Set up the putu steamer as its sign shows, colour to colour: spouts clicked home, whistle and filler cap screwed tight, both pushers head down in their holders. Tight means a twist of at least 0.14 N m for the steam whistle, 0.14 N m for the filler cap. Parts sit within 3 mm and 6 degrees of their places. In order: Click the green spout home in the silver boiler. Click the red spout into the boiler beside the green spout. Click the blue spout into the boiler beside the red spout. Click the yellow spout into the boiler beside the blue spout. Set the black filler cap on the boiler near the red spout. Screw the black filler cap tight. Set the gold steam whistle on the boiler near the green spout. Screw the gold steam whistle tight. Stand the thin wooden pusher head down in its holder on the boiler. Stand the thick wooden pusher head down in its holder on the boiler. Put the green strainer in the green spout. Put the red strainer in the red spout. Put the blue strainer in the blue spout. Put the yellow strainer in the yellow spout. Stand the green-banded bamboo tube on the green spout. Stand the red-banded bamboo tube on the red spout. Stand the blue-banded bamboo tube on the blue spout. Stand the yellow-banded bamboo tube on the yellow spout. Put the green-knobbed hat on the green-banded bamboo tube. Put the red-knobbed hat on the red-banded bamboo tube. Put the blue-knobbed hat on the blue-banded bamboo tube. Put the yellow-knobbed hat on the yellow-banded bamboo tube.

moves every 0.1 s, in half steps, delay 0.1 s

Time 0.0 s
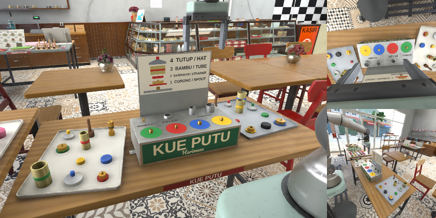C525 R531525414500600500405500470110e574450336

hold
B500505500
B500516500
B500526500
B500527500
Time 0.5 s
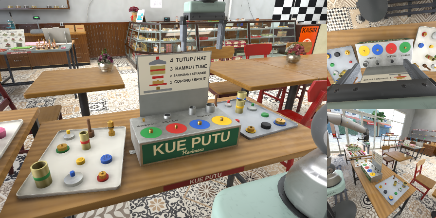C525 R525525413500600500405500470110e568450334

B500516500
hold
hold
hold
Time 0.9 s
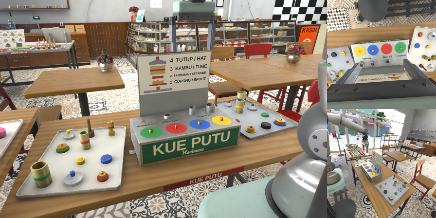C525 R522525411500600500405500470110e564450333

hold
hold
R500502500
R500510500e500510500
R500522500e500524500
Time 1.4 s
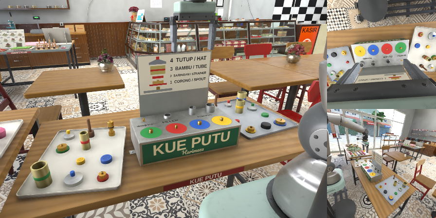C525 R522525411500600500405500470110e564451333

R500534500e500536500
R500544500e500540500
R500554500e498542501
R500548500e498542501
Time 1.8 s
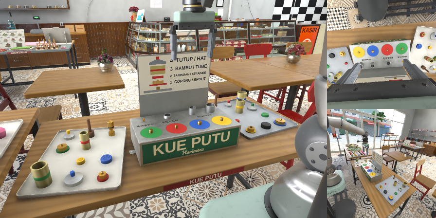C525 R522534411500600500405500470110e564459333

R500542500e500542500
R500538500e502542499
R500544500e500542500
R500544500e500542500
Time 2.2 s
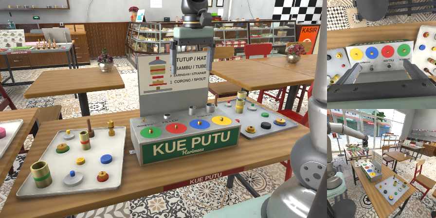C525 R522543411500600500405500470110e564468333

R500542500e500542500
R500538500e500542500
R500538500e500542500
R500542500e500542500
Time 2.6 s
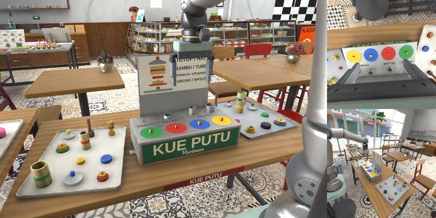C525 R522553411500600500405500470110e564478333

R500542500e500542500
R500540500e500542500
R500532500e502542499
R500518500e502530499
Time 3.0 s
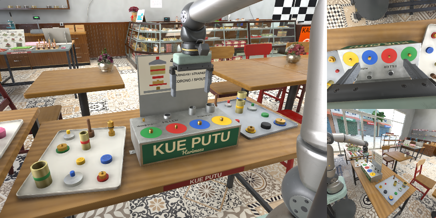C525 R522562411500600500405500470110e564487333

hold
hold
R500502500
hold
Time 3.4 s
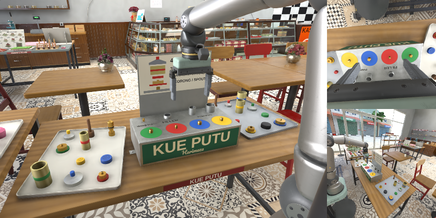C525 R522563411500600500405500470110e564488333

hold
R476500503503494501460
R447500505505486501460
R420512505508478502460
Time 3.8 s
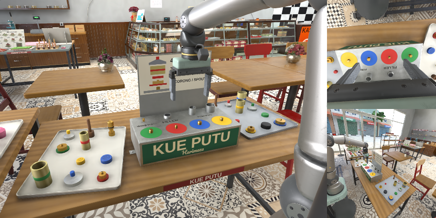C525 R518563412500600501406500467086e563489335

R405528507510472506480
R394536509510470506500
R394538509510470506500
R393536507511472507500
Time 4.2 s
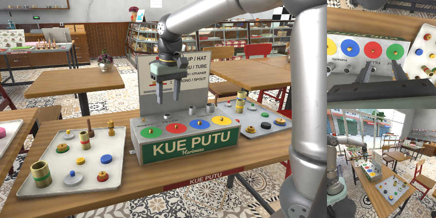C525 R497569413496600508415500448051e554491341

R394536509510472508500
R391536508510470508500
R391538508510470508500
R393536507509470511500
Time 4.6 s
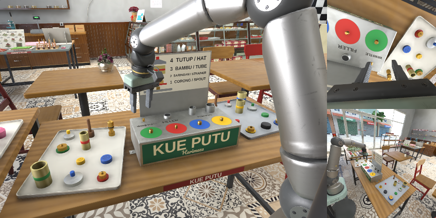C525 R473577415488598513428500430051e543496349

R394536509509470511500
R393536507508470509500
R392538505506472510500
R393538507507472512500
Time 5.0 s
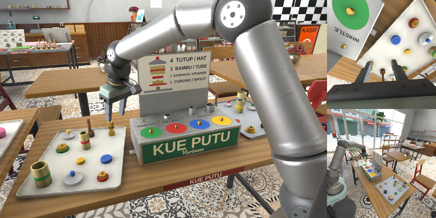C525 R450585416478596514446500416051e531504358

R393536507507470512500
R393536507504470511500
R395538506504472511500
R397540507504474511500
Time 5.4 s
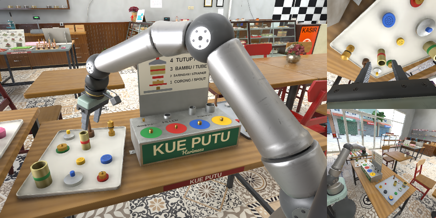C525 R426593417467594512466500406051e519517366

R406544506504476511500
R422546506502482508500
R443542506501488506500
R464534505500492504500
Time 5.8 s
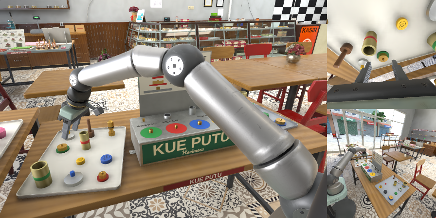C525 R407603418460591508481500402051e508532372

R481524504
R491514501
hold
hold
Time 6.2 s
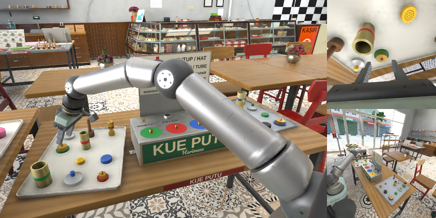C525 R403607418459591507484500401051e506536373

hold
R492516502
R485534502
R481540504
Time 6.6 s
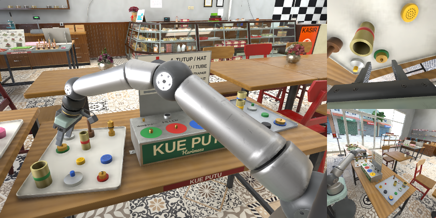C525 R401611419459591507483500401051e504539373

R486534504
R488526503
R491518501
hold
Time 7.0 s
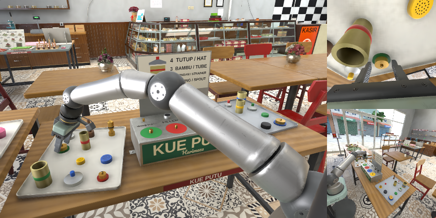C525 R399617419459591507483500401051e501544374

hold
R500500500500500500477
hold
hold
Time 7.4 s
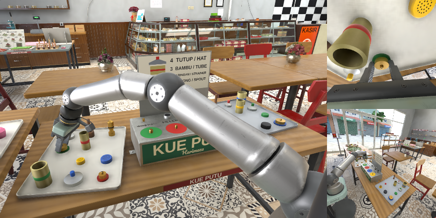C525 R399617419459591507483500401035e501544374

hold
R500496500
R502476499
R503448498500500500490
R513420495500504500500
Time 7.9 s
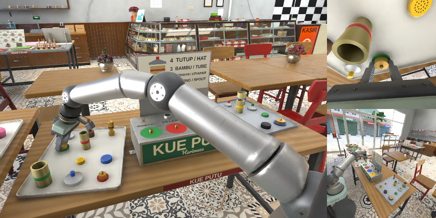C525 R399612419459591507483500401035e502542373

R527408491500506500500
R550412482500510500500
R569430476500514500500
R584452469500518500500
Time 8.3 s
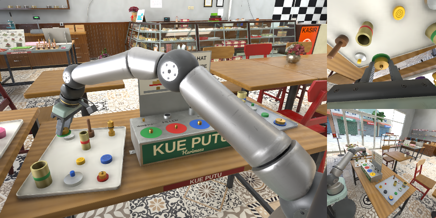C525 R409594416459591510476500403034e512524368

R595472468500522500500
R600484469500522500500
R602488473499522498500
R604492480499522498500
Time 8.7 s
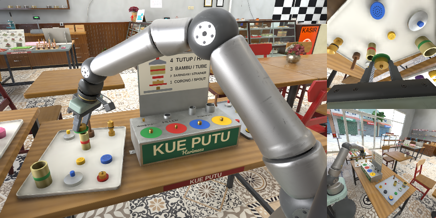C525 R431589409461590517460500408034e528506357

R605492485499522498500
R606490491499522498500
R607490497499522498500
R607492504499522498500
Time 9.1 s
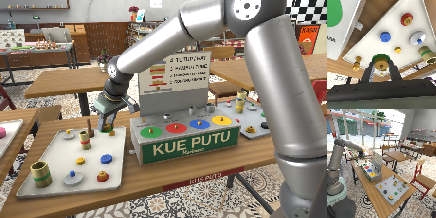C525 R454587407464590523445500416034e542495347

R606492507499522498500
R601492510500520500500
R598492512500520500500
R582498510500516500500
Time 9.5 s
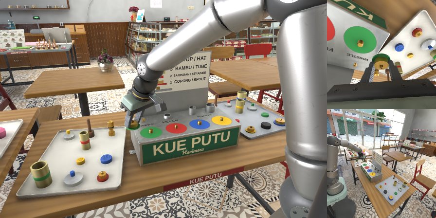C525 R477585409468590529432500426034e555490339

R565502508499512498500
R543508507499510498500
R523512503
R510508501
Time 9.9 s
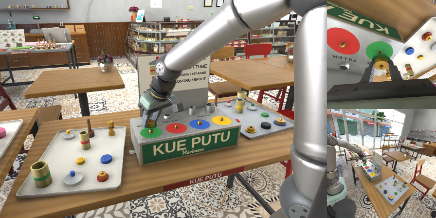C525 R487587411471591530427500431034e558489336

hold
hold
R498500501
hold
R498506501
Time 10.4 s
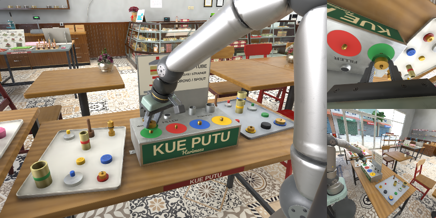C525 R487587411471591530427500431034e558489336

R500510500
R500512500
R500514500
R500518500
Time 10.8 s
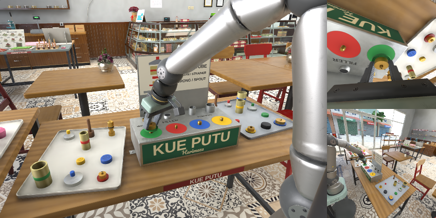C525 R487590411471591530427500431034e557490337

R500518500
R500518500
R498518501
R498524504
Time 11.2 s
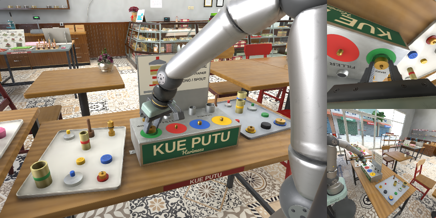C525 R487593411471590531428500431034e556490338

R498530504
R498530504
R498528504
R499514503
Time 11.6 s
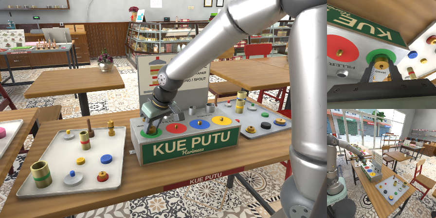C525 R487593411470590531428500431034e556490339

R500502500
R500498500499502498500
R500496500
hold
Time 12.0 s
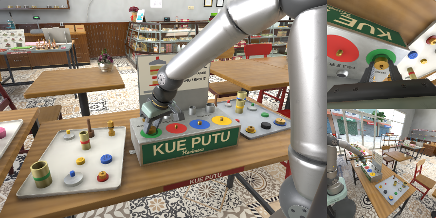C525 R487593411471591531427500431034e557490338

hold
R500498500500500500515
hold
hold
hold
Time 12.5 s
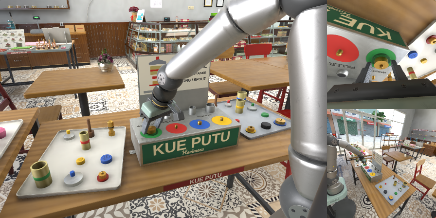C525 R487593411471591531427500431049e557490338

R502488496
R505468493499500498500
R488460479495496496500
R459466462489488490500
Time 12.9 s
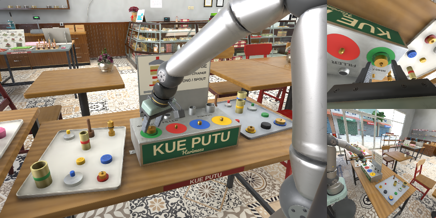C525 R487588410471591530427500431049e558489335

R436482450486482485490
R425502444484480481500
R423516443484480481500
R424524442484480481500e436522529
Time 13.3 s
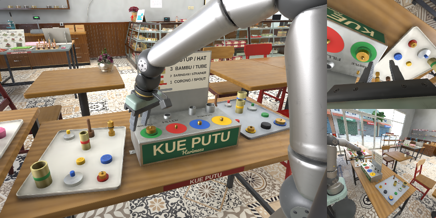C525 R473586398480596517437500422039e550492340

R427530443486480480500
R428538445487480482500
R437544451488482484500
R445552458491484484500
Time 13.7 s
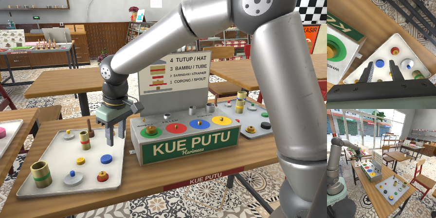C525 R458593386492600505450500414039e534499347

R458556469494488490500
R474554480496492493500
R487544489
R493532495
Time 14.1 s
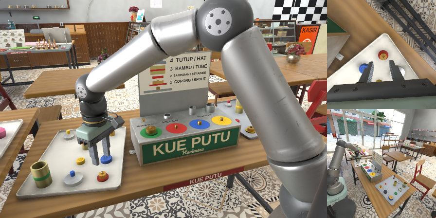C525 R450605380500600500457500410039e524505350

R499518498500500500500
hold
hold
hold
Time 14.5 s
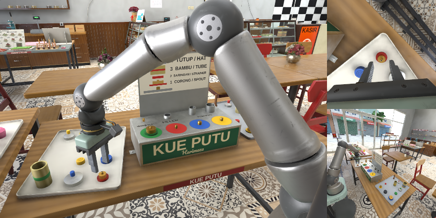C525 R449608380500600500457500410039e523506350

hold
R500518500
R502534499
R502540499
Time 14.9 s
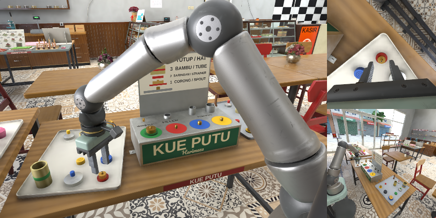C525 R449612380500600500457500410039e522507351

R502534499
R500526500
R500516500
R500510500
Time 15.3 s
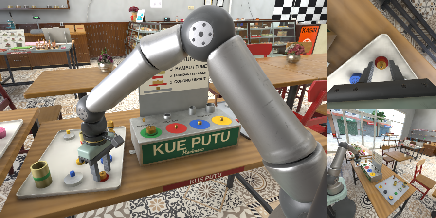C525 R450617379500600500457500410039e520509352

hold
hold
R500500500500500500477
hold
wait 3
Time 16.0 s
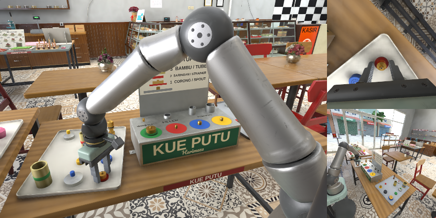C525 R449618379500600500457500410031e520509352

hold
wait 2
R500494500
R501474502500500500490
R503448501
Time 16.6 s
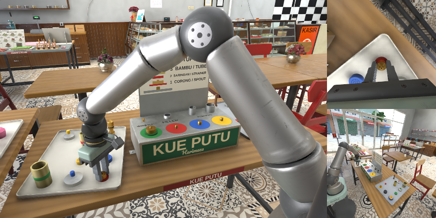C525 R450617379500600500457500410023e521508352

R511422503500502500500
R525406506500506500500
R547410512500510500500
R566424517500514500500
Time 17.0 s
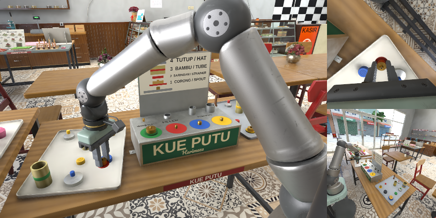C525 R453599381500600500454500411023e531501348

R583446523499518498500
R594464526499522498500
R598476533500524500500
R596480541500524500500
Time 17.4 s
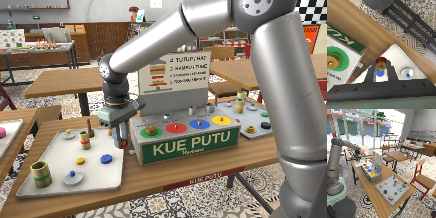C525 R472589386500600500442500419023e545493342

R592482550499522498500
R587482558499522498500
R582480565500524500500
R576482571500524500500
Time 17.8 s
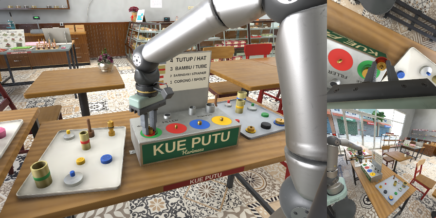C525 R492585398500600500428500430023e554491340

R571486574500522500500
R565494571500520500500
R550510557502516499500
R535526540502512499500
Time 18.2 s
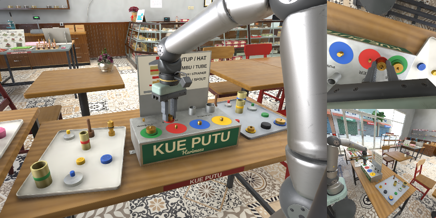C525 R507582413499600500418499443023e555492344

R520530523
R508526509500502500500
R501514502
R500504500
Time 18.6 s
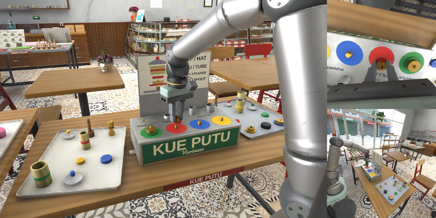C525 R511588417500600500416500446023e554493347

hold
hold
R499504498
R499510498
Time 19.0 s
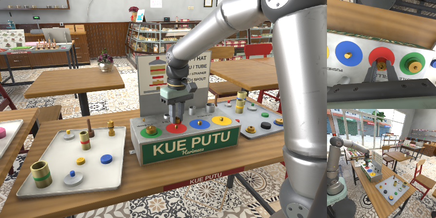C525 R511589417500600500416500446023e554493347

R500514500
R500514500
R500516500
R500520500
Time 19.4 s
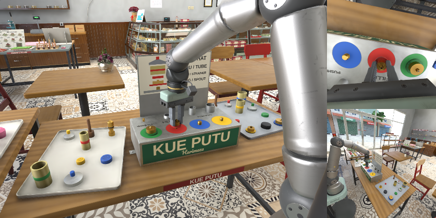C525 R511592417500600500416500446023e553493348

R500522500
R500520500
R500526500
R500532500
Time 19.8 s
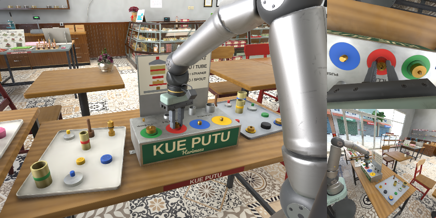C525 R511594417499600501416500446023e553493349

hold
hold
R500516500
R500502500
R500498500
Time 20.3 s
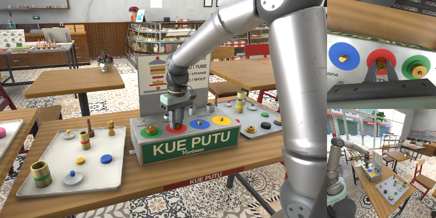C525 R511594417500600501416500446023e553493349

R500496500
hold
hold
R500500500
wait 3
R500500500500500500515
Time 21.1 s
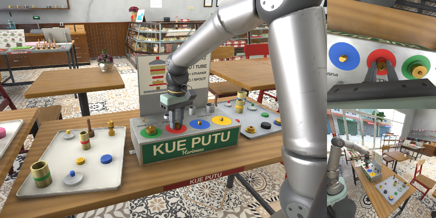C525 R511594417500600500416500446023e553493349

hold
hold
hold
R500490500
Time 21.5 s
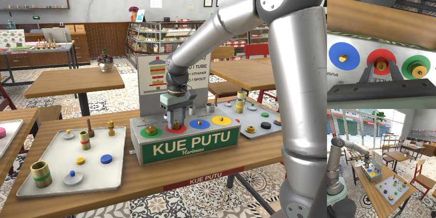C525 R511594417500600500416500446038e553493349

R503466501
R514446504500504500500
R540438513499510498500
R565444527500514500520
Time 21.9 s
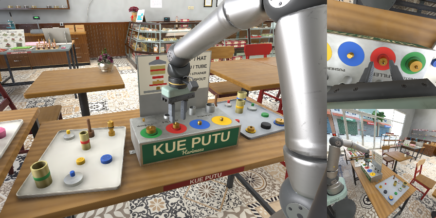C525 R515584419500600500414500449038e556492345

R585468534500518500500
R594490538500520500500
R597506538500522500500
R596514537500522500500
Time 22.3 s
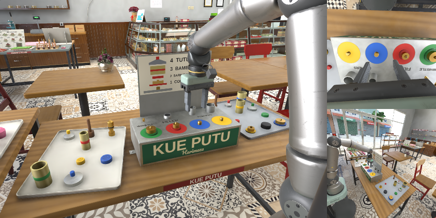C525 R534580427500600500407500463058e561491345

R596518537499522498500
R597518538499522498500
R597518538500522500500
R597520538500522500500
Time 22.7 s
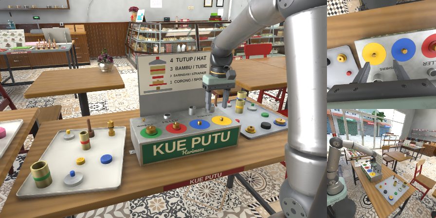C525 R555584435500600500402500479058e563492351

R597518538500520500500
R594518538502520499500
R596518537502522499500
R596518537500522500500
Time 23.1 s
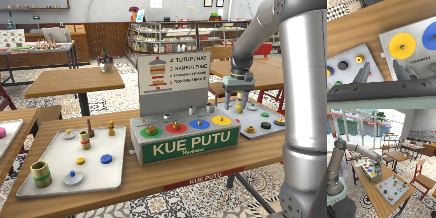C525 R576588443500600500400500495058e566496360

R597518538500522500500
R594518538502522499500
R597518538502520499500
R597518538500520500500
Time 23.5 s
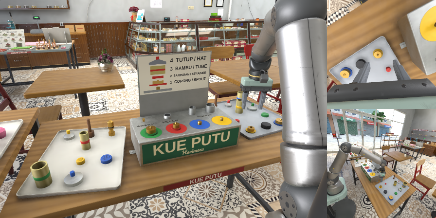C525 R598592452500600500401500511058e572501371

R597518538500522500500
R594518538500522500500
R594518538502522499500
R593522536502520499500
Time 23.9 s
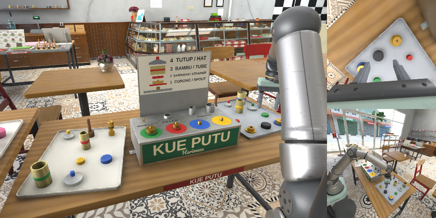C525 R619596460499600500404500528058e580511383

R589528533499520498500
R578534531500518500500
R558540524502512499500
R537538515502508499500
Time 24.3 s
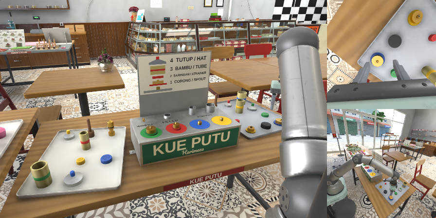C525 R636603467500600500408500540058e589522393

R517532509
R508522502
R502510499
hold
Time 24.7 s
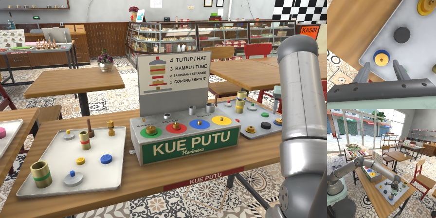C525 R638608468500600500409500541058e591525395

hold
R500500500
R500506500
R499522503
R499536503
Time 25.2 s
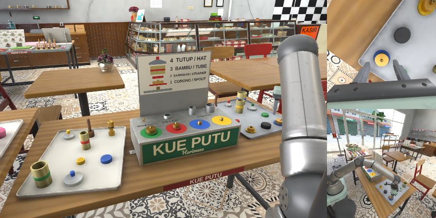C525 R638609468500600500409500541058e591525395

R501538502
R500532500
R500524500
R500514500
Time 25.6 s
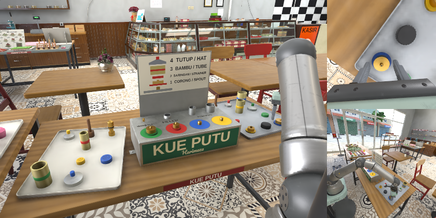C525 R638617468500600500409500541058e592528397

R500506500
hold
R498500501500500500477
hold
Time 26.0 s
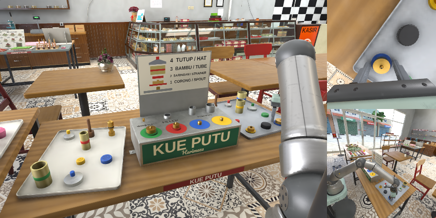C525 R638618468500600500409500541052e592528397

R500500500
hold
R500498500
R497480499500500500490
R491456496e485484490
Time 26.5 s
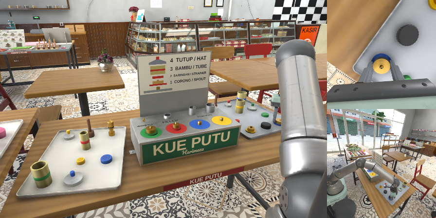C525 R638617468500600500409500541041e592527397

R469440486500494500500e471464478
R442436476500488500500
R423442468500484500500
R413456463498480501500
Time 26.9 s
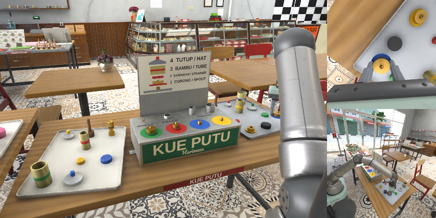C525 R627604464500600501406500534041e583517389

R408464461498480501500
R406466462500480500500
R406470462500480500500
R408470461500480500500
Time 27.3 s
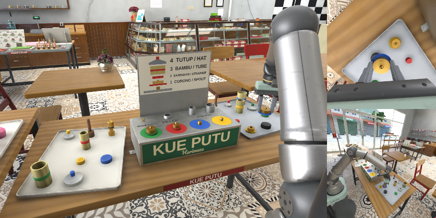C525 R606597455500600501402500519041e574505377

R408470461498480501500
R406468462498480501500
R406470462500480500500
R407468460500480500500
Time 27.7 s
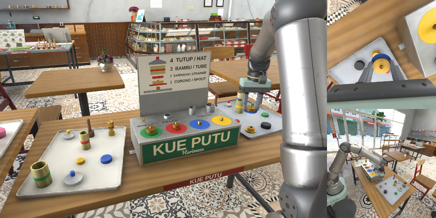C525 R586590447500600501400500504041e568498364

R408470461498480501500
R406470462498480501500
R406470462500480500500
R405468461500480500500
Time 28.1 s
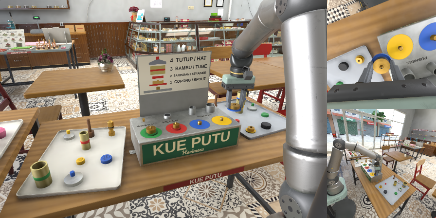C525 R565583438500600500401500488041e565493353

R406472462500480500500
R406478462498480501500
R408492461498480501500
R413506463500482500500
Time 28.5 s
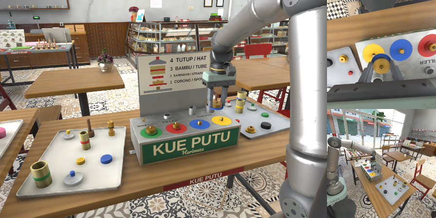C525 R545579429500600500404500473041e563491346

R433524472500486500500
R455538482500492500500
R477540493500496500500
R491530496
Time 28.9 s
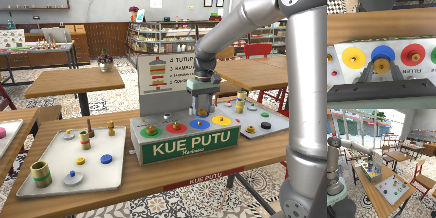C525 R534586425501600500406501466041e560492346

R499516498
hold
hold
R500504500
R500510500
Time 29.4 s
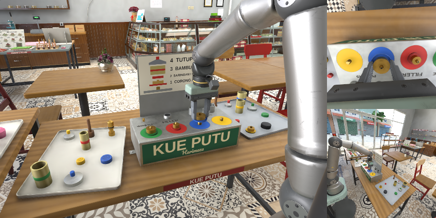C525 R533588425500600500406501466041e560492347

R500514500
R502514499
R500516500
R500518500
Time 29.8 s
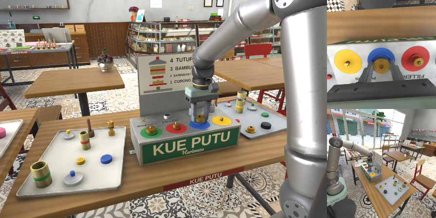C525 R533592424501600500406501466041e559492348

R500520500
R500520500499500503500
R500524500
R500532500
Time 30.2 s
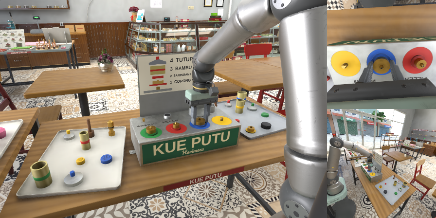C525 R534594425499600500406499466041e559492349

R500532500
R500528500
R500516500
R500502500
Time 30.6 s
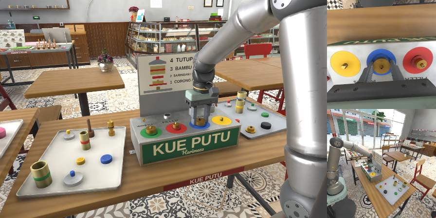C525 R533594425499600500406499466041e559493349

R500498500
R500496500
hold
hold
R500496500500498500515
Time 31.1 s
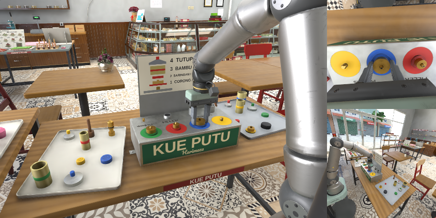C525 R534594425500600500406499466041e559493349

hold
R500498500500500500500
hold
R503488501
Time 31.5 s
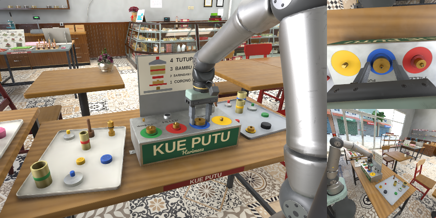C525 R534593425500600500406500466056e559492349

R505464501500502500500
R528450512500508500500
R561456525500514500500
R587470537500520500490
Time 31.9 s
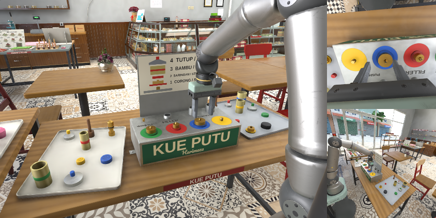C525 R540585427500600500404500471056e562492346

R598488540500524500500
R599502542499524498500
R600506541499524498500
R599510542500526500500
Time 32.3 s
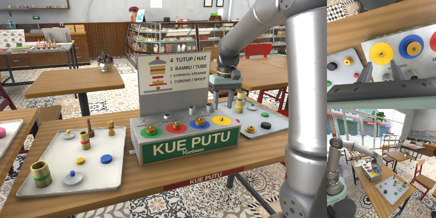C525 R562584437500600500401500489046e564493352

R599514542500526500500
R599522542500524500500
R595532539502522499500
R586546535502520499500
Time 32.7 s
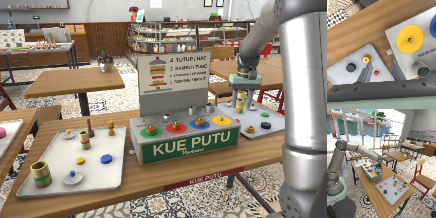C525 R583588446500600500400500508046e568497363

R574562531500518500500e509530559
R555570523500514500500
R531566514502508499500
R516554507502504499500
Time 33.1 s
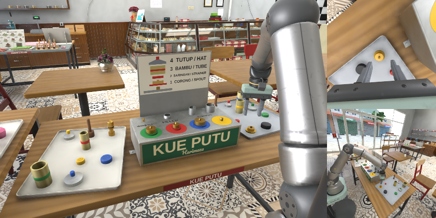C525 R596602451499600500402499518046e570503374

R506538503
R501522502
R499508498
hold
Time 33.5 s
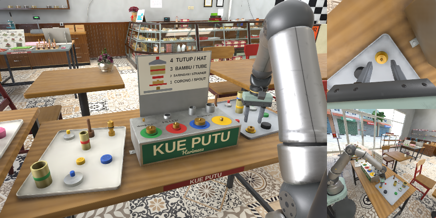C525 R597608451500600500402500519046e570505377

hold
hold
R500518500
R500534500
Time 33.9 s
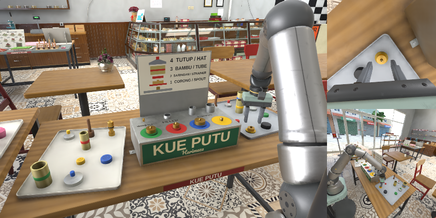C525 R596609451500600500402500519046e570505377

R501540502
R501532502
R500526500
R500516500
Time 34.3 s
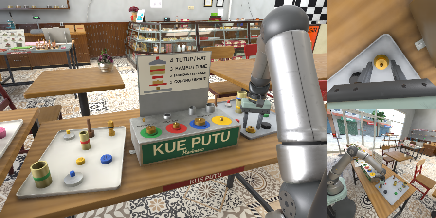C525 R596617451500600500402500519046e571508381

R500508500
hold
hold
R500500500500500500477
hold
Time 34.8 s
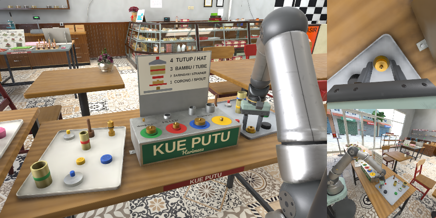C525 R596618451500600500402500519046e571508381

hold
hold
R500488500
R499466498
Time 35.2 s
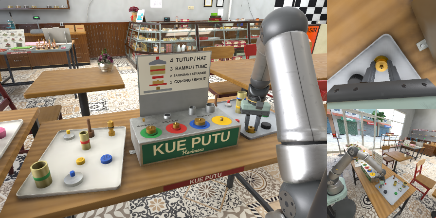C525 R596618451500600500402500519029e571508381

R498438497500500500490
R495414491
R484408481500496500500
R473414465500490500500
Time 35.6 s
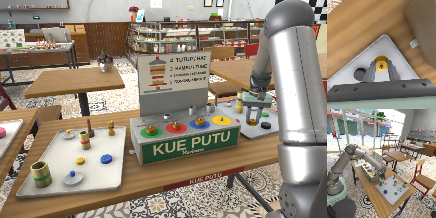C525 R596603450500600500402500519029e570502372

R459432450497486499500
R443456438497484499500
R428476440500482500500
R417482449500480500500
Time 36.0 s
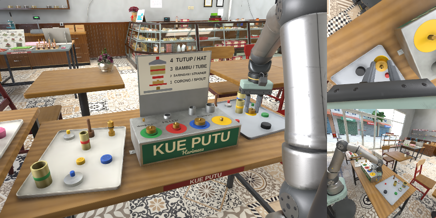C525 R585590438500600500400500508029e568494356

R411484467498480501500
R409486484498482501500
R419490492500484500500
R429494498500486500500
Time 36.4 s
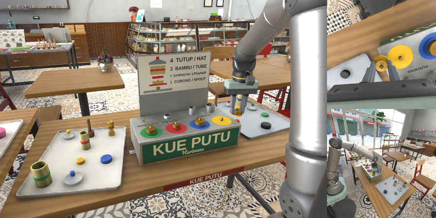C525 R566587432500600500400500493029e565492349

R450502502500490500500
R473512502
R488512500501498502500
R496506500
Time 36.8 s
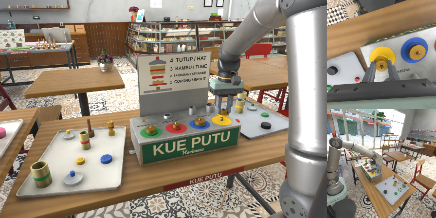C525 R557588432500600500401500487029e563492350

hold
hold
R500504500
R500510500
R500514500
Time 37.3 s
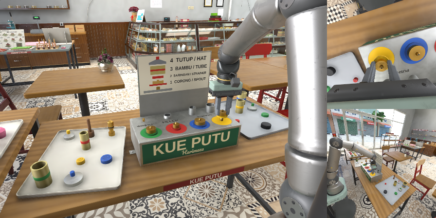C525 R556589432500600500401500487029e563492350

R500512500
R498514501
R500518500
R500522500
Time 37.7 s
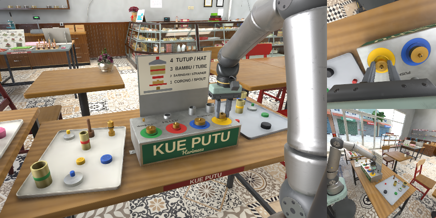C525 R556592432500600500401500487029e563493352

R500522500
R498524501
R498530501
R497530499
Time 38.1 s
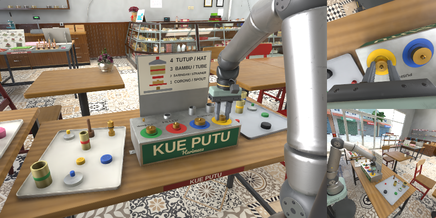C525 R556594432500600501401500487029e563493352

R497528499
R497514499
R497500499
R497496499
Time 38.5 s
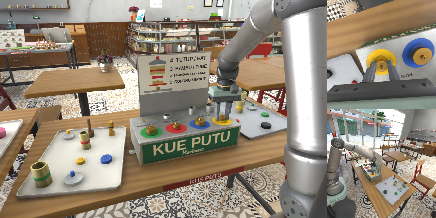C525 R556594432500600500401500487029e563493352

hold
hold
R500500500500500500500
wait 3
R500500500500500500515
hold
hold
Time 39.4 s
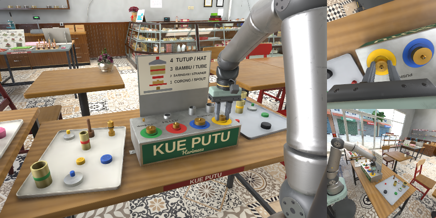C525 R556594432500600501401500487042e563493352

hold
R500490500
R500468500
R512450505500502500500
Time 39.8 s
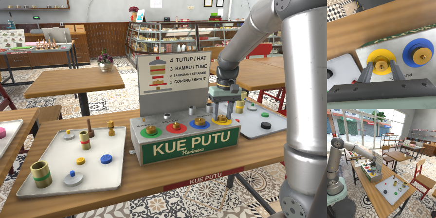C525 R556592432500600500401500487044e563492351

R539448514505508501500
R565462527512514500514
R580492534514518501500
R587520537514520501500
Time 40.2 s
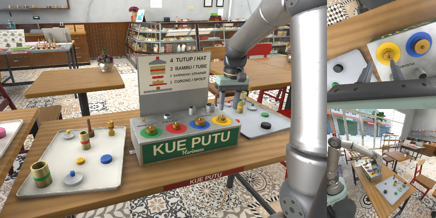C525 R566583436500600506400500494058e566492349

R589536533516520500500
R586540533515518498500
R585542534515518498500
R586544535515518498500
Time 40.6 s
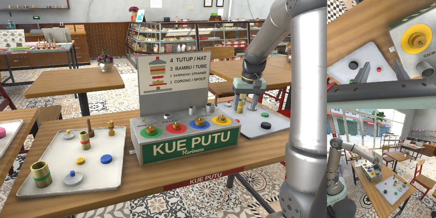C525 R586591444501599517400500509058e569494355

R586544533517520497500
R584542532516520495500
R578540531514516496500
R571538530512514497500
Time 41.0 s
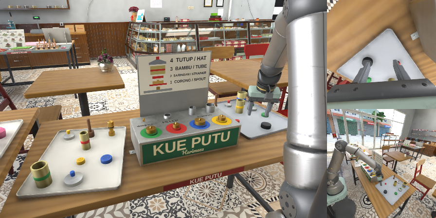C525 R604600451507596528403500523058e573497364

R558536524510512497500
R541530518507510496500
R524522514
R514516508502502499500
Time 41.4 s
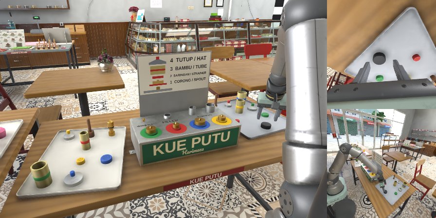C525 R615608456511594533405500531058e576501370

hold
hold
hold
hold
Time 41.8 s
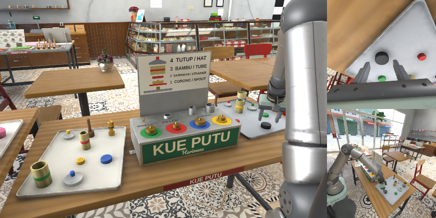C525 R616609457512594533405500532058e577502371

R500516507
R502532515
R505536516
R504530511
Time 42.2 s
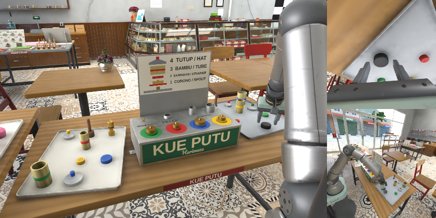C525 R617614459511594533405500532058e578504375

R502522508
R501516506
hold
R501502502
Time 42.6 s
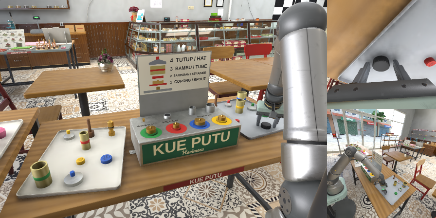C525 R617618461511594533405500532058e579506378

R500500500501500502479
hold
hold
hold
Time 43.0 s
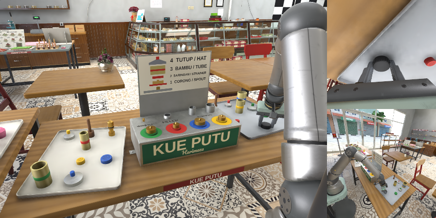C525 R617618461511594534405500532041e579506378

R499496498500500500494
R497474495
R492450486500498500500
R474428476500494500500
R452418470500488500500
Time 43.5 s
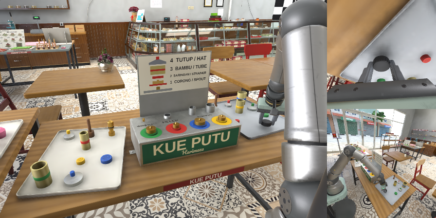C525 R616610458510593534405499531041e577501370

R433420470499480498500
R421430472499474498500
R409442475500470500500
R401450477499466503500
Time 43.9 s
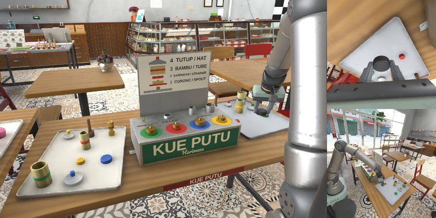C525 R600594452506593536401501514041e572493354

R396460480498464501500
R394466481500464500500
R390470483500464500500
R390472483498462501500
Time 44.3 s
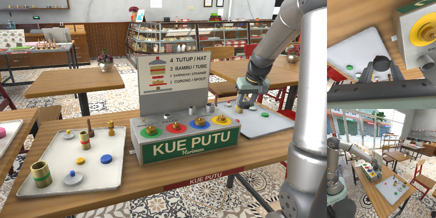C525 R577585447496593536401500488041e570490345

R390474483500462500500
R392472482501462502500
R390472483501462502500
R390474483498462501500
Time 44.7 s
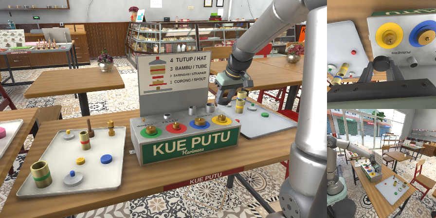C525 R553579443486593533409500460041e568489340

R390478483498462501500
R390482483500464500500
R388492487500464500500
R387504490500464500500
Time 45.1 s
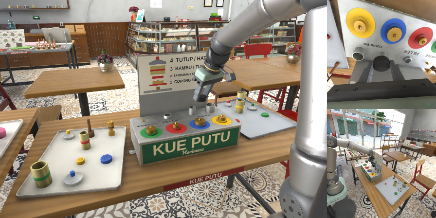C525 R529574439477594527424500436041e565490342

R397524495501468502500
R408540501501474502500
R430550507500484500500
R453550507500490500500
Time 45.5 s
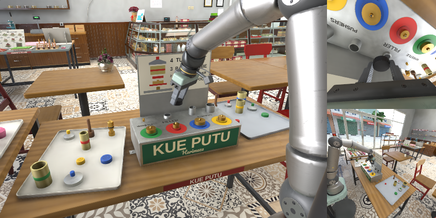C525 R507581439472594521440500420041e559493351

R475540505
R487528505
R495514503
hold
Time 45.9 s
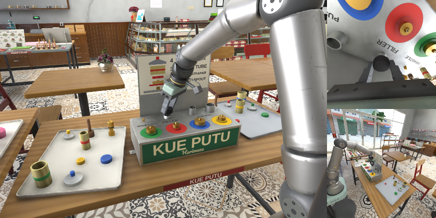C525 R502588440471593521442500418041e557495355

hold
R503504501
R503510501
R502512499
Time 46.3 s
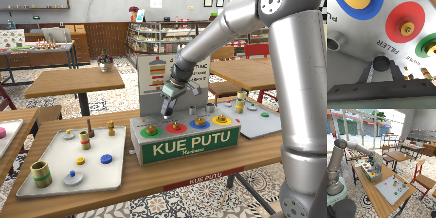C525 R502590440471593521442500419041e557495356

R502512499
R500512500
R500512500
R500508500
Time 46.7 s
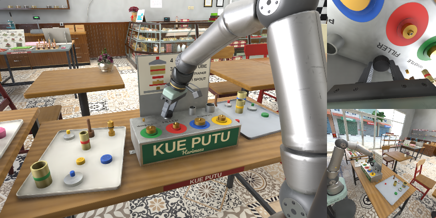C525 R502592440471593521442500419041e556495357

hold
hold
R501502502500518500500
R501502502500540500500
R501504502500564500500
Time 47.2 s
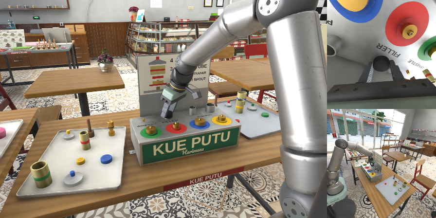C525 R502592440473593523434500425041e555495355

R503504501500580500500
R503504501500586500500
R503504501498588501500e447510480
R503504501498590501500
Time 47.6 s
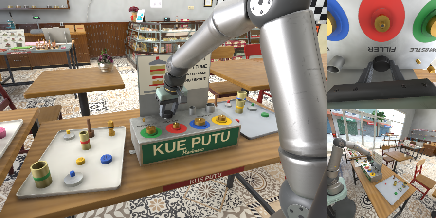C525 R503592440491593534403500474041e546496350

R503504501500586500500
R502504499500570500500
R502502499500548500510
R500502500500504500500
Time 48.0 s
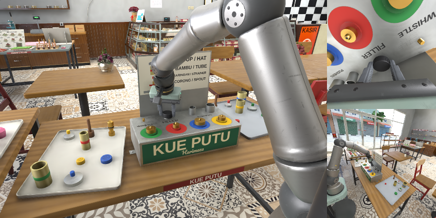C525 R503592440511593534405500531041e536499349

R500502500500460500500
R501500502500430500500
R496498500500412500500
R497498499499406503500
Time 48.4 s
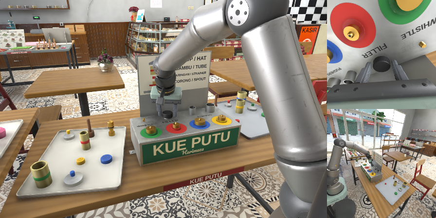C525 R503593440499593536400500497051e544496349

R497498499499406503500
R498498501500410500500
R497498499502424499500
R499500498500446500486
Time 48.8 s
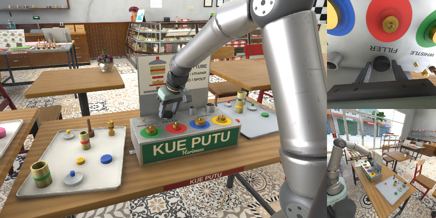C525 R503592440477593527424500435051e554495354

R499500498500494500500
R501502502500540500500
R501502502500568500500
R503502501500584500500
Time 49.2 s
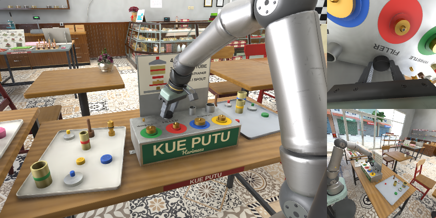C525 R503592440478593528420500440041e552495352

R503502501500590500494
R503502501500594500500
R503502501500592500500
R503502501500578500500
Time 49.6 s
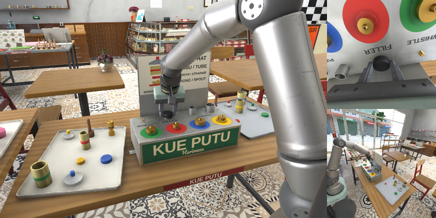C525 R503592440501593536400500503041e541497349

R503502501500554500510
R500500500500506500500
R498500501500460500500
R500500500500428500500
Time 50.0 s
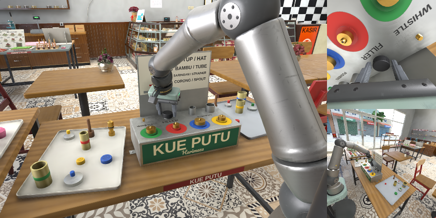C525 R503593440509593535403500525051e539498349

R497500499500410500500
R497498499500406500500
R497500499500408500500
R497500499500412500500
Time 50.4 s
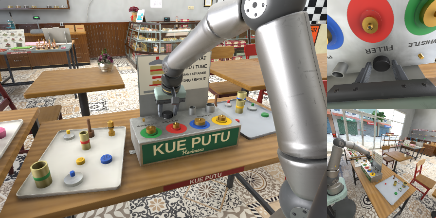C525 R503592440486593533408500461051e551495352

R498500501500424500500
R500500500500450500486
R500500500500498500500
R503500501500544500500
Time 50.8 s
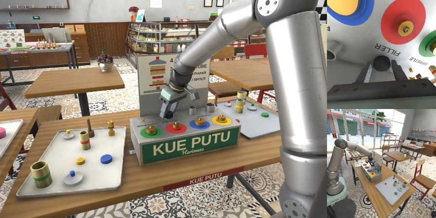C525 R502592440473593524434500425041e555495355

R503500501500574500500
R503500501500586500494
R503500501500592500500
R503500501500594500500e438512485
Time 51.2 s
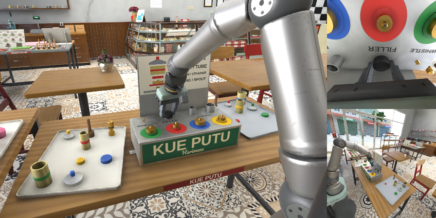C525 R503593440490593534404500471041e547496350

R503500501500590500500
R502500499500576500500
R502500499500544500510
R500500500500494500500
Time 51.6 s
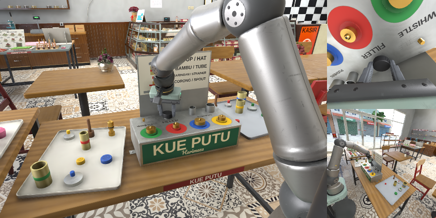C525 R503593440511593534405500531042e536499349

R498500501500452500500
R498500501500424500500
R497500499500408500500
R497500499500406500500
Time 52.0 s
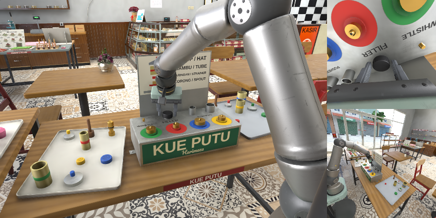C525 R503593440497593536400500492051e545496350

R499500498500408500500
R499500498500414500500
R497498499501428502500
R497500499500460500486
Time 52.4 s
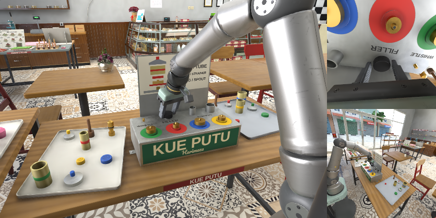C525 R503593440476593527426500432051e555495355

R500500500500508500500
R501502502500550500500
R501502502500574500500
R503502501498584501494
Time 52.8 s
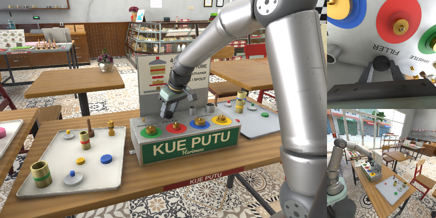C525 R503592440480593530417500444041e551495352

R503502501498590501500
R503502501498594501500
R503502501500588500500
R503502501500574500500
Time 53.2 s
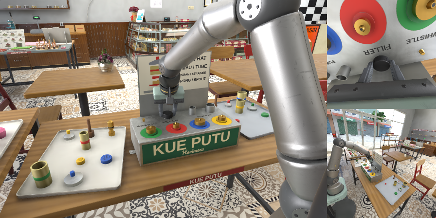C525 R503593440503593536400500508041e540497349

R502502499500540500510
R500502500500492500500
R501500502500450500500
R498498501500422500500
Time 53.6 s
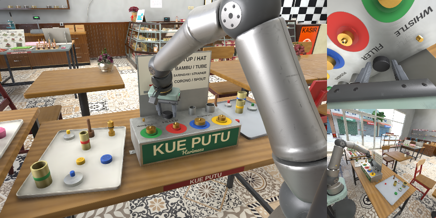C525 R503593440508593535402500522051e540497349

R497500499498408501500
R497500499498406501500
R497500499501406502500
R497500499501414502500
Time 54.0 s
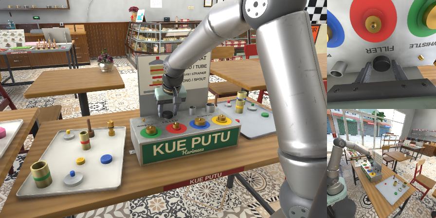C525 R503593440484594532410500456051e552495353

R500500500500430500500
R499500498500464500486
R500500500500514500500
R500500500500554500500
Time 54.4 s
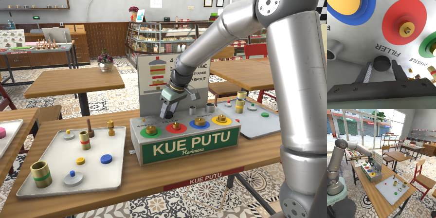C525 R502593440473593524433499426041e555495355

R501500502500576500500
R501500502500586500500
R503500501500590500494e444508480
R503500501500594500500
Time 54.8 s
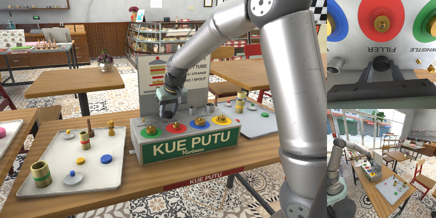C525 R503593440491593534403500475041e546496350

R503500501500586500500
R503500501500572500500
R503500501500548500500
R501500502500522500500
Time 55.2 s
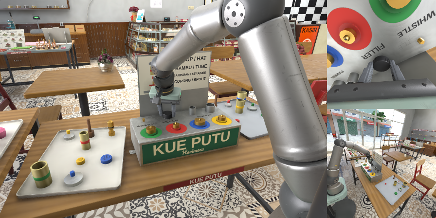C525 R503593440512593534406500534041e536499349

hold
hold
R500500500500474500510
R498500501500448500500
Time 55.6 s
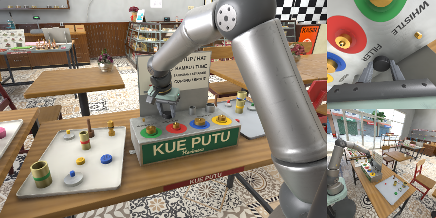C525 R503593440513593533407500537044e537499349

R498500501500426500500
R497500499500412500500
R499498498500408500500
R497500499500406500500
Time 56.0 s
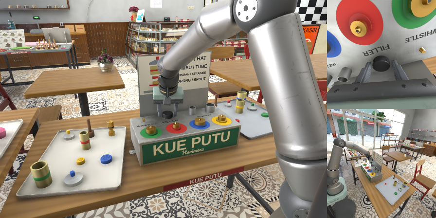C525 R503593440492593535402500480051e548495350

R497500499500410500500
R498500501500424500500
R497500499500446500486
R500500500500494500500
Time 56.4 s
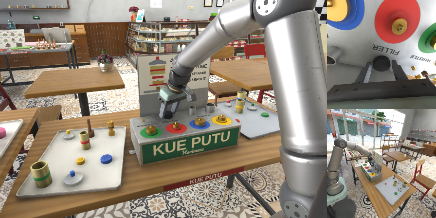C525 R503593440474593524431500427046e555495356

R503500501500540500500
R503500501500568500500
R503500501500582500494
R503500501500590500500
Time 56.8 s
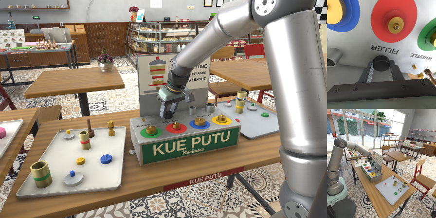C525 R503593440483593531412500453041e550495351

R503500501500594500500
R503500501500592500500
R502500499500578500500
R502500499500552500510
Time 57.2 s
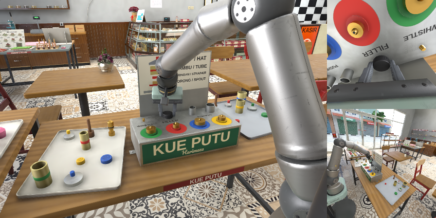C525 R503593440507593535402500519041e538498349

R500500500500504500500
R498500501500460500500
R500500500500428500500
R497500499500410500500
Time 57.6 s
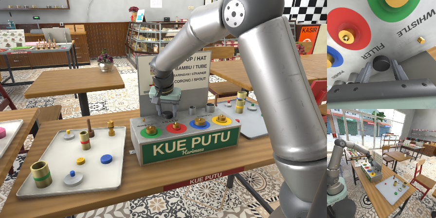C525 R503593441504593535401500513051e542497350

R497500499500406500500
R497500499500408500500
R499500498500412500500
R499500498501424502500
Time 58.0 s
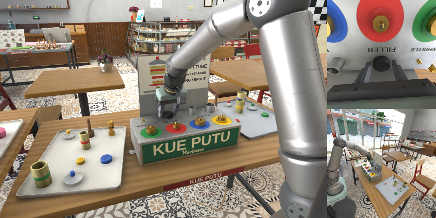C525 R503593440481593530416500446051e553495353

R497500499501450502486
R498500501500498500500
R500500500499544498500
R501500502500572500500
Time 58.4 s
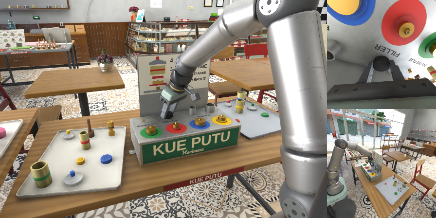C525 R503593440475593526428500431041e554495354

R501500502500584500500
R503500501500590500494
R503500501500594500500e439512483
R503500501500592500500
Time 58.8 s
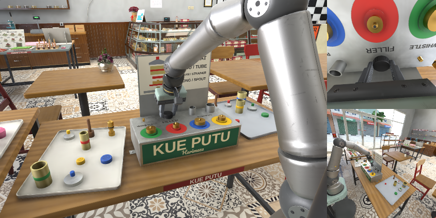C525 R503593440495593535401500487041e544496350

R503500501500578500500
R503500501500550500510
R501500502500502500500
R498500501500456500500
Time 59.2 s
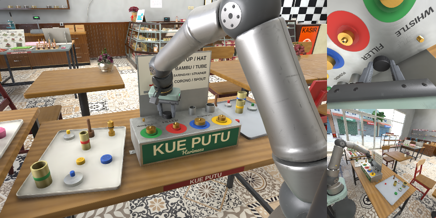C525 R503593440511593534405500532051e537498349

R498500501500426500500
R497500499500410500500
R497500499501406502500
R499498498501408502500
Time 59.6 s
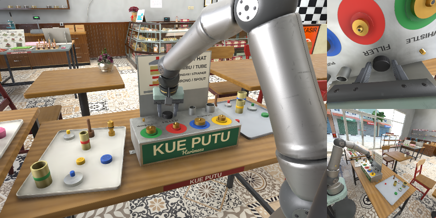C525 R503593440491594534403500476051e548495351

R499498498500414500500
R497500499500426500500
R497500499500454500486
R500500500500502500500
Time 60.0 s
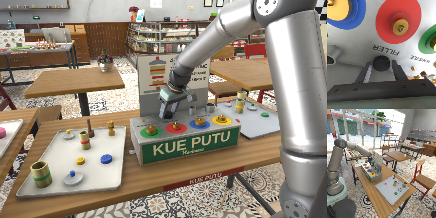C525 R503593440473593524432500426051e555495356

R500502500500546500500
R503502501500574500500
R503502501500584500500
R503502501500590500494
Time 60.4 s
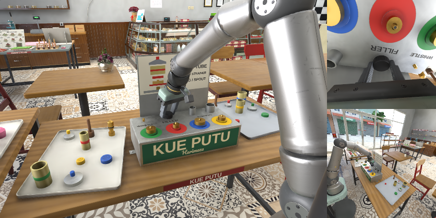C525 R503593440484593532410500456041e549495351

R503502501500594500500
R503502501500590500500
R503502501500576500500
R502502499500546500510
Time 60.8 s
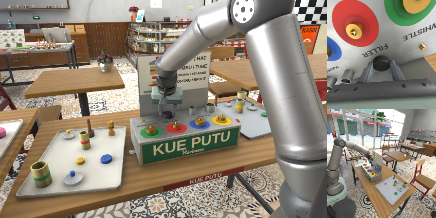C525 R503593440507593535402500521041e538498349

R500502500500496500500
R498500501500452500500
R500498500500422500500
R497500499500410500500
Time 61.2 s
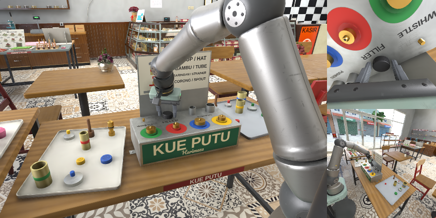C525 R503593440503593536400500509051e543496350

R498500501500408500500
R497500499500410500500
R499498498500416500500
R499500498500428500500
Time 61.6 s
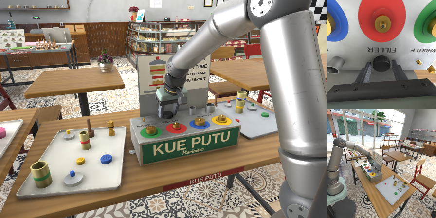C525 R503593440480593530417500445051e554495354

R498500501500454500486
R498500501500502500500
R501500502500546500500
R501500502500574500500
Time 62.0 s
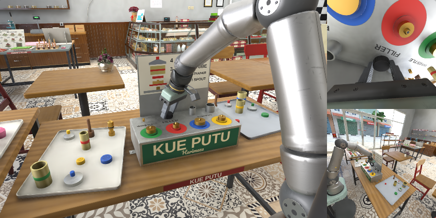C525 R503593440475593526427500431041e554495354

R501500502500586500494
R503500501500590500500
R503500501500594500500e438514485
R503500501500590500500
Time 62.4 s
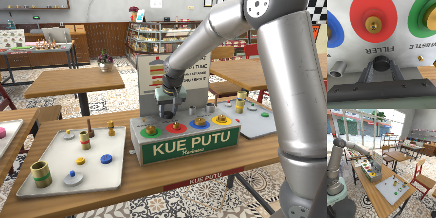C525 R503593440496593535401500489041e543496350

R503500501500576500500
R503500501500544500510
R500500500500496500500
R498502501500452500500
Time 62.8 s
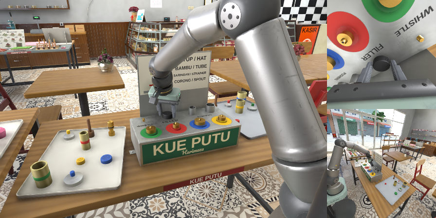C525 R503593440511593534405500532051e537498349

R498500501500422500500
R498500501500410500500
R497500499500408500500
R497500499500410500500
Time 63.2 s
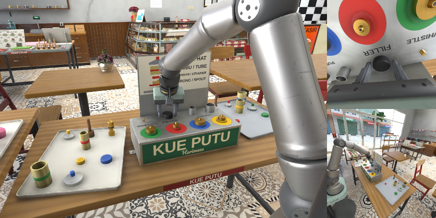C525 R503593440491593534403500475051e548495351

R499498498501416502500
R499500498501428502500
R499500498500456500486
R500500500499504498500
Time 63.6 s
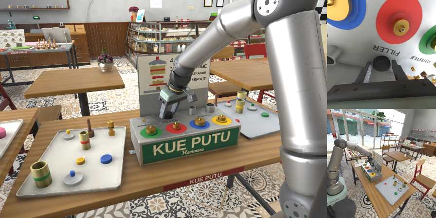C525 R503593440473593524432500426051e556495356

R500500500500546500500
R501500502500572500500
R501500502500584500500
R503500501500590500494
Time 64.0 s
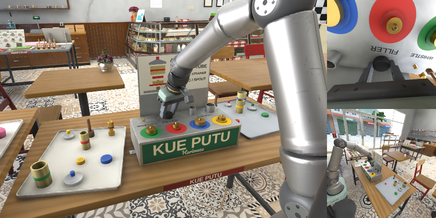C525 R503593440484593532410500456041e549495351

R503500501500594500500
R503500501500590500500
R503500501500574500500
R503500501500554500500
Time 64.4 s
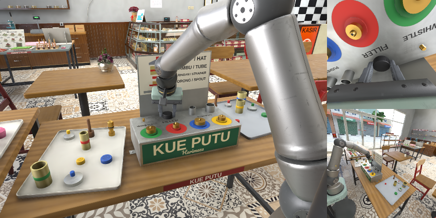C525 R503593440508593535402500521041e538498350

R501500502500528500500
R500500500
hold
hold
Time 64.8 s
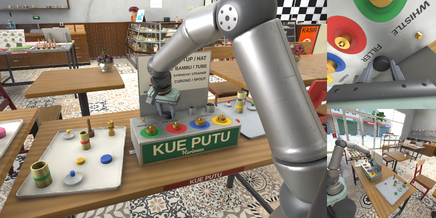C525 R503593440514593533408500539041e536499350

R500500500500478500510
R498500501500452500500
R498500501500428500500
R498500501500410500500
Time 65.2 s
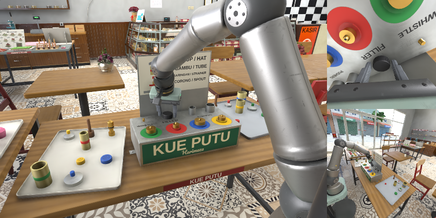C525 R503593440502593536400500507051e542497350

R500500500500404500500
R497500499500408500500
R497498499500422500500
R497498499500438500486
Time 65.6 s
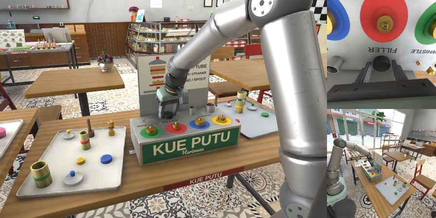C525 R503593440480593530417500444051e553495353

R499500498500476500500
R500502500500522500500
R503502501500556500500
R503502501500578500500
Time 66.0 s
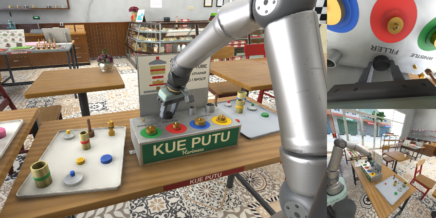C525 R503593440482593531413500451041e552495352

R503502501498590501494
R503502501498596501500e436514486
R503502501500590500500
R502502499500572500500
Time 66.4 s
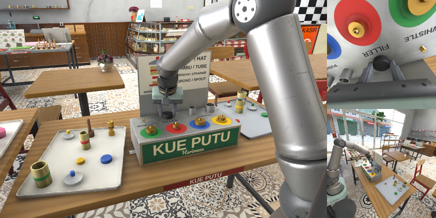C525 R503593440506593535402500517041e539498349

R502502499500538500510
R500502500500492500500
R498500501500450500500
R498500501500420500500
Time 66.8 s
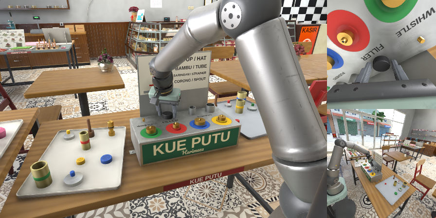C525 R503593440506593535401500517051e539498349

R497500499500406500500
R497500499500406500500
R499498498500414500500
R499498498501428502500
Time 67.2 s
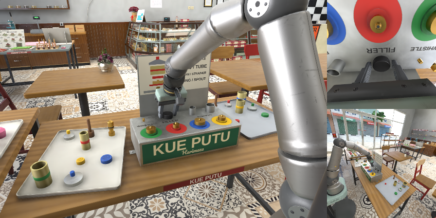C525 R503593440483593531413500451051e551495352

R497500499501452502486
R498500501500494500500
R501500502499536498500
R503500501500566500500
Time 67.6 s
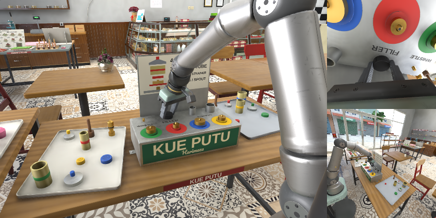C525 R503593440480593530417500444041e552495353

R503502501500582500500
R503502501498592501494
R503502501498598501500
R503500501500584500500
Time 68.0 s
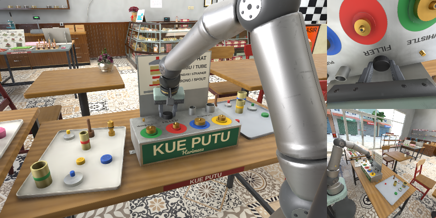C525 R503593440503593536400500508041e541497350

R502500499500562500510
R500500500500520500500
R500500500500474500500
R501500502500436500500
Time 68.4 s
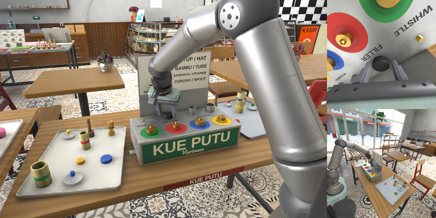C525 R503593440509593535403500525051e538498350

R497500499500412500500
R497500499500406500500
R497500499500408500500
R497500499500418500500
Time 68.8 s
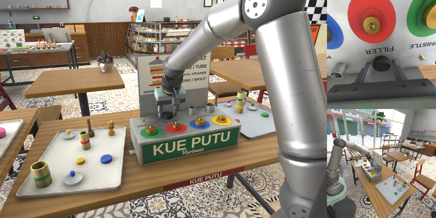C525 R503593440486593533409500459051e550495352

R498500501501434502500
R500500500498468501486
R500500500498512501500
R500500500500550500500
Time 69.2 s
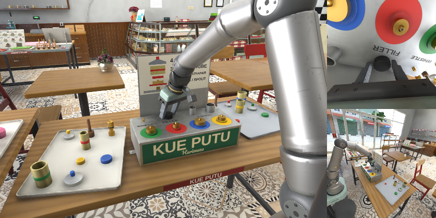C525 R503593440478593528421499439041e554495354

R503500501500574500500
R503500501500586500500
R503500501500594500494
R503500501500594500500
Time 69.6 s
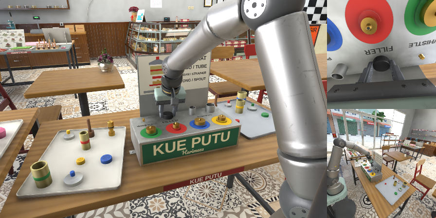C525 R503593440499593536400500497041e544496350

R503500501500576500500
R503500501500546500510
R500500500500502500500
R498500501500458500500
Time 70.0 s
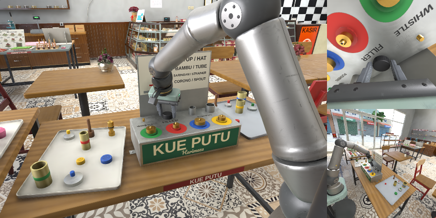C525 R503593440511593534405500530051e538498350

R498500501500424500500
R497500499500408500500
R497500499500406500500
R499500498500410500500
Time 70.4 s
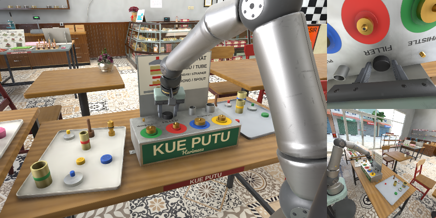C525 R503594440489593534405500468051e549495351

R499500498500424500500
R497500499500444500486
R497500499500486500500
R501500502500530500500
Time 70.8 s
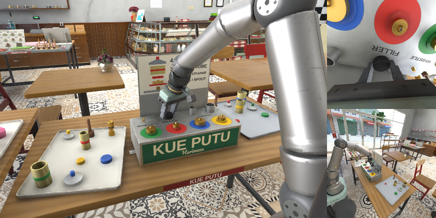C525 R503593440477593527423500436041e554495354

R501500502500562500500
R503500501500580500494
R503500501500590500500
R503500501500598500500e435516487
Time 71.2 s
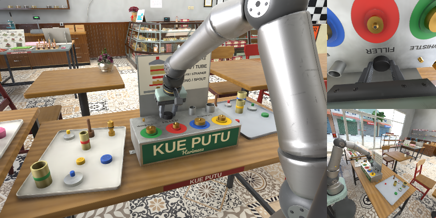C525 R503594440495593535401500486041e546496351

R503500501500588500500
R503500501500568500510
R501500502500528500500
R498500501500482500500
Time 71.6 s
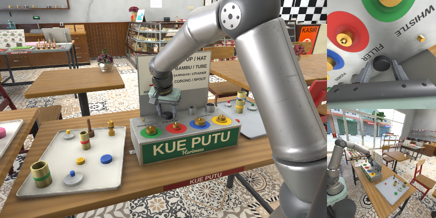C525 R503593440512593533406500533051e536499350

R500500500500444500500
R497500499500416500500
R497500499501404502500
R499500498501406502500
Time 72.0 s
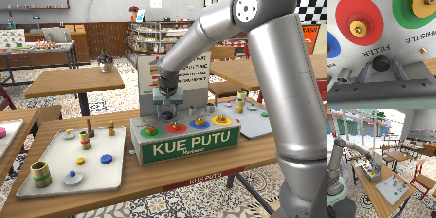C525 R503594440492593535402500478051e547496351

R499500498500416500500
R497500499500432500500
R497500499500458500486
R500500500500502500500
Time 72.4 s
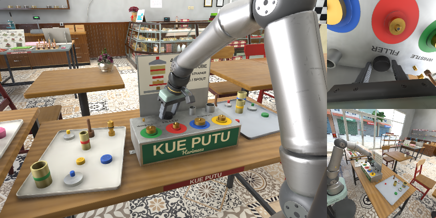C525 R503594440476593527424500434042e554495354

R500500500500544500500
R503500501500570500500
R503500501500584500500
R503500501498594501494
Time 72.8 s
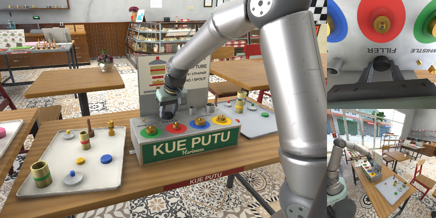C525 R503594440491593535403500475041e547496351

R503500501498598501500
R503500501500582500500
R503500501500558500500
R502500499500530500500
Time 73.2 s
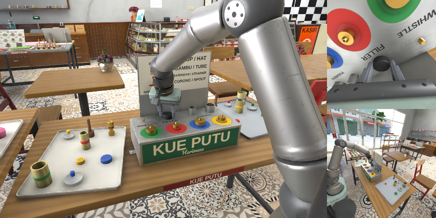C525 R503594440512594533406500534041e537499350

R500500500
hold
hold
R500500500500482500510
R500500500500462500500
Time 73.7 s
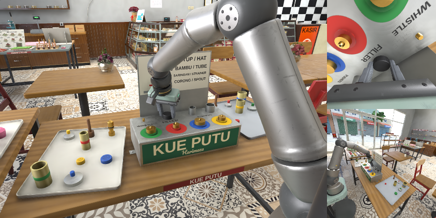C525 R503594440513594533407500537046e537499350

R500500500500438500500
R498500501500422500500
R498498501500414500500
R497500499500416500500
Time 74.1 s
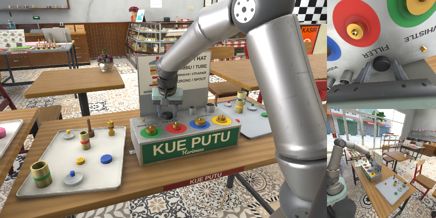C525 R503594440496594535401500488051e547496351

R497500499501432502500
R497498499501454502486
R500500500500490500500
R503502501499528498500
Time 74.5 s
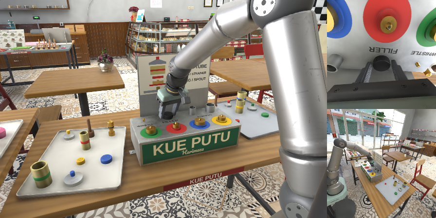C525 R503593440481593531415500447041e552495353

R503502501499560498500
R503502501500578500494
R503502501500586500500
R503502501500584500500
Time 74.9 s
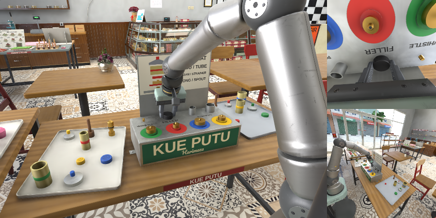C525 R503593440497593536400500492041e543497350

R502502499500570500500e450516497
R502502499500548500510
R500502500500508500500
R498500501500470500500
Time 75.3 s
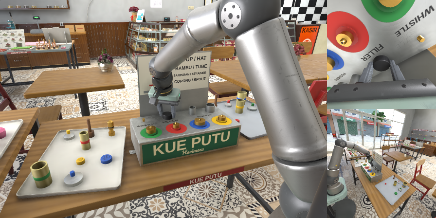C525 R503594440512593534406500534051e537499350

R500498500500440500500
R498500501500422500500
R498500501500414500500
R497500499501416502500
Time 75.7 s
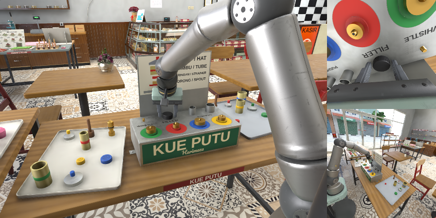C525 R503594440496593535401500488051e546496351

R499498498501432502500
R498498501500454500486
R497502499499490498500
R500502500500528500500
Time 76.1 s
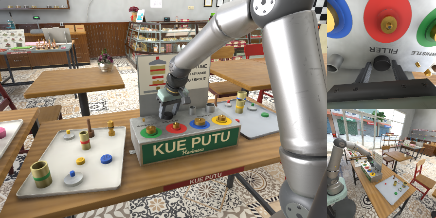C525 R503593440481593531415500447041e552495353

R503502501500560500500
R503502501498578501500
R503502501498586501494
R503502501500586500500
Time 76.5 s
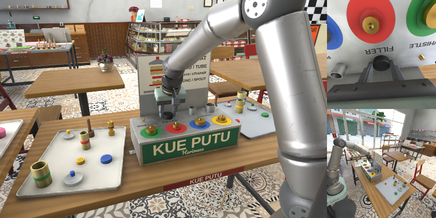C525 R503593440497593536400500492041e543496350

R502502499500570500500
R502502499500548500510
R500502500500510500500
R498500501500472500500
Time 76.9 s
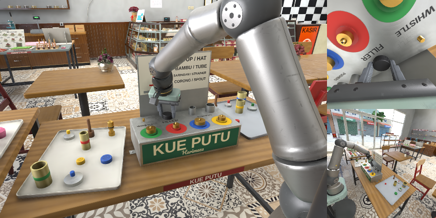C525 R503594440512593534406500534051e537499350

R500500500500442500500
R498500501500422500500
R498500501500414500500
R497498499500416500500
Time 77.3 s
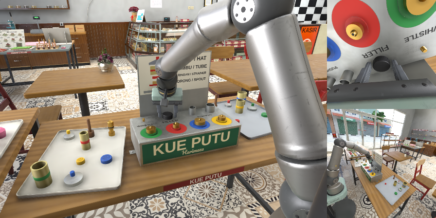C525 R503594440496593536401500488051e547496351

R499498498500432500500
R498498501500454500486
R500502500498490501500
R500502500498528501500
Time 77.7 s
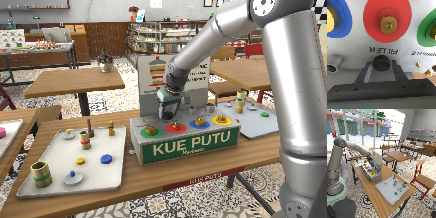C525 R503594440481593531415500447041e552495353

R503502501500560500500
R501502502500580500500
R503502501500588500493
R503500501500586500504
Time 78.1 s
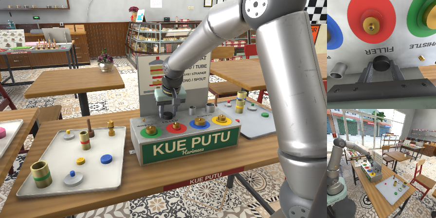C525 R503594440497593536400500491042e543496350

R503500501500572500500
R502500499498554501500
R502500499498532501500
hold
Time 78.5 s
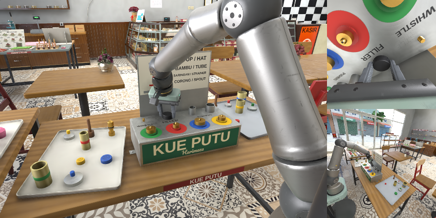C525 R503594440513593533407500536042e536499351

hold
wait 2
R500500500500502500515
hold
hold
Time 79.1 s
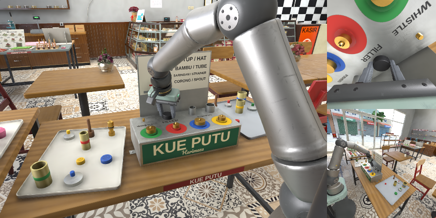C525 R503594440514594533408500538055e536499351

hold
hold
hold
R494476490500498500500
R485454479502494499500
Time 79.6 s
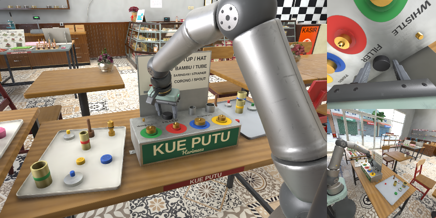C525 R503592440514594533408500538056e537499350

R467450464503484501500
R448462454503472501486
R439480452502466499500
R438496458503464498500
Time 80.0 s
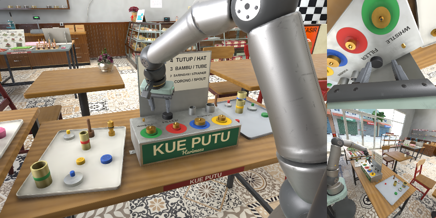C525 R493583430507593536402500520042e541495343

R440504465503464498500
R440504473503462501500
R440506484503462501500
R442506492503464501500
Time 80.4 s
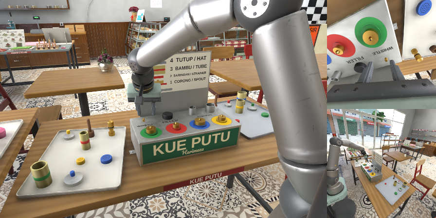C525 R480584424497592540400500492042e540495342

R442506499503464501500
R442504508504462502500
R443504517504462502500
R443504526503464501500
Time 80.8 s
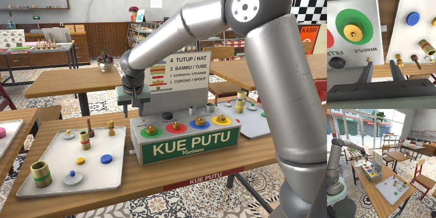C525 R467585426485591539407500464042e537497346

R444506535503464501500e476522535
R445506541504464502500
R444510547502464503500
R446516550502466503500
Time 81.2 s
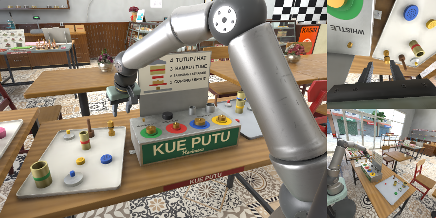C525 R455587434474590535420500440042e532503355

R453526546502472503500
R461532537501480502500
R473532525501490502500
R485524514503496501500
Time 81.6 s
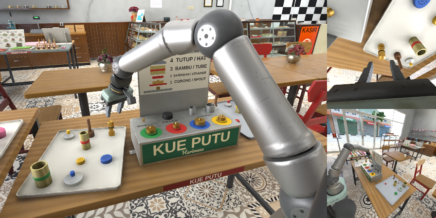C525 R446593443468589531430499429042e527511366

R494510506
R498504501500500500500
hold
hold
R494520506
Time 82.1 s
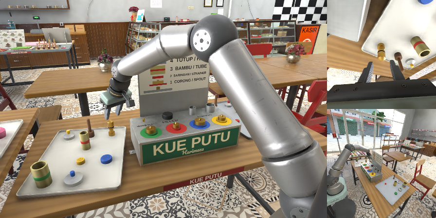C525 R445595443467589532430500428042e527512367

R487538513
R483546515
R485540514
R488532512
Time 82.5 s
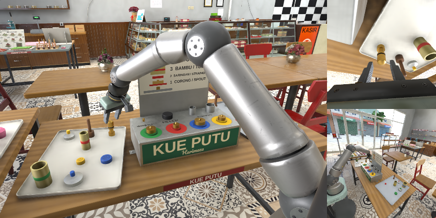C525 R442602446467589531430500428042e523517371

R492522507
R495508503
R498502501
hold
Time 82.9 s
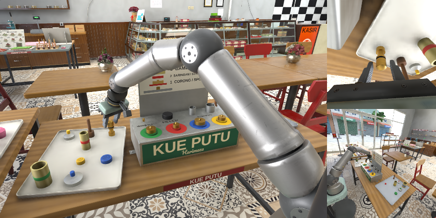C525 R441606447467589532430500428042e521519372

R500500500500500500477
R500500500
hold
hold
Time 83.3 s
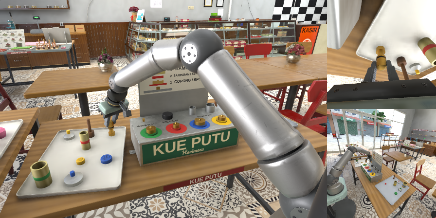C525 R441606447467589532430500428025e521519372

R500496500
R501476497
R503452494500498500490
R511434471500496500500
R521430448500494500500
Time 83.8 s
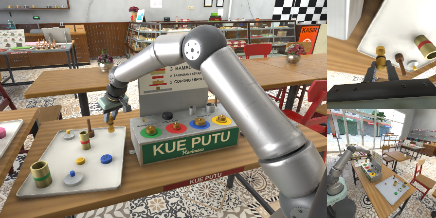C525 R442598445467589531431500427025e524515369

R530434429500490500500
R541448423500488500500
R552450430500486500500
R564446446499484498500
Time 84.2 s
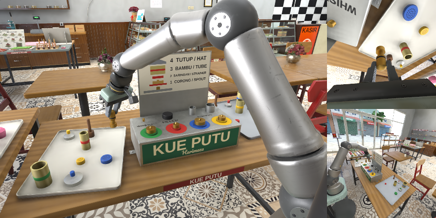C525 R451585429464589529438500421025e537502357

R577446473497484499500
R583448500498484501500
R582456521500486500500
R577468532499488498500
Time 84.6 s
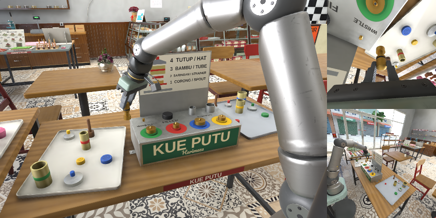C525 R468574427461589524448500415025e551495351

R562494531499490498500
R546516524500494500500
R526526513
R510522506
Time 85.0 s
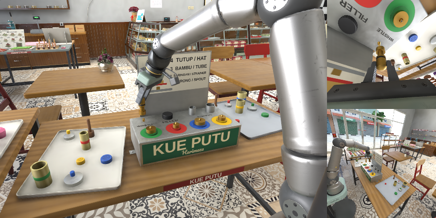C525 R478575432460589522452500412025e555494352

R501514502
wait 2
R500498500
hold
R499504498
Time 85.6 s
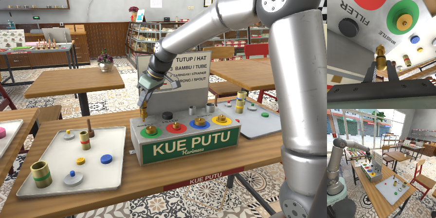C525 R478577432460589522452500412025e555495353

R497508499
R497510499
R500512500
R500514500
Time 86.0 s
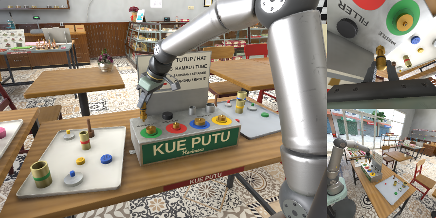C525 R478579432460589522452500412025e554495353

R500514500
hold
hold
hold
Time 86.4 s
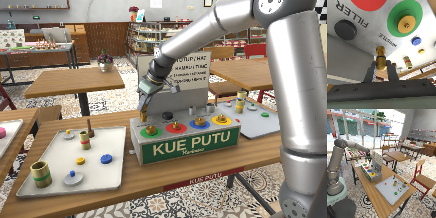C525 R478581433460589522452500412024e554495354

R502500499500524500500
R500500500500550500500
R501500502500566500500
R501500502500576500500
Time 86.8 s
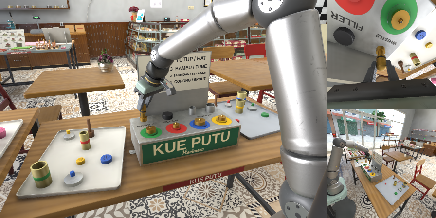C525 R478581433469589533427500432024e551494349

R501500502500580500500
R501500502500584500500
R501500502500588500500
R501500502498598501500
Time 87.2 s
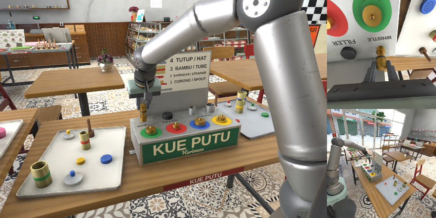C525 R479581433495589545401500488024e540496345

R501500502498608501500
R503500501500614500500
R503500501502618499500
R500500500502604499500
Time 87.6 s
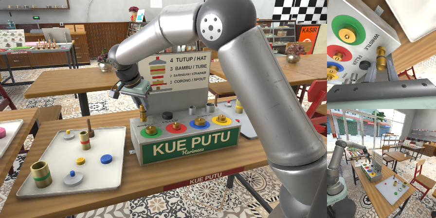C525 R480581433530590533426501567024e522506349

R498500501502580499500
R499500503502538499511
R498500504502488499500
R499500503502444499500
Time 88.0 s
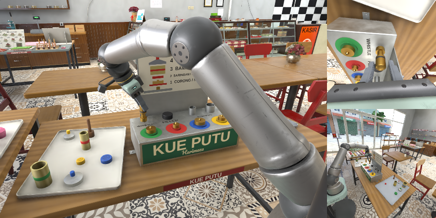C525 R480581433539589523448500586035e516512353

R499500503501412502500
R498498501501396502500
R498498501500392500500
R496500500500394500500
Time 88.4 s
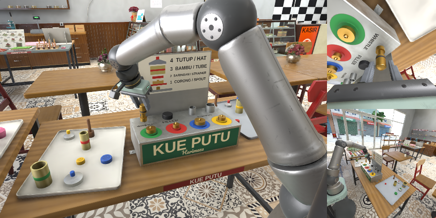C525 R480581433513589543404500529035e531500346

R496500500500398500500
R496498498500402500500
R497498499500410500500
R497498499500418500500
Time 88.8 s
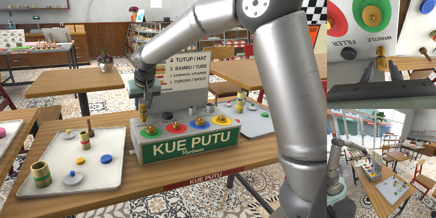C525 R479581433481589541410500457035e546495347

R497500499500426500500
R499500498500436500483
R499500498500470500500
R500500500500518500500
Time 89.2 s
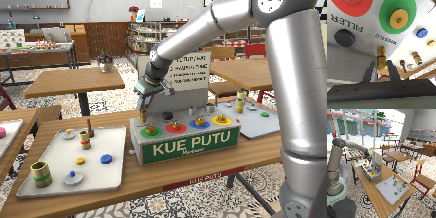C525 R478581433465589530435500424025e552494351

R502500503500554500500
R504500502500572500500
R504500502500580500500
R504500502498588501490
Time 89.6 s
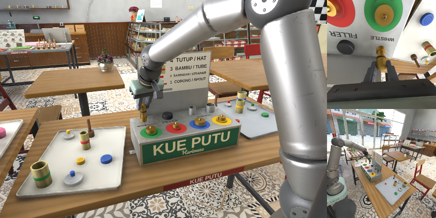C525 R479581433484589543407501464025e545495346

R503500501498594501500
R503500501501602502500
R504500500501606502500e416540507
R504500500501608502500
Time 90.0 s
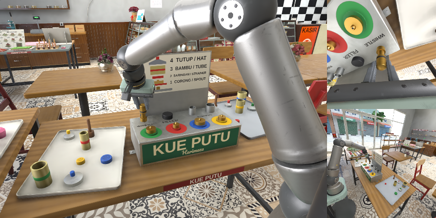C525 R480581433518589541408501538025e529501346

R503500498503608501500
R502500499503594501500
R502500499503570501510
R500500500503524501500
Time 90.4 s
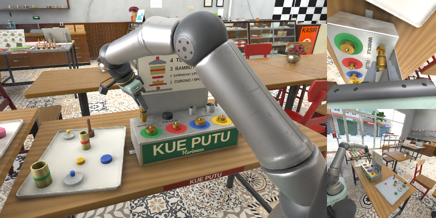C525 R480581433540589521453501588035e515513353

R498502501501476502500
R498500501501434502500
R499500503500406500500
R497500502500394500500
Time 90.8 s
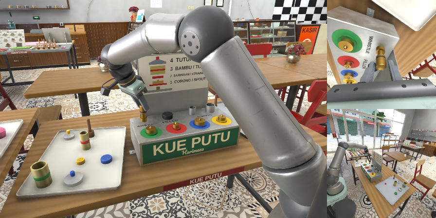C525 R480581433528589536421500561035e523505348

R497500502500392500500
R496500500500394500500
R496500500500398500500
R496500500500406500500
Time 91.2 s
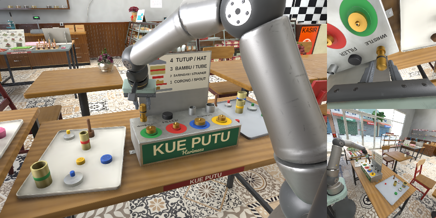C525 R479582433494589545401500486035e540496345

R497498499501412502500
R497498499500418500500
R499498498500428500500
R497500499500440500484
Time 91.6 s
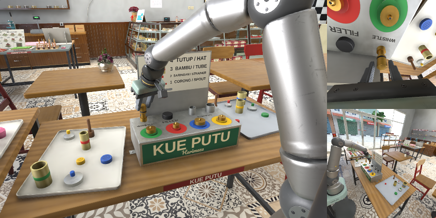C525 R479581433469589533427500432035e550494349

R500500500500480500500
R501502502500526500500
R502502503500558500500
R502502503500574500500
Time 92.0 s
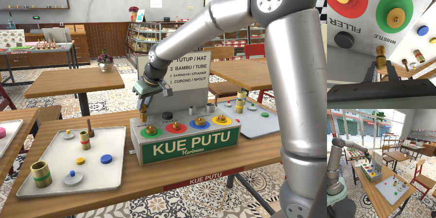C525 R479581433473589536420500440025e549494348

R504502502500582500490
R504502502498590501500
R504502502498596501500
R504502502498602501500
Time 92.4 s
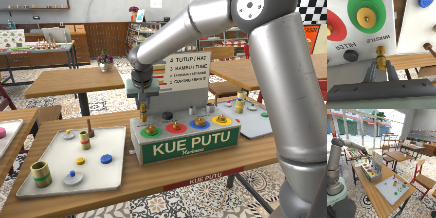C525 R479581433501589545400500502025e537497345

R504502500501608502500
R504502500501610502500
R504502500501606502500
R502502499502588499500
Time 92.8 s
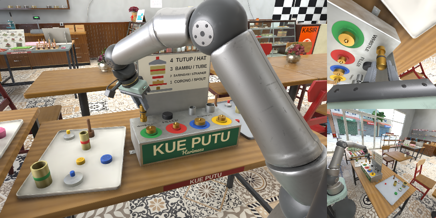C525 R480581433533590529433501574025e520508350

R502502499502564499500
R500502500502536499500
hold
hold
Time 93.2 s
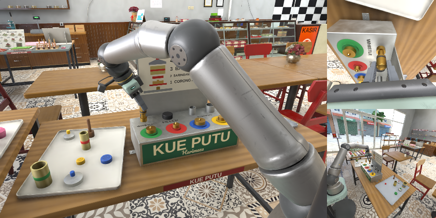C525 R480581432542589518459501591024e514514354

R499502503501476502510
R499502503501450502500
R498502504500422500500
R497500502500402500500
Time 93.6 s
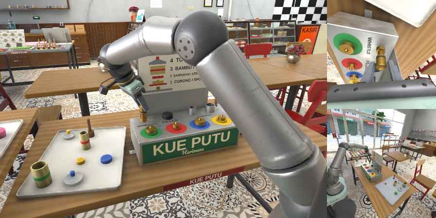C525 R480582433533589531430500572034e520508350

R498498501501394502500
R497498502501392502500
R496498500500394500500
R496500500500400500500
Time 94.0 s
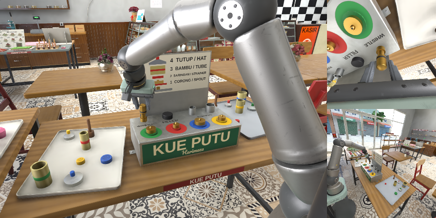C525 R479581433500589545400500499034e538497345

R496500500500408500500
R497500499500414500500
R499500498500420500500
R499498498501430502500
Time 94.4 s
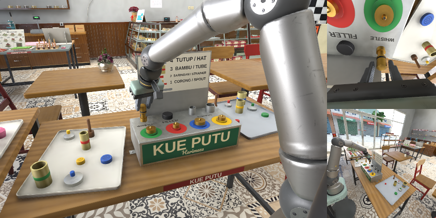C525 R479581433472589536421500438034e549494348

R497498499501450502484
R498500501500494500500
R501502502499538498500
R502502503499564498500
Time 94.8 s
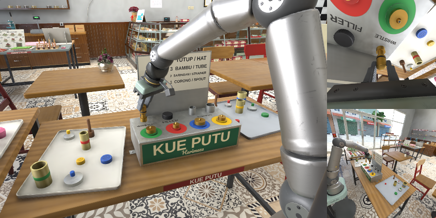C525 R478581433469589534426500433025e550494349

R504502502500576500500
R504502502500586500490
R504502502498594501500
R504502502498600501500
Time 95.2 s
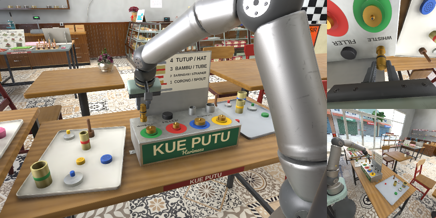C525 R479581433495589545401500489024e540496345

R505502501500604500500
R504502500500608500500
R504502500503610501500
R504502500503604501500
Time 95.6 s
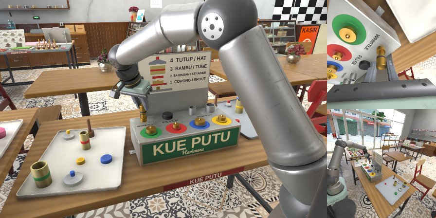C525 R480581433529590534423501564024e523506349

R502502499502584499500
R500502500503550498510
R501502502503502498500
R501502502502456499500
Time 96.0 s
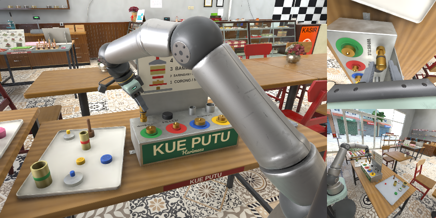C525 R480582433539589522451500587034e516512353

R498498501502420499500
R497498502502400499500
R497498502500392500500
R497498502500392500500
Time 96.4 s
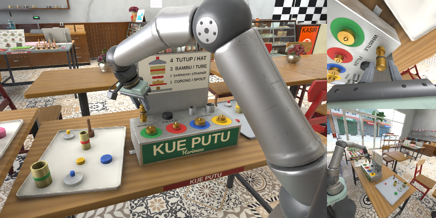C525 R480582433516589542406500535034e530501346

R496498500501396502500
R496498500499402503500
R498498501500410500500
R497500499500416500500
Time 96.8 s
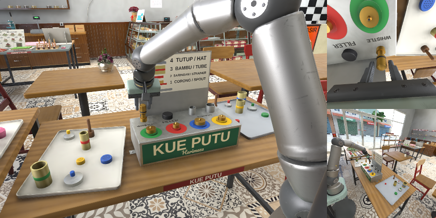C525 R479581433482589542408500462034e545495346

R496500498500422500500
R498500501500432500500
R500500500500458500484
R500500500500504500500
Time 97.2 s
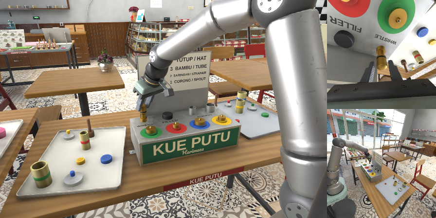C525 R478581433465589529435499424024e552494351

R504500502500544500500
R504500502500566500500
R504500502500578500500
R504502502500586500490
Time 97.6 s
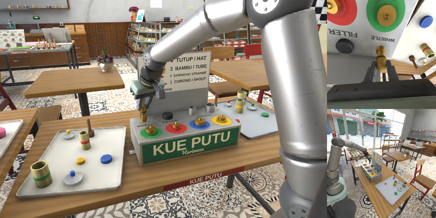C525 R479581433482589542409500459025e546495346

R503502501498594501500
R504502500498600501500
R504502500500606500500e417538505
R504502500501608502500
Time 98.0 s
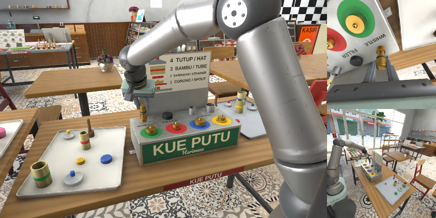C525 R480582433515589542405501532025e530501346

R504500500501608502500
R502500499501598502500
R502500499503578501500
R500500500503540501510
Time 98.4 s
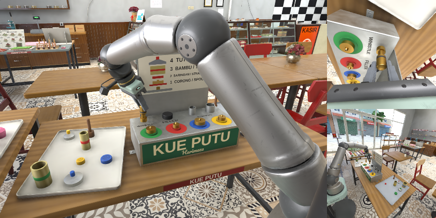C525 R480582433539589522450501587025e515512352

R498500501503490501500
R499500503503448501500
R498502501500414500500
R497502502500396500500
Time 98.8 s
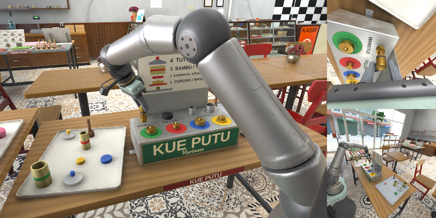C525 R480582433530589534425500566035e521506348

R497500502500392500500
R497498502500394500500
R496498500500396500500
R495500499500402500500
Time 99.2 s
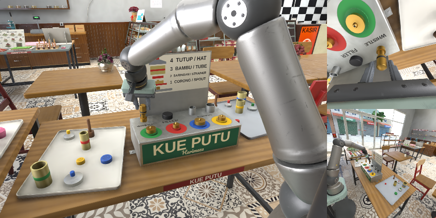C525 R479582433497589545400500492035e539497345

R497500499500410500500
R497498499500416500500
R497498499500424500500
R497500499498436501500
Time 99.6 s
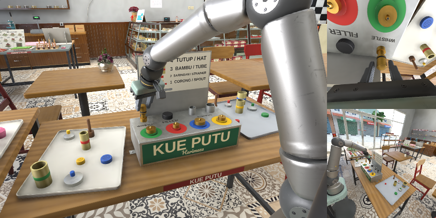C525 R479581433470589535425500434035e550494349

R500502500498468501484
R500500500500514500500
R502500503502550499500
R504500502500570500500
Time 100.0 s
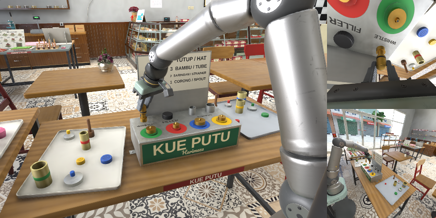C525 R478582433471589535422500437025e549494349

R504500502500578500500
R504502502500586500490
R504502502498596501500
R504502500499602503500
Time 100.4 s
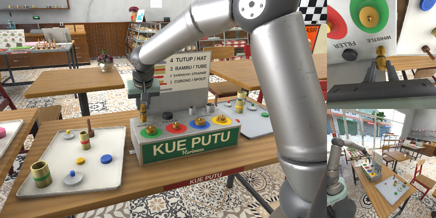C525 R479582433499589545400501497024e538497345

R504502500501606502500
R504500500501608502500
R504500500501610502500
R502500499503594501500
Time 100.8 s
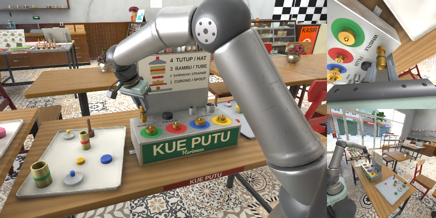C525 R480582433532590531429501571025e521507350

R502500499502572499500
R500500500502544499500
R500500500502518499500
hold
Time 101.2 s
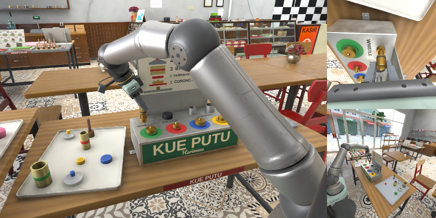C525 R480582432542589518459501591025e514514354

hold
R499500503501480502510
R499500503501456502500
R499500503500432500500
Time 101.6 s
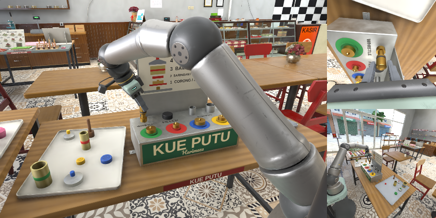C525 R480582433538589524446500584034e517511352

R497502502502414499500
R497500502501406502500
R496500500500404500500
R497498499500406500500
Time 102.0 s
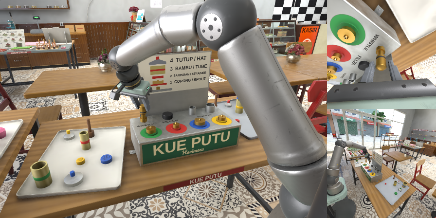C525 R480582433514589543405500530035e531500346

R497500499500406500500
R498500501500410500500
R497500499500414500500
R497498499500426500500
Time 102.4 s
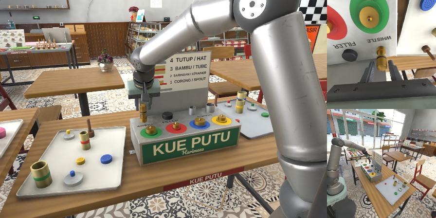C525 R479582433483589542407500463035e545495346

R498498501500444500484
R497500499500482500500
R500502500500524500500
R503502501500556500500
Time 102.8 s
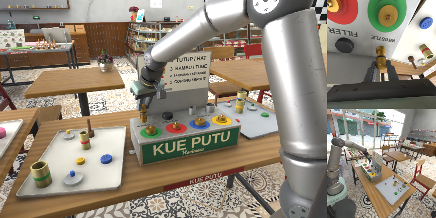C525 R479582433477589540413500450025e547494347

R503502501498576501500
R504502500498588501500
R504502500500594500490
R504502500500596500500
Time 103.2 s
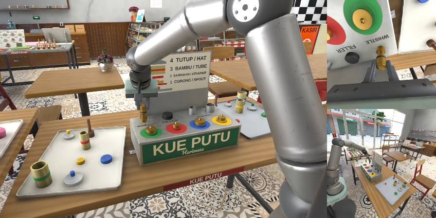C525 R479582433505589545401500510025e535498345

R504502500500596500500
R503502498500596500500
R503502498502596499500e424556524
R502502499502584499500
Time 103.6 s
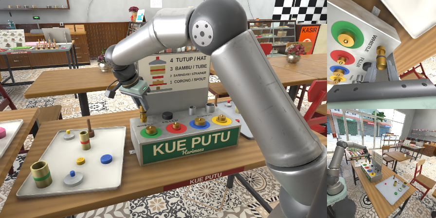C525 R480582433533590530432501574024e519508350

R502502499502564499511
R500502500502526499500
R498502501502484499500
R498498501503448501500
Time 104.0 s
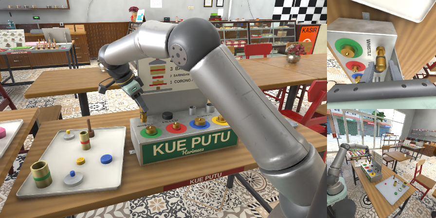C525 R480582433539589523449500586035e515512352

R499498503501422502500
R498498501500408500500
R497500502500404500500
R496500500500406500500
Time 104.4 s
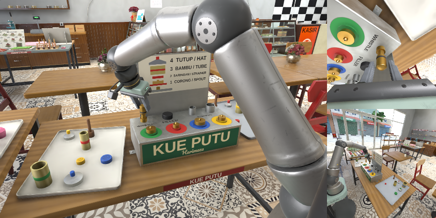C525 R480582433517589542407500537035e529501346

R498498501500406500500
R497498499500408500500
R497500499500410500500
R496500500500420500500
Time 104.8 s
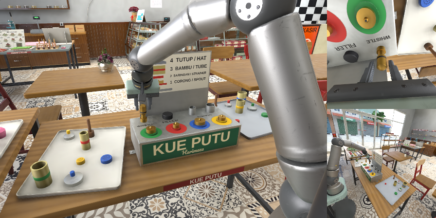C525 R479582433486589543405500468035e543495346

R498500501500436500500
R497500499500466500483
R500500500500508500500
R500500500500544500500
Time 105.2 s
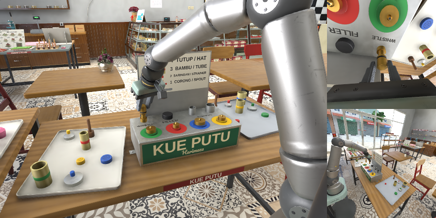C525 R479582433476589539415500447025e547494347

R503500501500570500500
R503502501500584500500
R504502500498590501500
R504502500498594501490
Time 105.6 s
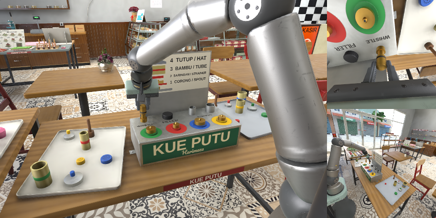C525 R479582433502589545400500503025e536497345

R504500500500596500500
R504500500501596502500
R503500498501596502500
R502500499503588501500
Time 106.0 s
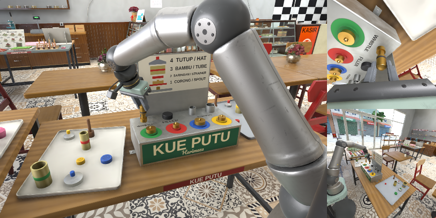C525 R480582433531590532428501569025e521507349

R502500499502570499500
R500500500502542499510
R498500501502500499500
R499502503502460499500
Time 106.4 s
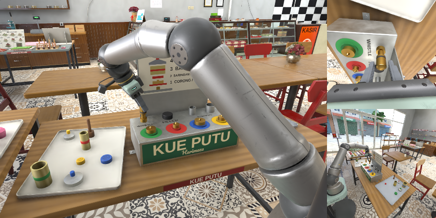C525 R480582433540589521452500588034e515513353

R501500502501430502500
R498500501500412500500
R496500500500404500500
R496500500500404500500
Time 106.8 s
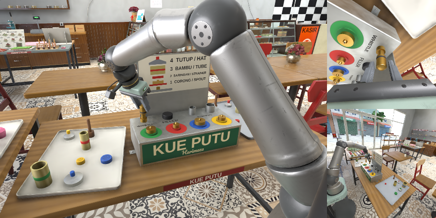C525 R480582433520589540410500544034e527502346

R498498501500406500500
R496500500500406500500
R497500499501410502500
R497498499501416502500
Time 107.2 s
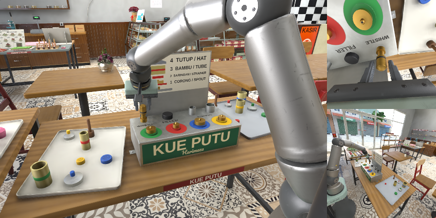C525 R479582433488589544403500475034e542495345

R498498501500430500500
R498500501500450500484
R500500500500490500500
R500500500499530498500
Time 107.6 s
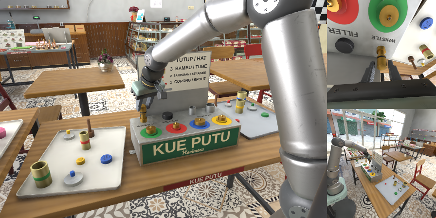C525 R479582433474589538417500444025e548494348

R503500501499562498500
R503500501500580500500
R504500500500588500500
R504500500498594501490
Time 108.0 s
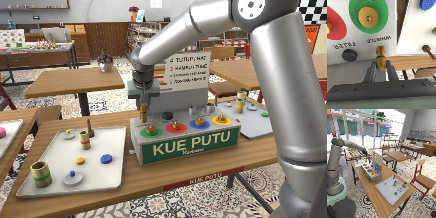C525 R479582433499589545400501496025e538497345

R504500500499596503500
R504500500501594502500
R503500498501594502500
R502500499503594501500
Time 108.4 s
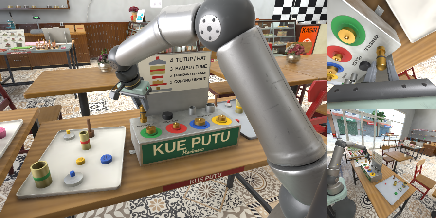C525 R480582433529590534423501564024e522506348

R502500499502578499500
R500500500502558499500
R500500500502532499500
hold
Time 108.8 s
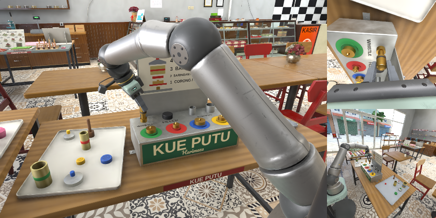C525 R480582432541589518459501591024e514514354

hold
R498500501502480499510
R499500503503456501500
R498500504501432502500
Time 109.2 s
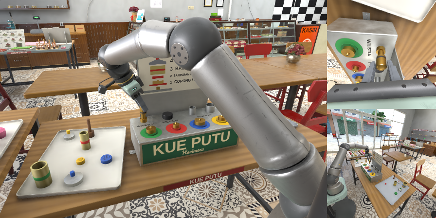C525 R480582433538589525445500584034e516511352

R499500503500414500500
R498500501502406499500
R496498500500406500500
R496498500500406500500
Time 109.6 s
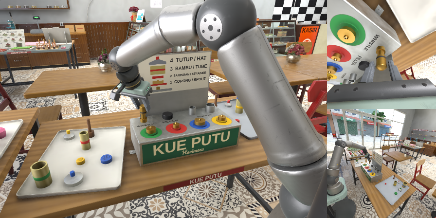C525 R480582433514589543405500531034e530500346

R497500499500408500500
R497500499500424500500
R498500501500450500484
R500500500500492500500
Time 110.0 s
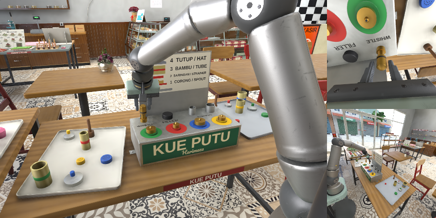C525 R479582433489589544403500476034e542496346

R502500499500532500500
R503500501500566500500
R504500500498586501500
R504500500500594500500
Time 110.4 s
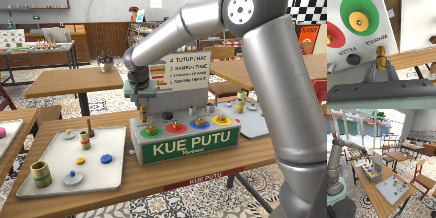C525 R479582433508589544402500517025e534499345

R503500498500596500490
R503500498501596502500
R502500499503592501500
R502500499502576499500
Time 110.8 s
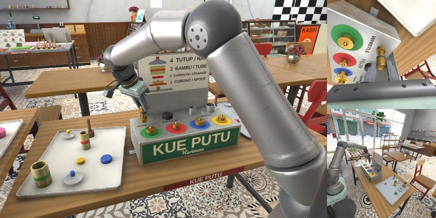C525 R480582433535590527438501578024e518509351

R500500500502550499510
R498500501502508499500
R498500501502468499500
R500498500501434502500
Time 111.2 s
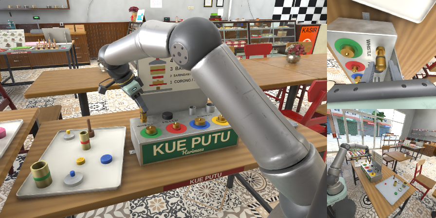C525 R480582433538589524446500584034e516511352

R499500503500414500500
R499500503500406500500
R497500502500404500500
R496498500501404502500
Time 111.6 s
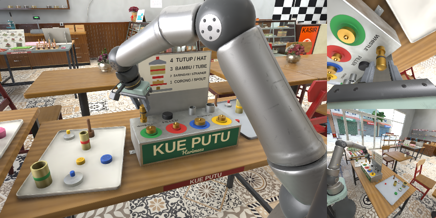C525 R480582433514589543405500531034e530500346

R496500500500408500500
R497500499500426500500
R499500498500450500484
R500500500500492500500
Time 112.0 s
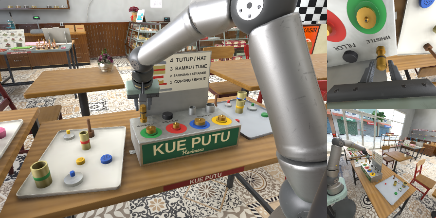C525 R479582433489589544403500476025e542496346

R501500502500532500500
R503500501500566500500
R503500501500586500500
R503500501500594500490e424536505
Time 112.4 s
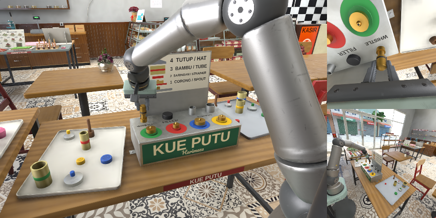C525 R479582433508589544402501518025e533499346

R503500501501596502500
R504500500503598501500
R502500499503594501500
R501500497500578500500
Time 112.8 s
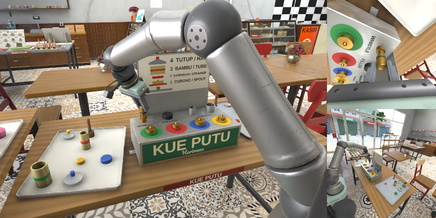C525 R480582433535589529436500577025e518509350

R499500498500558500500
R500500500501532502500
hold
hold
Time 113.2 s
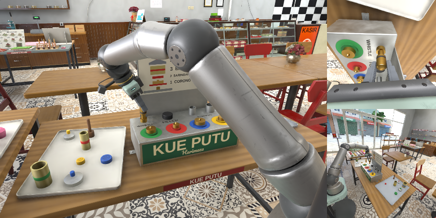C525 R480582432541589519458500591024e514514353

R498500501500478500511
R498500504500450500500
R498500504500422500500
R497500502500398500500
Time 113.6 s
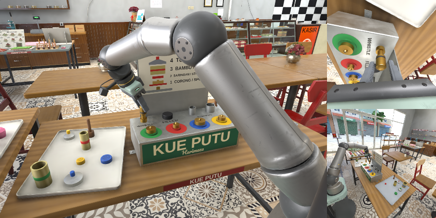C525 R480582433533589532430500571035e519508349

R497498499498388501500
R496498500498388501500
R496498500500396500500
R497500499501402502500
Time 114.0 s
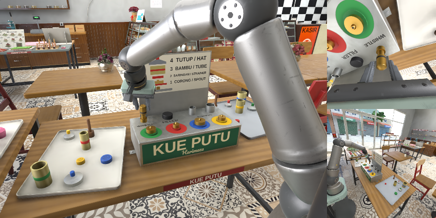C525 R479582433498589545400500496035e538497345

R497500499500408500500
R497498499500416500500
R497500499500420500500
R500500500500426500500
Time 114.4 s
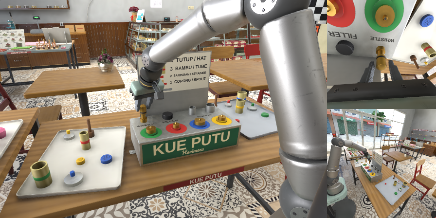C525 R479582433471589535423500436035e549494349

R499500498500438500483
R497500499500480500500
R501500502500528500500
R502500503500560500500
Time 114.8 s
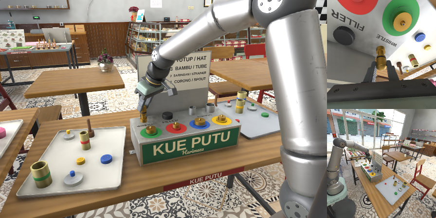C525 R478582433466589530434500425025e551494351

R502500503500574500500
R504500502500582500490
R504500502500588500500
R504502500498596501500
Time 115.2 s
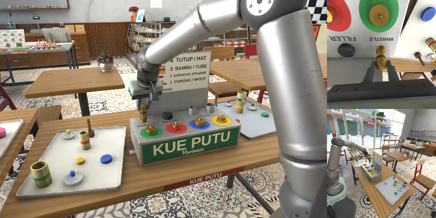C525 R479582433489589544403500475025e542495345

R505502501498602501500
R504502500500612500500
R504502500500616500500
R503502498500616500500
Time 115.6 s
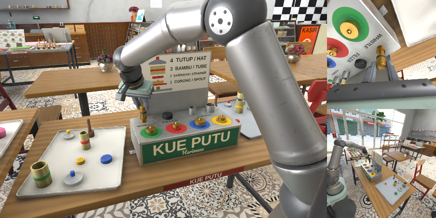C525 R480582433524589539414500552026e525504347

R502502496501602502500
R500502496501578502510
R499502498498534501500
R498502501498484501500
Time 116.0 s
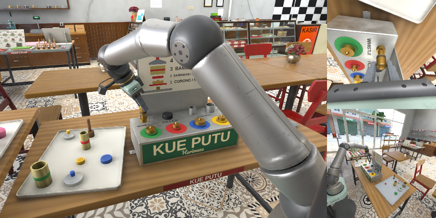C525 R480582433541589521453500588035e514513353

R498502501499438503500
R499500503499406503500
R499500503500390500500
R496500500500388500500
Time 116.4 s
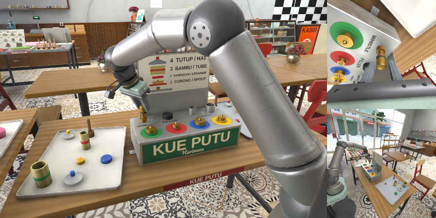C525 R480582433520589541410500544035e527502346

R493500500500392500500
R496498500501400502500
R497500499500406500500
R497500499500412500500
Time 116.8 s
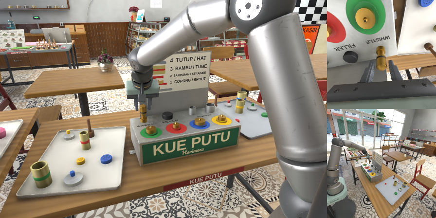C525 R479582433486589543405500468035e543495346

R497500499500418500500
R497498499500424500500
R497498499500432500500
R499500498500460500483
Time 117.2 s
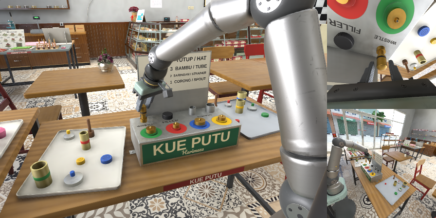C525 R478582433465589529437500422035e552495352

R500500500500508500500
R501502502500548500500
R502502503500570500500
R504502502500580500500
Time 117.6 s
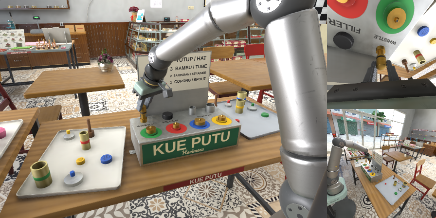C525 R479582433473589537420500440026e549494348

R504502502498588501490
R504502500498592501500
R504502500498598501500
R505502501498608501500
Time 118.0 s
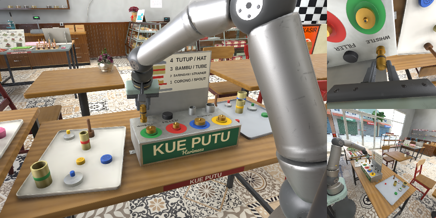C525 R479582433501589545400500503025e537497345

R505502501500614500500
R504502500500618500500e406560522
R503502498500610500500
R501502497500588500500
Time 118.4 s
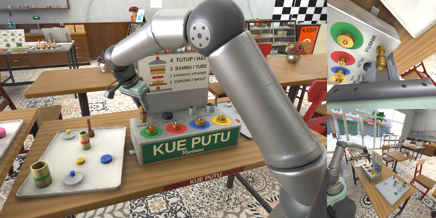C525 R480582433535589529435500576026e518509349

R499502498500562500500
R500502500500532500500
hold
hold
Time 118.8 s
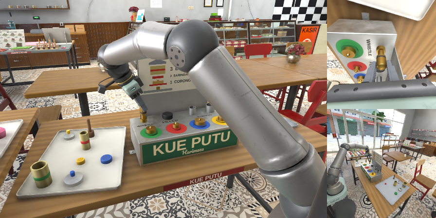C525 R480582432542589519458500591024e513514353

R498502501500502500516
hold
hold
hold
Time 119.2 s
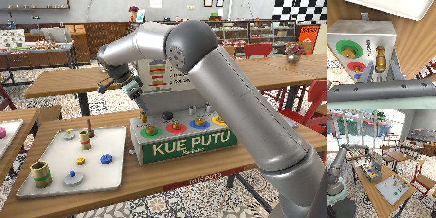C525 R480582433542589519459500591040e513514353

hold
hold
R490476494
R480450489500500500489
R473422486499498503500
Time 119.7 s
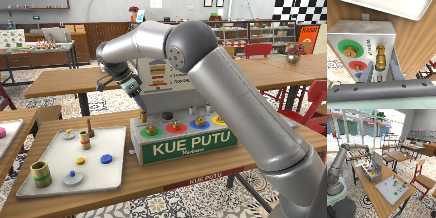C525 R478577431542589519459500591029e513514353

R476406484499494503500
R500400484498484504500
R525406488495476507500
R558426496494470510500
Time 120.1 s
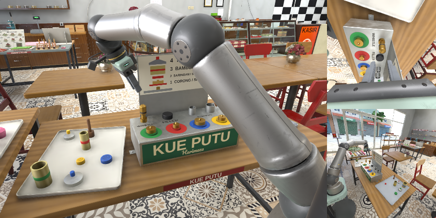C525 R478556428536591521449500586029e519509350

R580454502493466509500
R596476506493466509500
R603492509493466509500
R606504510491466508500
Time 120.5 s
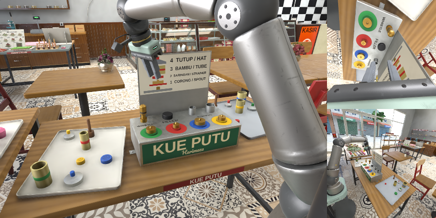C525 R498549429523594525429500570029e539496344

R604510511491466508500
R605516513491468505500
R604518511491468505500
R602522512491468505500
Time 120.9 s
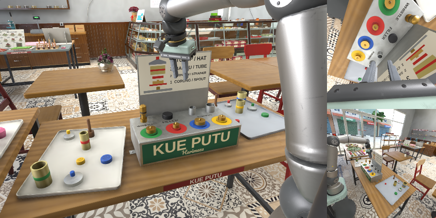C525 R521553432513597522413500550029e555491339

R605522513491470505500
R604522515490470503500
R603522518489470502500
R601524526494470501500
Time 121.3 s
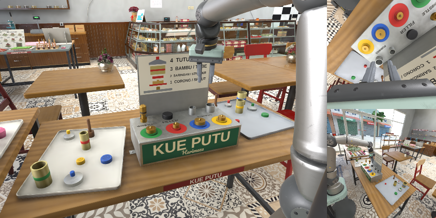C525 R544558436505598517404500529029e562490338

R597526538496470500500
R590526551497472499500
R581526566502476499500
R566522582506480499500
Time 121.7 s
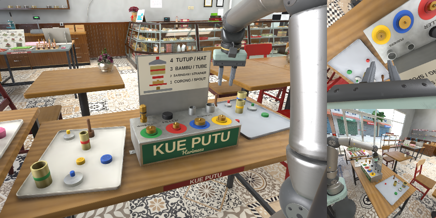C525 R563563447501599517400500508029e561492347

R551522595511486498500
R531522605513490499500e482536580
R515518609516494500500
R502520615518498499500
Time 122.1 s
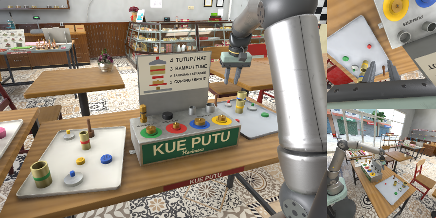C525 R571568469500597525400500500029e558500365

R500524611519500501500
R497534609519500501500
R498544603516500500500
R496556595513500499500
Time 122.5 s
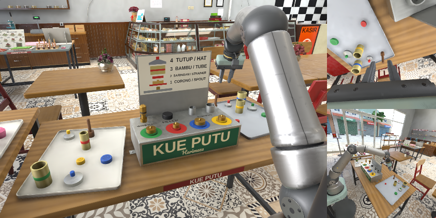C525 R572575493500593536400500499029e558511382

R496562584512500500500
R495560563
R496554544504502500500
R496540528
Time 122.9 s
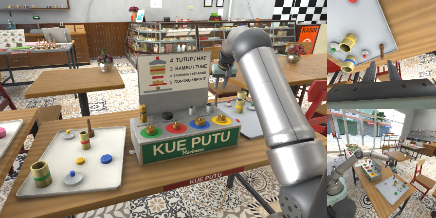C525 R572588507500591541400500500029e558522394

R496528516503500501500
R500514507
hold
hold
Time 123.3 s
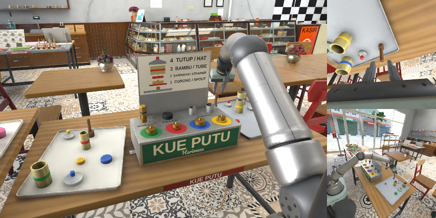C525 R571592509500591542400500500029e558525396

hold
R498514508
R497528515
R499538519
R500534516
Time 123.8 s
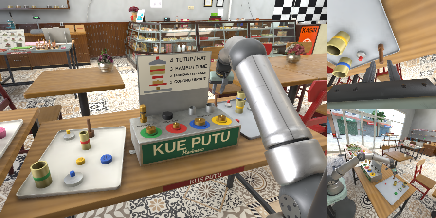C525 R571597512500591542400500500029e559529399

R499534514
R498526513
R499520510
R500512507
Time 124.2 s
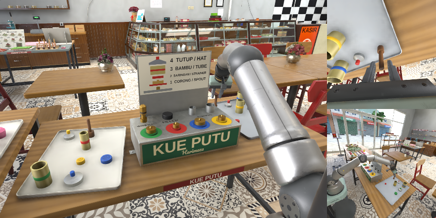C525 R571603515500591542400500500029e559533402

R500506504
hold
hold
R499500498500500500480
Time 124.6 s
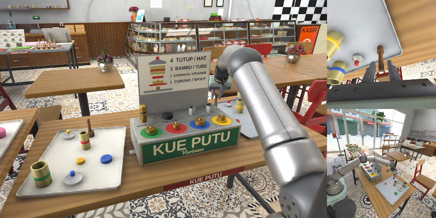C525 R571604515500591542400500500029e559534402

hold
R500500500
R501500502500500500496
hold
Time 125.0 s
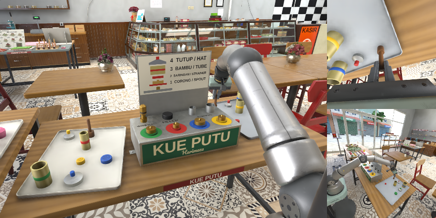C525 R571604515500591542400500500012e559534402

hold
R501496497
R499478491
R501456481
R500440461500498500500
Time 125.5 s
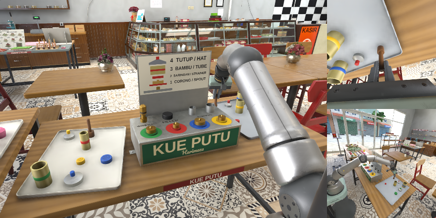C525 R571601514500591542400500500012e559530400

R500434437500496500500e487426443
R499436419500494500500
R501446411499494498500
R501456407497492499500
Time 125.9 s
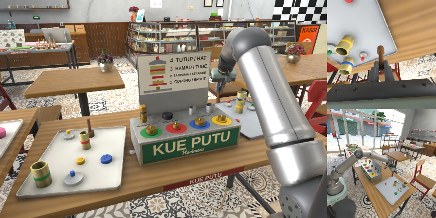C525 R571587499498590543400500497012e557513385

R499462403498492501500
R500468401498492501500
R497470400499490498500
R493470402499490498500
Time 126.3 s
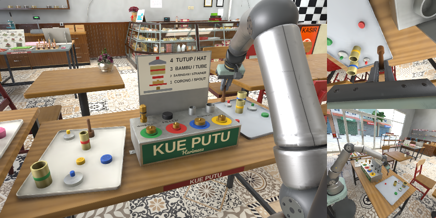C525 R571579478496590542400500490012e560499365

R487470403498490501500
R475470406498490501500
R462468411498490501500
R443466422499490498500
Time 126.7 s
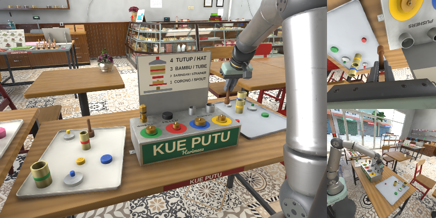C525 R567572457492590542402500483012e565490344

R429468438499490498500
R413472458498492501500
R405478477498492501500
R403486492500494500500
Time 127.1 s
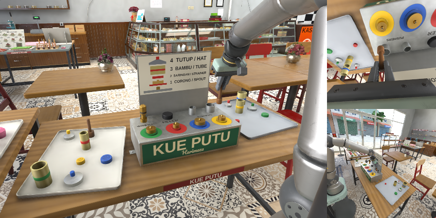C525 R550566445490591541403500476012e568489334

R409496503500496500500
R426512513500496500500
R447524517
R471526514
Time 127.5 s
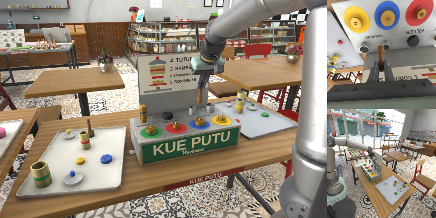C525 R532566446489591541404500473012e562490339

R487520510
R496512505
R499504503500498500500
hold
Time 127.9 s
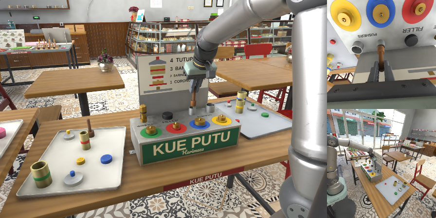C525 R529570447488591541404500472012e561490341

hold
R499502505
R498506508
R497510506
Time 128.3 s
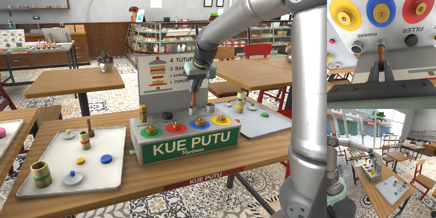C525 R529570448488591541404500472012e560490342

R498512504
R499516503
R500520500
R502522499
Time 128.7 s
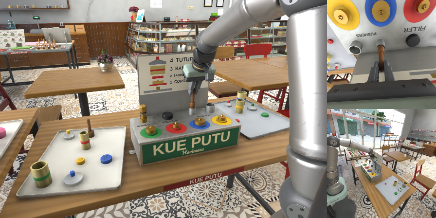C525 R529574449488591541404500472012e559491343

R502526499
R500526500
R498522501
R500512500
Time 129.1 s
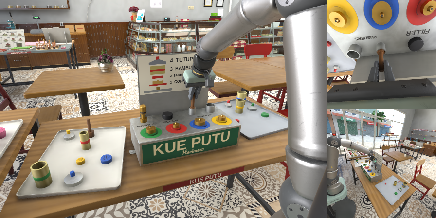C525 R529579449488591541404500472012e558491345

hold
hold
R500500500500500500515
hold
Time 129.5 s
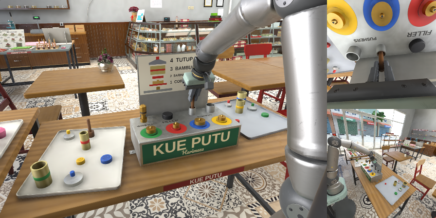C525 R529580449488591541404500472012e558491345

hold
hold
R500488493
R502466483
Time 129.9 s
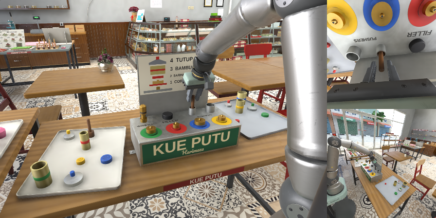C525 R529580449488591540404500472027e559491344

R488448472500498500500
R463440464500492500500
R435448460500486500503
R415466462500484500500
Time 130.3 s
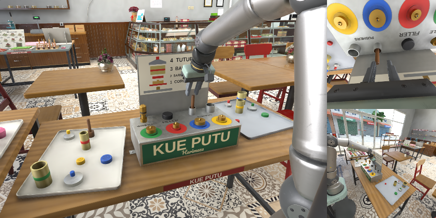C525 R524568442486591540405500468027e562489337

R400486468500482500500
R397500475500482500500
R395506478498482501500
R395508478498482501500
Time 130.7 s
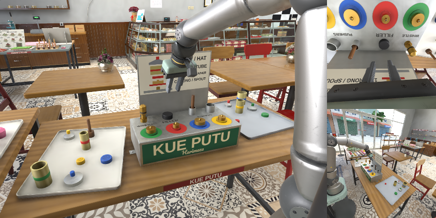C525 R502566435481591538410500456030e557490339

R395508478500482500500
R396510480500482500500
R393510484501482502500e449518520
R395508487501482502500e445520521
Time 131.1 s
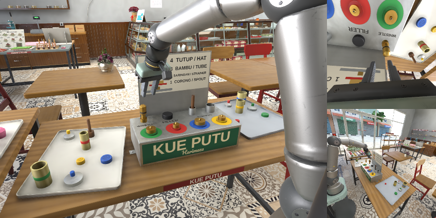C525 R479568431477591535417500444030e547493343

R394508490500480500500
R395510495500480500500
R395510503501482502500
R394508513501482502500
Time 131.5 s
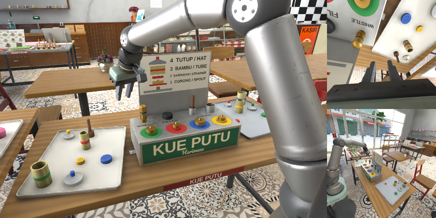C525 R456570429472591531426500432030e534500350

R400518524500484500500
R407532531500486500500
R419548536501488502500
R434562534501492502500
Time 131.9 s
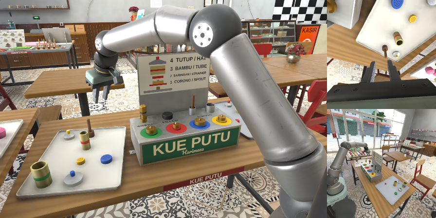C525 R434575434469591527435500424030e520513361

R450566529501496502500
R465560523
R477548516
R487532510
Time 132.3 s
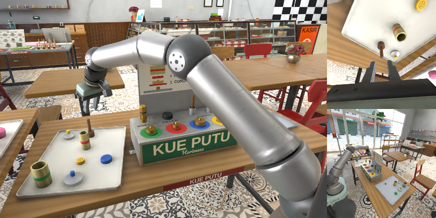C525 R424589440467591527437500422030e512524367

R492520507500498500500
hold
hold
hold
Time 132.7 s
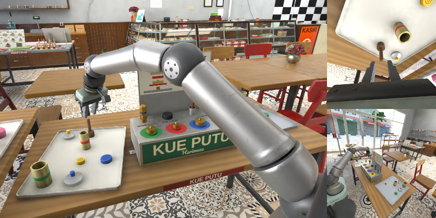C525 R423592441467591526438500422030e511526369

R494520506
R488540512
R485548514
R485540511
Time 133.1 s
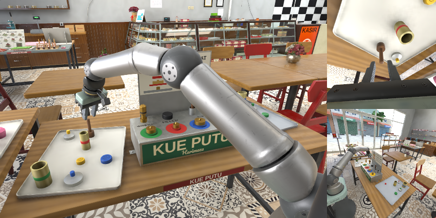C525 R421598443467591526438500422030e508531371

R489532509
R492522507
R496510505
hold
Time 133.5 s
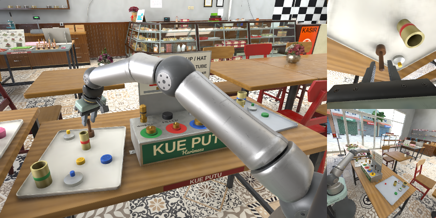C525 R419604445467591526438500422030e506535372

hold
R502498499500500500479
hold
hold
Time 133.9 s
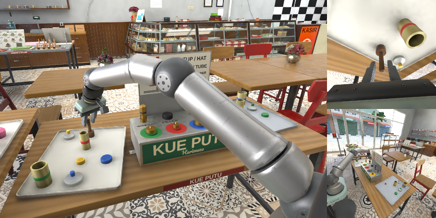C525 R419604445467591526438500422012e507534372

hold
R500496500
R504476495500500500496
R513452490
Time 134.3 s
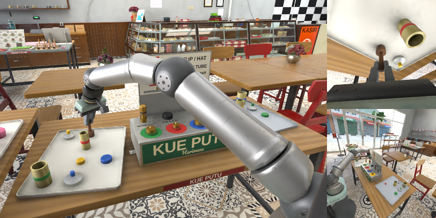C525 R419602444467591526438500422012e507533372

R529428478500502500500
R546418468500504500500
R559418463500504500500
R567426461499506498500
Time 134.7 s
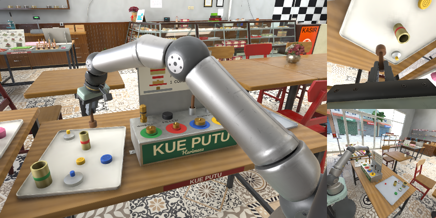C525 R428585438467590528436500423012e516518365

R575436458499508498500
R581444457500508500500
R589454457500510500500
R592462455499510498500
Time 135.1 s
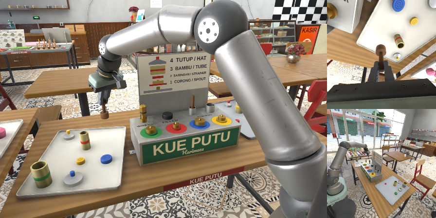C525 R446573429469590530431500428012e531502353

R594470454499510498500
R596478455497512499500
R599482458497514499500
R600486465499514498500
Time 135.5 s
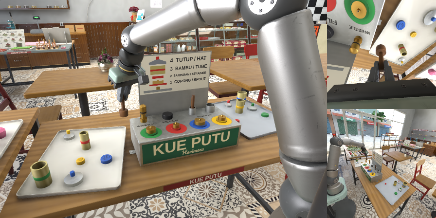C525 R468567420472590532425499434012e548493340

R603488474499514498500
R608488486500514500500
R609486501500516500500
R608486513499516498500
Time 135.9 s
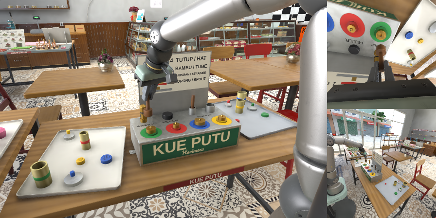C525 R491564416475590535418499443012e563488330

R604488527499514498500
R602488535500514500500
R600486543500514500500
R597486550499514498500
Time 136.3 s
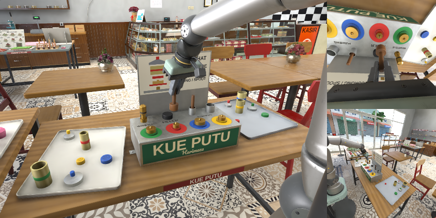C525 R514562424479591537412499452012e570488326

R592488557499514498500
R590490563502514499500
R588492567502512499500
R585500566500512500500
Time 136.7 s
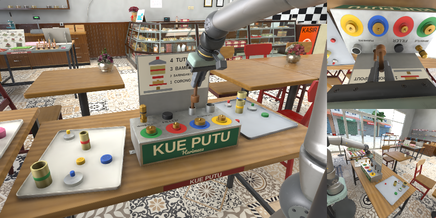C525 R534559437483591539408500461012e569488329

R579512567500512500500
R569524566502510499500
R547536556502508499500
R525542543500506500500
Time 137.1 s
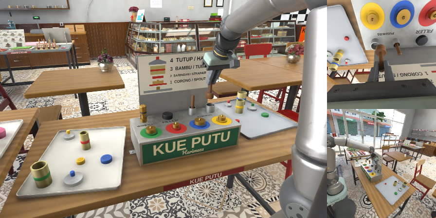C525 R548564451486591540405500468012e565490340

R510536529e477510532
R503526517
R499512505
hold
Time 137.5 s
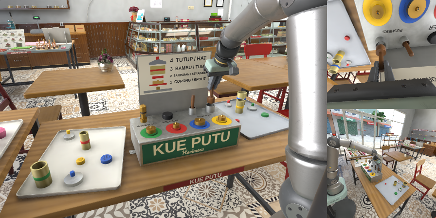C525 R549570455487591540405500469012e561491345

hold
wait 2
R499506498
R499514498
R499516498
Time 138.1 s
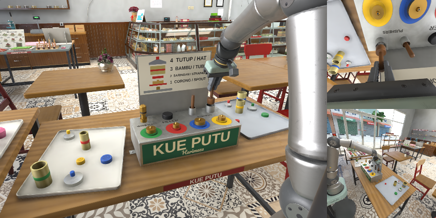C525 R549572455487591540405500469012e561491345

R500518500
R500524500
R500530500
R500528500
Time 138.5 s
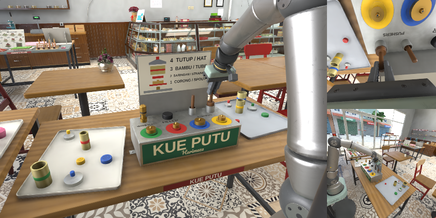C525 R549577455487591540405500469012e560492347

R500524500
R500514500
R500504500
hold
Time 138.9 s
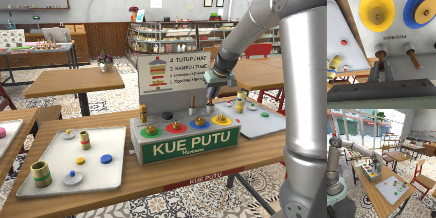C525 R549580455487591540405500469012e560492348

hold
R500500500500500500515
hold
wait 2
R501488495
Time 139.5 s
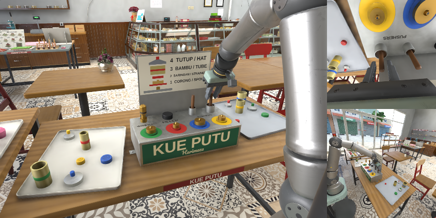C525 R549580455487591540405500469027e560492348

R507466484
R527450479499504498500
R558452480495510499500
R582474489492516498524
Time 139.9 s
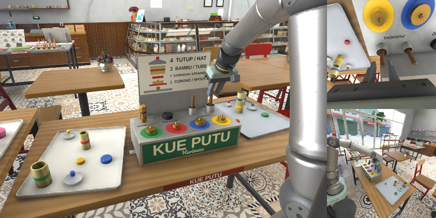C525 R553572452488591540404500471027e564490342

R596508502489520497500
R598534517489520497500
R596546525490520499500
R593548529490520499500
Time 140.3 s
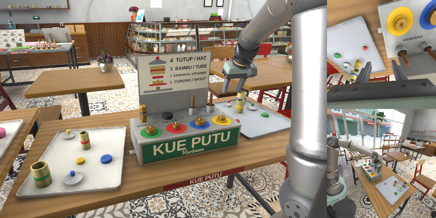C525 R574575453495594534401500485051e564493350

R590548535488520500500
R588550539488522500500
R585550543490522499500
R583548546490520499500e507552591
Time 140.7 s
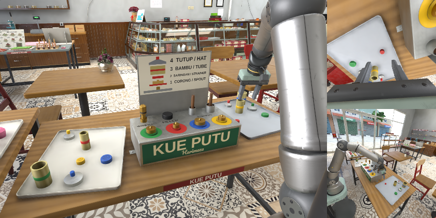C525 R594586461500597526400499501051e564500368

R581548552488520500500
R578548554489520502500
R576548555491520501500
R573546557491520501500
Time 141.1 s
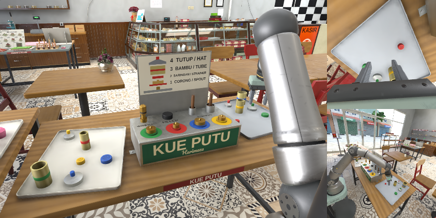C525 R612596473503599517401500517051e569515389

R568546560492518502500
R561542552492516502500
R547538544494512501500
R533532532498508501500
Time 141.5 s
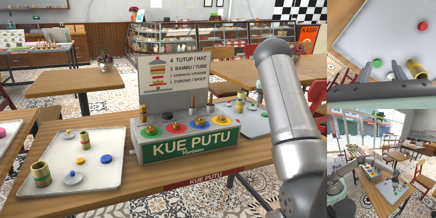C525 R626606485503600509404500530051e581534403

R520526518498506501500
R510516508
hold
hold
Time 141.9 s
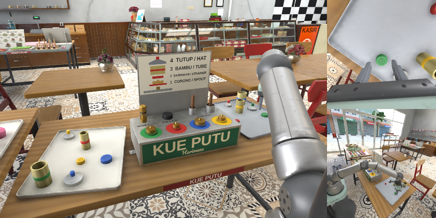C525 R629611488503600508406500533051e584539405

hold
hold
R500514504
R501528506
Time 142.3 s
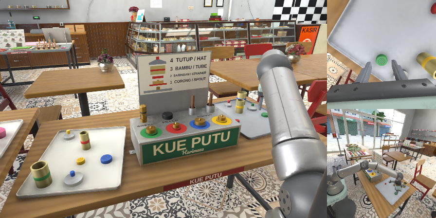C525 R629612489503600508406500533051e584540406

R503532505
R501526502
R499520503
R499514503
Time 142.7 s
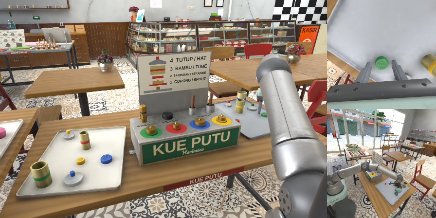C525 R629618489503600508406500533051e584543407

hold
R502502499
R500500500500500500479
R500500500
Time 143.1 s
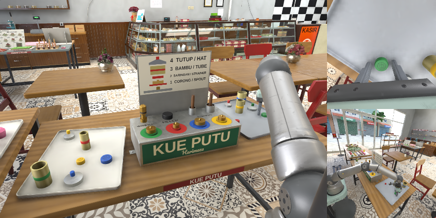C525 R630619490503600508406500533036e585543407

hold
hold
R500496500
R498474497500500500494
R493448492
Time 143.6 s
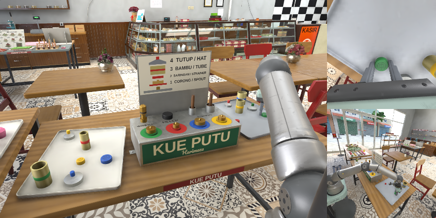C525 R630618489503600508406500533034e584542407

R480424482500496500500
R466414469500492500500e462434467
R447418457500488500500
R435432448500484500500
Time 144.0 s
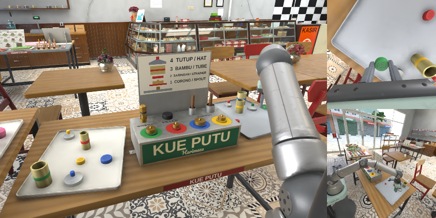C525 R624601484502600509404500529034e577528399

R425448440499482498500
R419460436497480499500
R414472437498480501500
R414478437498480501500
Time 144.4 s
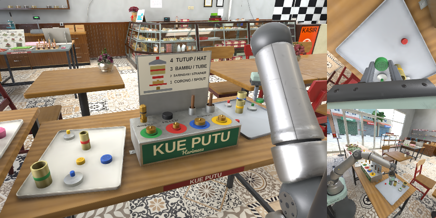C525 R607591471501600509401500515034e566511384

R411482436500478500500
R411484436500478500500
R411484436498480501500
R409484440498480501500e479464429
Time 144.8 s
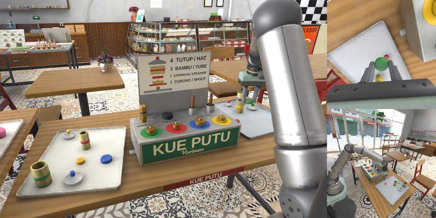C525 R588587457500600510400500499034e560500367

R407484441500478500500
R407484441499478498500
R408484445497478499500
R404486447498478501500
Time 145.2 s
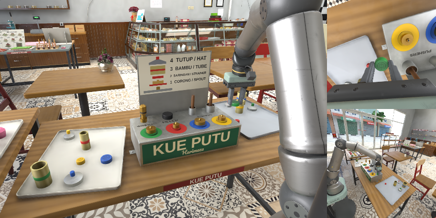C525 R568583444499600509402501483034e558494352

R402486448498480501500
R402484451500480500500
R401484454500478500500
R400484457498478501500
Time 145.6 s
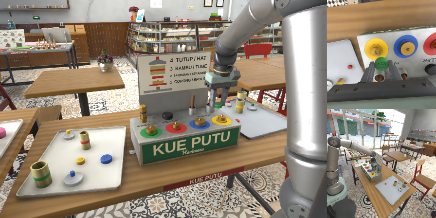C525 R546580432498600509406501467034e560491342

R400484459498480501500
R398486460501480502500
R398486460501478502500
R397486463500478500500
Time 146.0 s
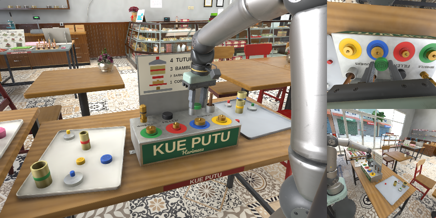C525 R524577423496600508412500452034e558490338

R396488461500478500500
R398494460498480501500
R403508464498480501500
R408524470500482500500
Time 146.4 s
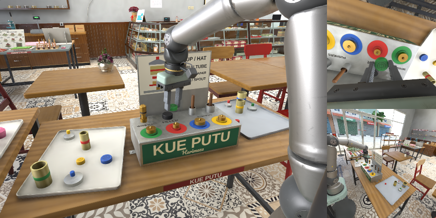C525 R501575414495600507421500439034e552491339

R430540479500486500500
R455546487501490502500e465512507
R478542494
R492530498
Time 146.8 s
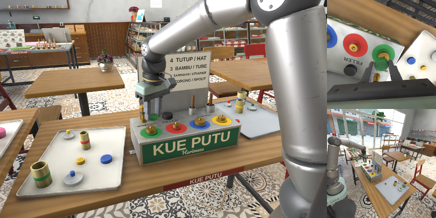C525 R488583410494600507427500431034e545494341

R498514501
R500504500
hold
hold
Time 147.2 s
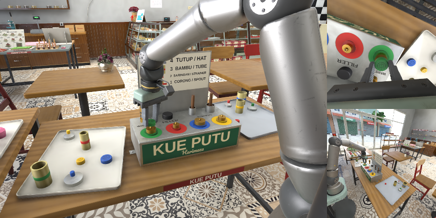C525 R488586410494600507427500431034e544494341

R501504502
R501508502
R500512500
R500512500
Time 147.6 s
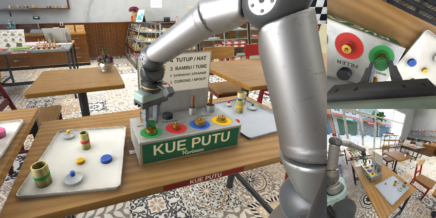C525 R488588410494600507427500431034e544494342

R500514500
R500514500
hold
hold
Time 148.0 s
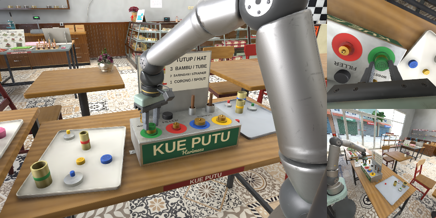C525 R488590410494600507427500431034e543494342

R500502500500500500515
hold
hold
hold
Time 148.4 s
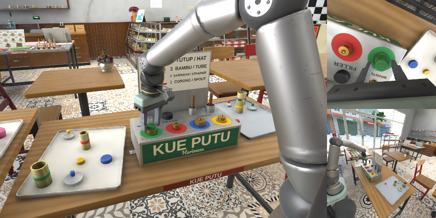C525 R488590410494600507427500431049e543494342

R503496501
R512480505500502500500
R527466510499506498500
R557470522499512498500
R584482536497518499490
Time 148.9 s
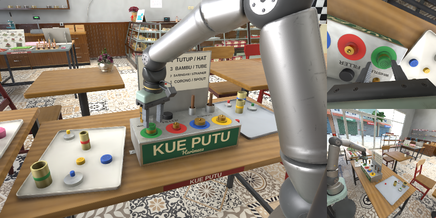C525 R492586412495600507425500434049e547493341

R597488543497522499500
R598492545499524498500
R597494543499524498500
R600496543497522499500
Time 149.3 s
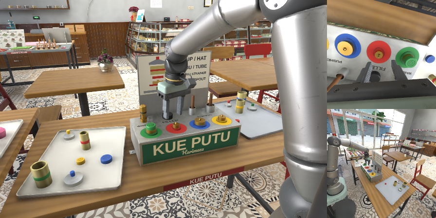C525 R513583421496600506415500447044e553492342

R600496543497522499500
R598494545498522497500
R596494546498522497500
R596494546499524498500
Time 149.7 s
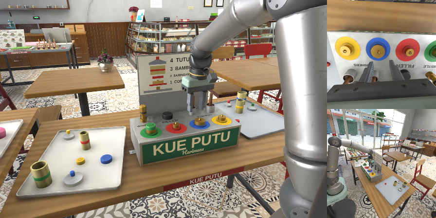C525 R534582431498600504407500462039e555493347

R597494547499524498500
R597494550497522499500
R593496552497522499500
R592494555497522499500e495522554
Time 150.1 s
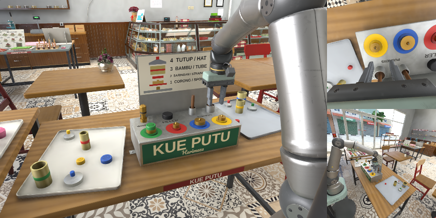C525 R556581442499600503402500479039e556495355

R587494561499522498500
R583496567499522498500
R578504573498522501500
R568518576498522501500
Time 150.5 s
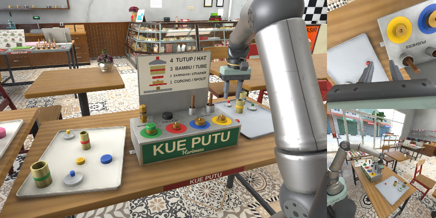C525 R575579456500600501400500496039e557503371

R554546568499518498500
R543572554499514498500
R528588537500510500500
R519592524
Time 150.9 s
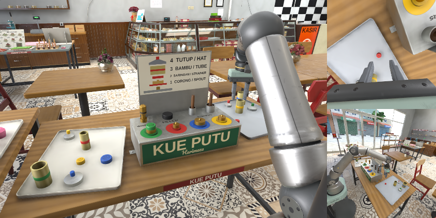C525 R586591469500600499400500509039e559514387

R509582511502502499500
R505566504502502499500
R501546502
R501532502
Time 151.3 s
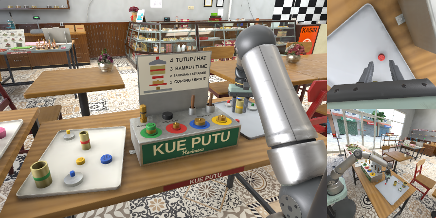C525 R588608472500600500401500511039e560519392

R500514500
hold
hold
R498514501e492508507
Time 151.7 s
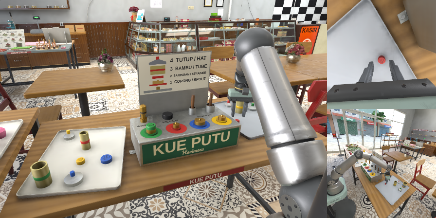C525 R588611472500600500401500511039e560520392

R498530501
R500534500
R502526499
R500520500
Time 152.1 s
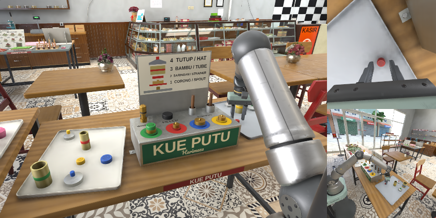C525 R588616472500600500401500511039e559522394

R500516500
R500508500
hold
R500500500500500500479
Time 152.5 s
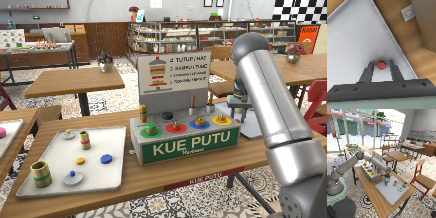C525 R588619472500600500401500511039e559523395

R500500500
hold
hold
R500496500
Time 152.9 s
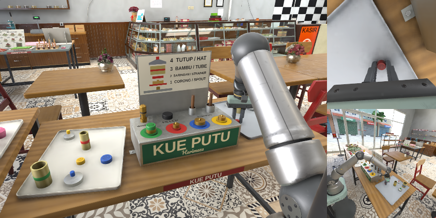C525 R588619472500600500401500511023e559523395

R499474498500500500494
R496446498
R488422488498498501500
R480408477498494501500
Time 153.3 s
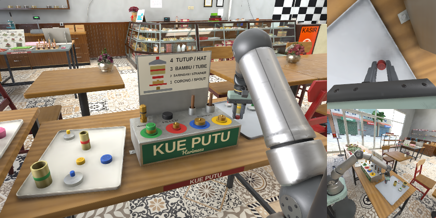C525 R587609471500600500401500510022e559519391

R468410461500488500500
R452422447500486500500
R441440435500484500500
R435454429500480500500
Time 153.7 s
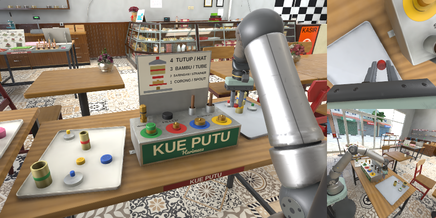C525 R577591460500600501400500500022e556506376

R430466425498478501500
R426474425497478499500e489460423
R424476429499480498500e491466426
R418476432500480500500
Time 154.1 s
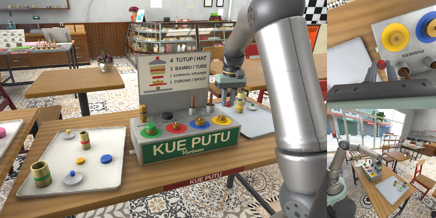C525 R561585444501600501401501484022e554496358

R415474438498478501500
R411474443498478501500
R407476448498478501500
R406476451498478501500
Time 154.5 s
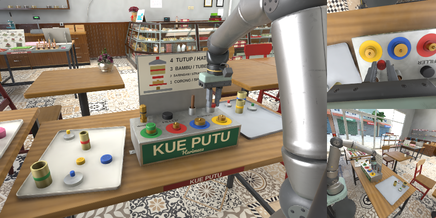C525 R542579431500600500405500468022e556492346

R403476457500480500500
R402480460500480500500
R404496463500480500500
R414516467500482500500
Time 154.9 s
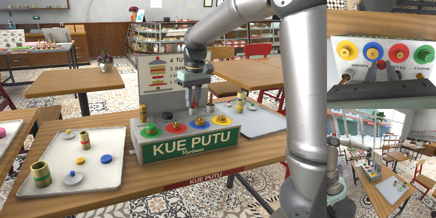C525 R521576421500600500412501453022e554491341

R436536475498486501500
R463548485499492503500
R483544494501496502500
R494530497
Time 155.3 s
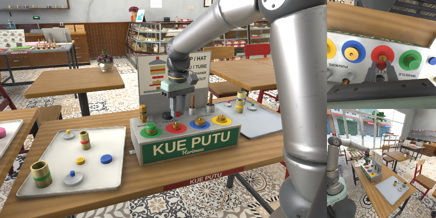C525 R511585417500600500415500447022e550492343

R499514498
R500504500
hold
hold
R500504500
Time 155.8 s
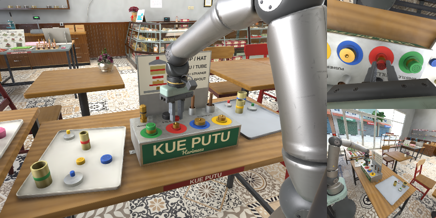C525 R511586417500600500415500447022e550493343

R500510500
R500514500
R500512500
R500512500
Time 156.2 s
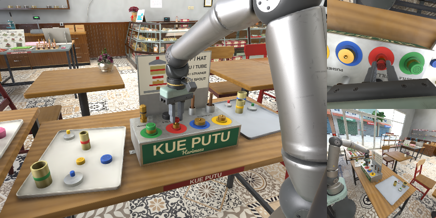C525 R511589417500600500415500447022e549493344

R500512500
R500508500
hold
hold
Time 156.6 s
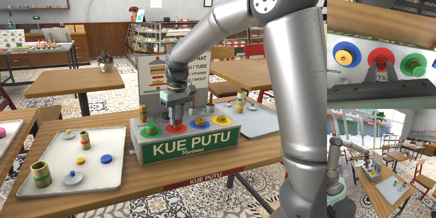C525 R510591417500600500415500447022e549493345

R501502502500500500514
hold
R500500500
hold
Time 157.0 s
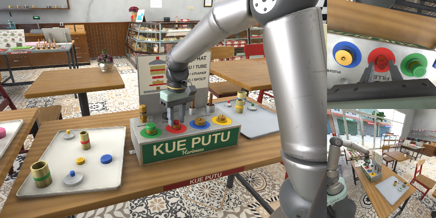C525 R511591417500600500415500447036e548493345

R497486499
R496460500
R476442495500494500500
R444442487500488500500
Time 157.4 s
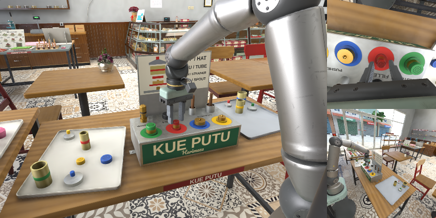C525 R510585417500600501416500446036e550493343

R415460478499484498520
R401484474499480498500e456514505
R393506475498478501500e445520509
R393520475498480501500
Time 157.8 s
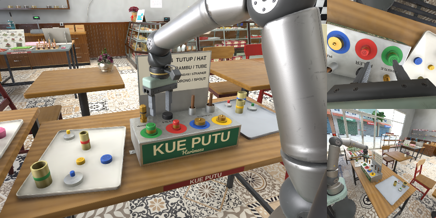C525 R491578413500600500424500435056e542495344

R395528476500480500500
R398534476501480502500
R401542477501480502500
R403552478500482500500
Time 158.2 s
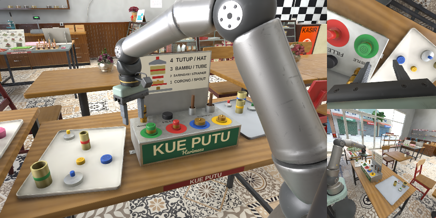C525 R468585407500600500434500425056e529502347

R413562479500484500500
R427572482501486502500
R446576487501490502500
R465572492500494500500
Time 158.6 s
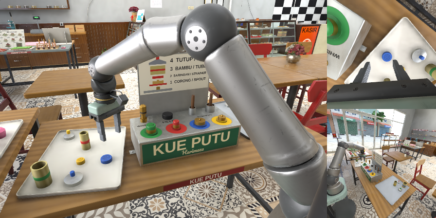C525 R450599403500600500444500417056e516511351

R484556496500496500500
R495540499
R500522500
R500508500
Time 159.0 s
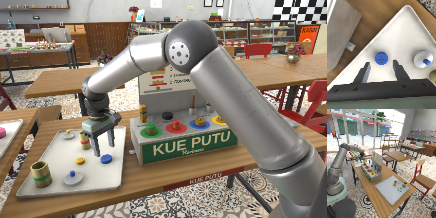C525 R447610402501600500446500416056e512515352

hold
hold
hold
R500514500
R502530499
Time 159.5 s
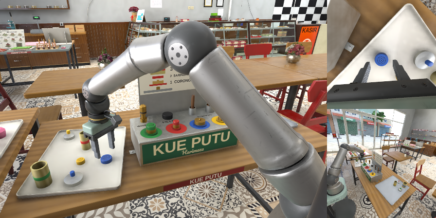C525 R447611402500600500446500416056e512515353

R502534499
R500528500
R500520500
R500514500
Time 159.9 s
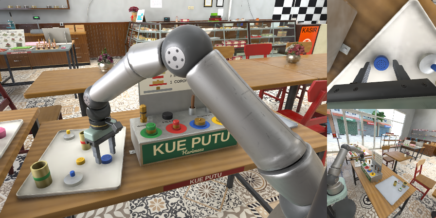C525 R447618402501600500446500416056e510517354

hold
hold
R500500500499500503480
hold
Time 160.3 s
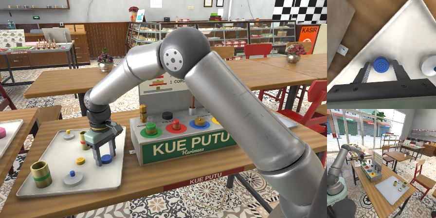C525 R447619402500600500446500416055e510517354

R501500502500500500500
hold
R500496500
R502474499500500500494e503492489
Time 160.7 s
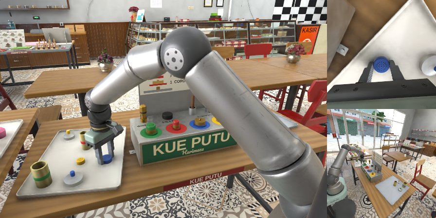C525 R447619402500600500446500416040e511517354

R502446499
R503418498
R509402499500502500500
R521396497499504498500
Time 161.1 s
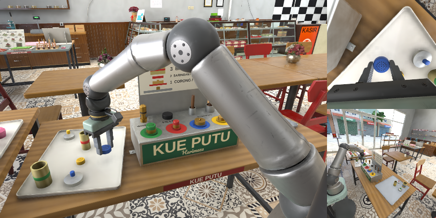C525 R448602402499600500445500416040e515511350

R534400494499506498500
R557418490500512500500
R578440487500516500500
R595464493500518500500
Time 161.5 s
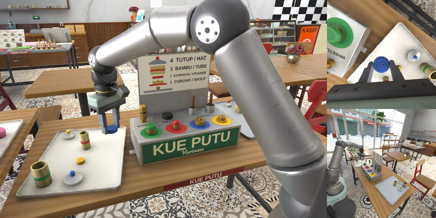C525 R460584400499600500439500421040e528501345

R604484504499520498500
R605492517499522498500
R604494527499522498500
R604492534500522500500
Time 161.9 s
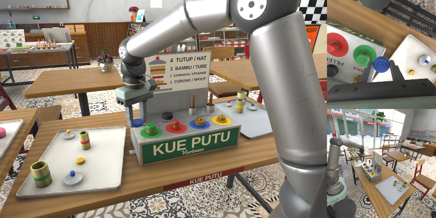C525 R483582403500600500427500432040e542494341

R601492538500522500500
R600492541499522498500
R599494542499522498500
R597492543502522499500
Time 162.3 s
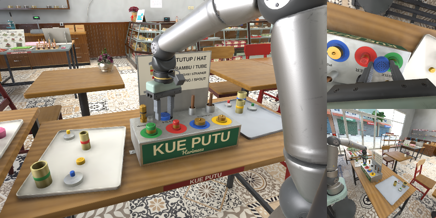C525 R505580412500600499416499445040e551492340

R598494545502522499500
R595500544500522500500
R589508541500520500500
R572518532499516498500
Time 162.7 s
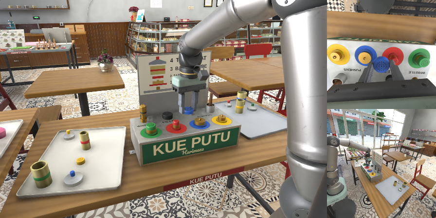C525 R526580421499600500408499460040e556491341

R553528522499512498500e490504515
R531532514
R513526506502502499500
R504514502
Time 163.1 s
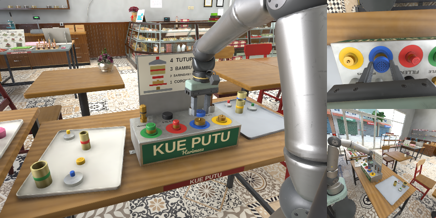C525 R534586425500600499406500465040e554492344

hold
hold
R497504499
R497510499
R500512500
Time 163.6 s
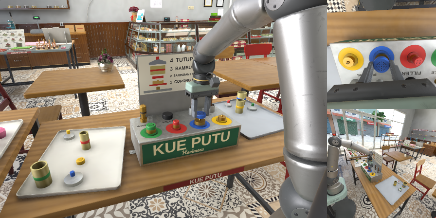C525 R533587425500600500406500465040e554492345

R500512500
R500512500
R500512500
R500508500
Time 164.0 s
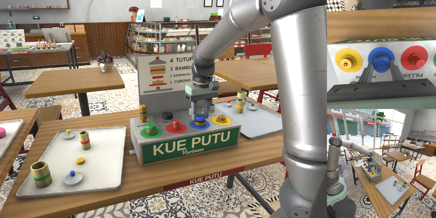C525 R533590425500600500406500465040e553493346

hold
hold
R500502500500500500515
hold
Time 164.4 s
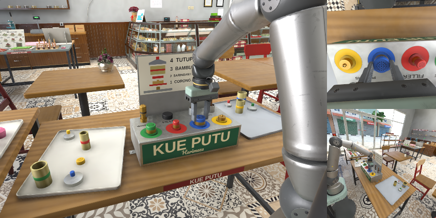C525 R533590425500600500406500465041e553493346

hold
hold
R498486501
R497462499
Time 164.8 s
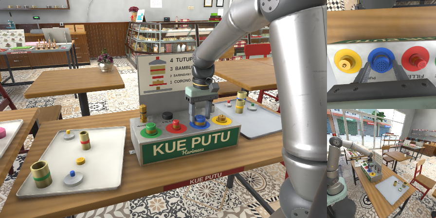C525 R533590425500600500406500465055e553493345

R478442494500496500500
R447436489500490500500
R423450483500486500490
R405472477500482500500
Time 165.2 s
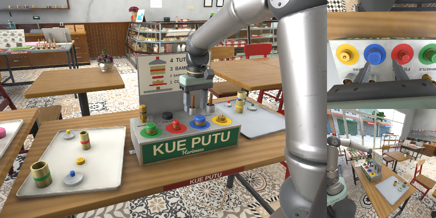C525 R523577422500600500409500459045e554491342

R395492476500480500500
R394506477498480501500
R395514476498480501500
R395516476501480502500
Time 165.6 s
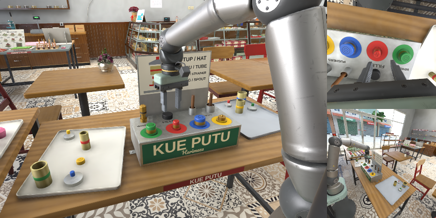C525 R500578417500600499416500446045e546494344

R394514477501480502500
R396514477500480500500e443522510
R396516477500480500500
R395514476501480502500
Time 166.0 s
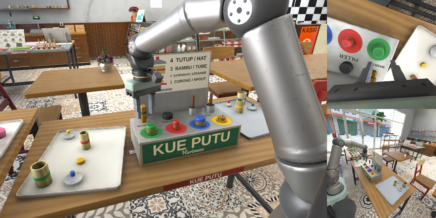C525 R477581412500600500425500433045e534498346

R395514478501480502500
R394516477500480500500
R396520477500480500500
R398524476501480502500
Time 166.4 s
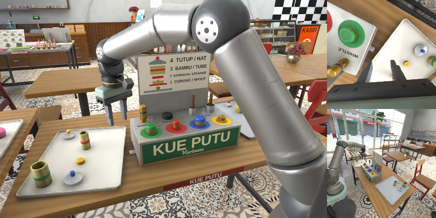C525 R454584406501600500436500423045e521507349

R401532477499480503500
R402542479498480501500
R412554480500484500500
R425568484501486502500
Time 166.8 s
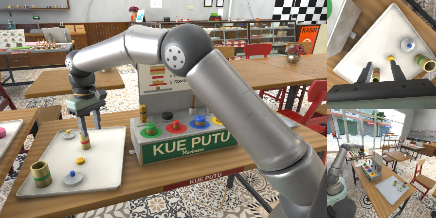C525 R433593401500600499448500415045e507519353

R446570487501490502500
R465568492501494502500
R484554496e478526499
R495540499500498500500
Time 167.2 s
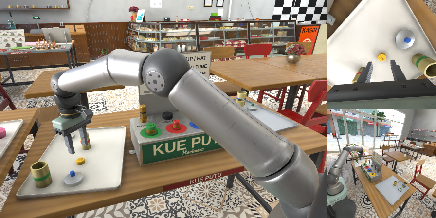C525 R424608399500600500453500412045e500529354

R498522501
hold
R500500500
hold
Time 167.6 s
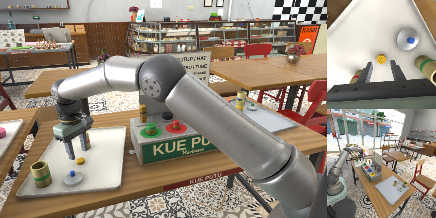C525 R424611399500600500453500412045e499530354

hold
R502514499
R502530499
R502534499
R502528499
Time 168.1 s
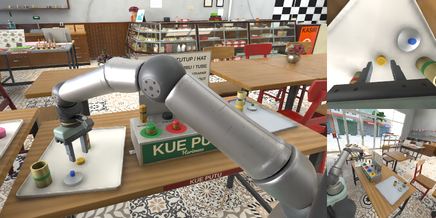C525 R424615399500600500453500412045e498531354

R500520500
R500516500
R501508502
hold
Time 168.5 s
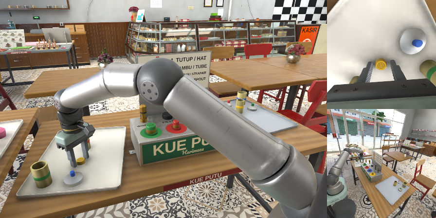C525 R424619399500600500453500412045e498532354

R500500500500500500479
hold
hold
hold
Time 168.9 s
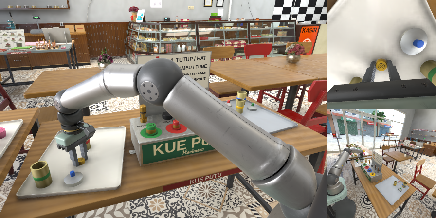C525 R424619399500600500453500412028e498532354

R500494500
R501472502500500500494
R504446502
R514422504500504500500
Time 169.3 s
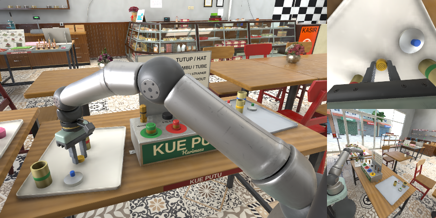C525 R425613399500600500453500412028e499530354

R529406506500506500500
R548406511500510500500
R565418515500514500500
R580434518499516498500
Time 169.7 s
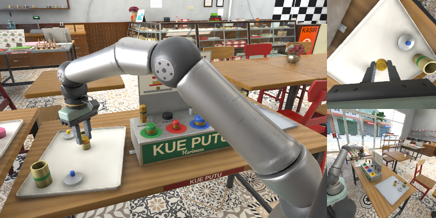C525 R435594402499600500447500415028e509518352

R591446521499518498500
R598458524500520500500
R600468525500520500500
R603478525499522498500e557458483
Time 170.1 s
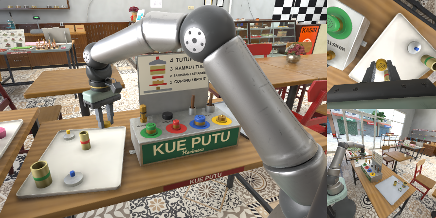C525 R456584407499600500435500424028e523506349

R606486526499522498500e554462482
R605490524500522500500
R606494526500522500500
R606496526499522498500
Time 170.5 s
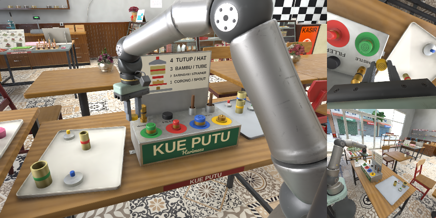C525 R479581413499600500423499436028e535498346

R607496525499522498500
R606494526500522500500
R606494526500522500500
R606496526499522498500
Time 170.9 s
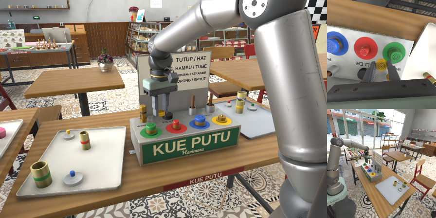C525 R502580418499600500413499450028e546494344

R607494525501522497500
R606494526502522499500
R606494526500522500500
R606496526500522500500
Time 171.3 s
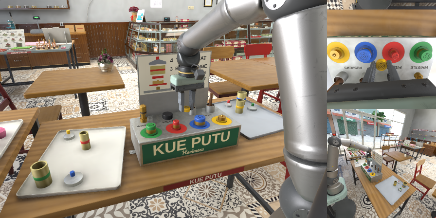C525 R526579424499600500406499466028e554492343

R605498524499520498500
R602502524499520498500
R596508525500520500500
R578520519500516500500
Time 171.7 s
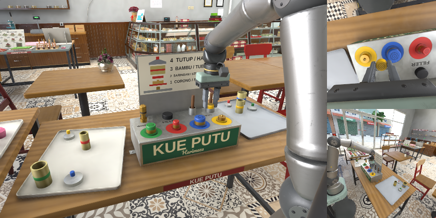C525 R548580430499600500402499481028e558491345

R557530515502512499500e494506517
R532532507502508499500
R513526502
R503514501
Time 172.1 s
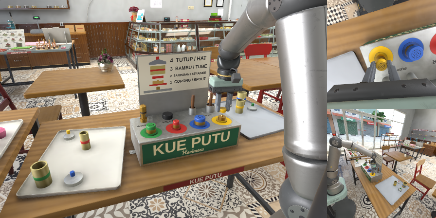C525 R556586432500600500401500487028e557492348

hold
R500500500
hold
R500502500
R500506500
R500510500
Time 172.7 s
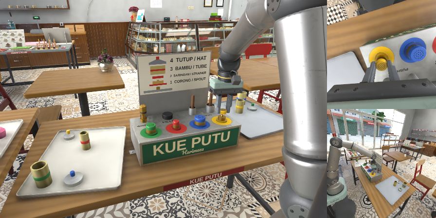C525 R557587432500600500401500487028e557493348

R500510500
R498512501
R498512501
R500512500
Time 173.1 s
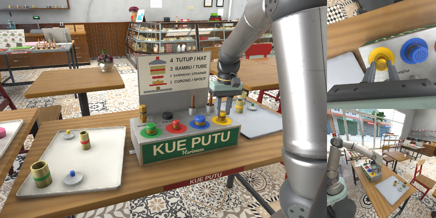C525 R556589432500600500401500487028e556493349

R502508499
hold
hold
R500502500500500500515
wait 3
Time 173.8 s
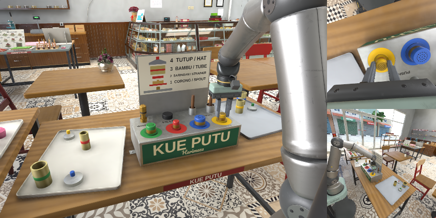C525 R556591432500600500401500487028e556493350

hold
hold
R499486498
R495462496
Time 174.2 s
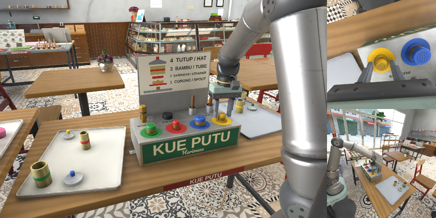C525 R556590432500600500401500487043e556493349

R474450480500494500500
R443458459500486500500
R421474444500480500518
R412492438500480500500
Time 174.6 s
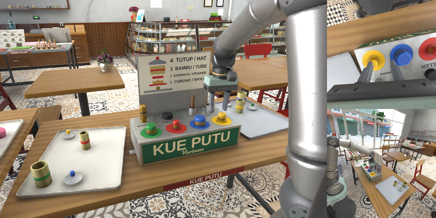C525 R545581424500600501403500478052e560490340

R411504436500480500500
R411508436503478501500
R411508436503478501500
R412510433501478502500
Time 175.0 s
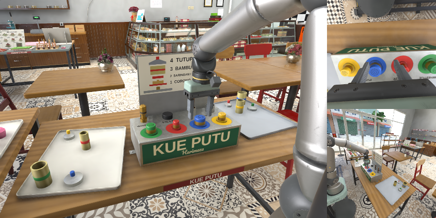C525 R526582409500600502407500462061e563489333

R411510436501478502500
R409508440501480502500
R407510444501480502500
R404510447501478502500
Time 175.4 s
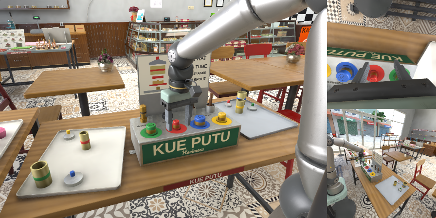C525 R506584396498600503415500448061e561489331

R402510451501478502500
R400508457501478502500
R401510461501478502500
R396510466499478503500
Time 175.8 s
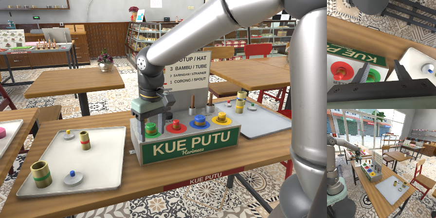C525 R484586386497600504425500434061e551491333

R394510469499478503500e432520510
R394510474501478502500
R392508478501478502500
R391508485501478502500
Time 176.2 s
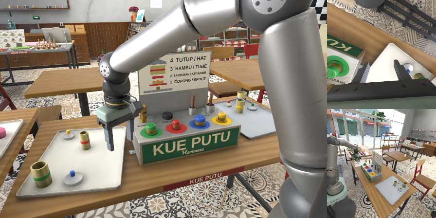C525 R461588380496600503437500422061e536496336

R391510488501478502500
R392510489502480503500
R391510492502480503500
R390510490501478502500
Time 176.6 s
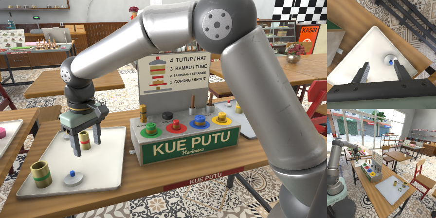C525 R437590377494600503450500413061e519505340

R393510491501478502500
R396510489500480504500
R407510492500482504500
R423514494501484502500
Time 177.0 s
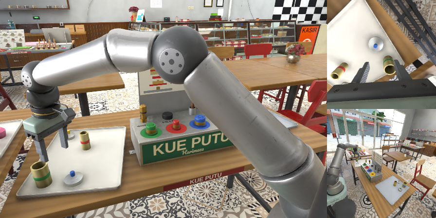C525 R414593375492600503464500407061e503520344

R442516497501490502500
R464516498501494502500
R483512498
hold
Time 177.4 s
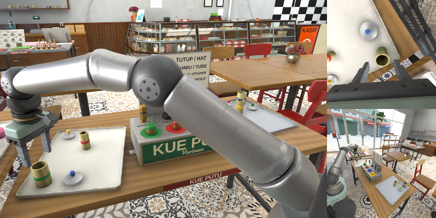C525 R405596374492600503470500405061e496529345

hold
hold
R500500500
R500504500
R500520500
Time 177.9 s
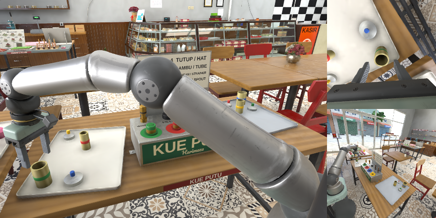C525 R405596374491600503469500405061e496529345

R498538501
R497546499
R497542499
R498532501
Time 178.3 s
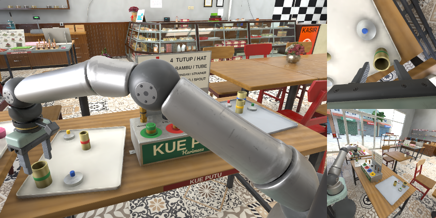C525 R405604374492600503469500405061e495531345

R498522501
R498510501
hold
R500500500
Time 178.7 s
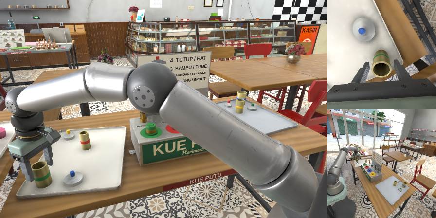C525 R404608374492600503469500405061e494533345

R500500500500500500479
hold
hold
hold
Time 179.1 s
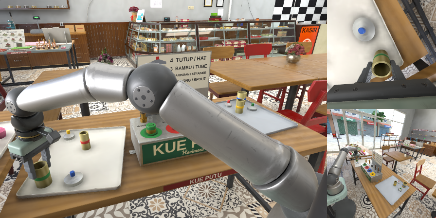C525 R404608374492600503469500405044e494533345

R502496499
R505476501500500500494
R512454505
R536440514500506500500
R560436523500510500500e547436493
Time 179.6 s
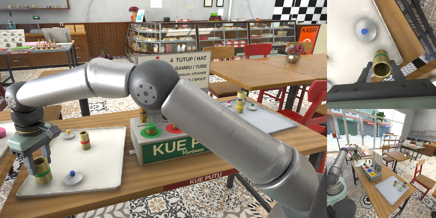C525 R407602375491600503469500405044e498527345

R578442531500514500500e559430493
R586454535499516498500e563434498
R591462540499516498500e563440498
R590464538499514498500
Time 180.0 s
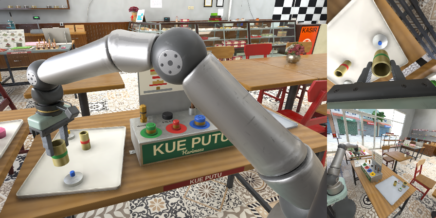C525 R424590382492600504459500409044e512512344

R590466538500516500500
R590466538500516500500
R591466537499516498500
R590466538499516498500
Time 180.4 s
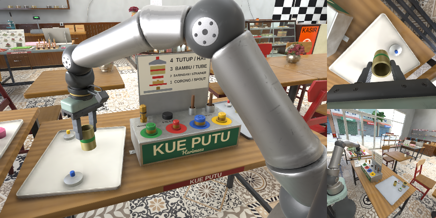C525 R444582391492600504448500414044e526502343

R591466540500516500500
R591466540500516500500
R590466538499516498500
R590466538501516497500
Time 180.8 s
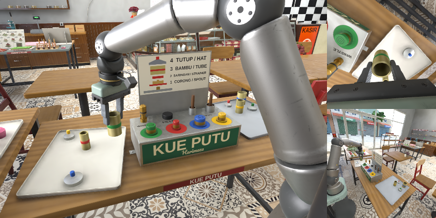C525 R464575399492600505438499421044e539496342

R588472536502514499500
R583482535500514500500
R568498532499512498500
R549514524499510498500
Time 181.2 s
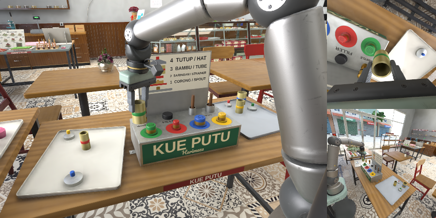C525 R482570407493600506430500429044e548492340

R528522516
R511520507
R501514502
R500504500
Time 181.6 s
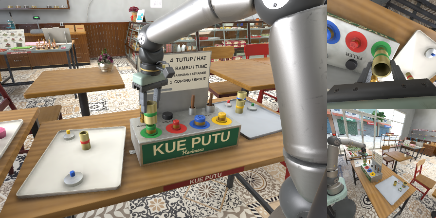C525 R488574410494600506428500431044e548493341

hold
hold
R500506500501500502500
R500512500
R500514500
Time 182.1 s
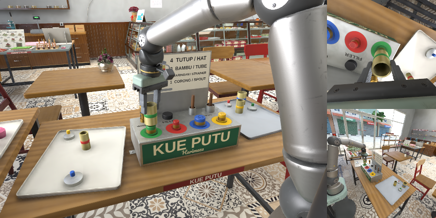C525 R488575410494600506428500431044e548492341

R500516500
R500522500
R500526500
R500526500
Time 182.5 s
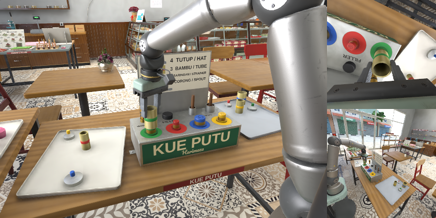C525 R488579410493600506428500431044e547493341

R500522500
R500514500
hold
hold
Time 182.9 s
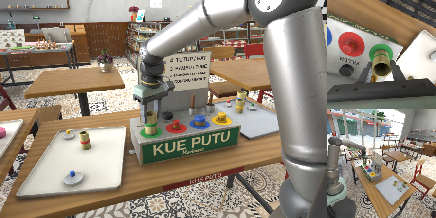C525 R487583410493600506428500431044e547493342

R500500500
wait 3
R500500500500500500515
hold
hold
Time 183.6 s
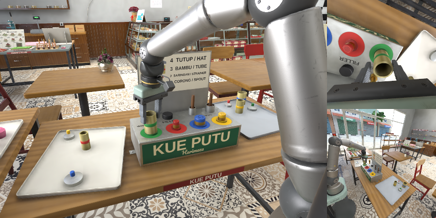C525 R487583410493600506428500431059e547493342

hold
R500490500
R503468498
R503442494500500500490
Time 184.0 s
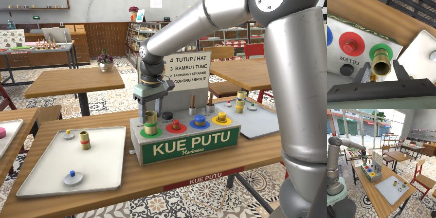C525 R488580410494600506428500431059e548493341

R497418490
R484410484501498502500
R460422475501496502500
R433446470503494501500
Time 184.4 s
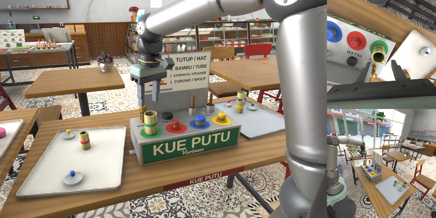C525 R484562406492599507429499430049e551491338

R410480476503492501500
R399504494502490503500
R396514512502488503500
R397512526502488503500
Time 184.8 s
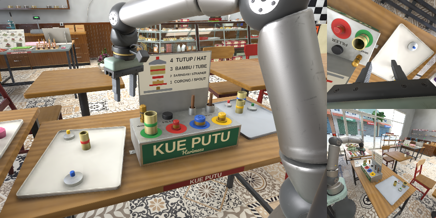C525 R463560405491599508434500425049e539496343

R399514534502490503500
R402522539502490503500
R407534539503490505500
R415550536502492503500
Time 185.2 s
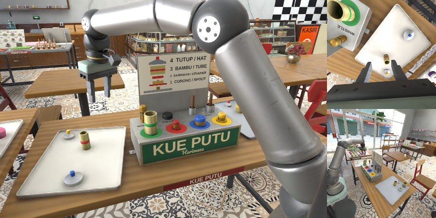C525 R441565412488599509440500420049e521508353

R425566535502492503500
R438578532502494503500
R453584523
R466584518501498502500
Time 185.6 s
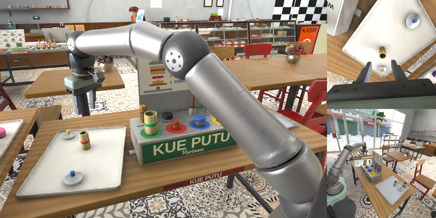C525 R427581419486599509443499418049e509522361

R476574514
R484558509
R491540505
R497524502
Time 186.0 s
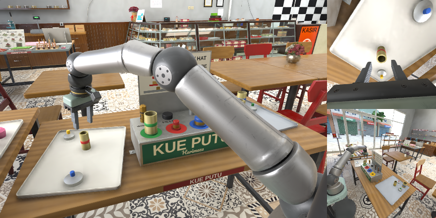C525 R423595421486599509444499417049e505528364

hold
R500502500
hold
hold
R498522501
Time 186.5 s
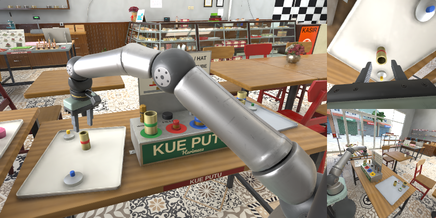C525 R423596421485599509444499417049e505529364

R495542503502500499500
R493548504
R495540503
R496532505
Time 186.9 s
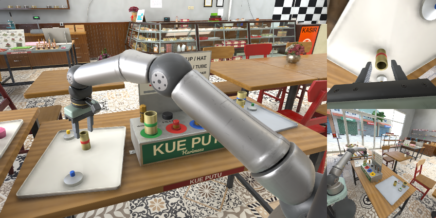C525 R422605422486599510444500417049e503532365

R497522502
R498508501
hold
R500500500500500500479
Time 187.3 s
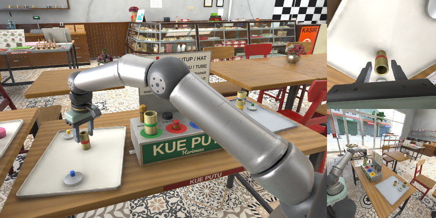C525 R422608422486599510444500417049e503533365

hold
hold
hold
R502498499
R509480495500500500495e505482488
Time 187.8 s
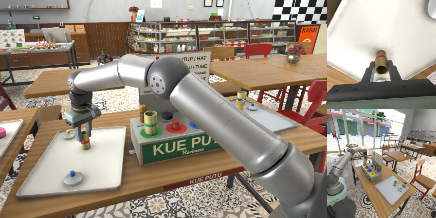C525 R422608422486599510444500417032e503533365

R519460489500502500500e516464479
R542450473500506500500e535436468
R566454459500508500500
R577454450500510500500
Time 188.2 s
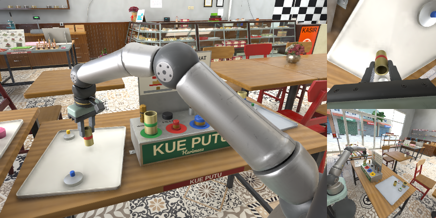C525 R431599416486598511441500419032e510520358

R582458450499512498500
R582460450499510498500
R582460450500510500500
R579460449500512500500
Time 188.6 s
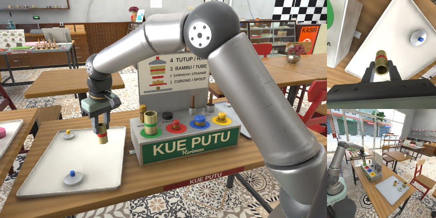C525 R449590406486598512434500424032e525503347

R579460449499512498500
R582458454499512498500
R585458459499512498500
R586456466499512498500
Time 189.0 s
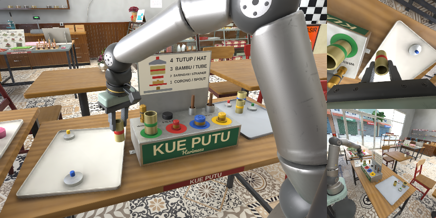C525 R467581395487598513428500431032e543493337

R590456475499512498500
R592456490499512498500
R591456505499512498500
R589458525500512500500
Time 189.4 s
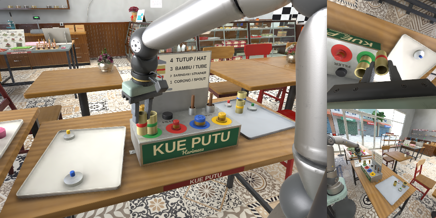C525 R487571393489598514422500438032e560488329

R583460542500510500500
R575468560499508498500
R566476573499508498500
R556496576500508500500
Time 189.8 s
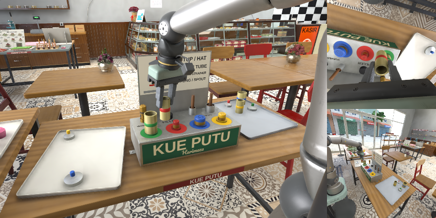C525 R503564405490599514418500443032e566488328

R549518571502506499500
R531536553502504499500
R515544533500504500500
R503538517
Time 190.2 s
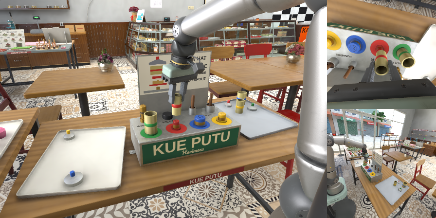C525 R511570417491599514416500446032e561489333

R501528509
R499514503
R500504500
hold
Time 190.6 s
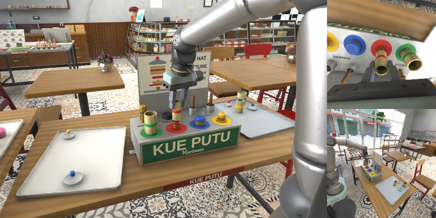C525 R511574418491599514415500447032e560489335

hold
R497506499
R497512499
R498514501
R500514500
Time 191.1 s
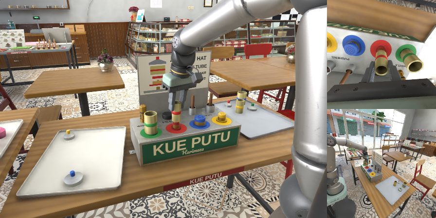C525 R510576418491599514415500447032e559489335

R502520499
R500526500
R500526500
R500522500
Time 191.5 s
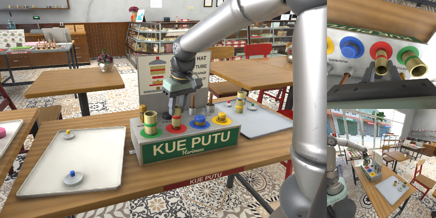C525 R510581418491599514415500447032e558490337

R500512500
hold
hold
R500500500500500500515
hold
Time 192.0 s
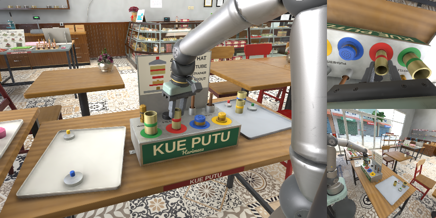C525 R510583418491599514415500447032e557490337

hold
hold
R501486497
R503462494
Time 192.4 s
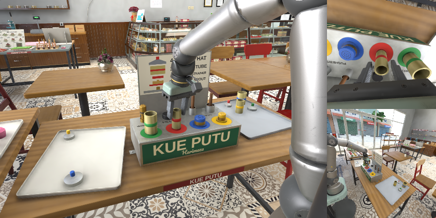C525 R510583418491599514415500447047e558490336

R509434492501500502520
R518410492
R533402497503504501500
R548408507505508501500
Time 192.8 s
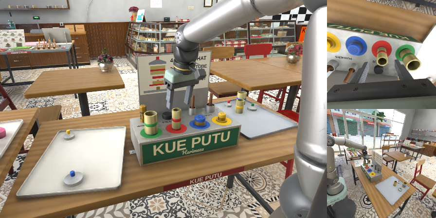C525 R513566416490598515415500447067e566488330

R566430522506510503500
R584462536510514506500
R591496549510516506500
R591518556512516505500
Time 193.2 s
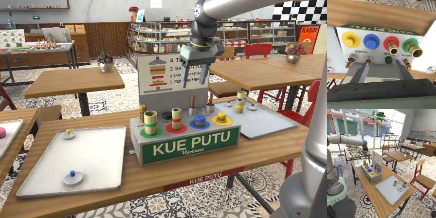C525 R529554422489597523411500455067e572488326

R584530564512516505500
R582532568512518505500
R577532576514518504500
R574532579514518504500
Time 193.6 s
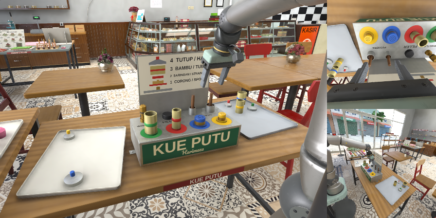C525 R548560436488594532406500467067e570488331

R571532581514516504500
R569530582515516503500e464512558
R567530583515518503500e464516565
R564532585515518503500
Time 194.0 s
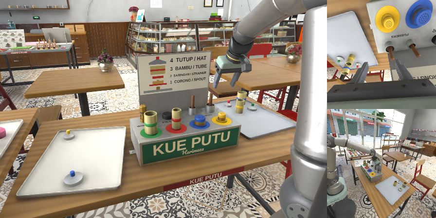C525 R563567454491590543402500479067e562491344

R568532588514516501500
R565530587514516501500
R562532586514516501500
R565532587514518501500
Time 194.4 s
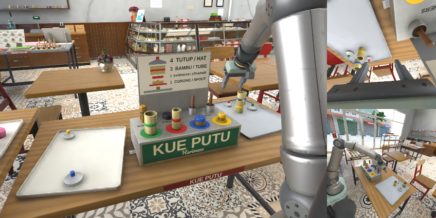C525 R578574473496585553400500492067e560497361

R565532587514518501500
R564530585514516501500
R562530586516516500500
R563532588516516500500
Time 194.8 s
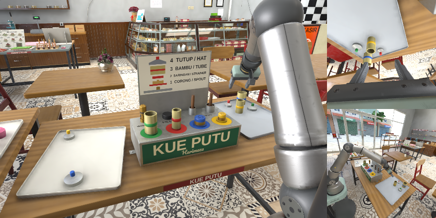C525 R593581492503579561400500505067e562506378

R560534586513516499500
R556536583511514498500
R545536576511510498500e514566564
R535536563509508499500
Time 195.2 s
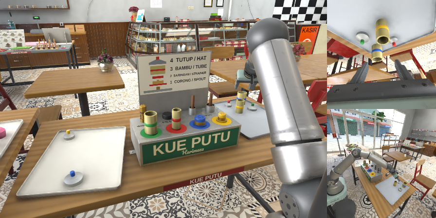C525 R606589510511573567401500516067e566520393

R518530547
R509522532503502501500
R501514518
R500506507
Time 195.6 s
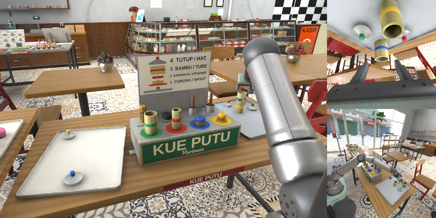C525 R610595519513571569402500519067e568528399

hold
hold
hold
R502512515
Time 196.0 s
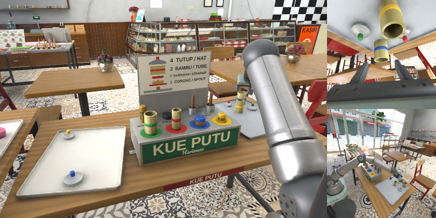C525 R610595520513571569402500519067e569528399

R506526529
R508536537
R507534535
R505532532
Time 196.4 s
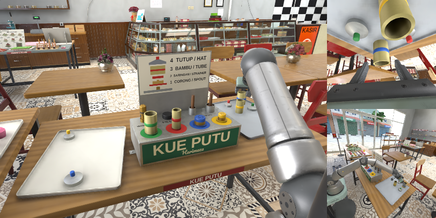C525 R612602527513571569402500519067e571537405

R505528527
R503520521
R502514515
R501506506
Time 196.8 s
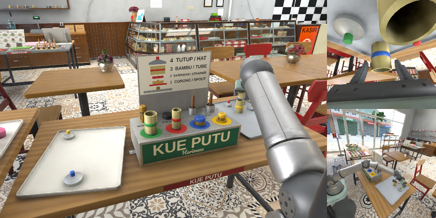C525 R612606532513571569402500519067e573545409

R501502502
hold
R500498500502500499480
hold
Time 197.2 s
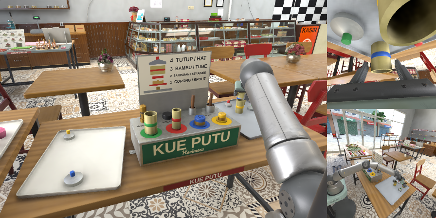C525 R613607532514570570402500519052e573545409

R500500500500500500500
R500500500500500500494
R500496500
R499474498
R497448495
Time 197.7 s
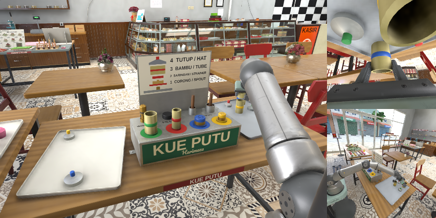C525 R613606532514570570402500519050e573544408

R493424481500498500500
R489414465498496501500
R482418441498494501500
R474434425500492500500
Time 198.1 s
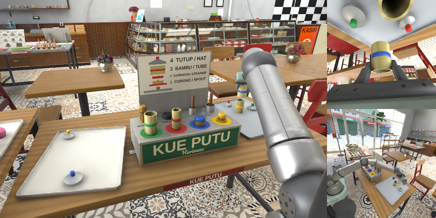C525 R611589526512570570401500517050e570529400

R472448412500490500500e481404423
R469462407497488499500
R468474403497488499500
R466482399500488500500
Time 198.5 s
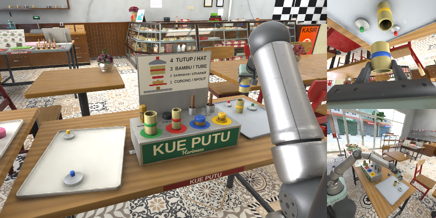C525 R604579507507570571400500509050e568510382

R463484401500488500500
R461486402498488501500
R455488404498486501500
R450488407498486501500
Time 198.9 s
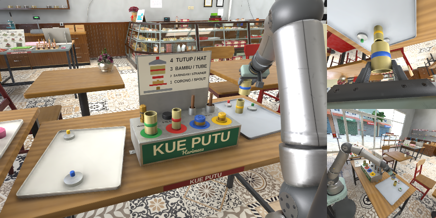C525 R596575485500570571400500500050e570496362

R443488411498488501500
R438488414499488498500
R433486417499488498500
R427486420498488501500
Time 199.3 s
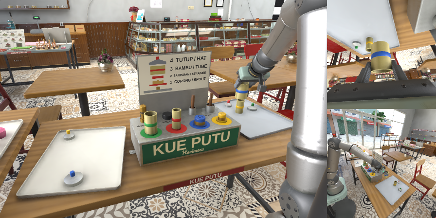C525 R583572465494570571400501490050e570490342

R423488424498486501500
R420486431500486500500
R418486435500488500500
R414486437498488501500
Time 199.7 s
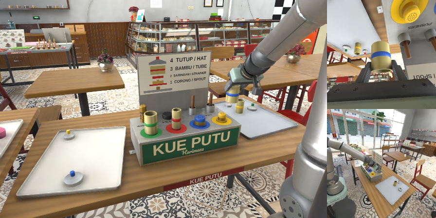C525 R566569449487570570402500481050e573488325

R411486439498488501500
R411488439500488500500
R413494439500488500500
R419502445500488500500
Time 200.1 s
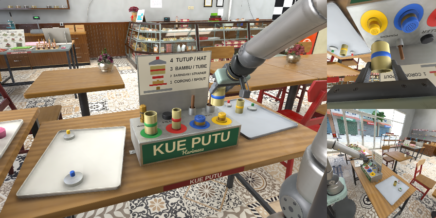C525 R547566435480570568404501472050e574488312

R434514455498490501500
R450526467498494501500
R473528481500496500500
R489524493
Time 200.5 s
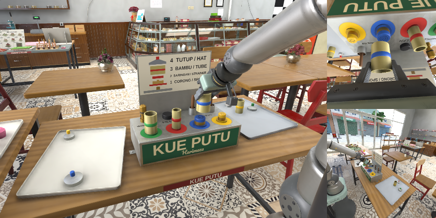C525 R534570426476571567406500466050e573488310

R496514498
hold
hold
hold
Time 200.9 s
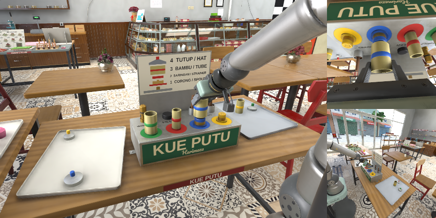C525 R533573425476571567406500466050e572488311

R500506500
R499512503
R499516503
R500516500
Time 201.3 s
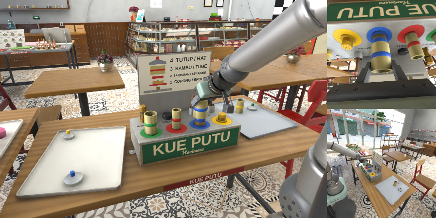C525 R533575426476571567406500466050e572488312

R502520499
R502526499
R500526500
R497522499
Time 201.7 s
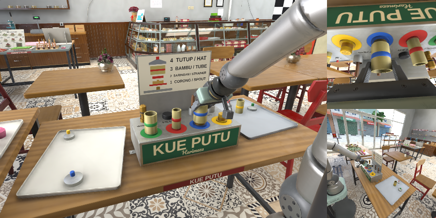C525 R533580426476571567406500466050e572488316

R500512500
R500504500
hold
hold
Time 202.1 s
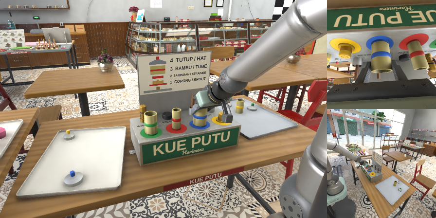C525 R533581425476570567406500466050e572488317

R500502500500500500515
hold
hold
hold
R503488494
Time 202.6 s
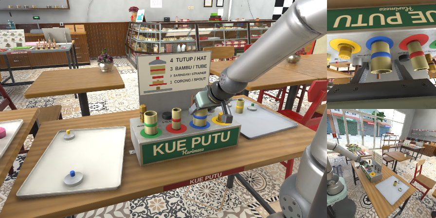C525 R533582425476570567406500466065e572488317

R507470484
R519450493497502499500
R538436517492506498500
R556448539489510497490
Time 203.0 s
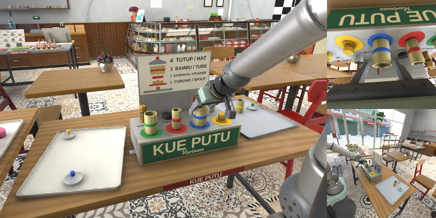C525 R536574424477572566406500467065e573488310

R574478554486512496500
R583508563484514496500
R583522563484516496500
R580528565484516496500
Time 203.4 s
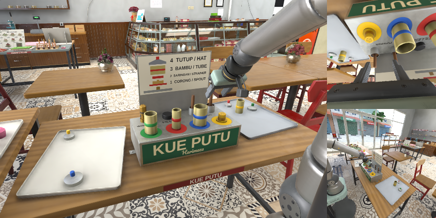C525 R552570436485579559403500476055e572488321

R579530567484514496500
R574530570482514497500
R570530572483516498500
R568532576485516497500
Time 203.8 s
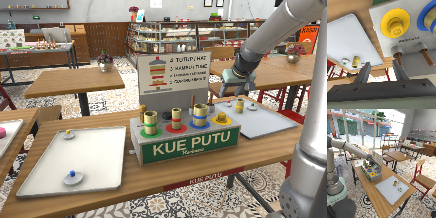C525 R569577451493587549401499487055e570490343

R563530576485514497500
R560528578483514498500
R557528580483514498500
R556530583484514500500
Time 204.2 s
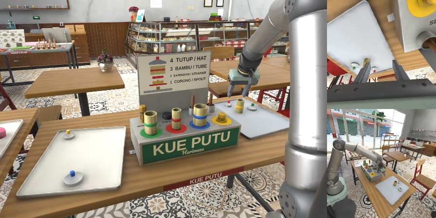C525 R583583469499593537400500498055e571498366

R554530584484516500500
R550528585484514500500
R541526582487514501500
R538526573489512502500
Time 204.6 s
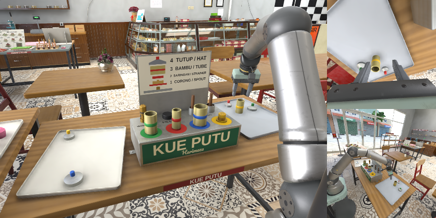C525 R594590487502597525400500509055e574515389

R531524561489510502500
R523522542494506501500
R513522527497504499500
R505512513
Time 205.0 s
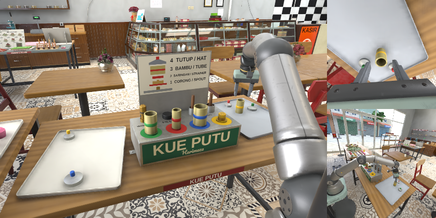C525 R600595498502598517401500515055e578530401

R501506506500500500500
hold
hold
hold
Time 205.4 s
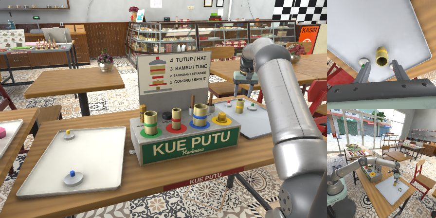C525 R600597500503598517401500516055e578532402

R500518504
R501538509
R500546512
R501540509
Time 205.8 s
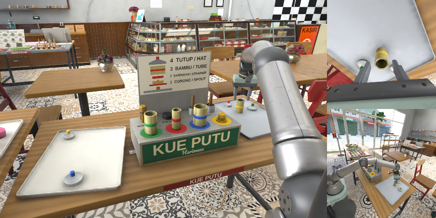C525 R600603501503599517401500516055e579535404

R501532506
R502522503
hold
R500502500
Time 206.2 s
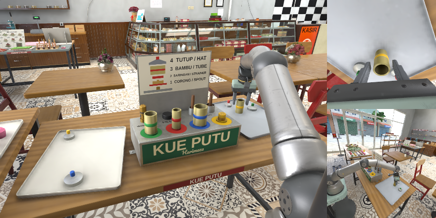C525 R600608502503598517401500516055e579537405

R500498500500500500479
hold
R500500500
hold
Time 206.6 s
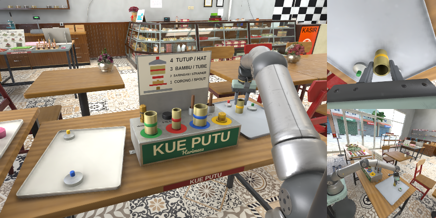C525 R600608502503598517401500516038e579537405

R499496498
R495478491500500500494
R487458482500498500500
R472450456500494500500
R459450434500492500500
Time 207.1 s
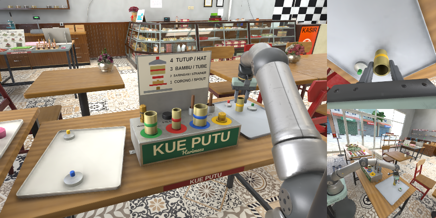C525 R598602499502598517401500515038e577529400

R449450421500490500500
R448456419498490501500
R447456418498490501500
R448456419499490498500
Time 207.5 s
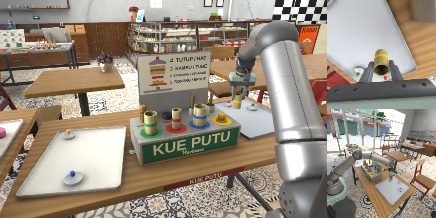C525 R588592482501598518400500508038e571510383

R448456419499490498500
R448456419498490501500
R448456419498490501500
R448456419498490501500
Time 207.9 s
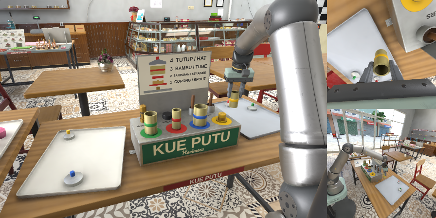C525 R576582464500598518400500500038e567498365

R447456418498490501500
R448456419498490501500
R449462421499490498500
R453472423500492500500
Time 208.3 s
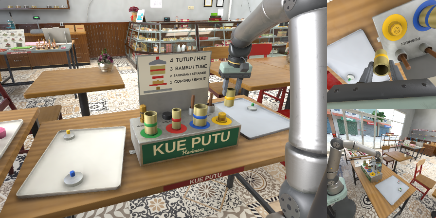C525 R565573446499598518400500492038e567491346

R459490434498492501500
R466506450498494501500
R481518472
R493520488500498500500
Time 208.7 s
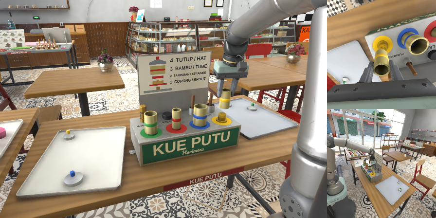C525 R557571433498598517401500487038e569489336

R497514499
hold
R500500500
hold
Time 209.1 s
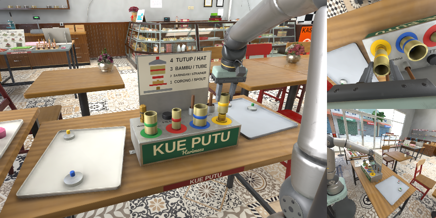C525 R556574432498598517401500486038e568489336

hold
R501506502
R501512502
R501516502
R500516500
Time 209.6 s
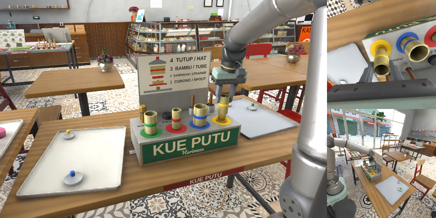C525 R556576432498598517401500486038e568489337

R500520500
R500524500
R500526500
R500522500
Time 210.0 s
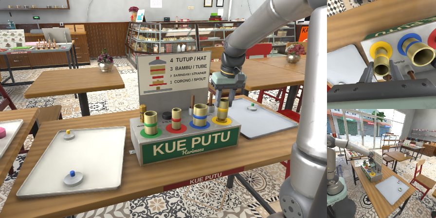C525 R556581432498598517401500486038e568489339

R500512500
R500504500
hold
hold
R500500500500500500515
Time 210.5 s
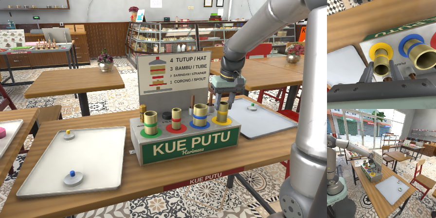C525 R556583432498598517401500486038e568489339

hold
hold
hold
R500496500
R500474496
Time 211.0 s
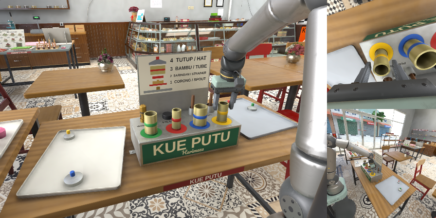C525 R556583432498598517401500486053e568489339

R502446492500500500477
R507418489
R515402489500502500500
R534402494503504501500
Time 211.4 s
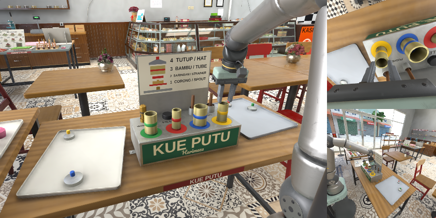C525 R557569431498598517401500487030e570488332

R553418508504506500500
R573464526504508500500
R585512545507510500500
R584542560507512500500
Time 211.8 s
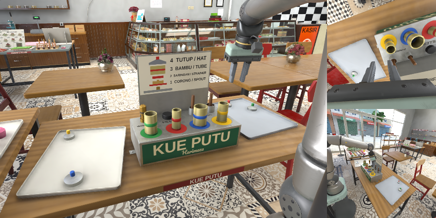C525 R570556434498598521400500492030e571488333

R572550567507512500500
R564554574507512500500
R562554577509512499500
R558552582509512499500
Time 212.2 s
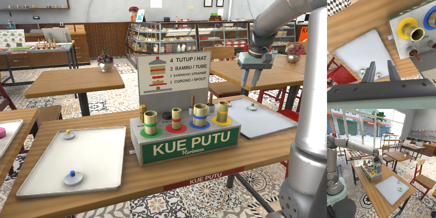C525 R586567449500597526400500501030e571492349

R556552583509512499500
R554554584508510498500
R551554586508510498500
R549552587509512499500
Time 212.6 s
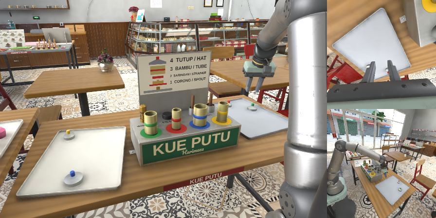C525 R598579467503595531400500509030e573499368

R551552586509512499500
R549552587509510499500
R547552588508510498500
R548550586508512498500
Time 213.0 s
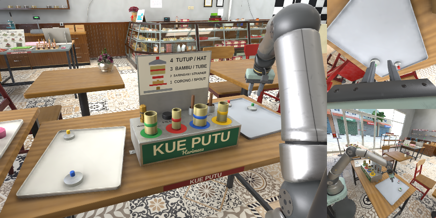C525 R609590486506593536401500517030e577512385

R545550580508510498500
R538544568508508498500
R528538555506506499500
R520530537504504500500
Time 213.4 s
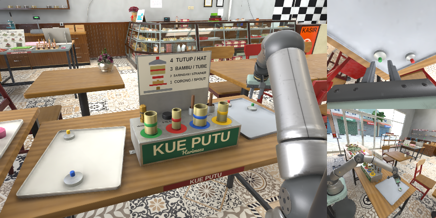C525 R618600502510591540403500524030e582526398

R510522522
R503510510
hold
hold
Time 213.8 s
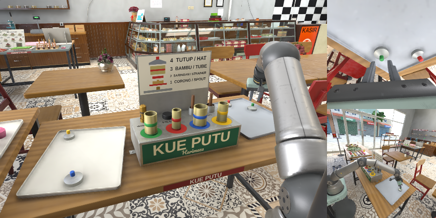C525 R620604507511591541403500525030e583530400

hold
R501516509
R503530517
R504536519500502500500
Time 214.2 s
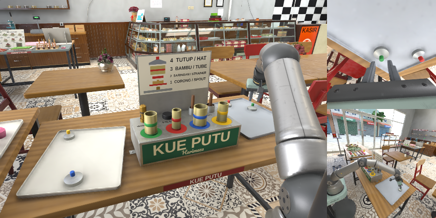C525 R621607508511591541403500525030e584533402

R505528516
R503524512
R501518506
hold
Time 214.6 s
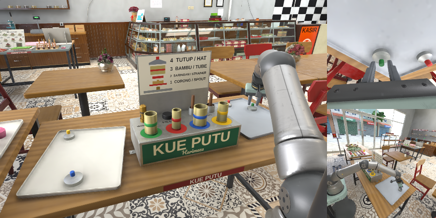C525 R621613511511591541403500526030e585538404

hold
R501500502500500500480
hold
R500500500
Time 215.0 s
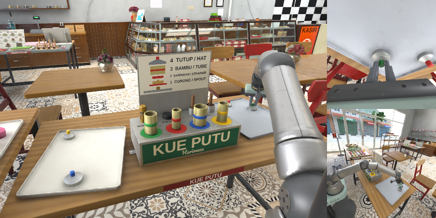C525 R621613511511591541403500526013e585538405

R500500500500500500496
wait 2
R499496498
R496474493
R494448485
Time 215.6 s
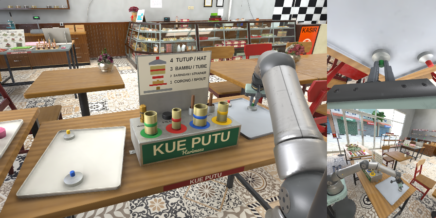C525 R621612511511591541403500526012e585536404

R488426468500498500500
R482416453500496500500
R474410443500496500500
R466414441498494501500
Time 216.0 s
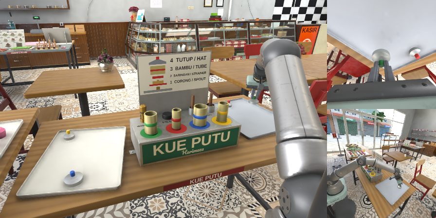C525 R618595503510590542403500524012e581521394

R458420436498492501500
R454428434500490500500
R446436432500488500500
R440442429498486501500
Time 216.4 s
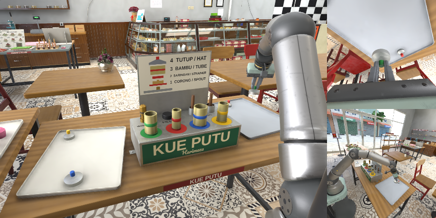C525 R609578489507590542402500518012e576506377

R434450427497484499500
R430458425499482498500
R424468426500482500500
R423474424498480501500
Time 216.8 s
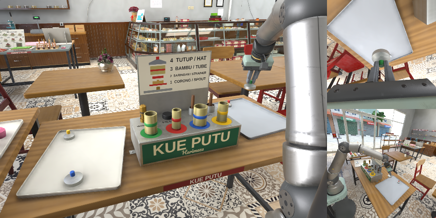C525 R594568472503590543400501505012e572495359

R421482425498480501500
R420484427498480501500
R415488430498478501500
R413490431498478501500
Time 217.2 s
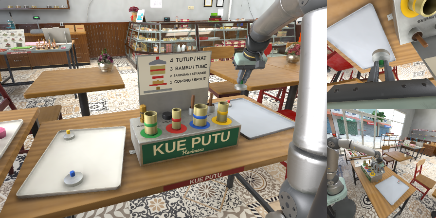C525 R576564456496590542401500490012e570490341

R412488433500480500500
R410488437500480500500
R406490439498478501500
R406490442498478501500
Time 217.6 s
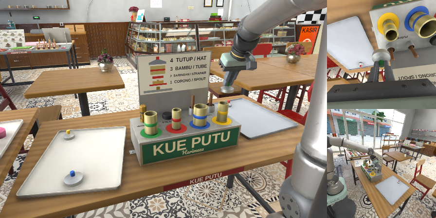C525 R557562441489590541403500474012e571488328

R405488445500478500500
R403488446500478500500
R401488447498480501500
R402488448498480501500
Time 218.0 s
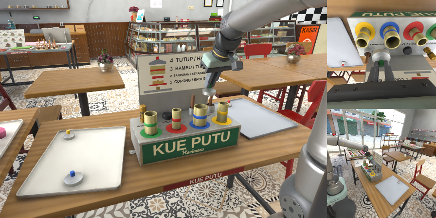C525 R536559429483590539409500459012e572488321

R402490451500478500500
R400490452500478500500
R398494453500478500500
R399500455500480500500
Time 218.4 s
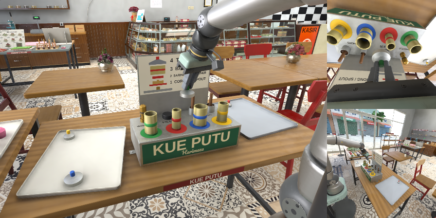C525 R514557418477591535417501445012e571488320

R402512463500480500500
R407524471498482501500
R426536485499488503500
R448542498501492502500
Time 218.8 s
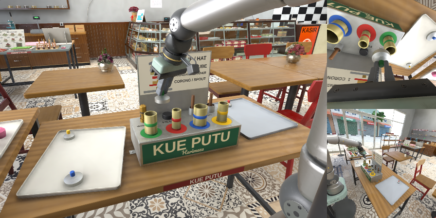C525 R493560410472591531425500434012e566488326

R470538504
R485526506
R495512503
hold
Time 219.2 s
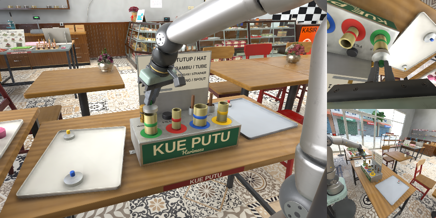C525 R487567411471591531427500432012e564488330

hold
hold
R503506501
R502510499
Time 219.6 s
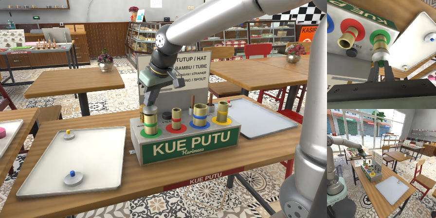C525 R487568411471591531427500432012e564488330

R502512499
R500514500
R500516500
R500516500
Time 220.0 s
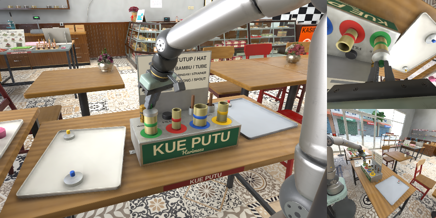C525 R487571411471591531427500432012e563488331

R500510500
R500504500
hold
hold
R500502500500500500516
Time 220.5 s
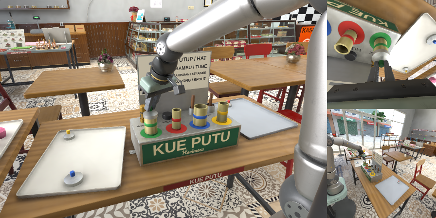C525 R487573411471590531427500432012e563488331

hold
hold
hold
R507488500
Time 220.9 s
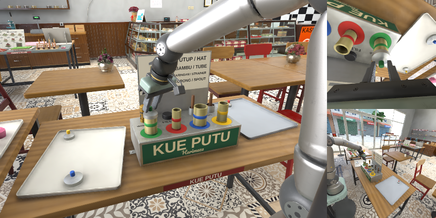C525 R487573411471590531427500432028e563488331

R521470500500502500500
R547466512500508500500
R573478538501514502500
R589490557501518502500
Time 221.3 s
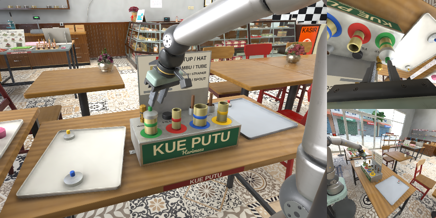C525 R497567415472590533423500436028e566488327

R593496564501520502500
R591498565501522502500
R593498564503522501500
R593498564502520499500
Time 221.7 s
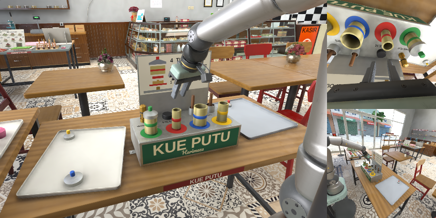C525 R517566429477589538414500449028e568488328

R594498565502520499500
R594500565503522501500
R593498564503522501500
R593500564503520501500
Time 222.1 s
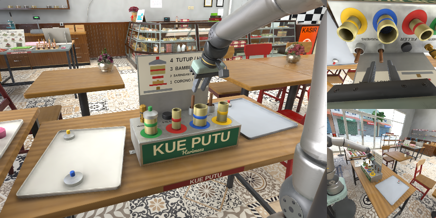C525 R538566443483589542407500463028e568488334

R591500565503520501500
R592498566502520499500
R589498568502522499500
R588498571503522501500
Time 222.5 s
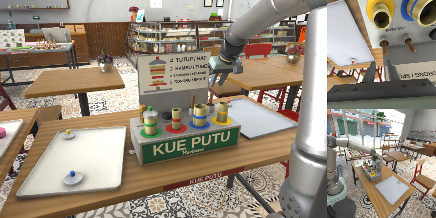C525 R558566458490588546402500478028e569490344

R585498573503522501500
R581498578504520500500
R573498585504520500500
R564508590502520499500
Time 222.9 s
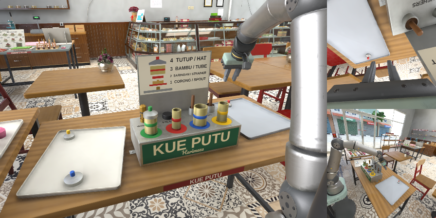C525 R575565475497587549400500494028e570495358

R555524593502518499500
R544540590503514501500
R536554585503512501500
R529568581502510499500
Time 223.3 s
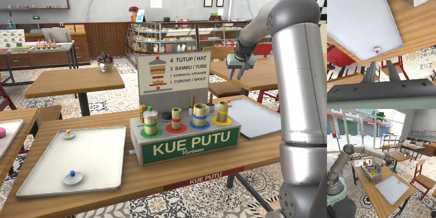C525 R586573495502587549400500505028e571506378

R523578575502506499500
R518582570502504499500
R512584565502504499500
R509578555
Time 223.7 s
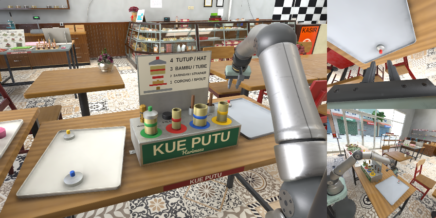C525 R590591511505587549400500510028e572521394

R506568543
R505552532503500501500
R502534522
R502518511
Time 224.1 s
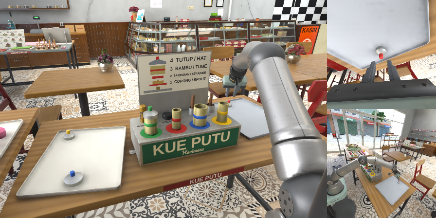C525 R591603518505587550401500510028e574531402

R499508503
hold
hold
R501514509
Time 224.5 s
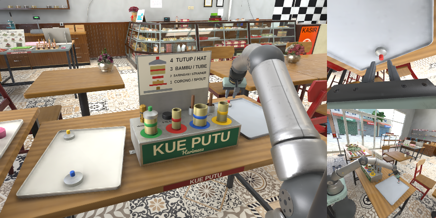C525 R591604518505586550400500510028e574532402

R502530520
R503536521
R503530517
R501524513
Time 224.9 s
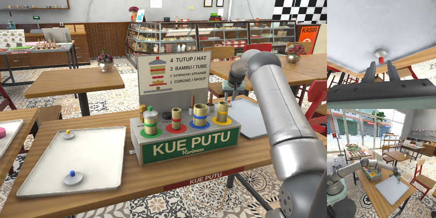C525 R592610522505587550400500510028e575539406

R501516509
R500506504
R501502502
hold
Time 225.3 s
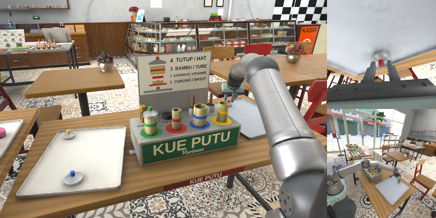C525 R592613524505586550400500510028e575541407

R500500500500500500481
R500500500
hold
hold
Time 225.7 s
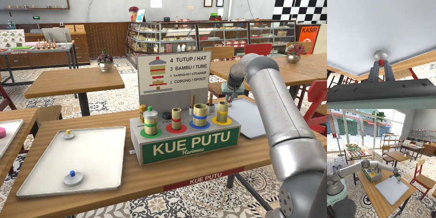C525 R592613524505586550400500510013e575541407

R499496498
R499478491500500500496
R499454482
R496432465
R489420451e482424453
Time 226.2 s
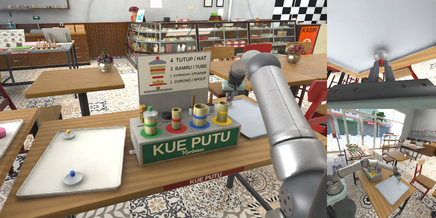C525 R592606521505586550400500510013e574533403

R485414439499496498500
R482418434
R482424430498496501500
R475428426498494501500
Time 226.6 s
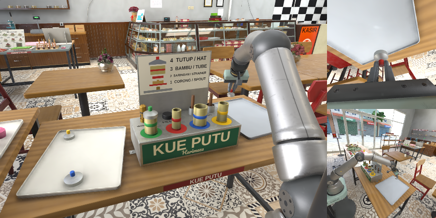C525 R588588507504586550400500508013e571515389

R472434424498492501500
R468440421498490501500
R463450417500488500500
R458456413499486498500
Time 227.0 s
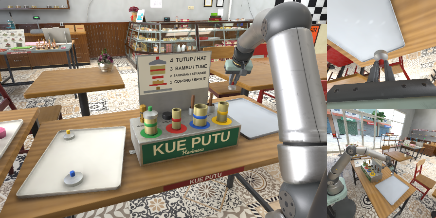C525 R582574490500586550400500501013e570501371

R457464411497486499500
R453470412498486501500
R447478410500484500500
R444482412500482500500
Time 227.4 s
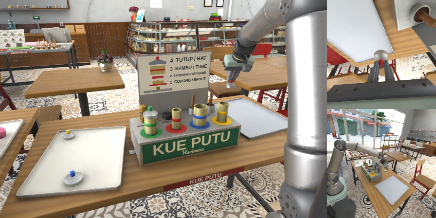C525 R572566470495586550400500490013e569492351

R440486414498482501500
R437486416498484501500
R430486420498482501500
R428484424498482501500
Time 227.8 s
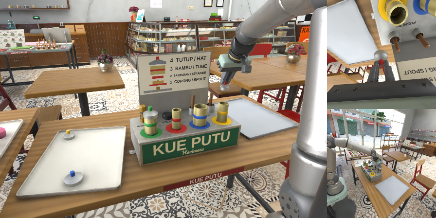C525 R558563451489586549403500477013e570488333

R424484426499482498500
R422484427499484498500
R420486431498484501500
R418486432498482501500
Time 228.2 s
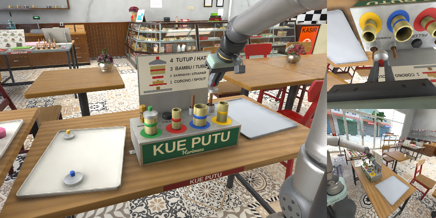C525 R542559435483587547406501465013e572488320

R417490433500482500500
R415494438500482500500
R416506447500484500500
R418520460498486501500
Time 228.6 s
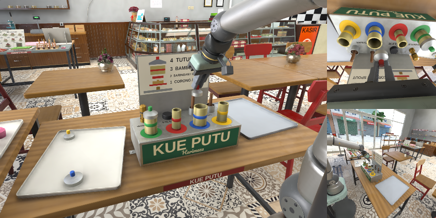C525 R524558421477587544412501453013e573488314

R434534478499488503500
R455542499
R474536506500496500500
R486524508
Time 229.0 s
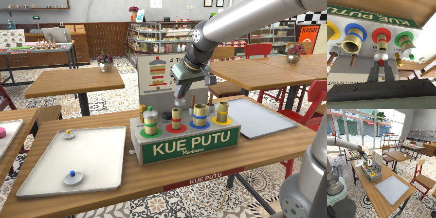C525 R511565417473587542415500447013e571488319

R496512505
hold
hold
hold
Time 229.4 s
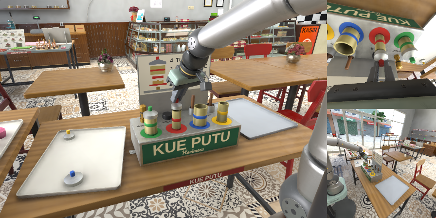C525 R510568418473587542416500446013e570488320

R501504502
R501510502
R501512502
R500512500
R500514500
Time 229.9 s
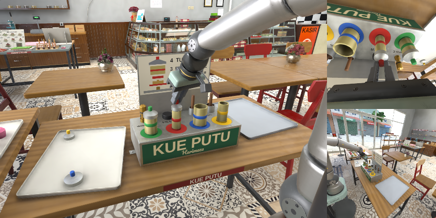C525 R510570418473587542416500446013e570488321

R500516500
R500510500
hold
hold
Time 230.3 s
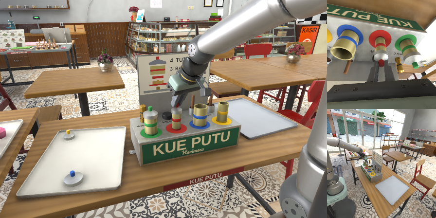C525 R510572418473587542416500446013e569488322

R500500500500500500515
hold
hold
hold
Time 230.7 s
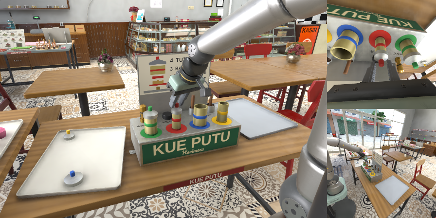C525 R510572418473587542416500446028e569488322

R501498497
R502484483
R501472462497498499500
R483488436494492497500
R462514416491486493503
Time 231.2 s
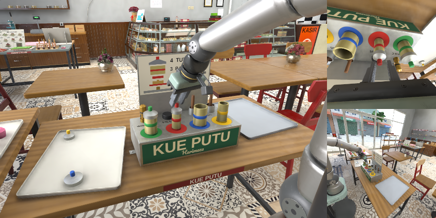C525 R510569413473587541416500445028e572488316

R445530410489482490500
R435534417488482491500
R424538429488482491500
R415538438487480489500
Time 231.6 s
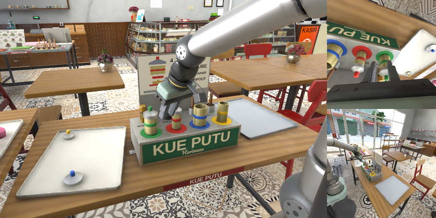C525 R497575394474592530424500435031e570488317

R409540451487480489500
R406540462488480488500
R403538469488478488500
R401538477488480488500
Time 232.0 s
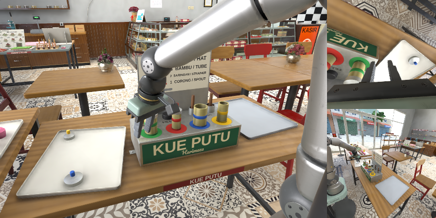C525 R477584383480596518435501424031e558489334

R400538484490480487500
R398538488491480489500
R399536490491482489500
R400536491493482488500
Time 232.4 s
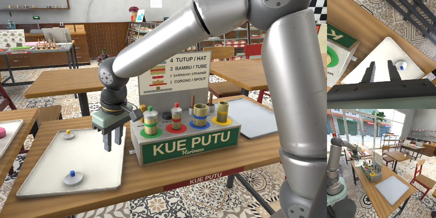C525 R455592380487599508447500415031e538499351

R403536492493482488500
R409536491493482488500
R424532493496484489500
R440530496498488492500
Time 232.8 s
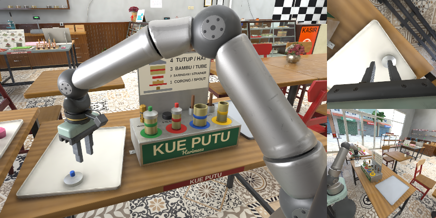C525 R434600378497600501459500409031e518514360

R461526497498494497500
R480522498499496498500
R492510498
R497504499
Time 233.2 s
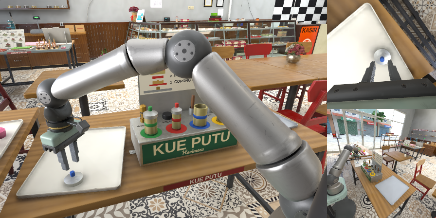C525 R427605377500600500464500407031e512520361

hold
hold
R500514500
R502530499
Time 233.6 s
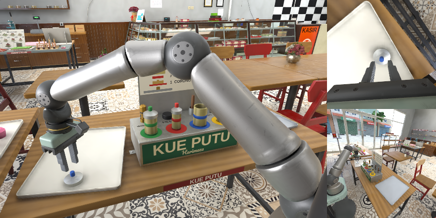C525 R427606377500600500464500407031e512520361

R502536499
R500530500
R500522500
R500516500
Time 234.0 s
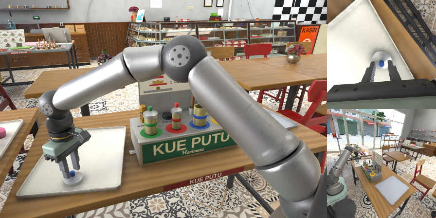C525 R427613377500600500464500407031e510522362

hold
hold
R500498500500500500479
R500500500
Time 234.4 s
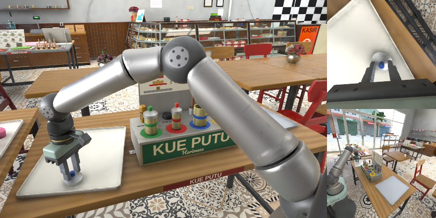C525 R427614377500600500464500407029e510522362

hold
R500500500498500501496
R500496500
R503476501
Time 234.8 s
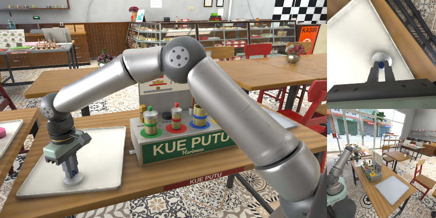C525 R427614377500600500464500407013e510522363

R508450502500502500500
R526428505500506500500
R549422508500510500500
R571428510500514500500
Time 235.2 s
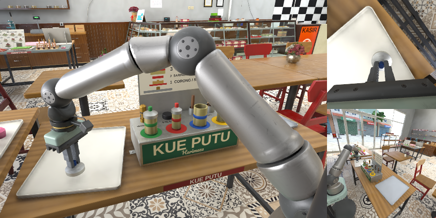C525 R433600378499600500460500408013e518514360

R586440512499518498500
R594452514499520498500
R597462515499520498500
R600466516499520498500
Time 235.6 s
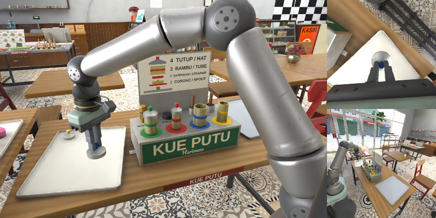C525 R453589381499600500447500415013e535501355

R600468516500520500500
R600470516502520499500
R602470516501520497500
R601468517499522498500
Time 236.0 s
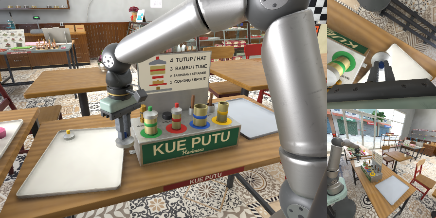C525 R475582385500600500435500424013e550493344

R599468518499522498500
R598468524499520498500
R598468528500520500500
R595470535500522500500
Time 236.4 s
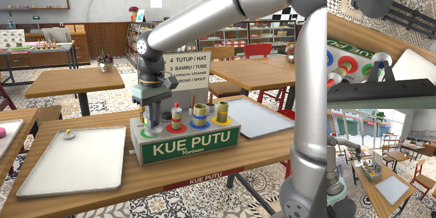C525 R497575390499600500424500436013e562489333

R592470541499522498500
R588468551499520498500
R585468557500520500500
R576470567502520499500
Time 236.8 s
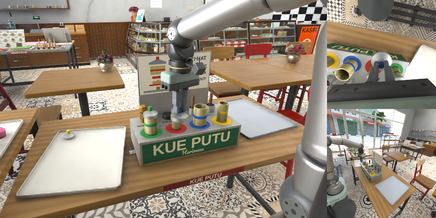C525 R516568401499600500414499449013e566488328

R569472573501520497500
R558478579500518500500
R551486579500516500500
R540506565500514500500
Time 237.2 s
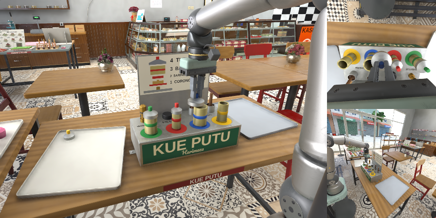C525 R530563418500600499408500461013e566489336

R528522548502510499500
R516528528
R503524510500502500500
R500514500
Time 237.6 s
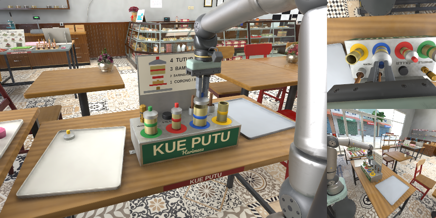C525 R533568425500600500406500466013e565490342

hold
R500500500
hold
hold
R500504500
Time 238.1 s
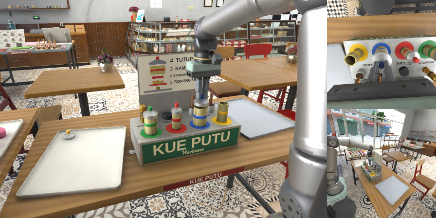C525 R533569425500600500406500466013e565490342

R500510500
R500514500
R500514500
R500514500
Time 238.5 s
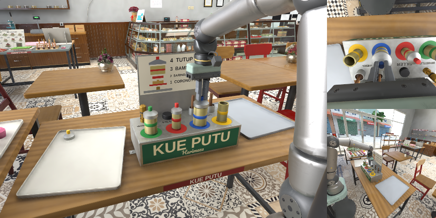C525 R533571425500600500406500466013e565490343

R500516500
hold
hold
hold
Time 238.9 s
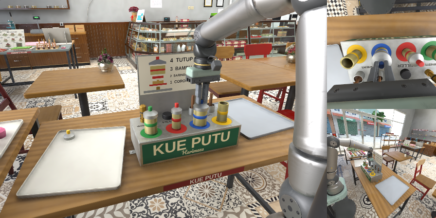C525 R533573425500600500406500466013e565490343

R500500500500500500515
hold
hold
hold
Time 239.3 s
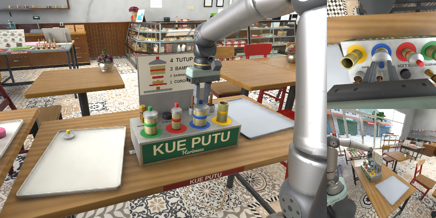C525 R533573425500600500406500466028e565490343

R498486501
R494462501502498499500
R468452500505494501500
R430458499512488505500
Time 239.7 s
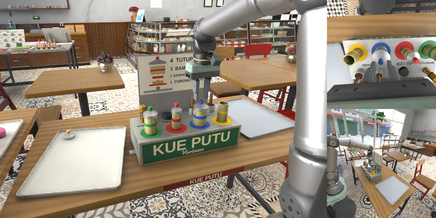C525 R531567425499600502407500464028e565490342

R404474498518484508503
R392490498519482509500
R389502500518482510500
R387508501518482510500
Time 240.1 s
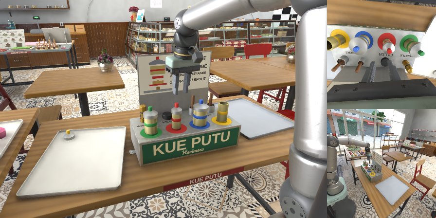C525 R508564424492599514412500452031e562490342

R388508499519482512500
R388510499519482512500
R389510500519482512500
R389512500516482511500
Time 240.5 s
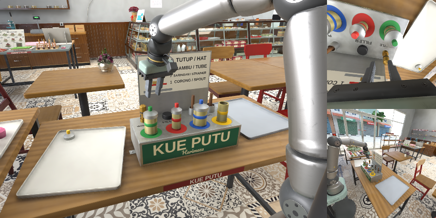C525 R483566424481595526420500440031e556492345

R390516502514482512500
R388520503515482514500
R389522505515484514500
R392526505513484513500
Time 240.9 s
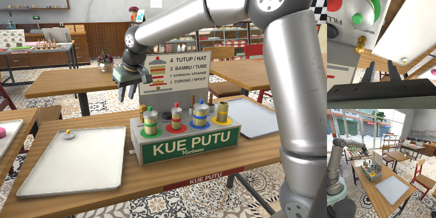C525 R459570425469589533428500430031e547496352

R395530511512486512500
R397534514512486512500
R397540514512486512500
R402546518509488511500
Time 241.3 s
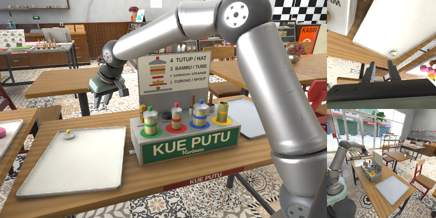C525 R435577427457583536436500423031e535504360

R405552523509490511500
R411558527508492509500
R417560528505494509500
R423564531503494505500
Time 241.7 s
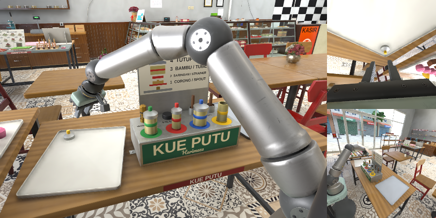C525 R415589431449578536441500419031e521517368

R438562532504496502500
R452556528504498502500
R467544522
R480530517
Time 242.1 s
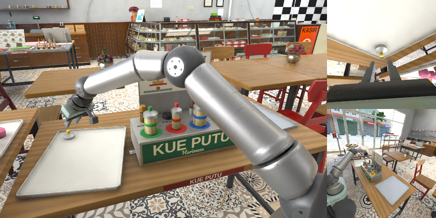C525 R404601437447577537443500418031e510531373

R489516509
hold
hold
R500500500
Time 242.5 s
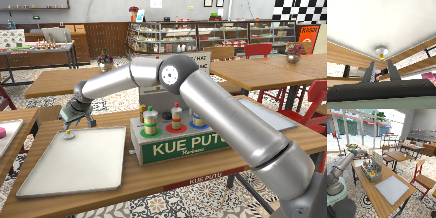C525 R402603438447577537443500418031e509533374

hold
R495508503
R485522511
R479534515
R477532516
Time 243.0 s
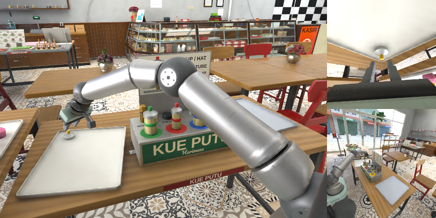C525 R400607440448577537443500418031e506539376

R482524513
R487520510
R491512505
hold
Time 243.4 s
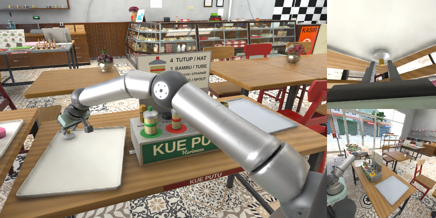C525 R396612442447577537443500418031e503545377

hold
R501498502500500500479
hold
R500500500
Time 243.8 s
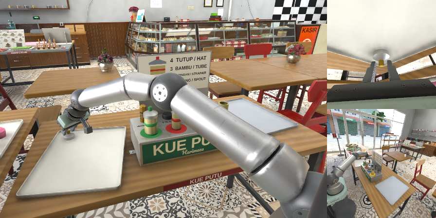C525 R396612442447577537443500418013e503545377

R500500500500500500496
R502496499
R509480492
R520460483
R544452467500504500500e540422481
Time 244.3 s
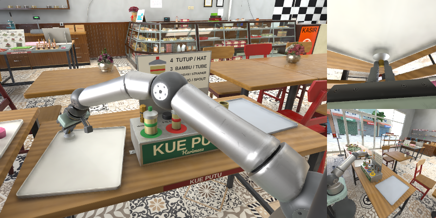C525 R398609441447577537443500418013e505540376

R565454453500508500500e550400463
R575458442498510501500e549396446
R577466438497512499500e545406434
R582472438499512498500e544416428
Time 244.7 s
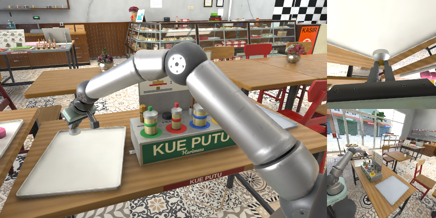C525 R412600431449576540438500421013e516518365

R581474436499512498500e543426424
R581476436499514498500e542434422
R581476436500514500500e544442421
R581474436500514500500e548448423
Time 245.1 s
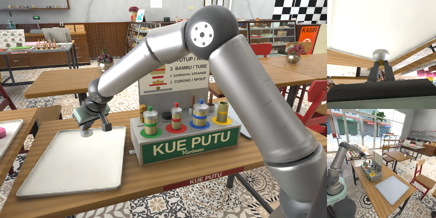C525 R430594417453576544431499428013e526503348

R579474437499514498500
R579474437501514497500
R582474438501514497500
R585474443499514498500
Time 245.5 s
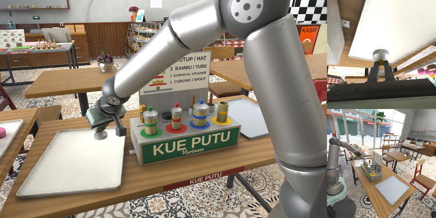C525 R448588403458576549424500435013e539494333

R590472452500514500500
R593472461500516500500
R596470469499516498500
R600470481499516498500
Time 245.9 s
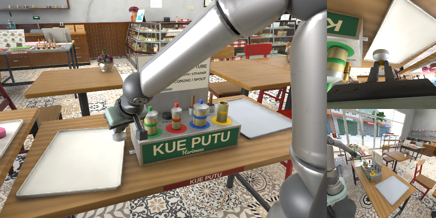C525 R468582393463576553417499444013e560488326

R602468491501516497500
R602468503501516497500
R601470515500516500500
R601470526500516500500
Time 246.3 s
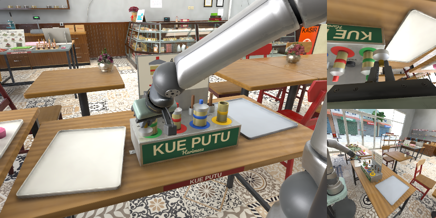C525 R490575392470577557411500453013e582488323

R598470533499516498500
R595472539499516498500e572516488
R594472545502514499500e566518489
R593472548502514499500e559518486
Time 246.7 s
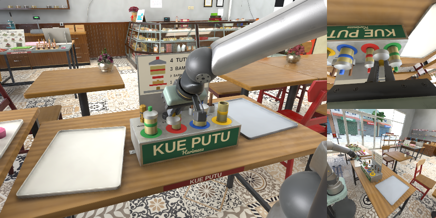C525 R512569400477577560407500464013e599492320

R593472548500514500500
R593474548500514500500
R593474548500514500500
R592478550502514499500e533514490
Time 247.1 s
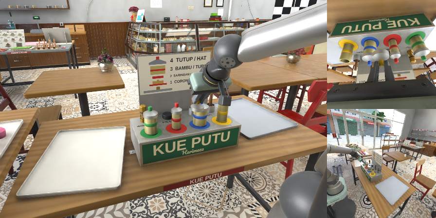C525 R532563410483577562404499474013e609496316

R590484554502514499500e523512496
R581496559500514500500e505504501
R570508561500512500500e490496511
R550520557501508497500e476488519
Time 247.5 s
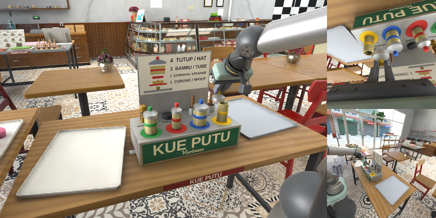C525 R551561423489577563401499483013e612497317

R528528548502506499500
R511528535
R503520521
hold
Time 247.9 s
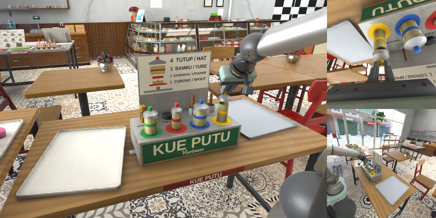C525 R556566432491577564401500487013e605494321

hold
hold
hold
R500506500
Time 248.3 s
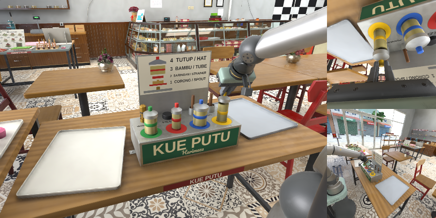C525 R556567433491576564401500487013e605494321

R500512500
R500514500
R500512500
R498514501
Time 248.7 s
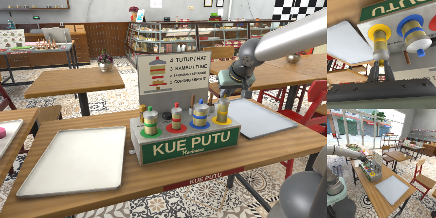C525 R556570433491576564401500487013e603493321

R500516500
R500510500
hold
hold
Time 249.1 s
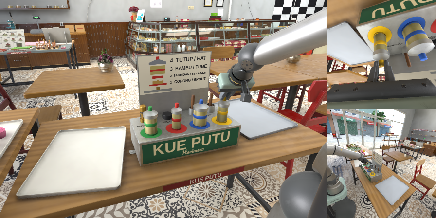C525 R556572433491576564401500487013e602493322

R500500500500500500515
hold
hold
hold
R500492493
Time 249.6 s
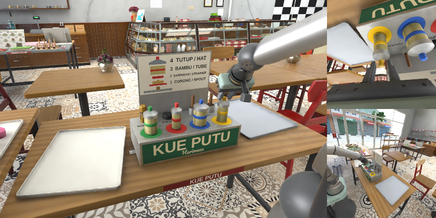C525 R556572433491576564401500487028e602493322

R500476479497500499500
R494456471490498499500
R483444471480494498500e551520512
R474440471472490496540e533514529
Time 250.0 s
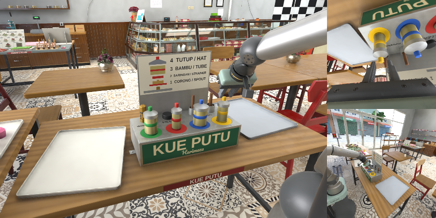C525 R556565428491580560401500486028e610496321

R470440473468490493540e508504537
R469442474468490493540
R470444476468490493540
R470444476470490492533
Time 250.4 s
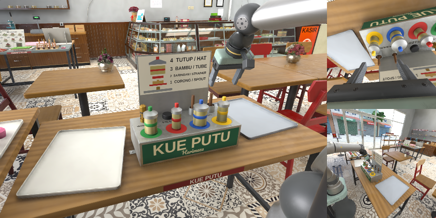C525 R549552422491592539402500478091e608496328

R472448479471490494500
R477458481475492494500e461488528
R482470485481494495500
R487482489486496496500
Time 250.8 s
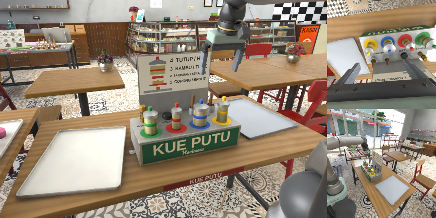C525 R544541418494598520404500472109e600493334

R491494496491498496500
R495500499495498499500
hold
hold
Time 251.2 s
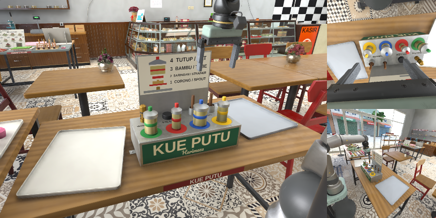C525 R542540417496599513405500470109e596492335

R500502500
hold
hold
hold
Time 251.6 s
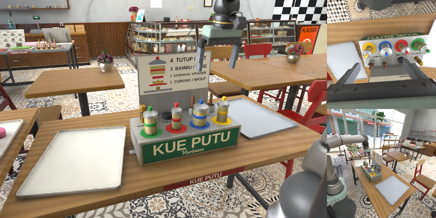C525 R542540417495599513405500470109e596492335

hold
hold
hold
hold
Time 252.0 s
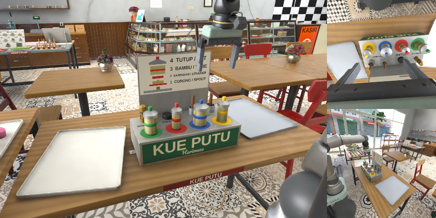C525 R542540417495599513405500470109e596492335

hold
hold
hold
hold
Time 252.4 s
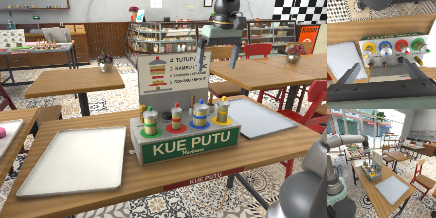C525 R542540417495599513405500470109e596492335

done
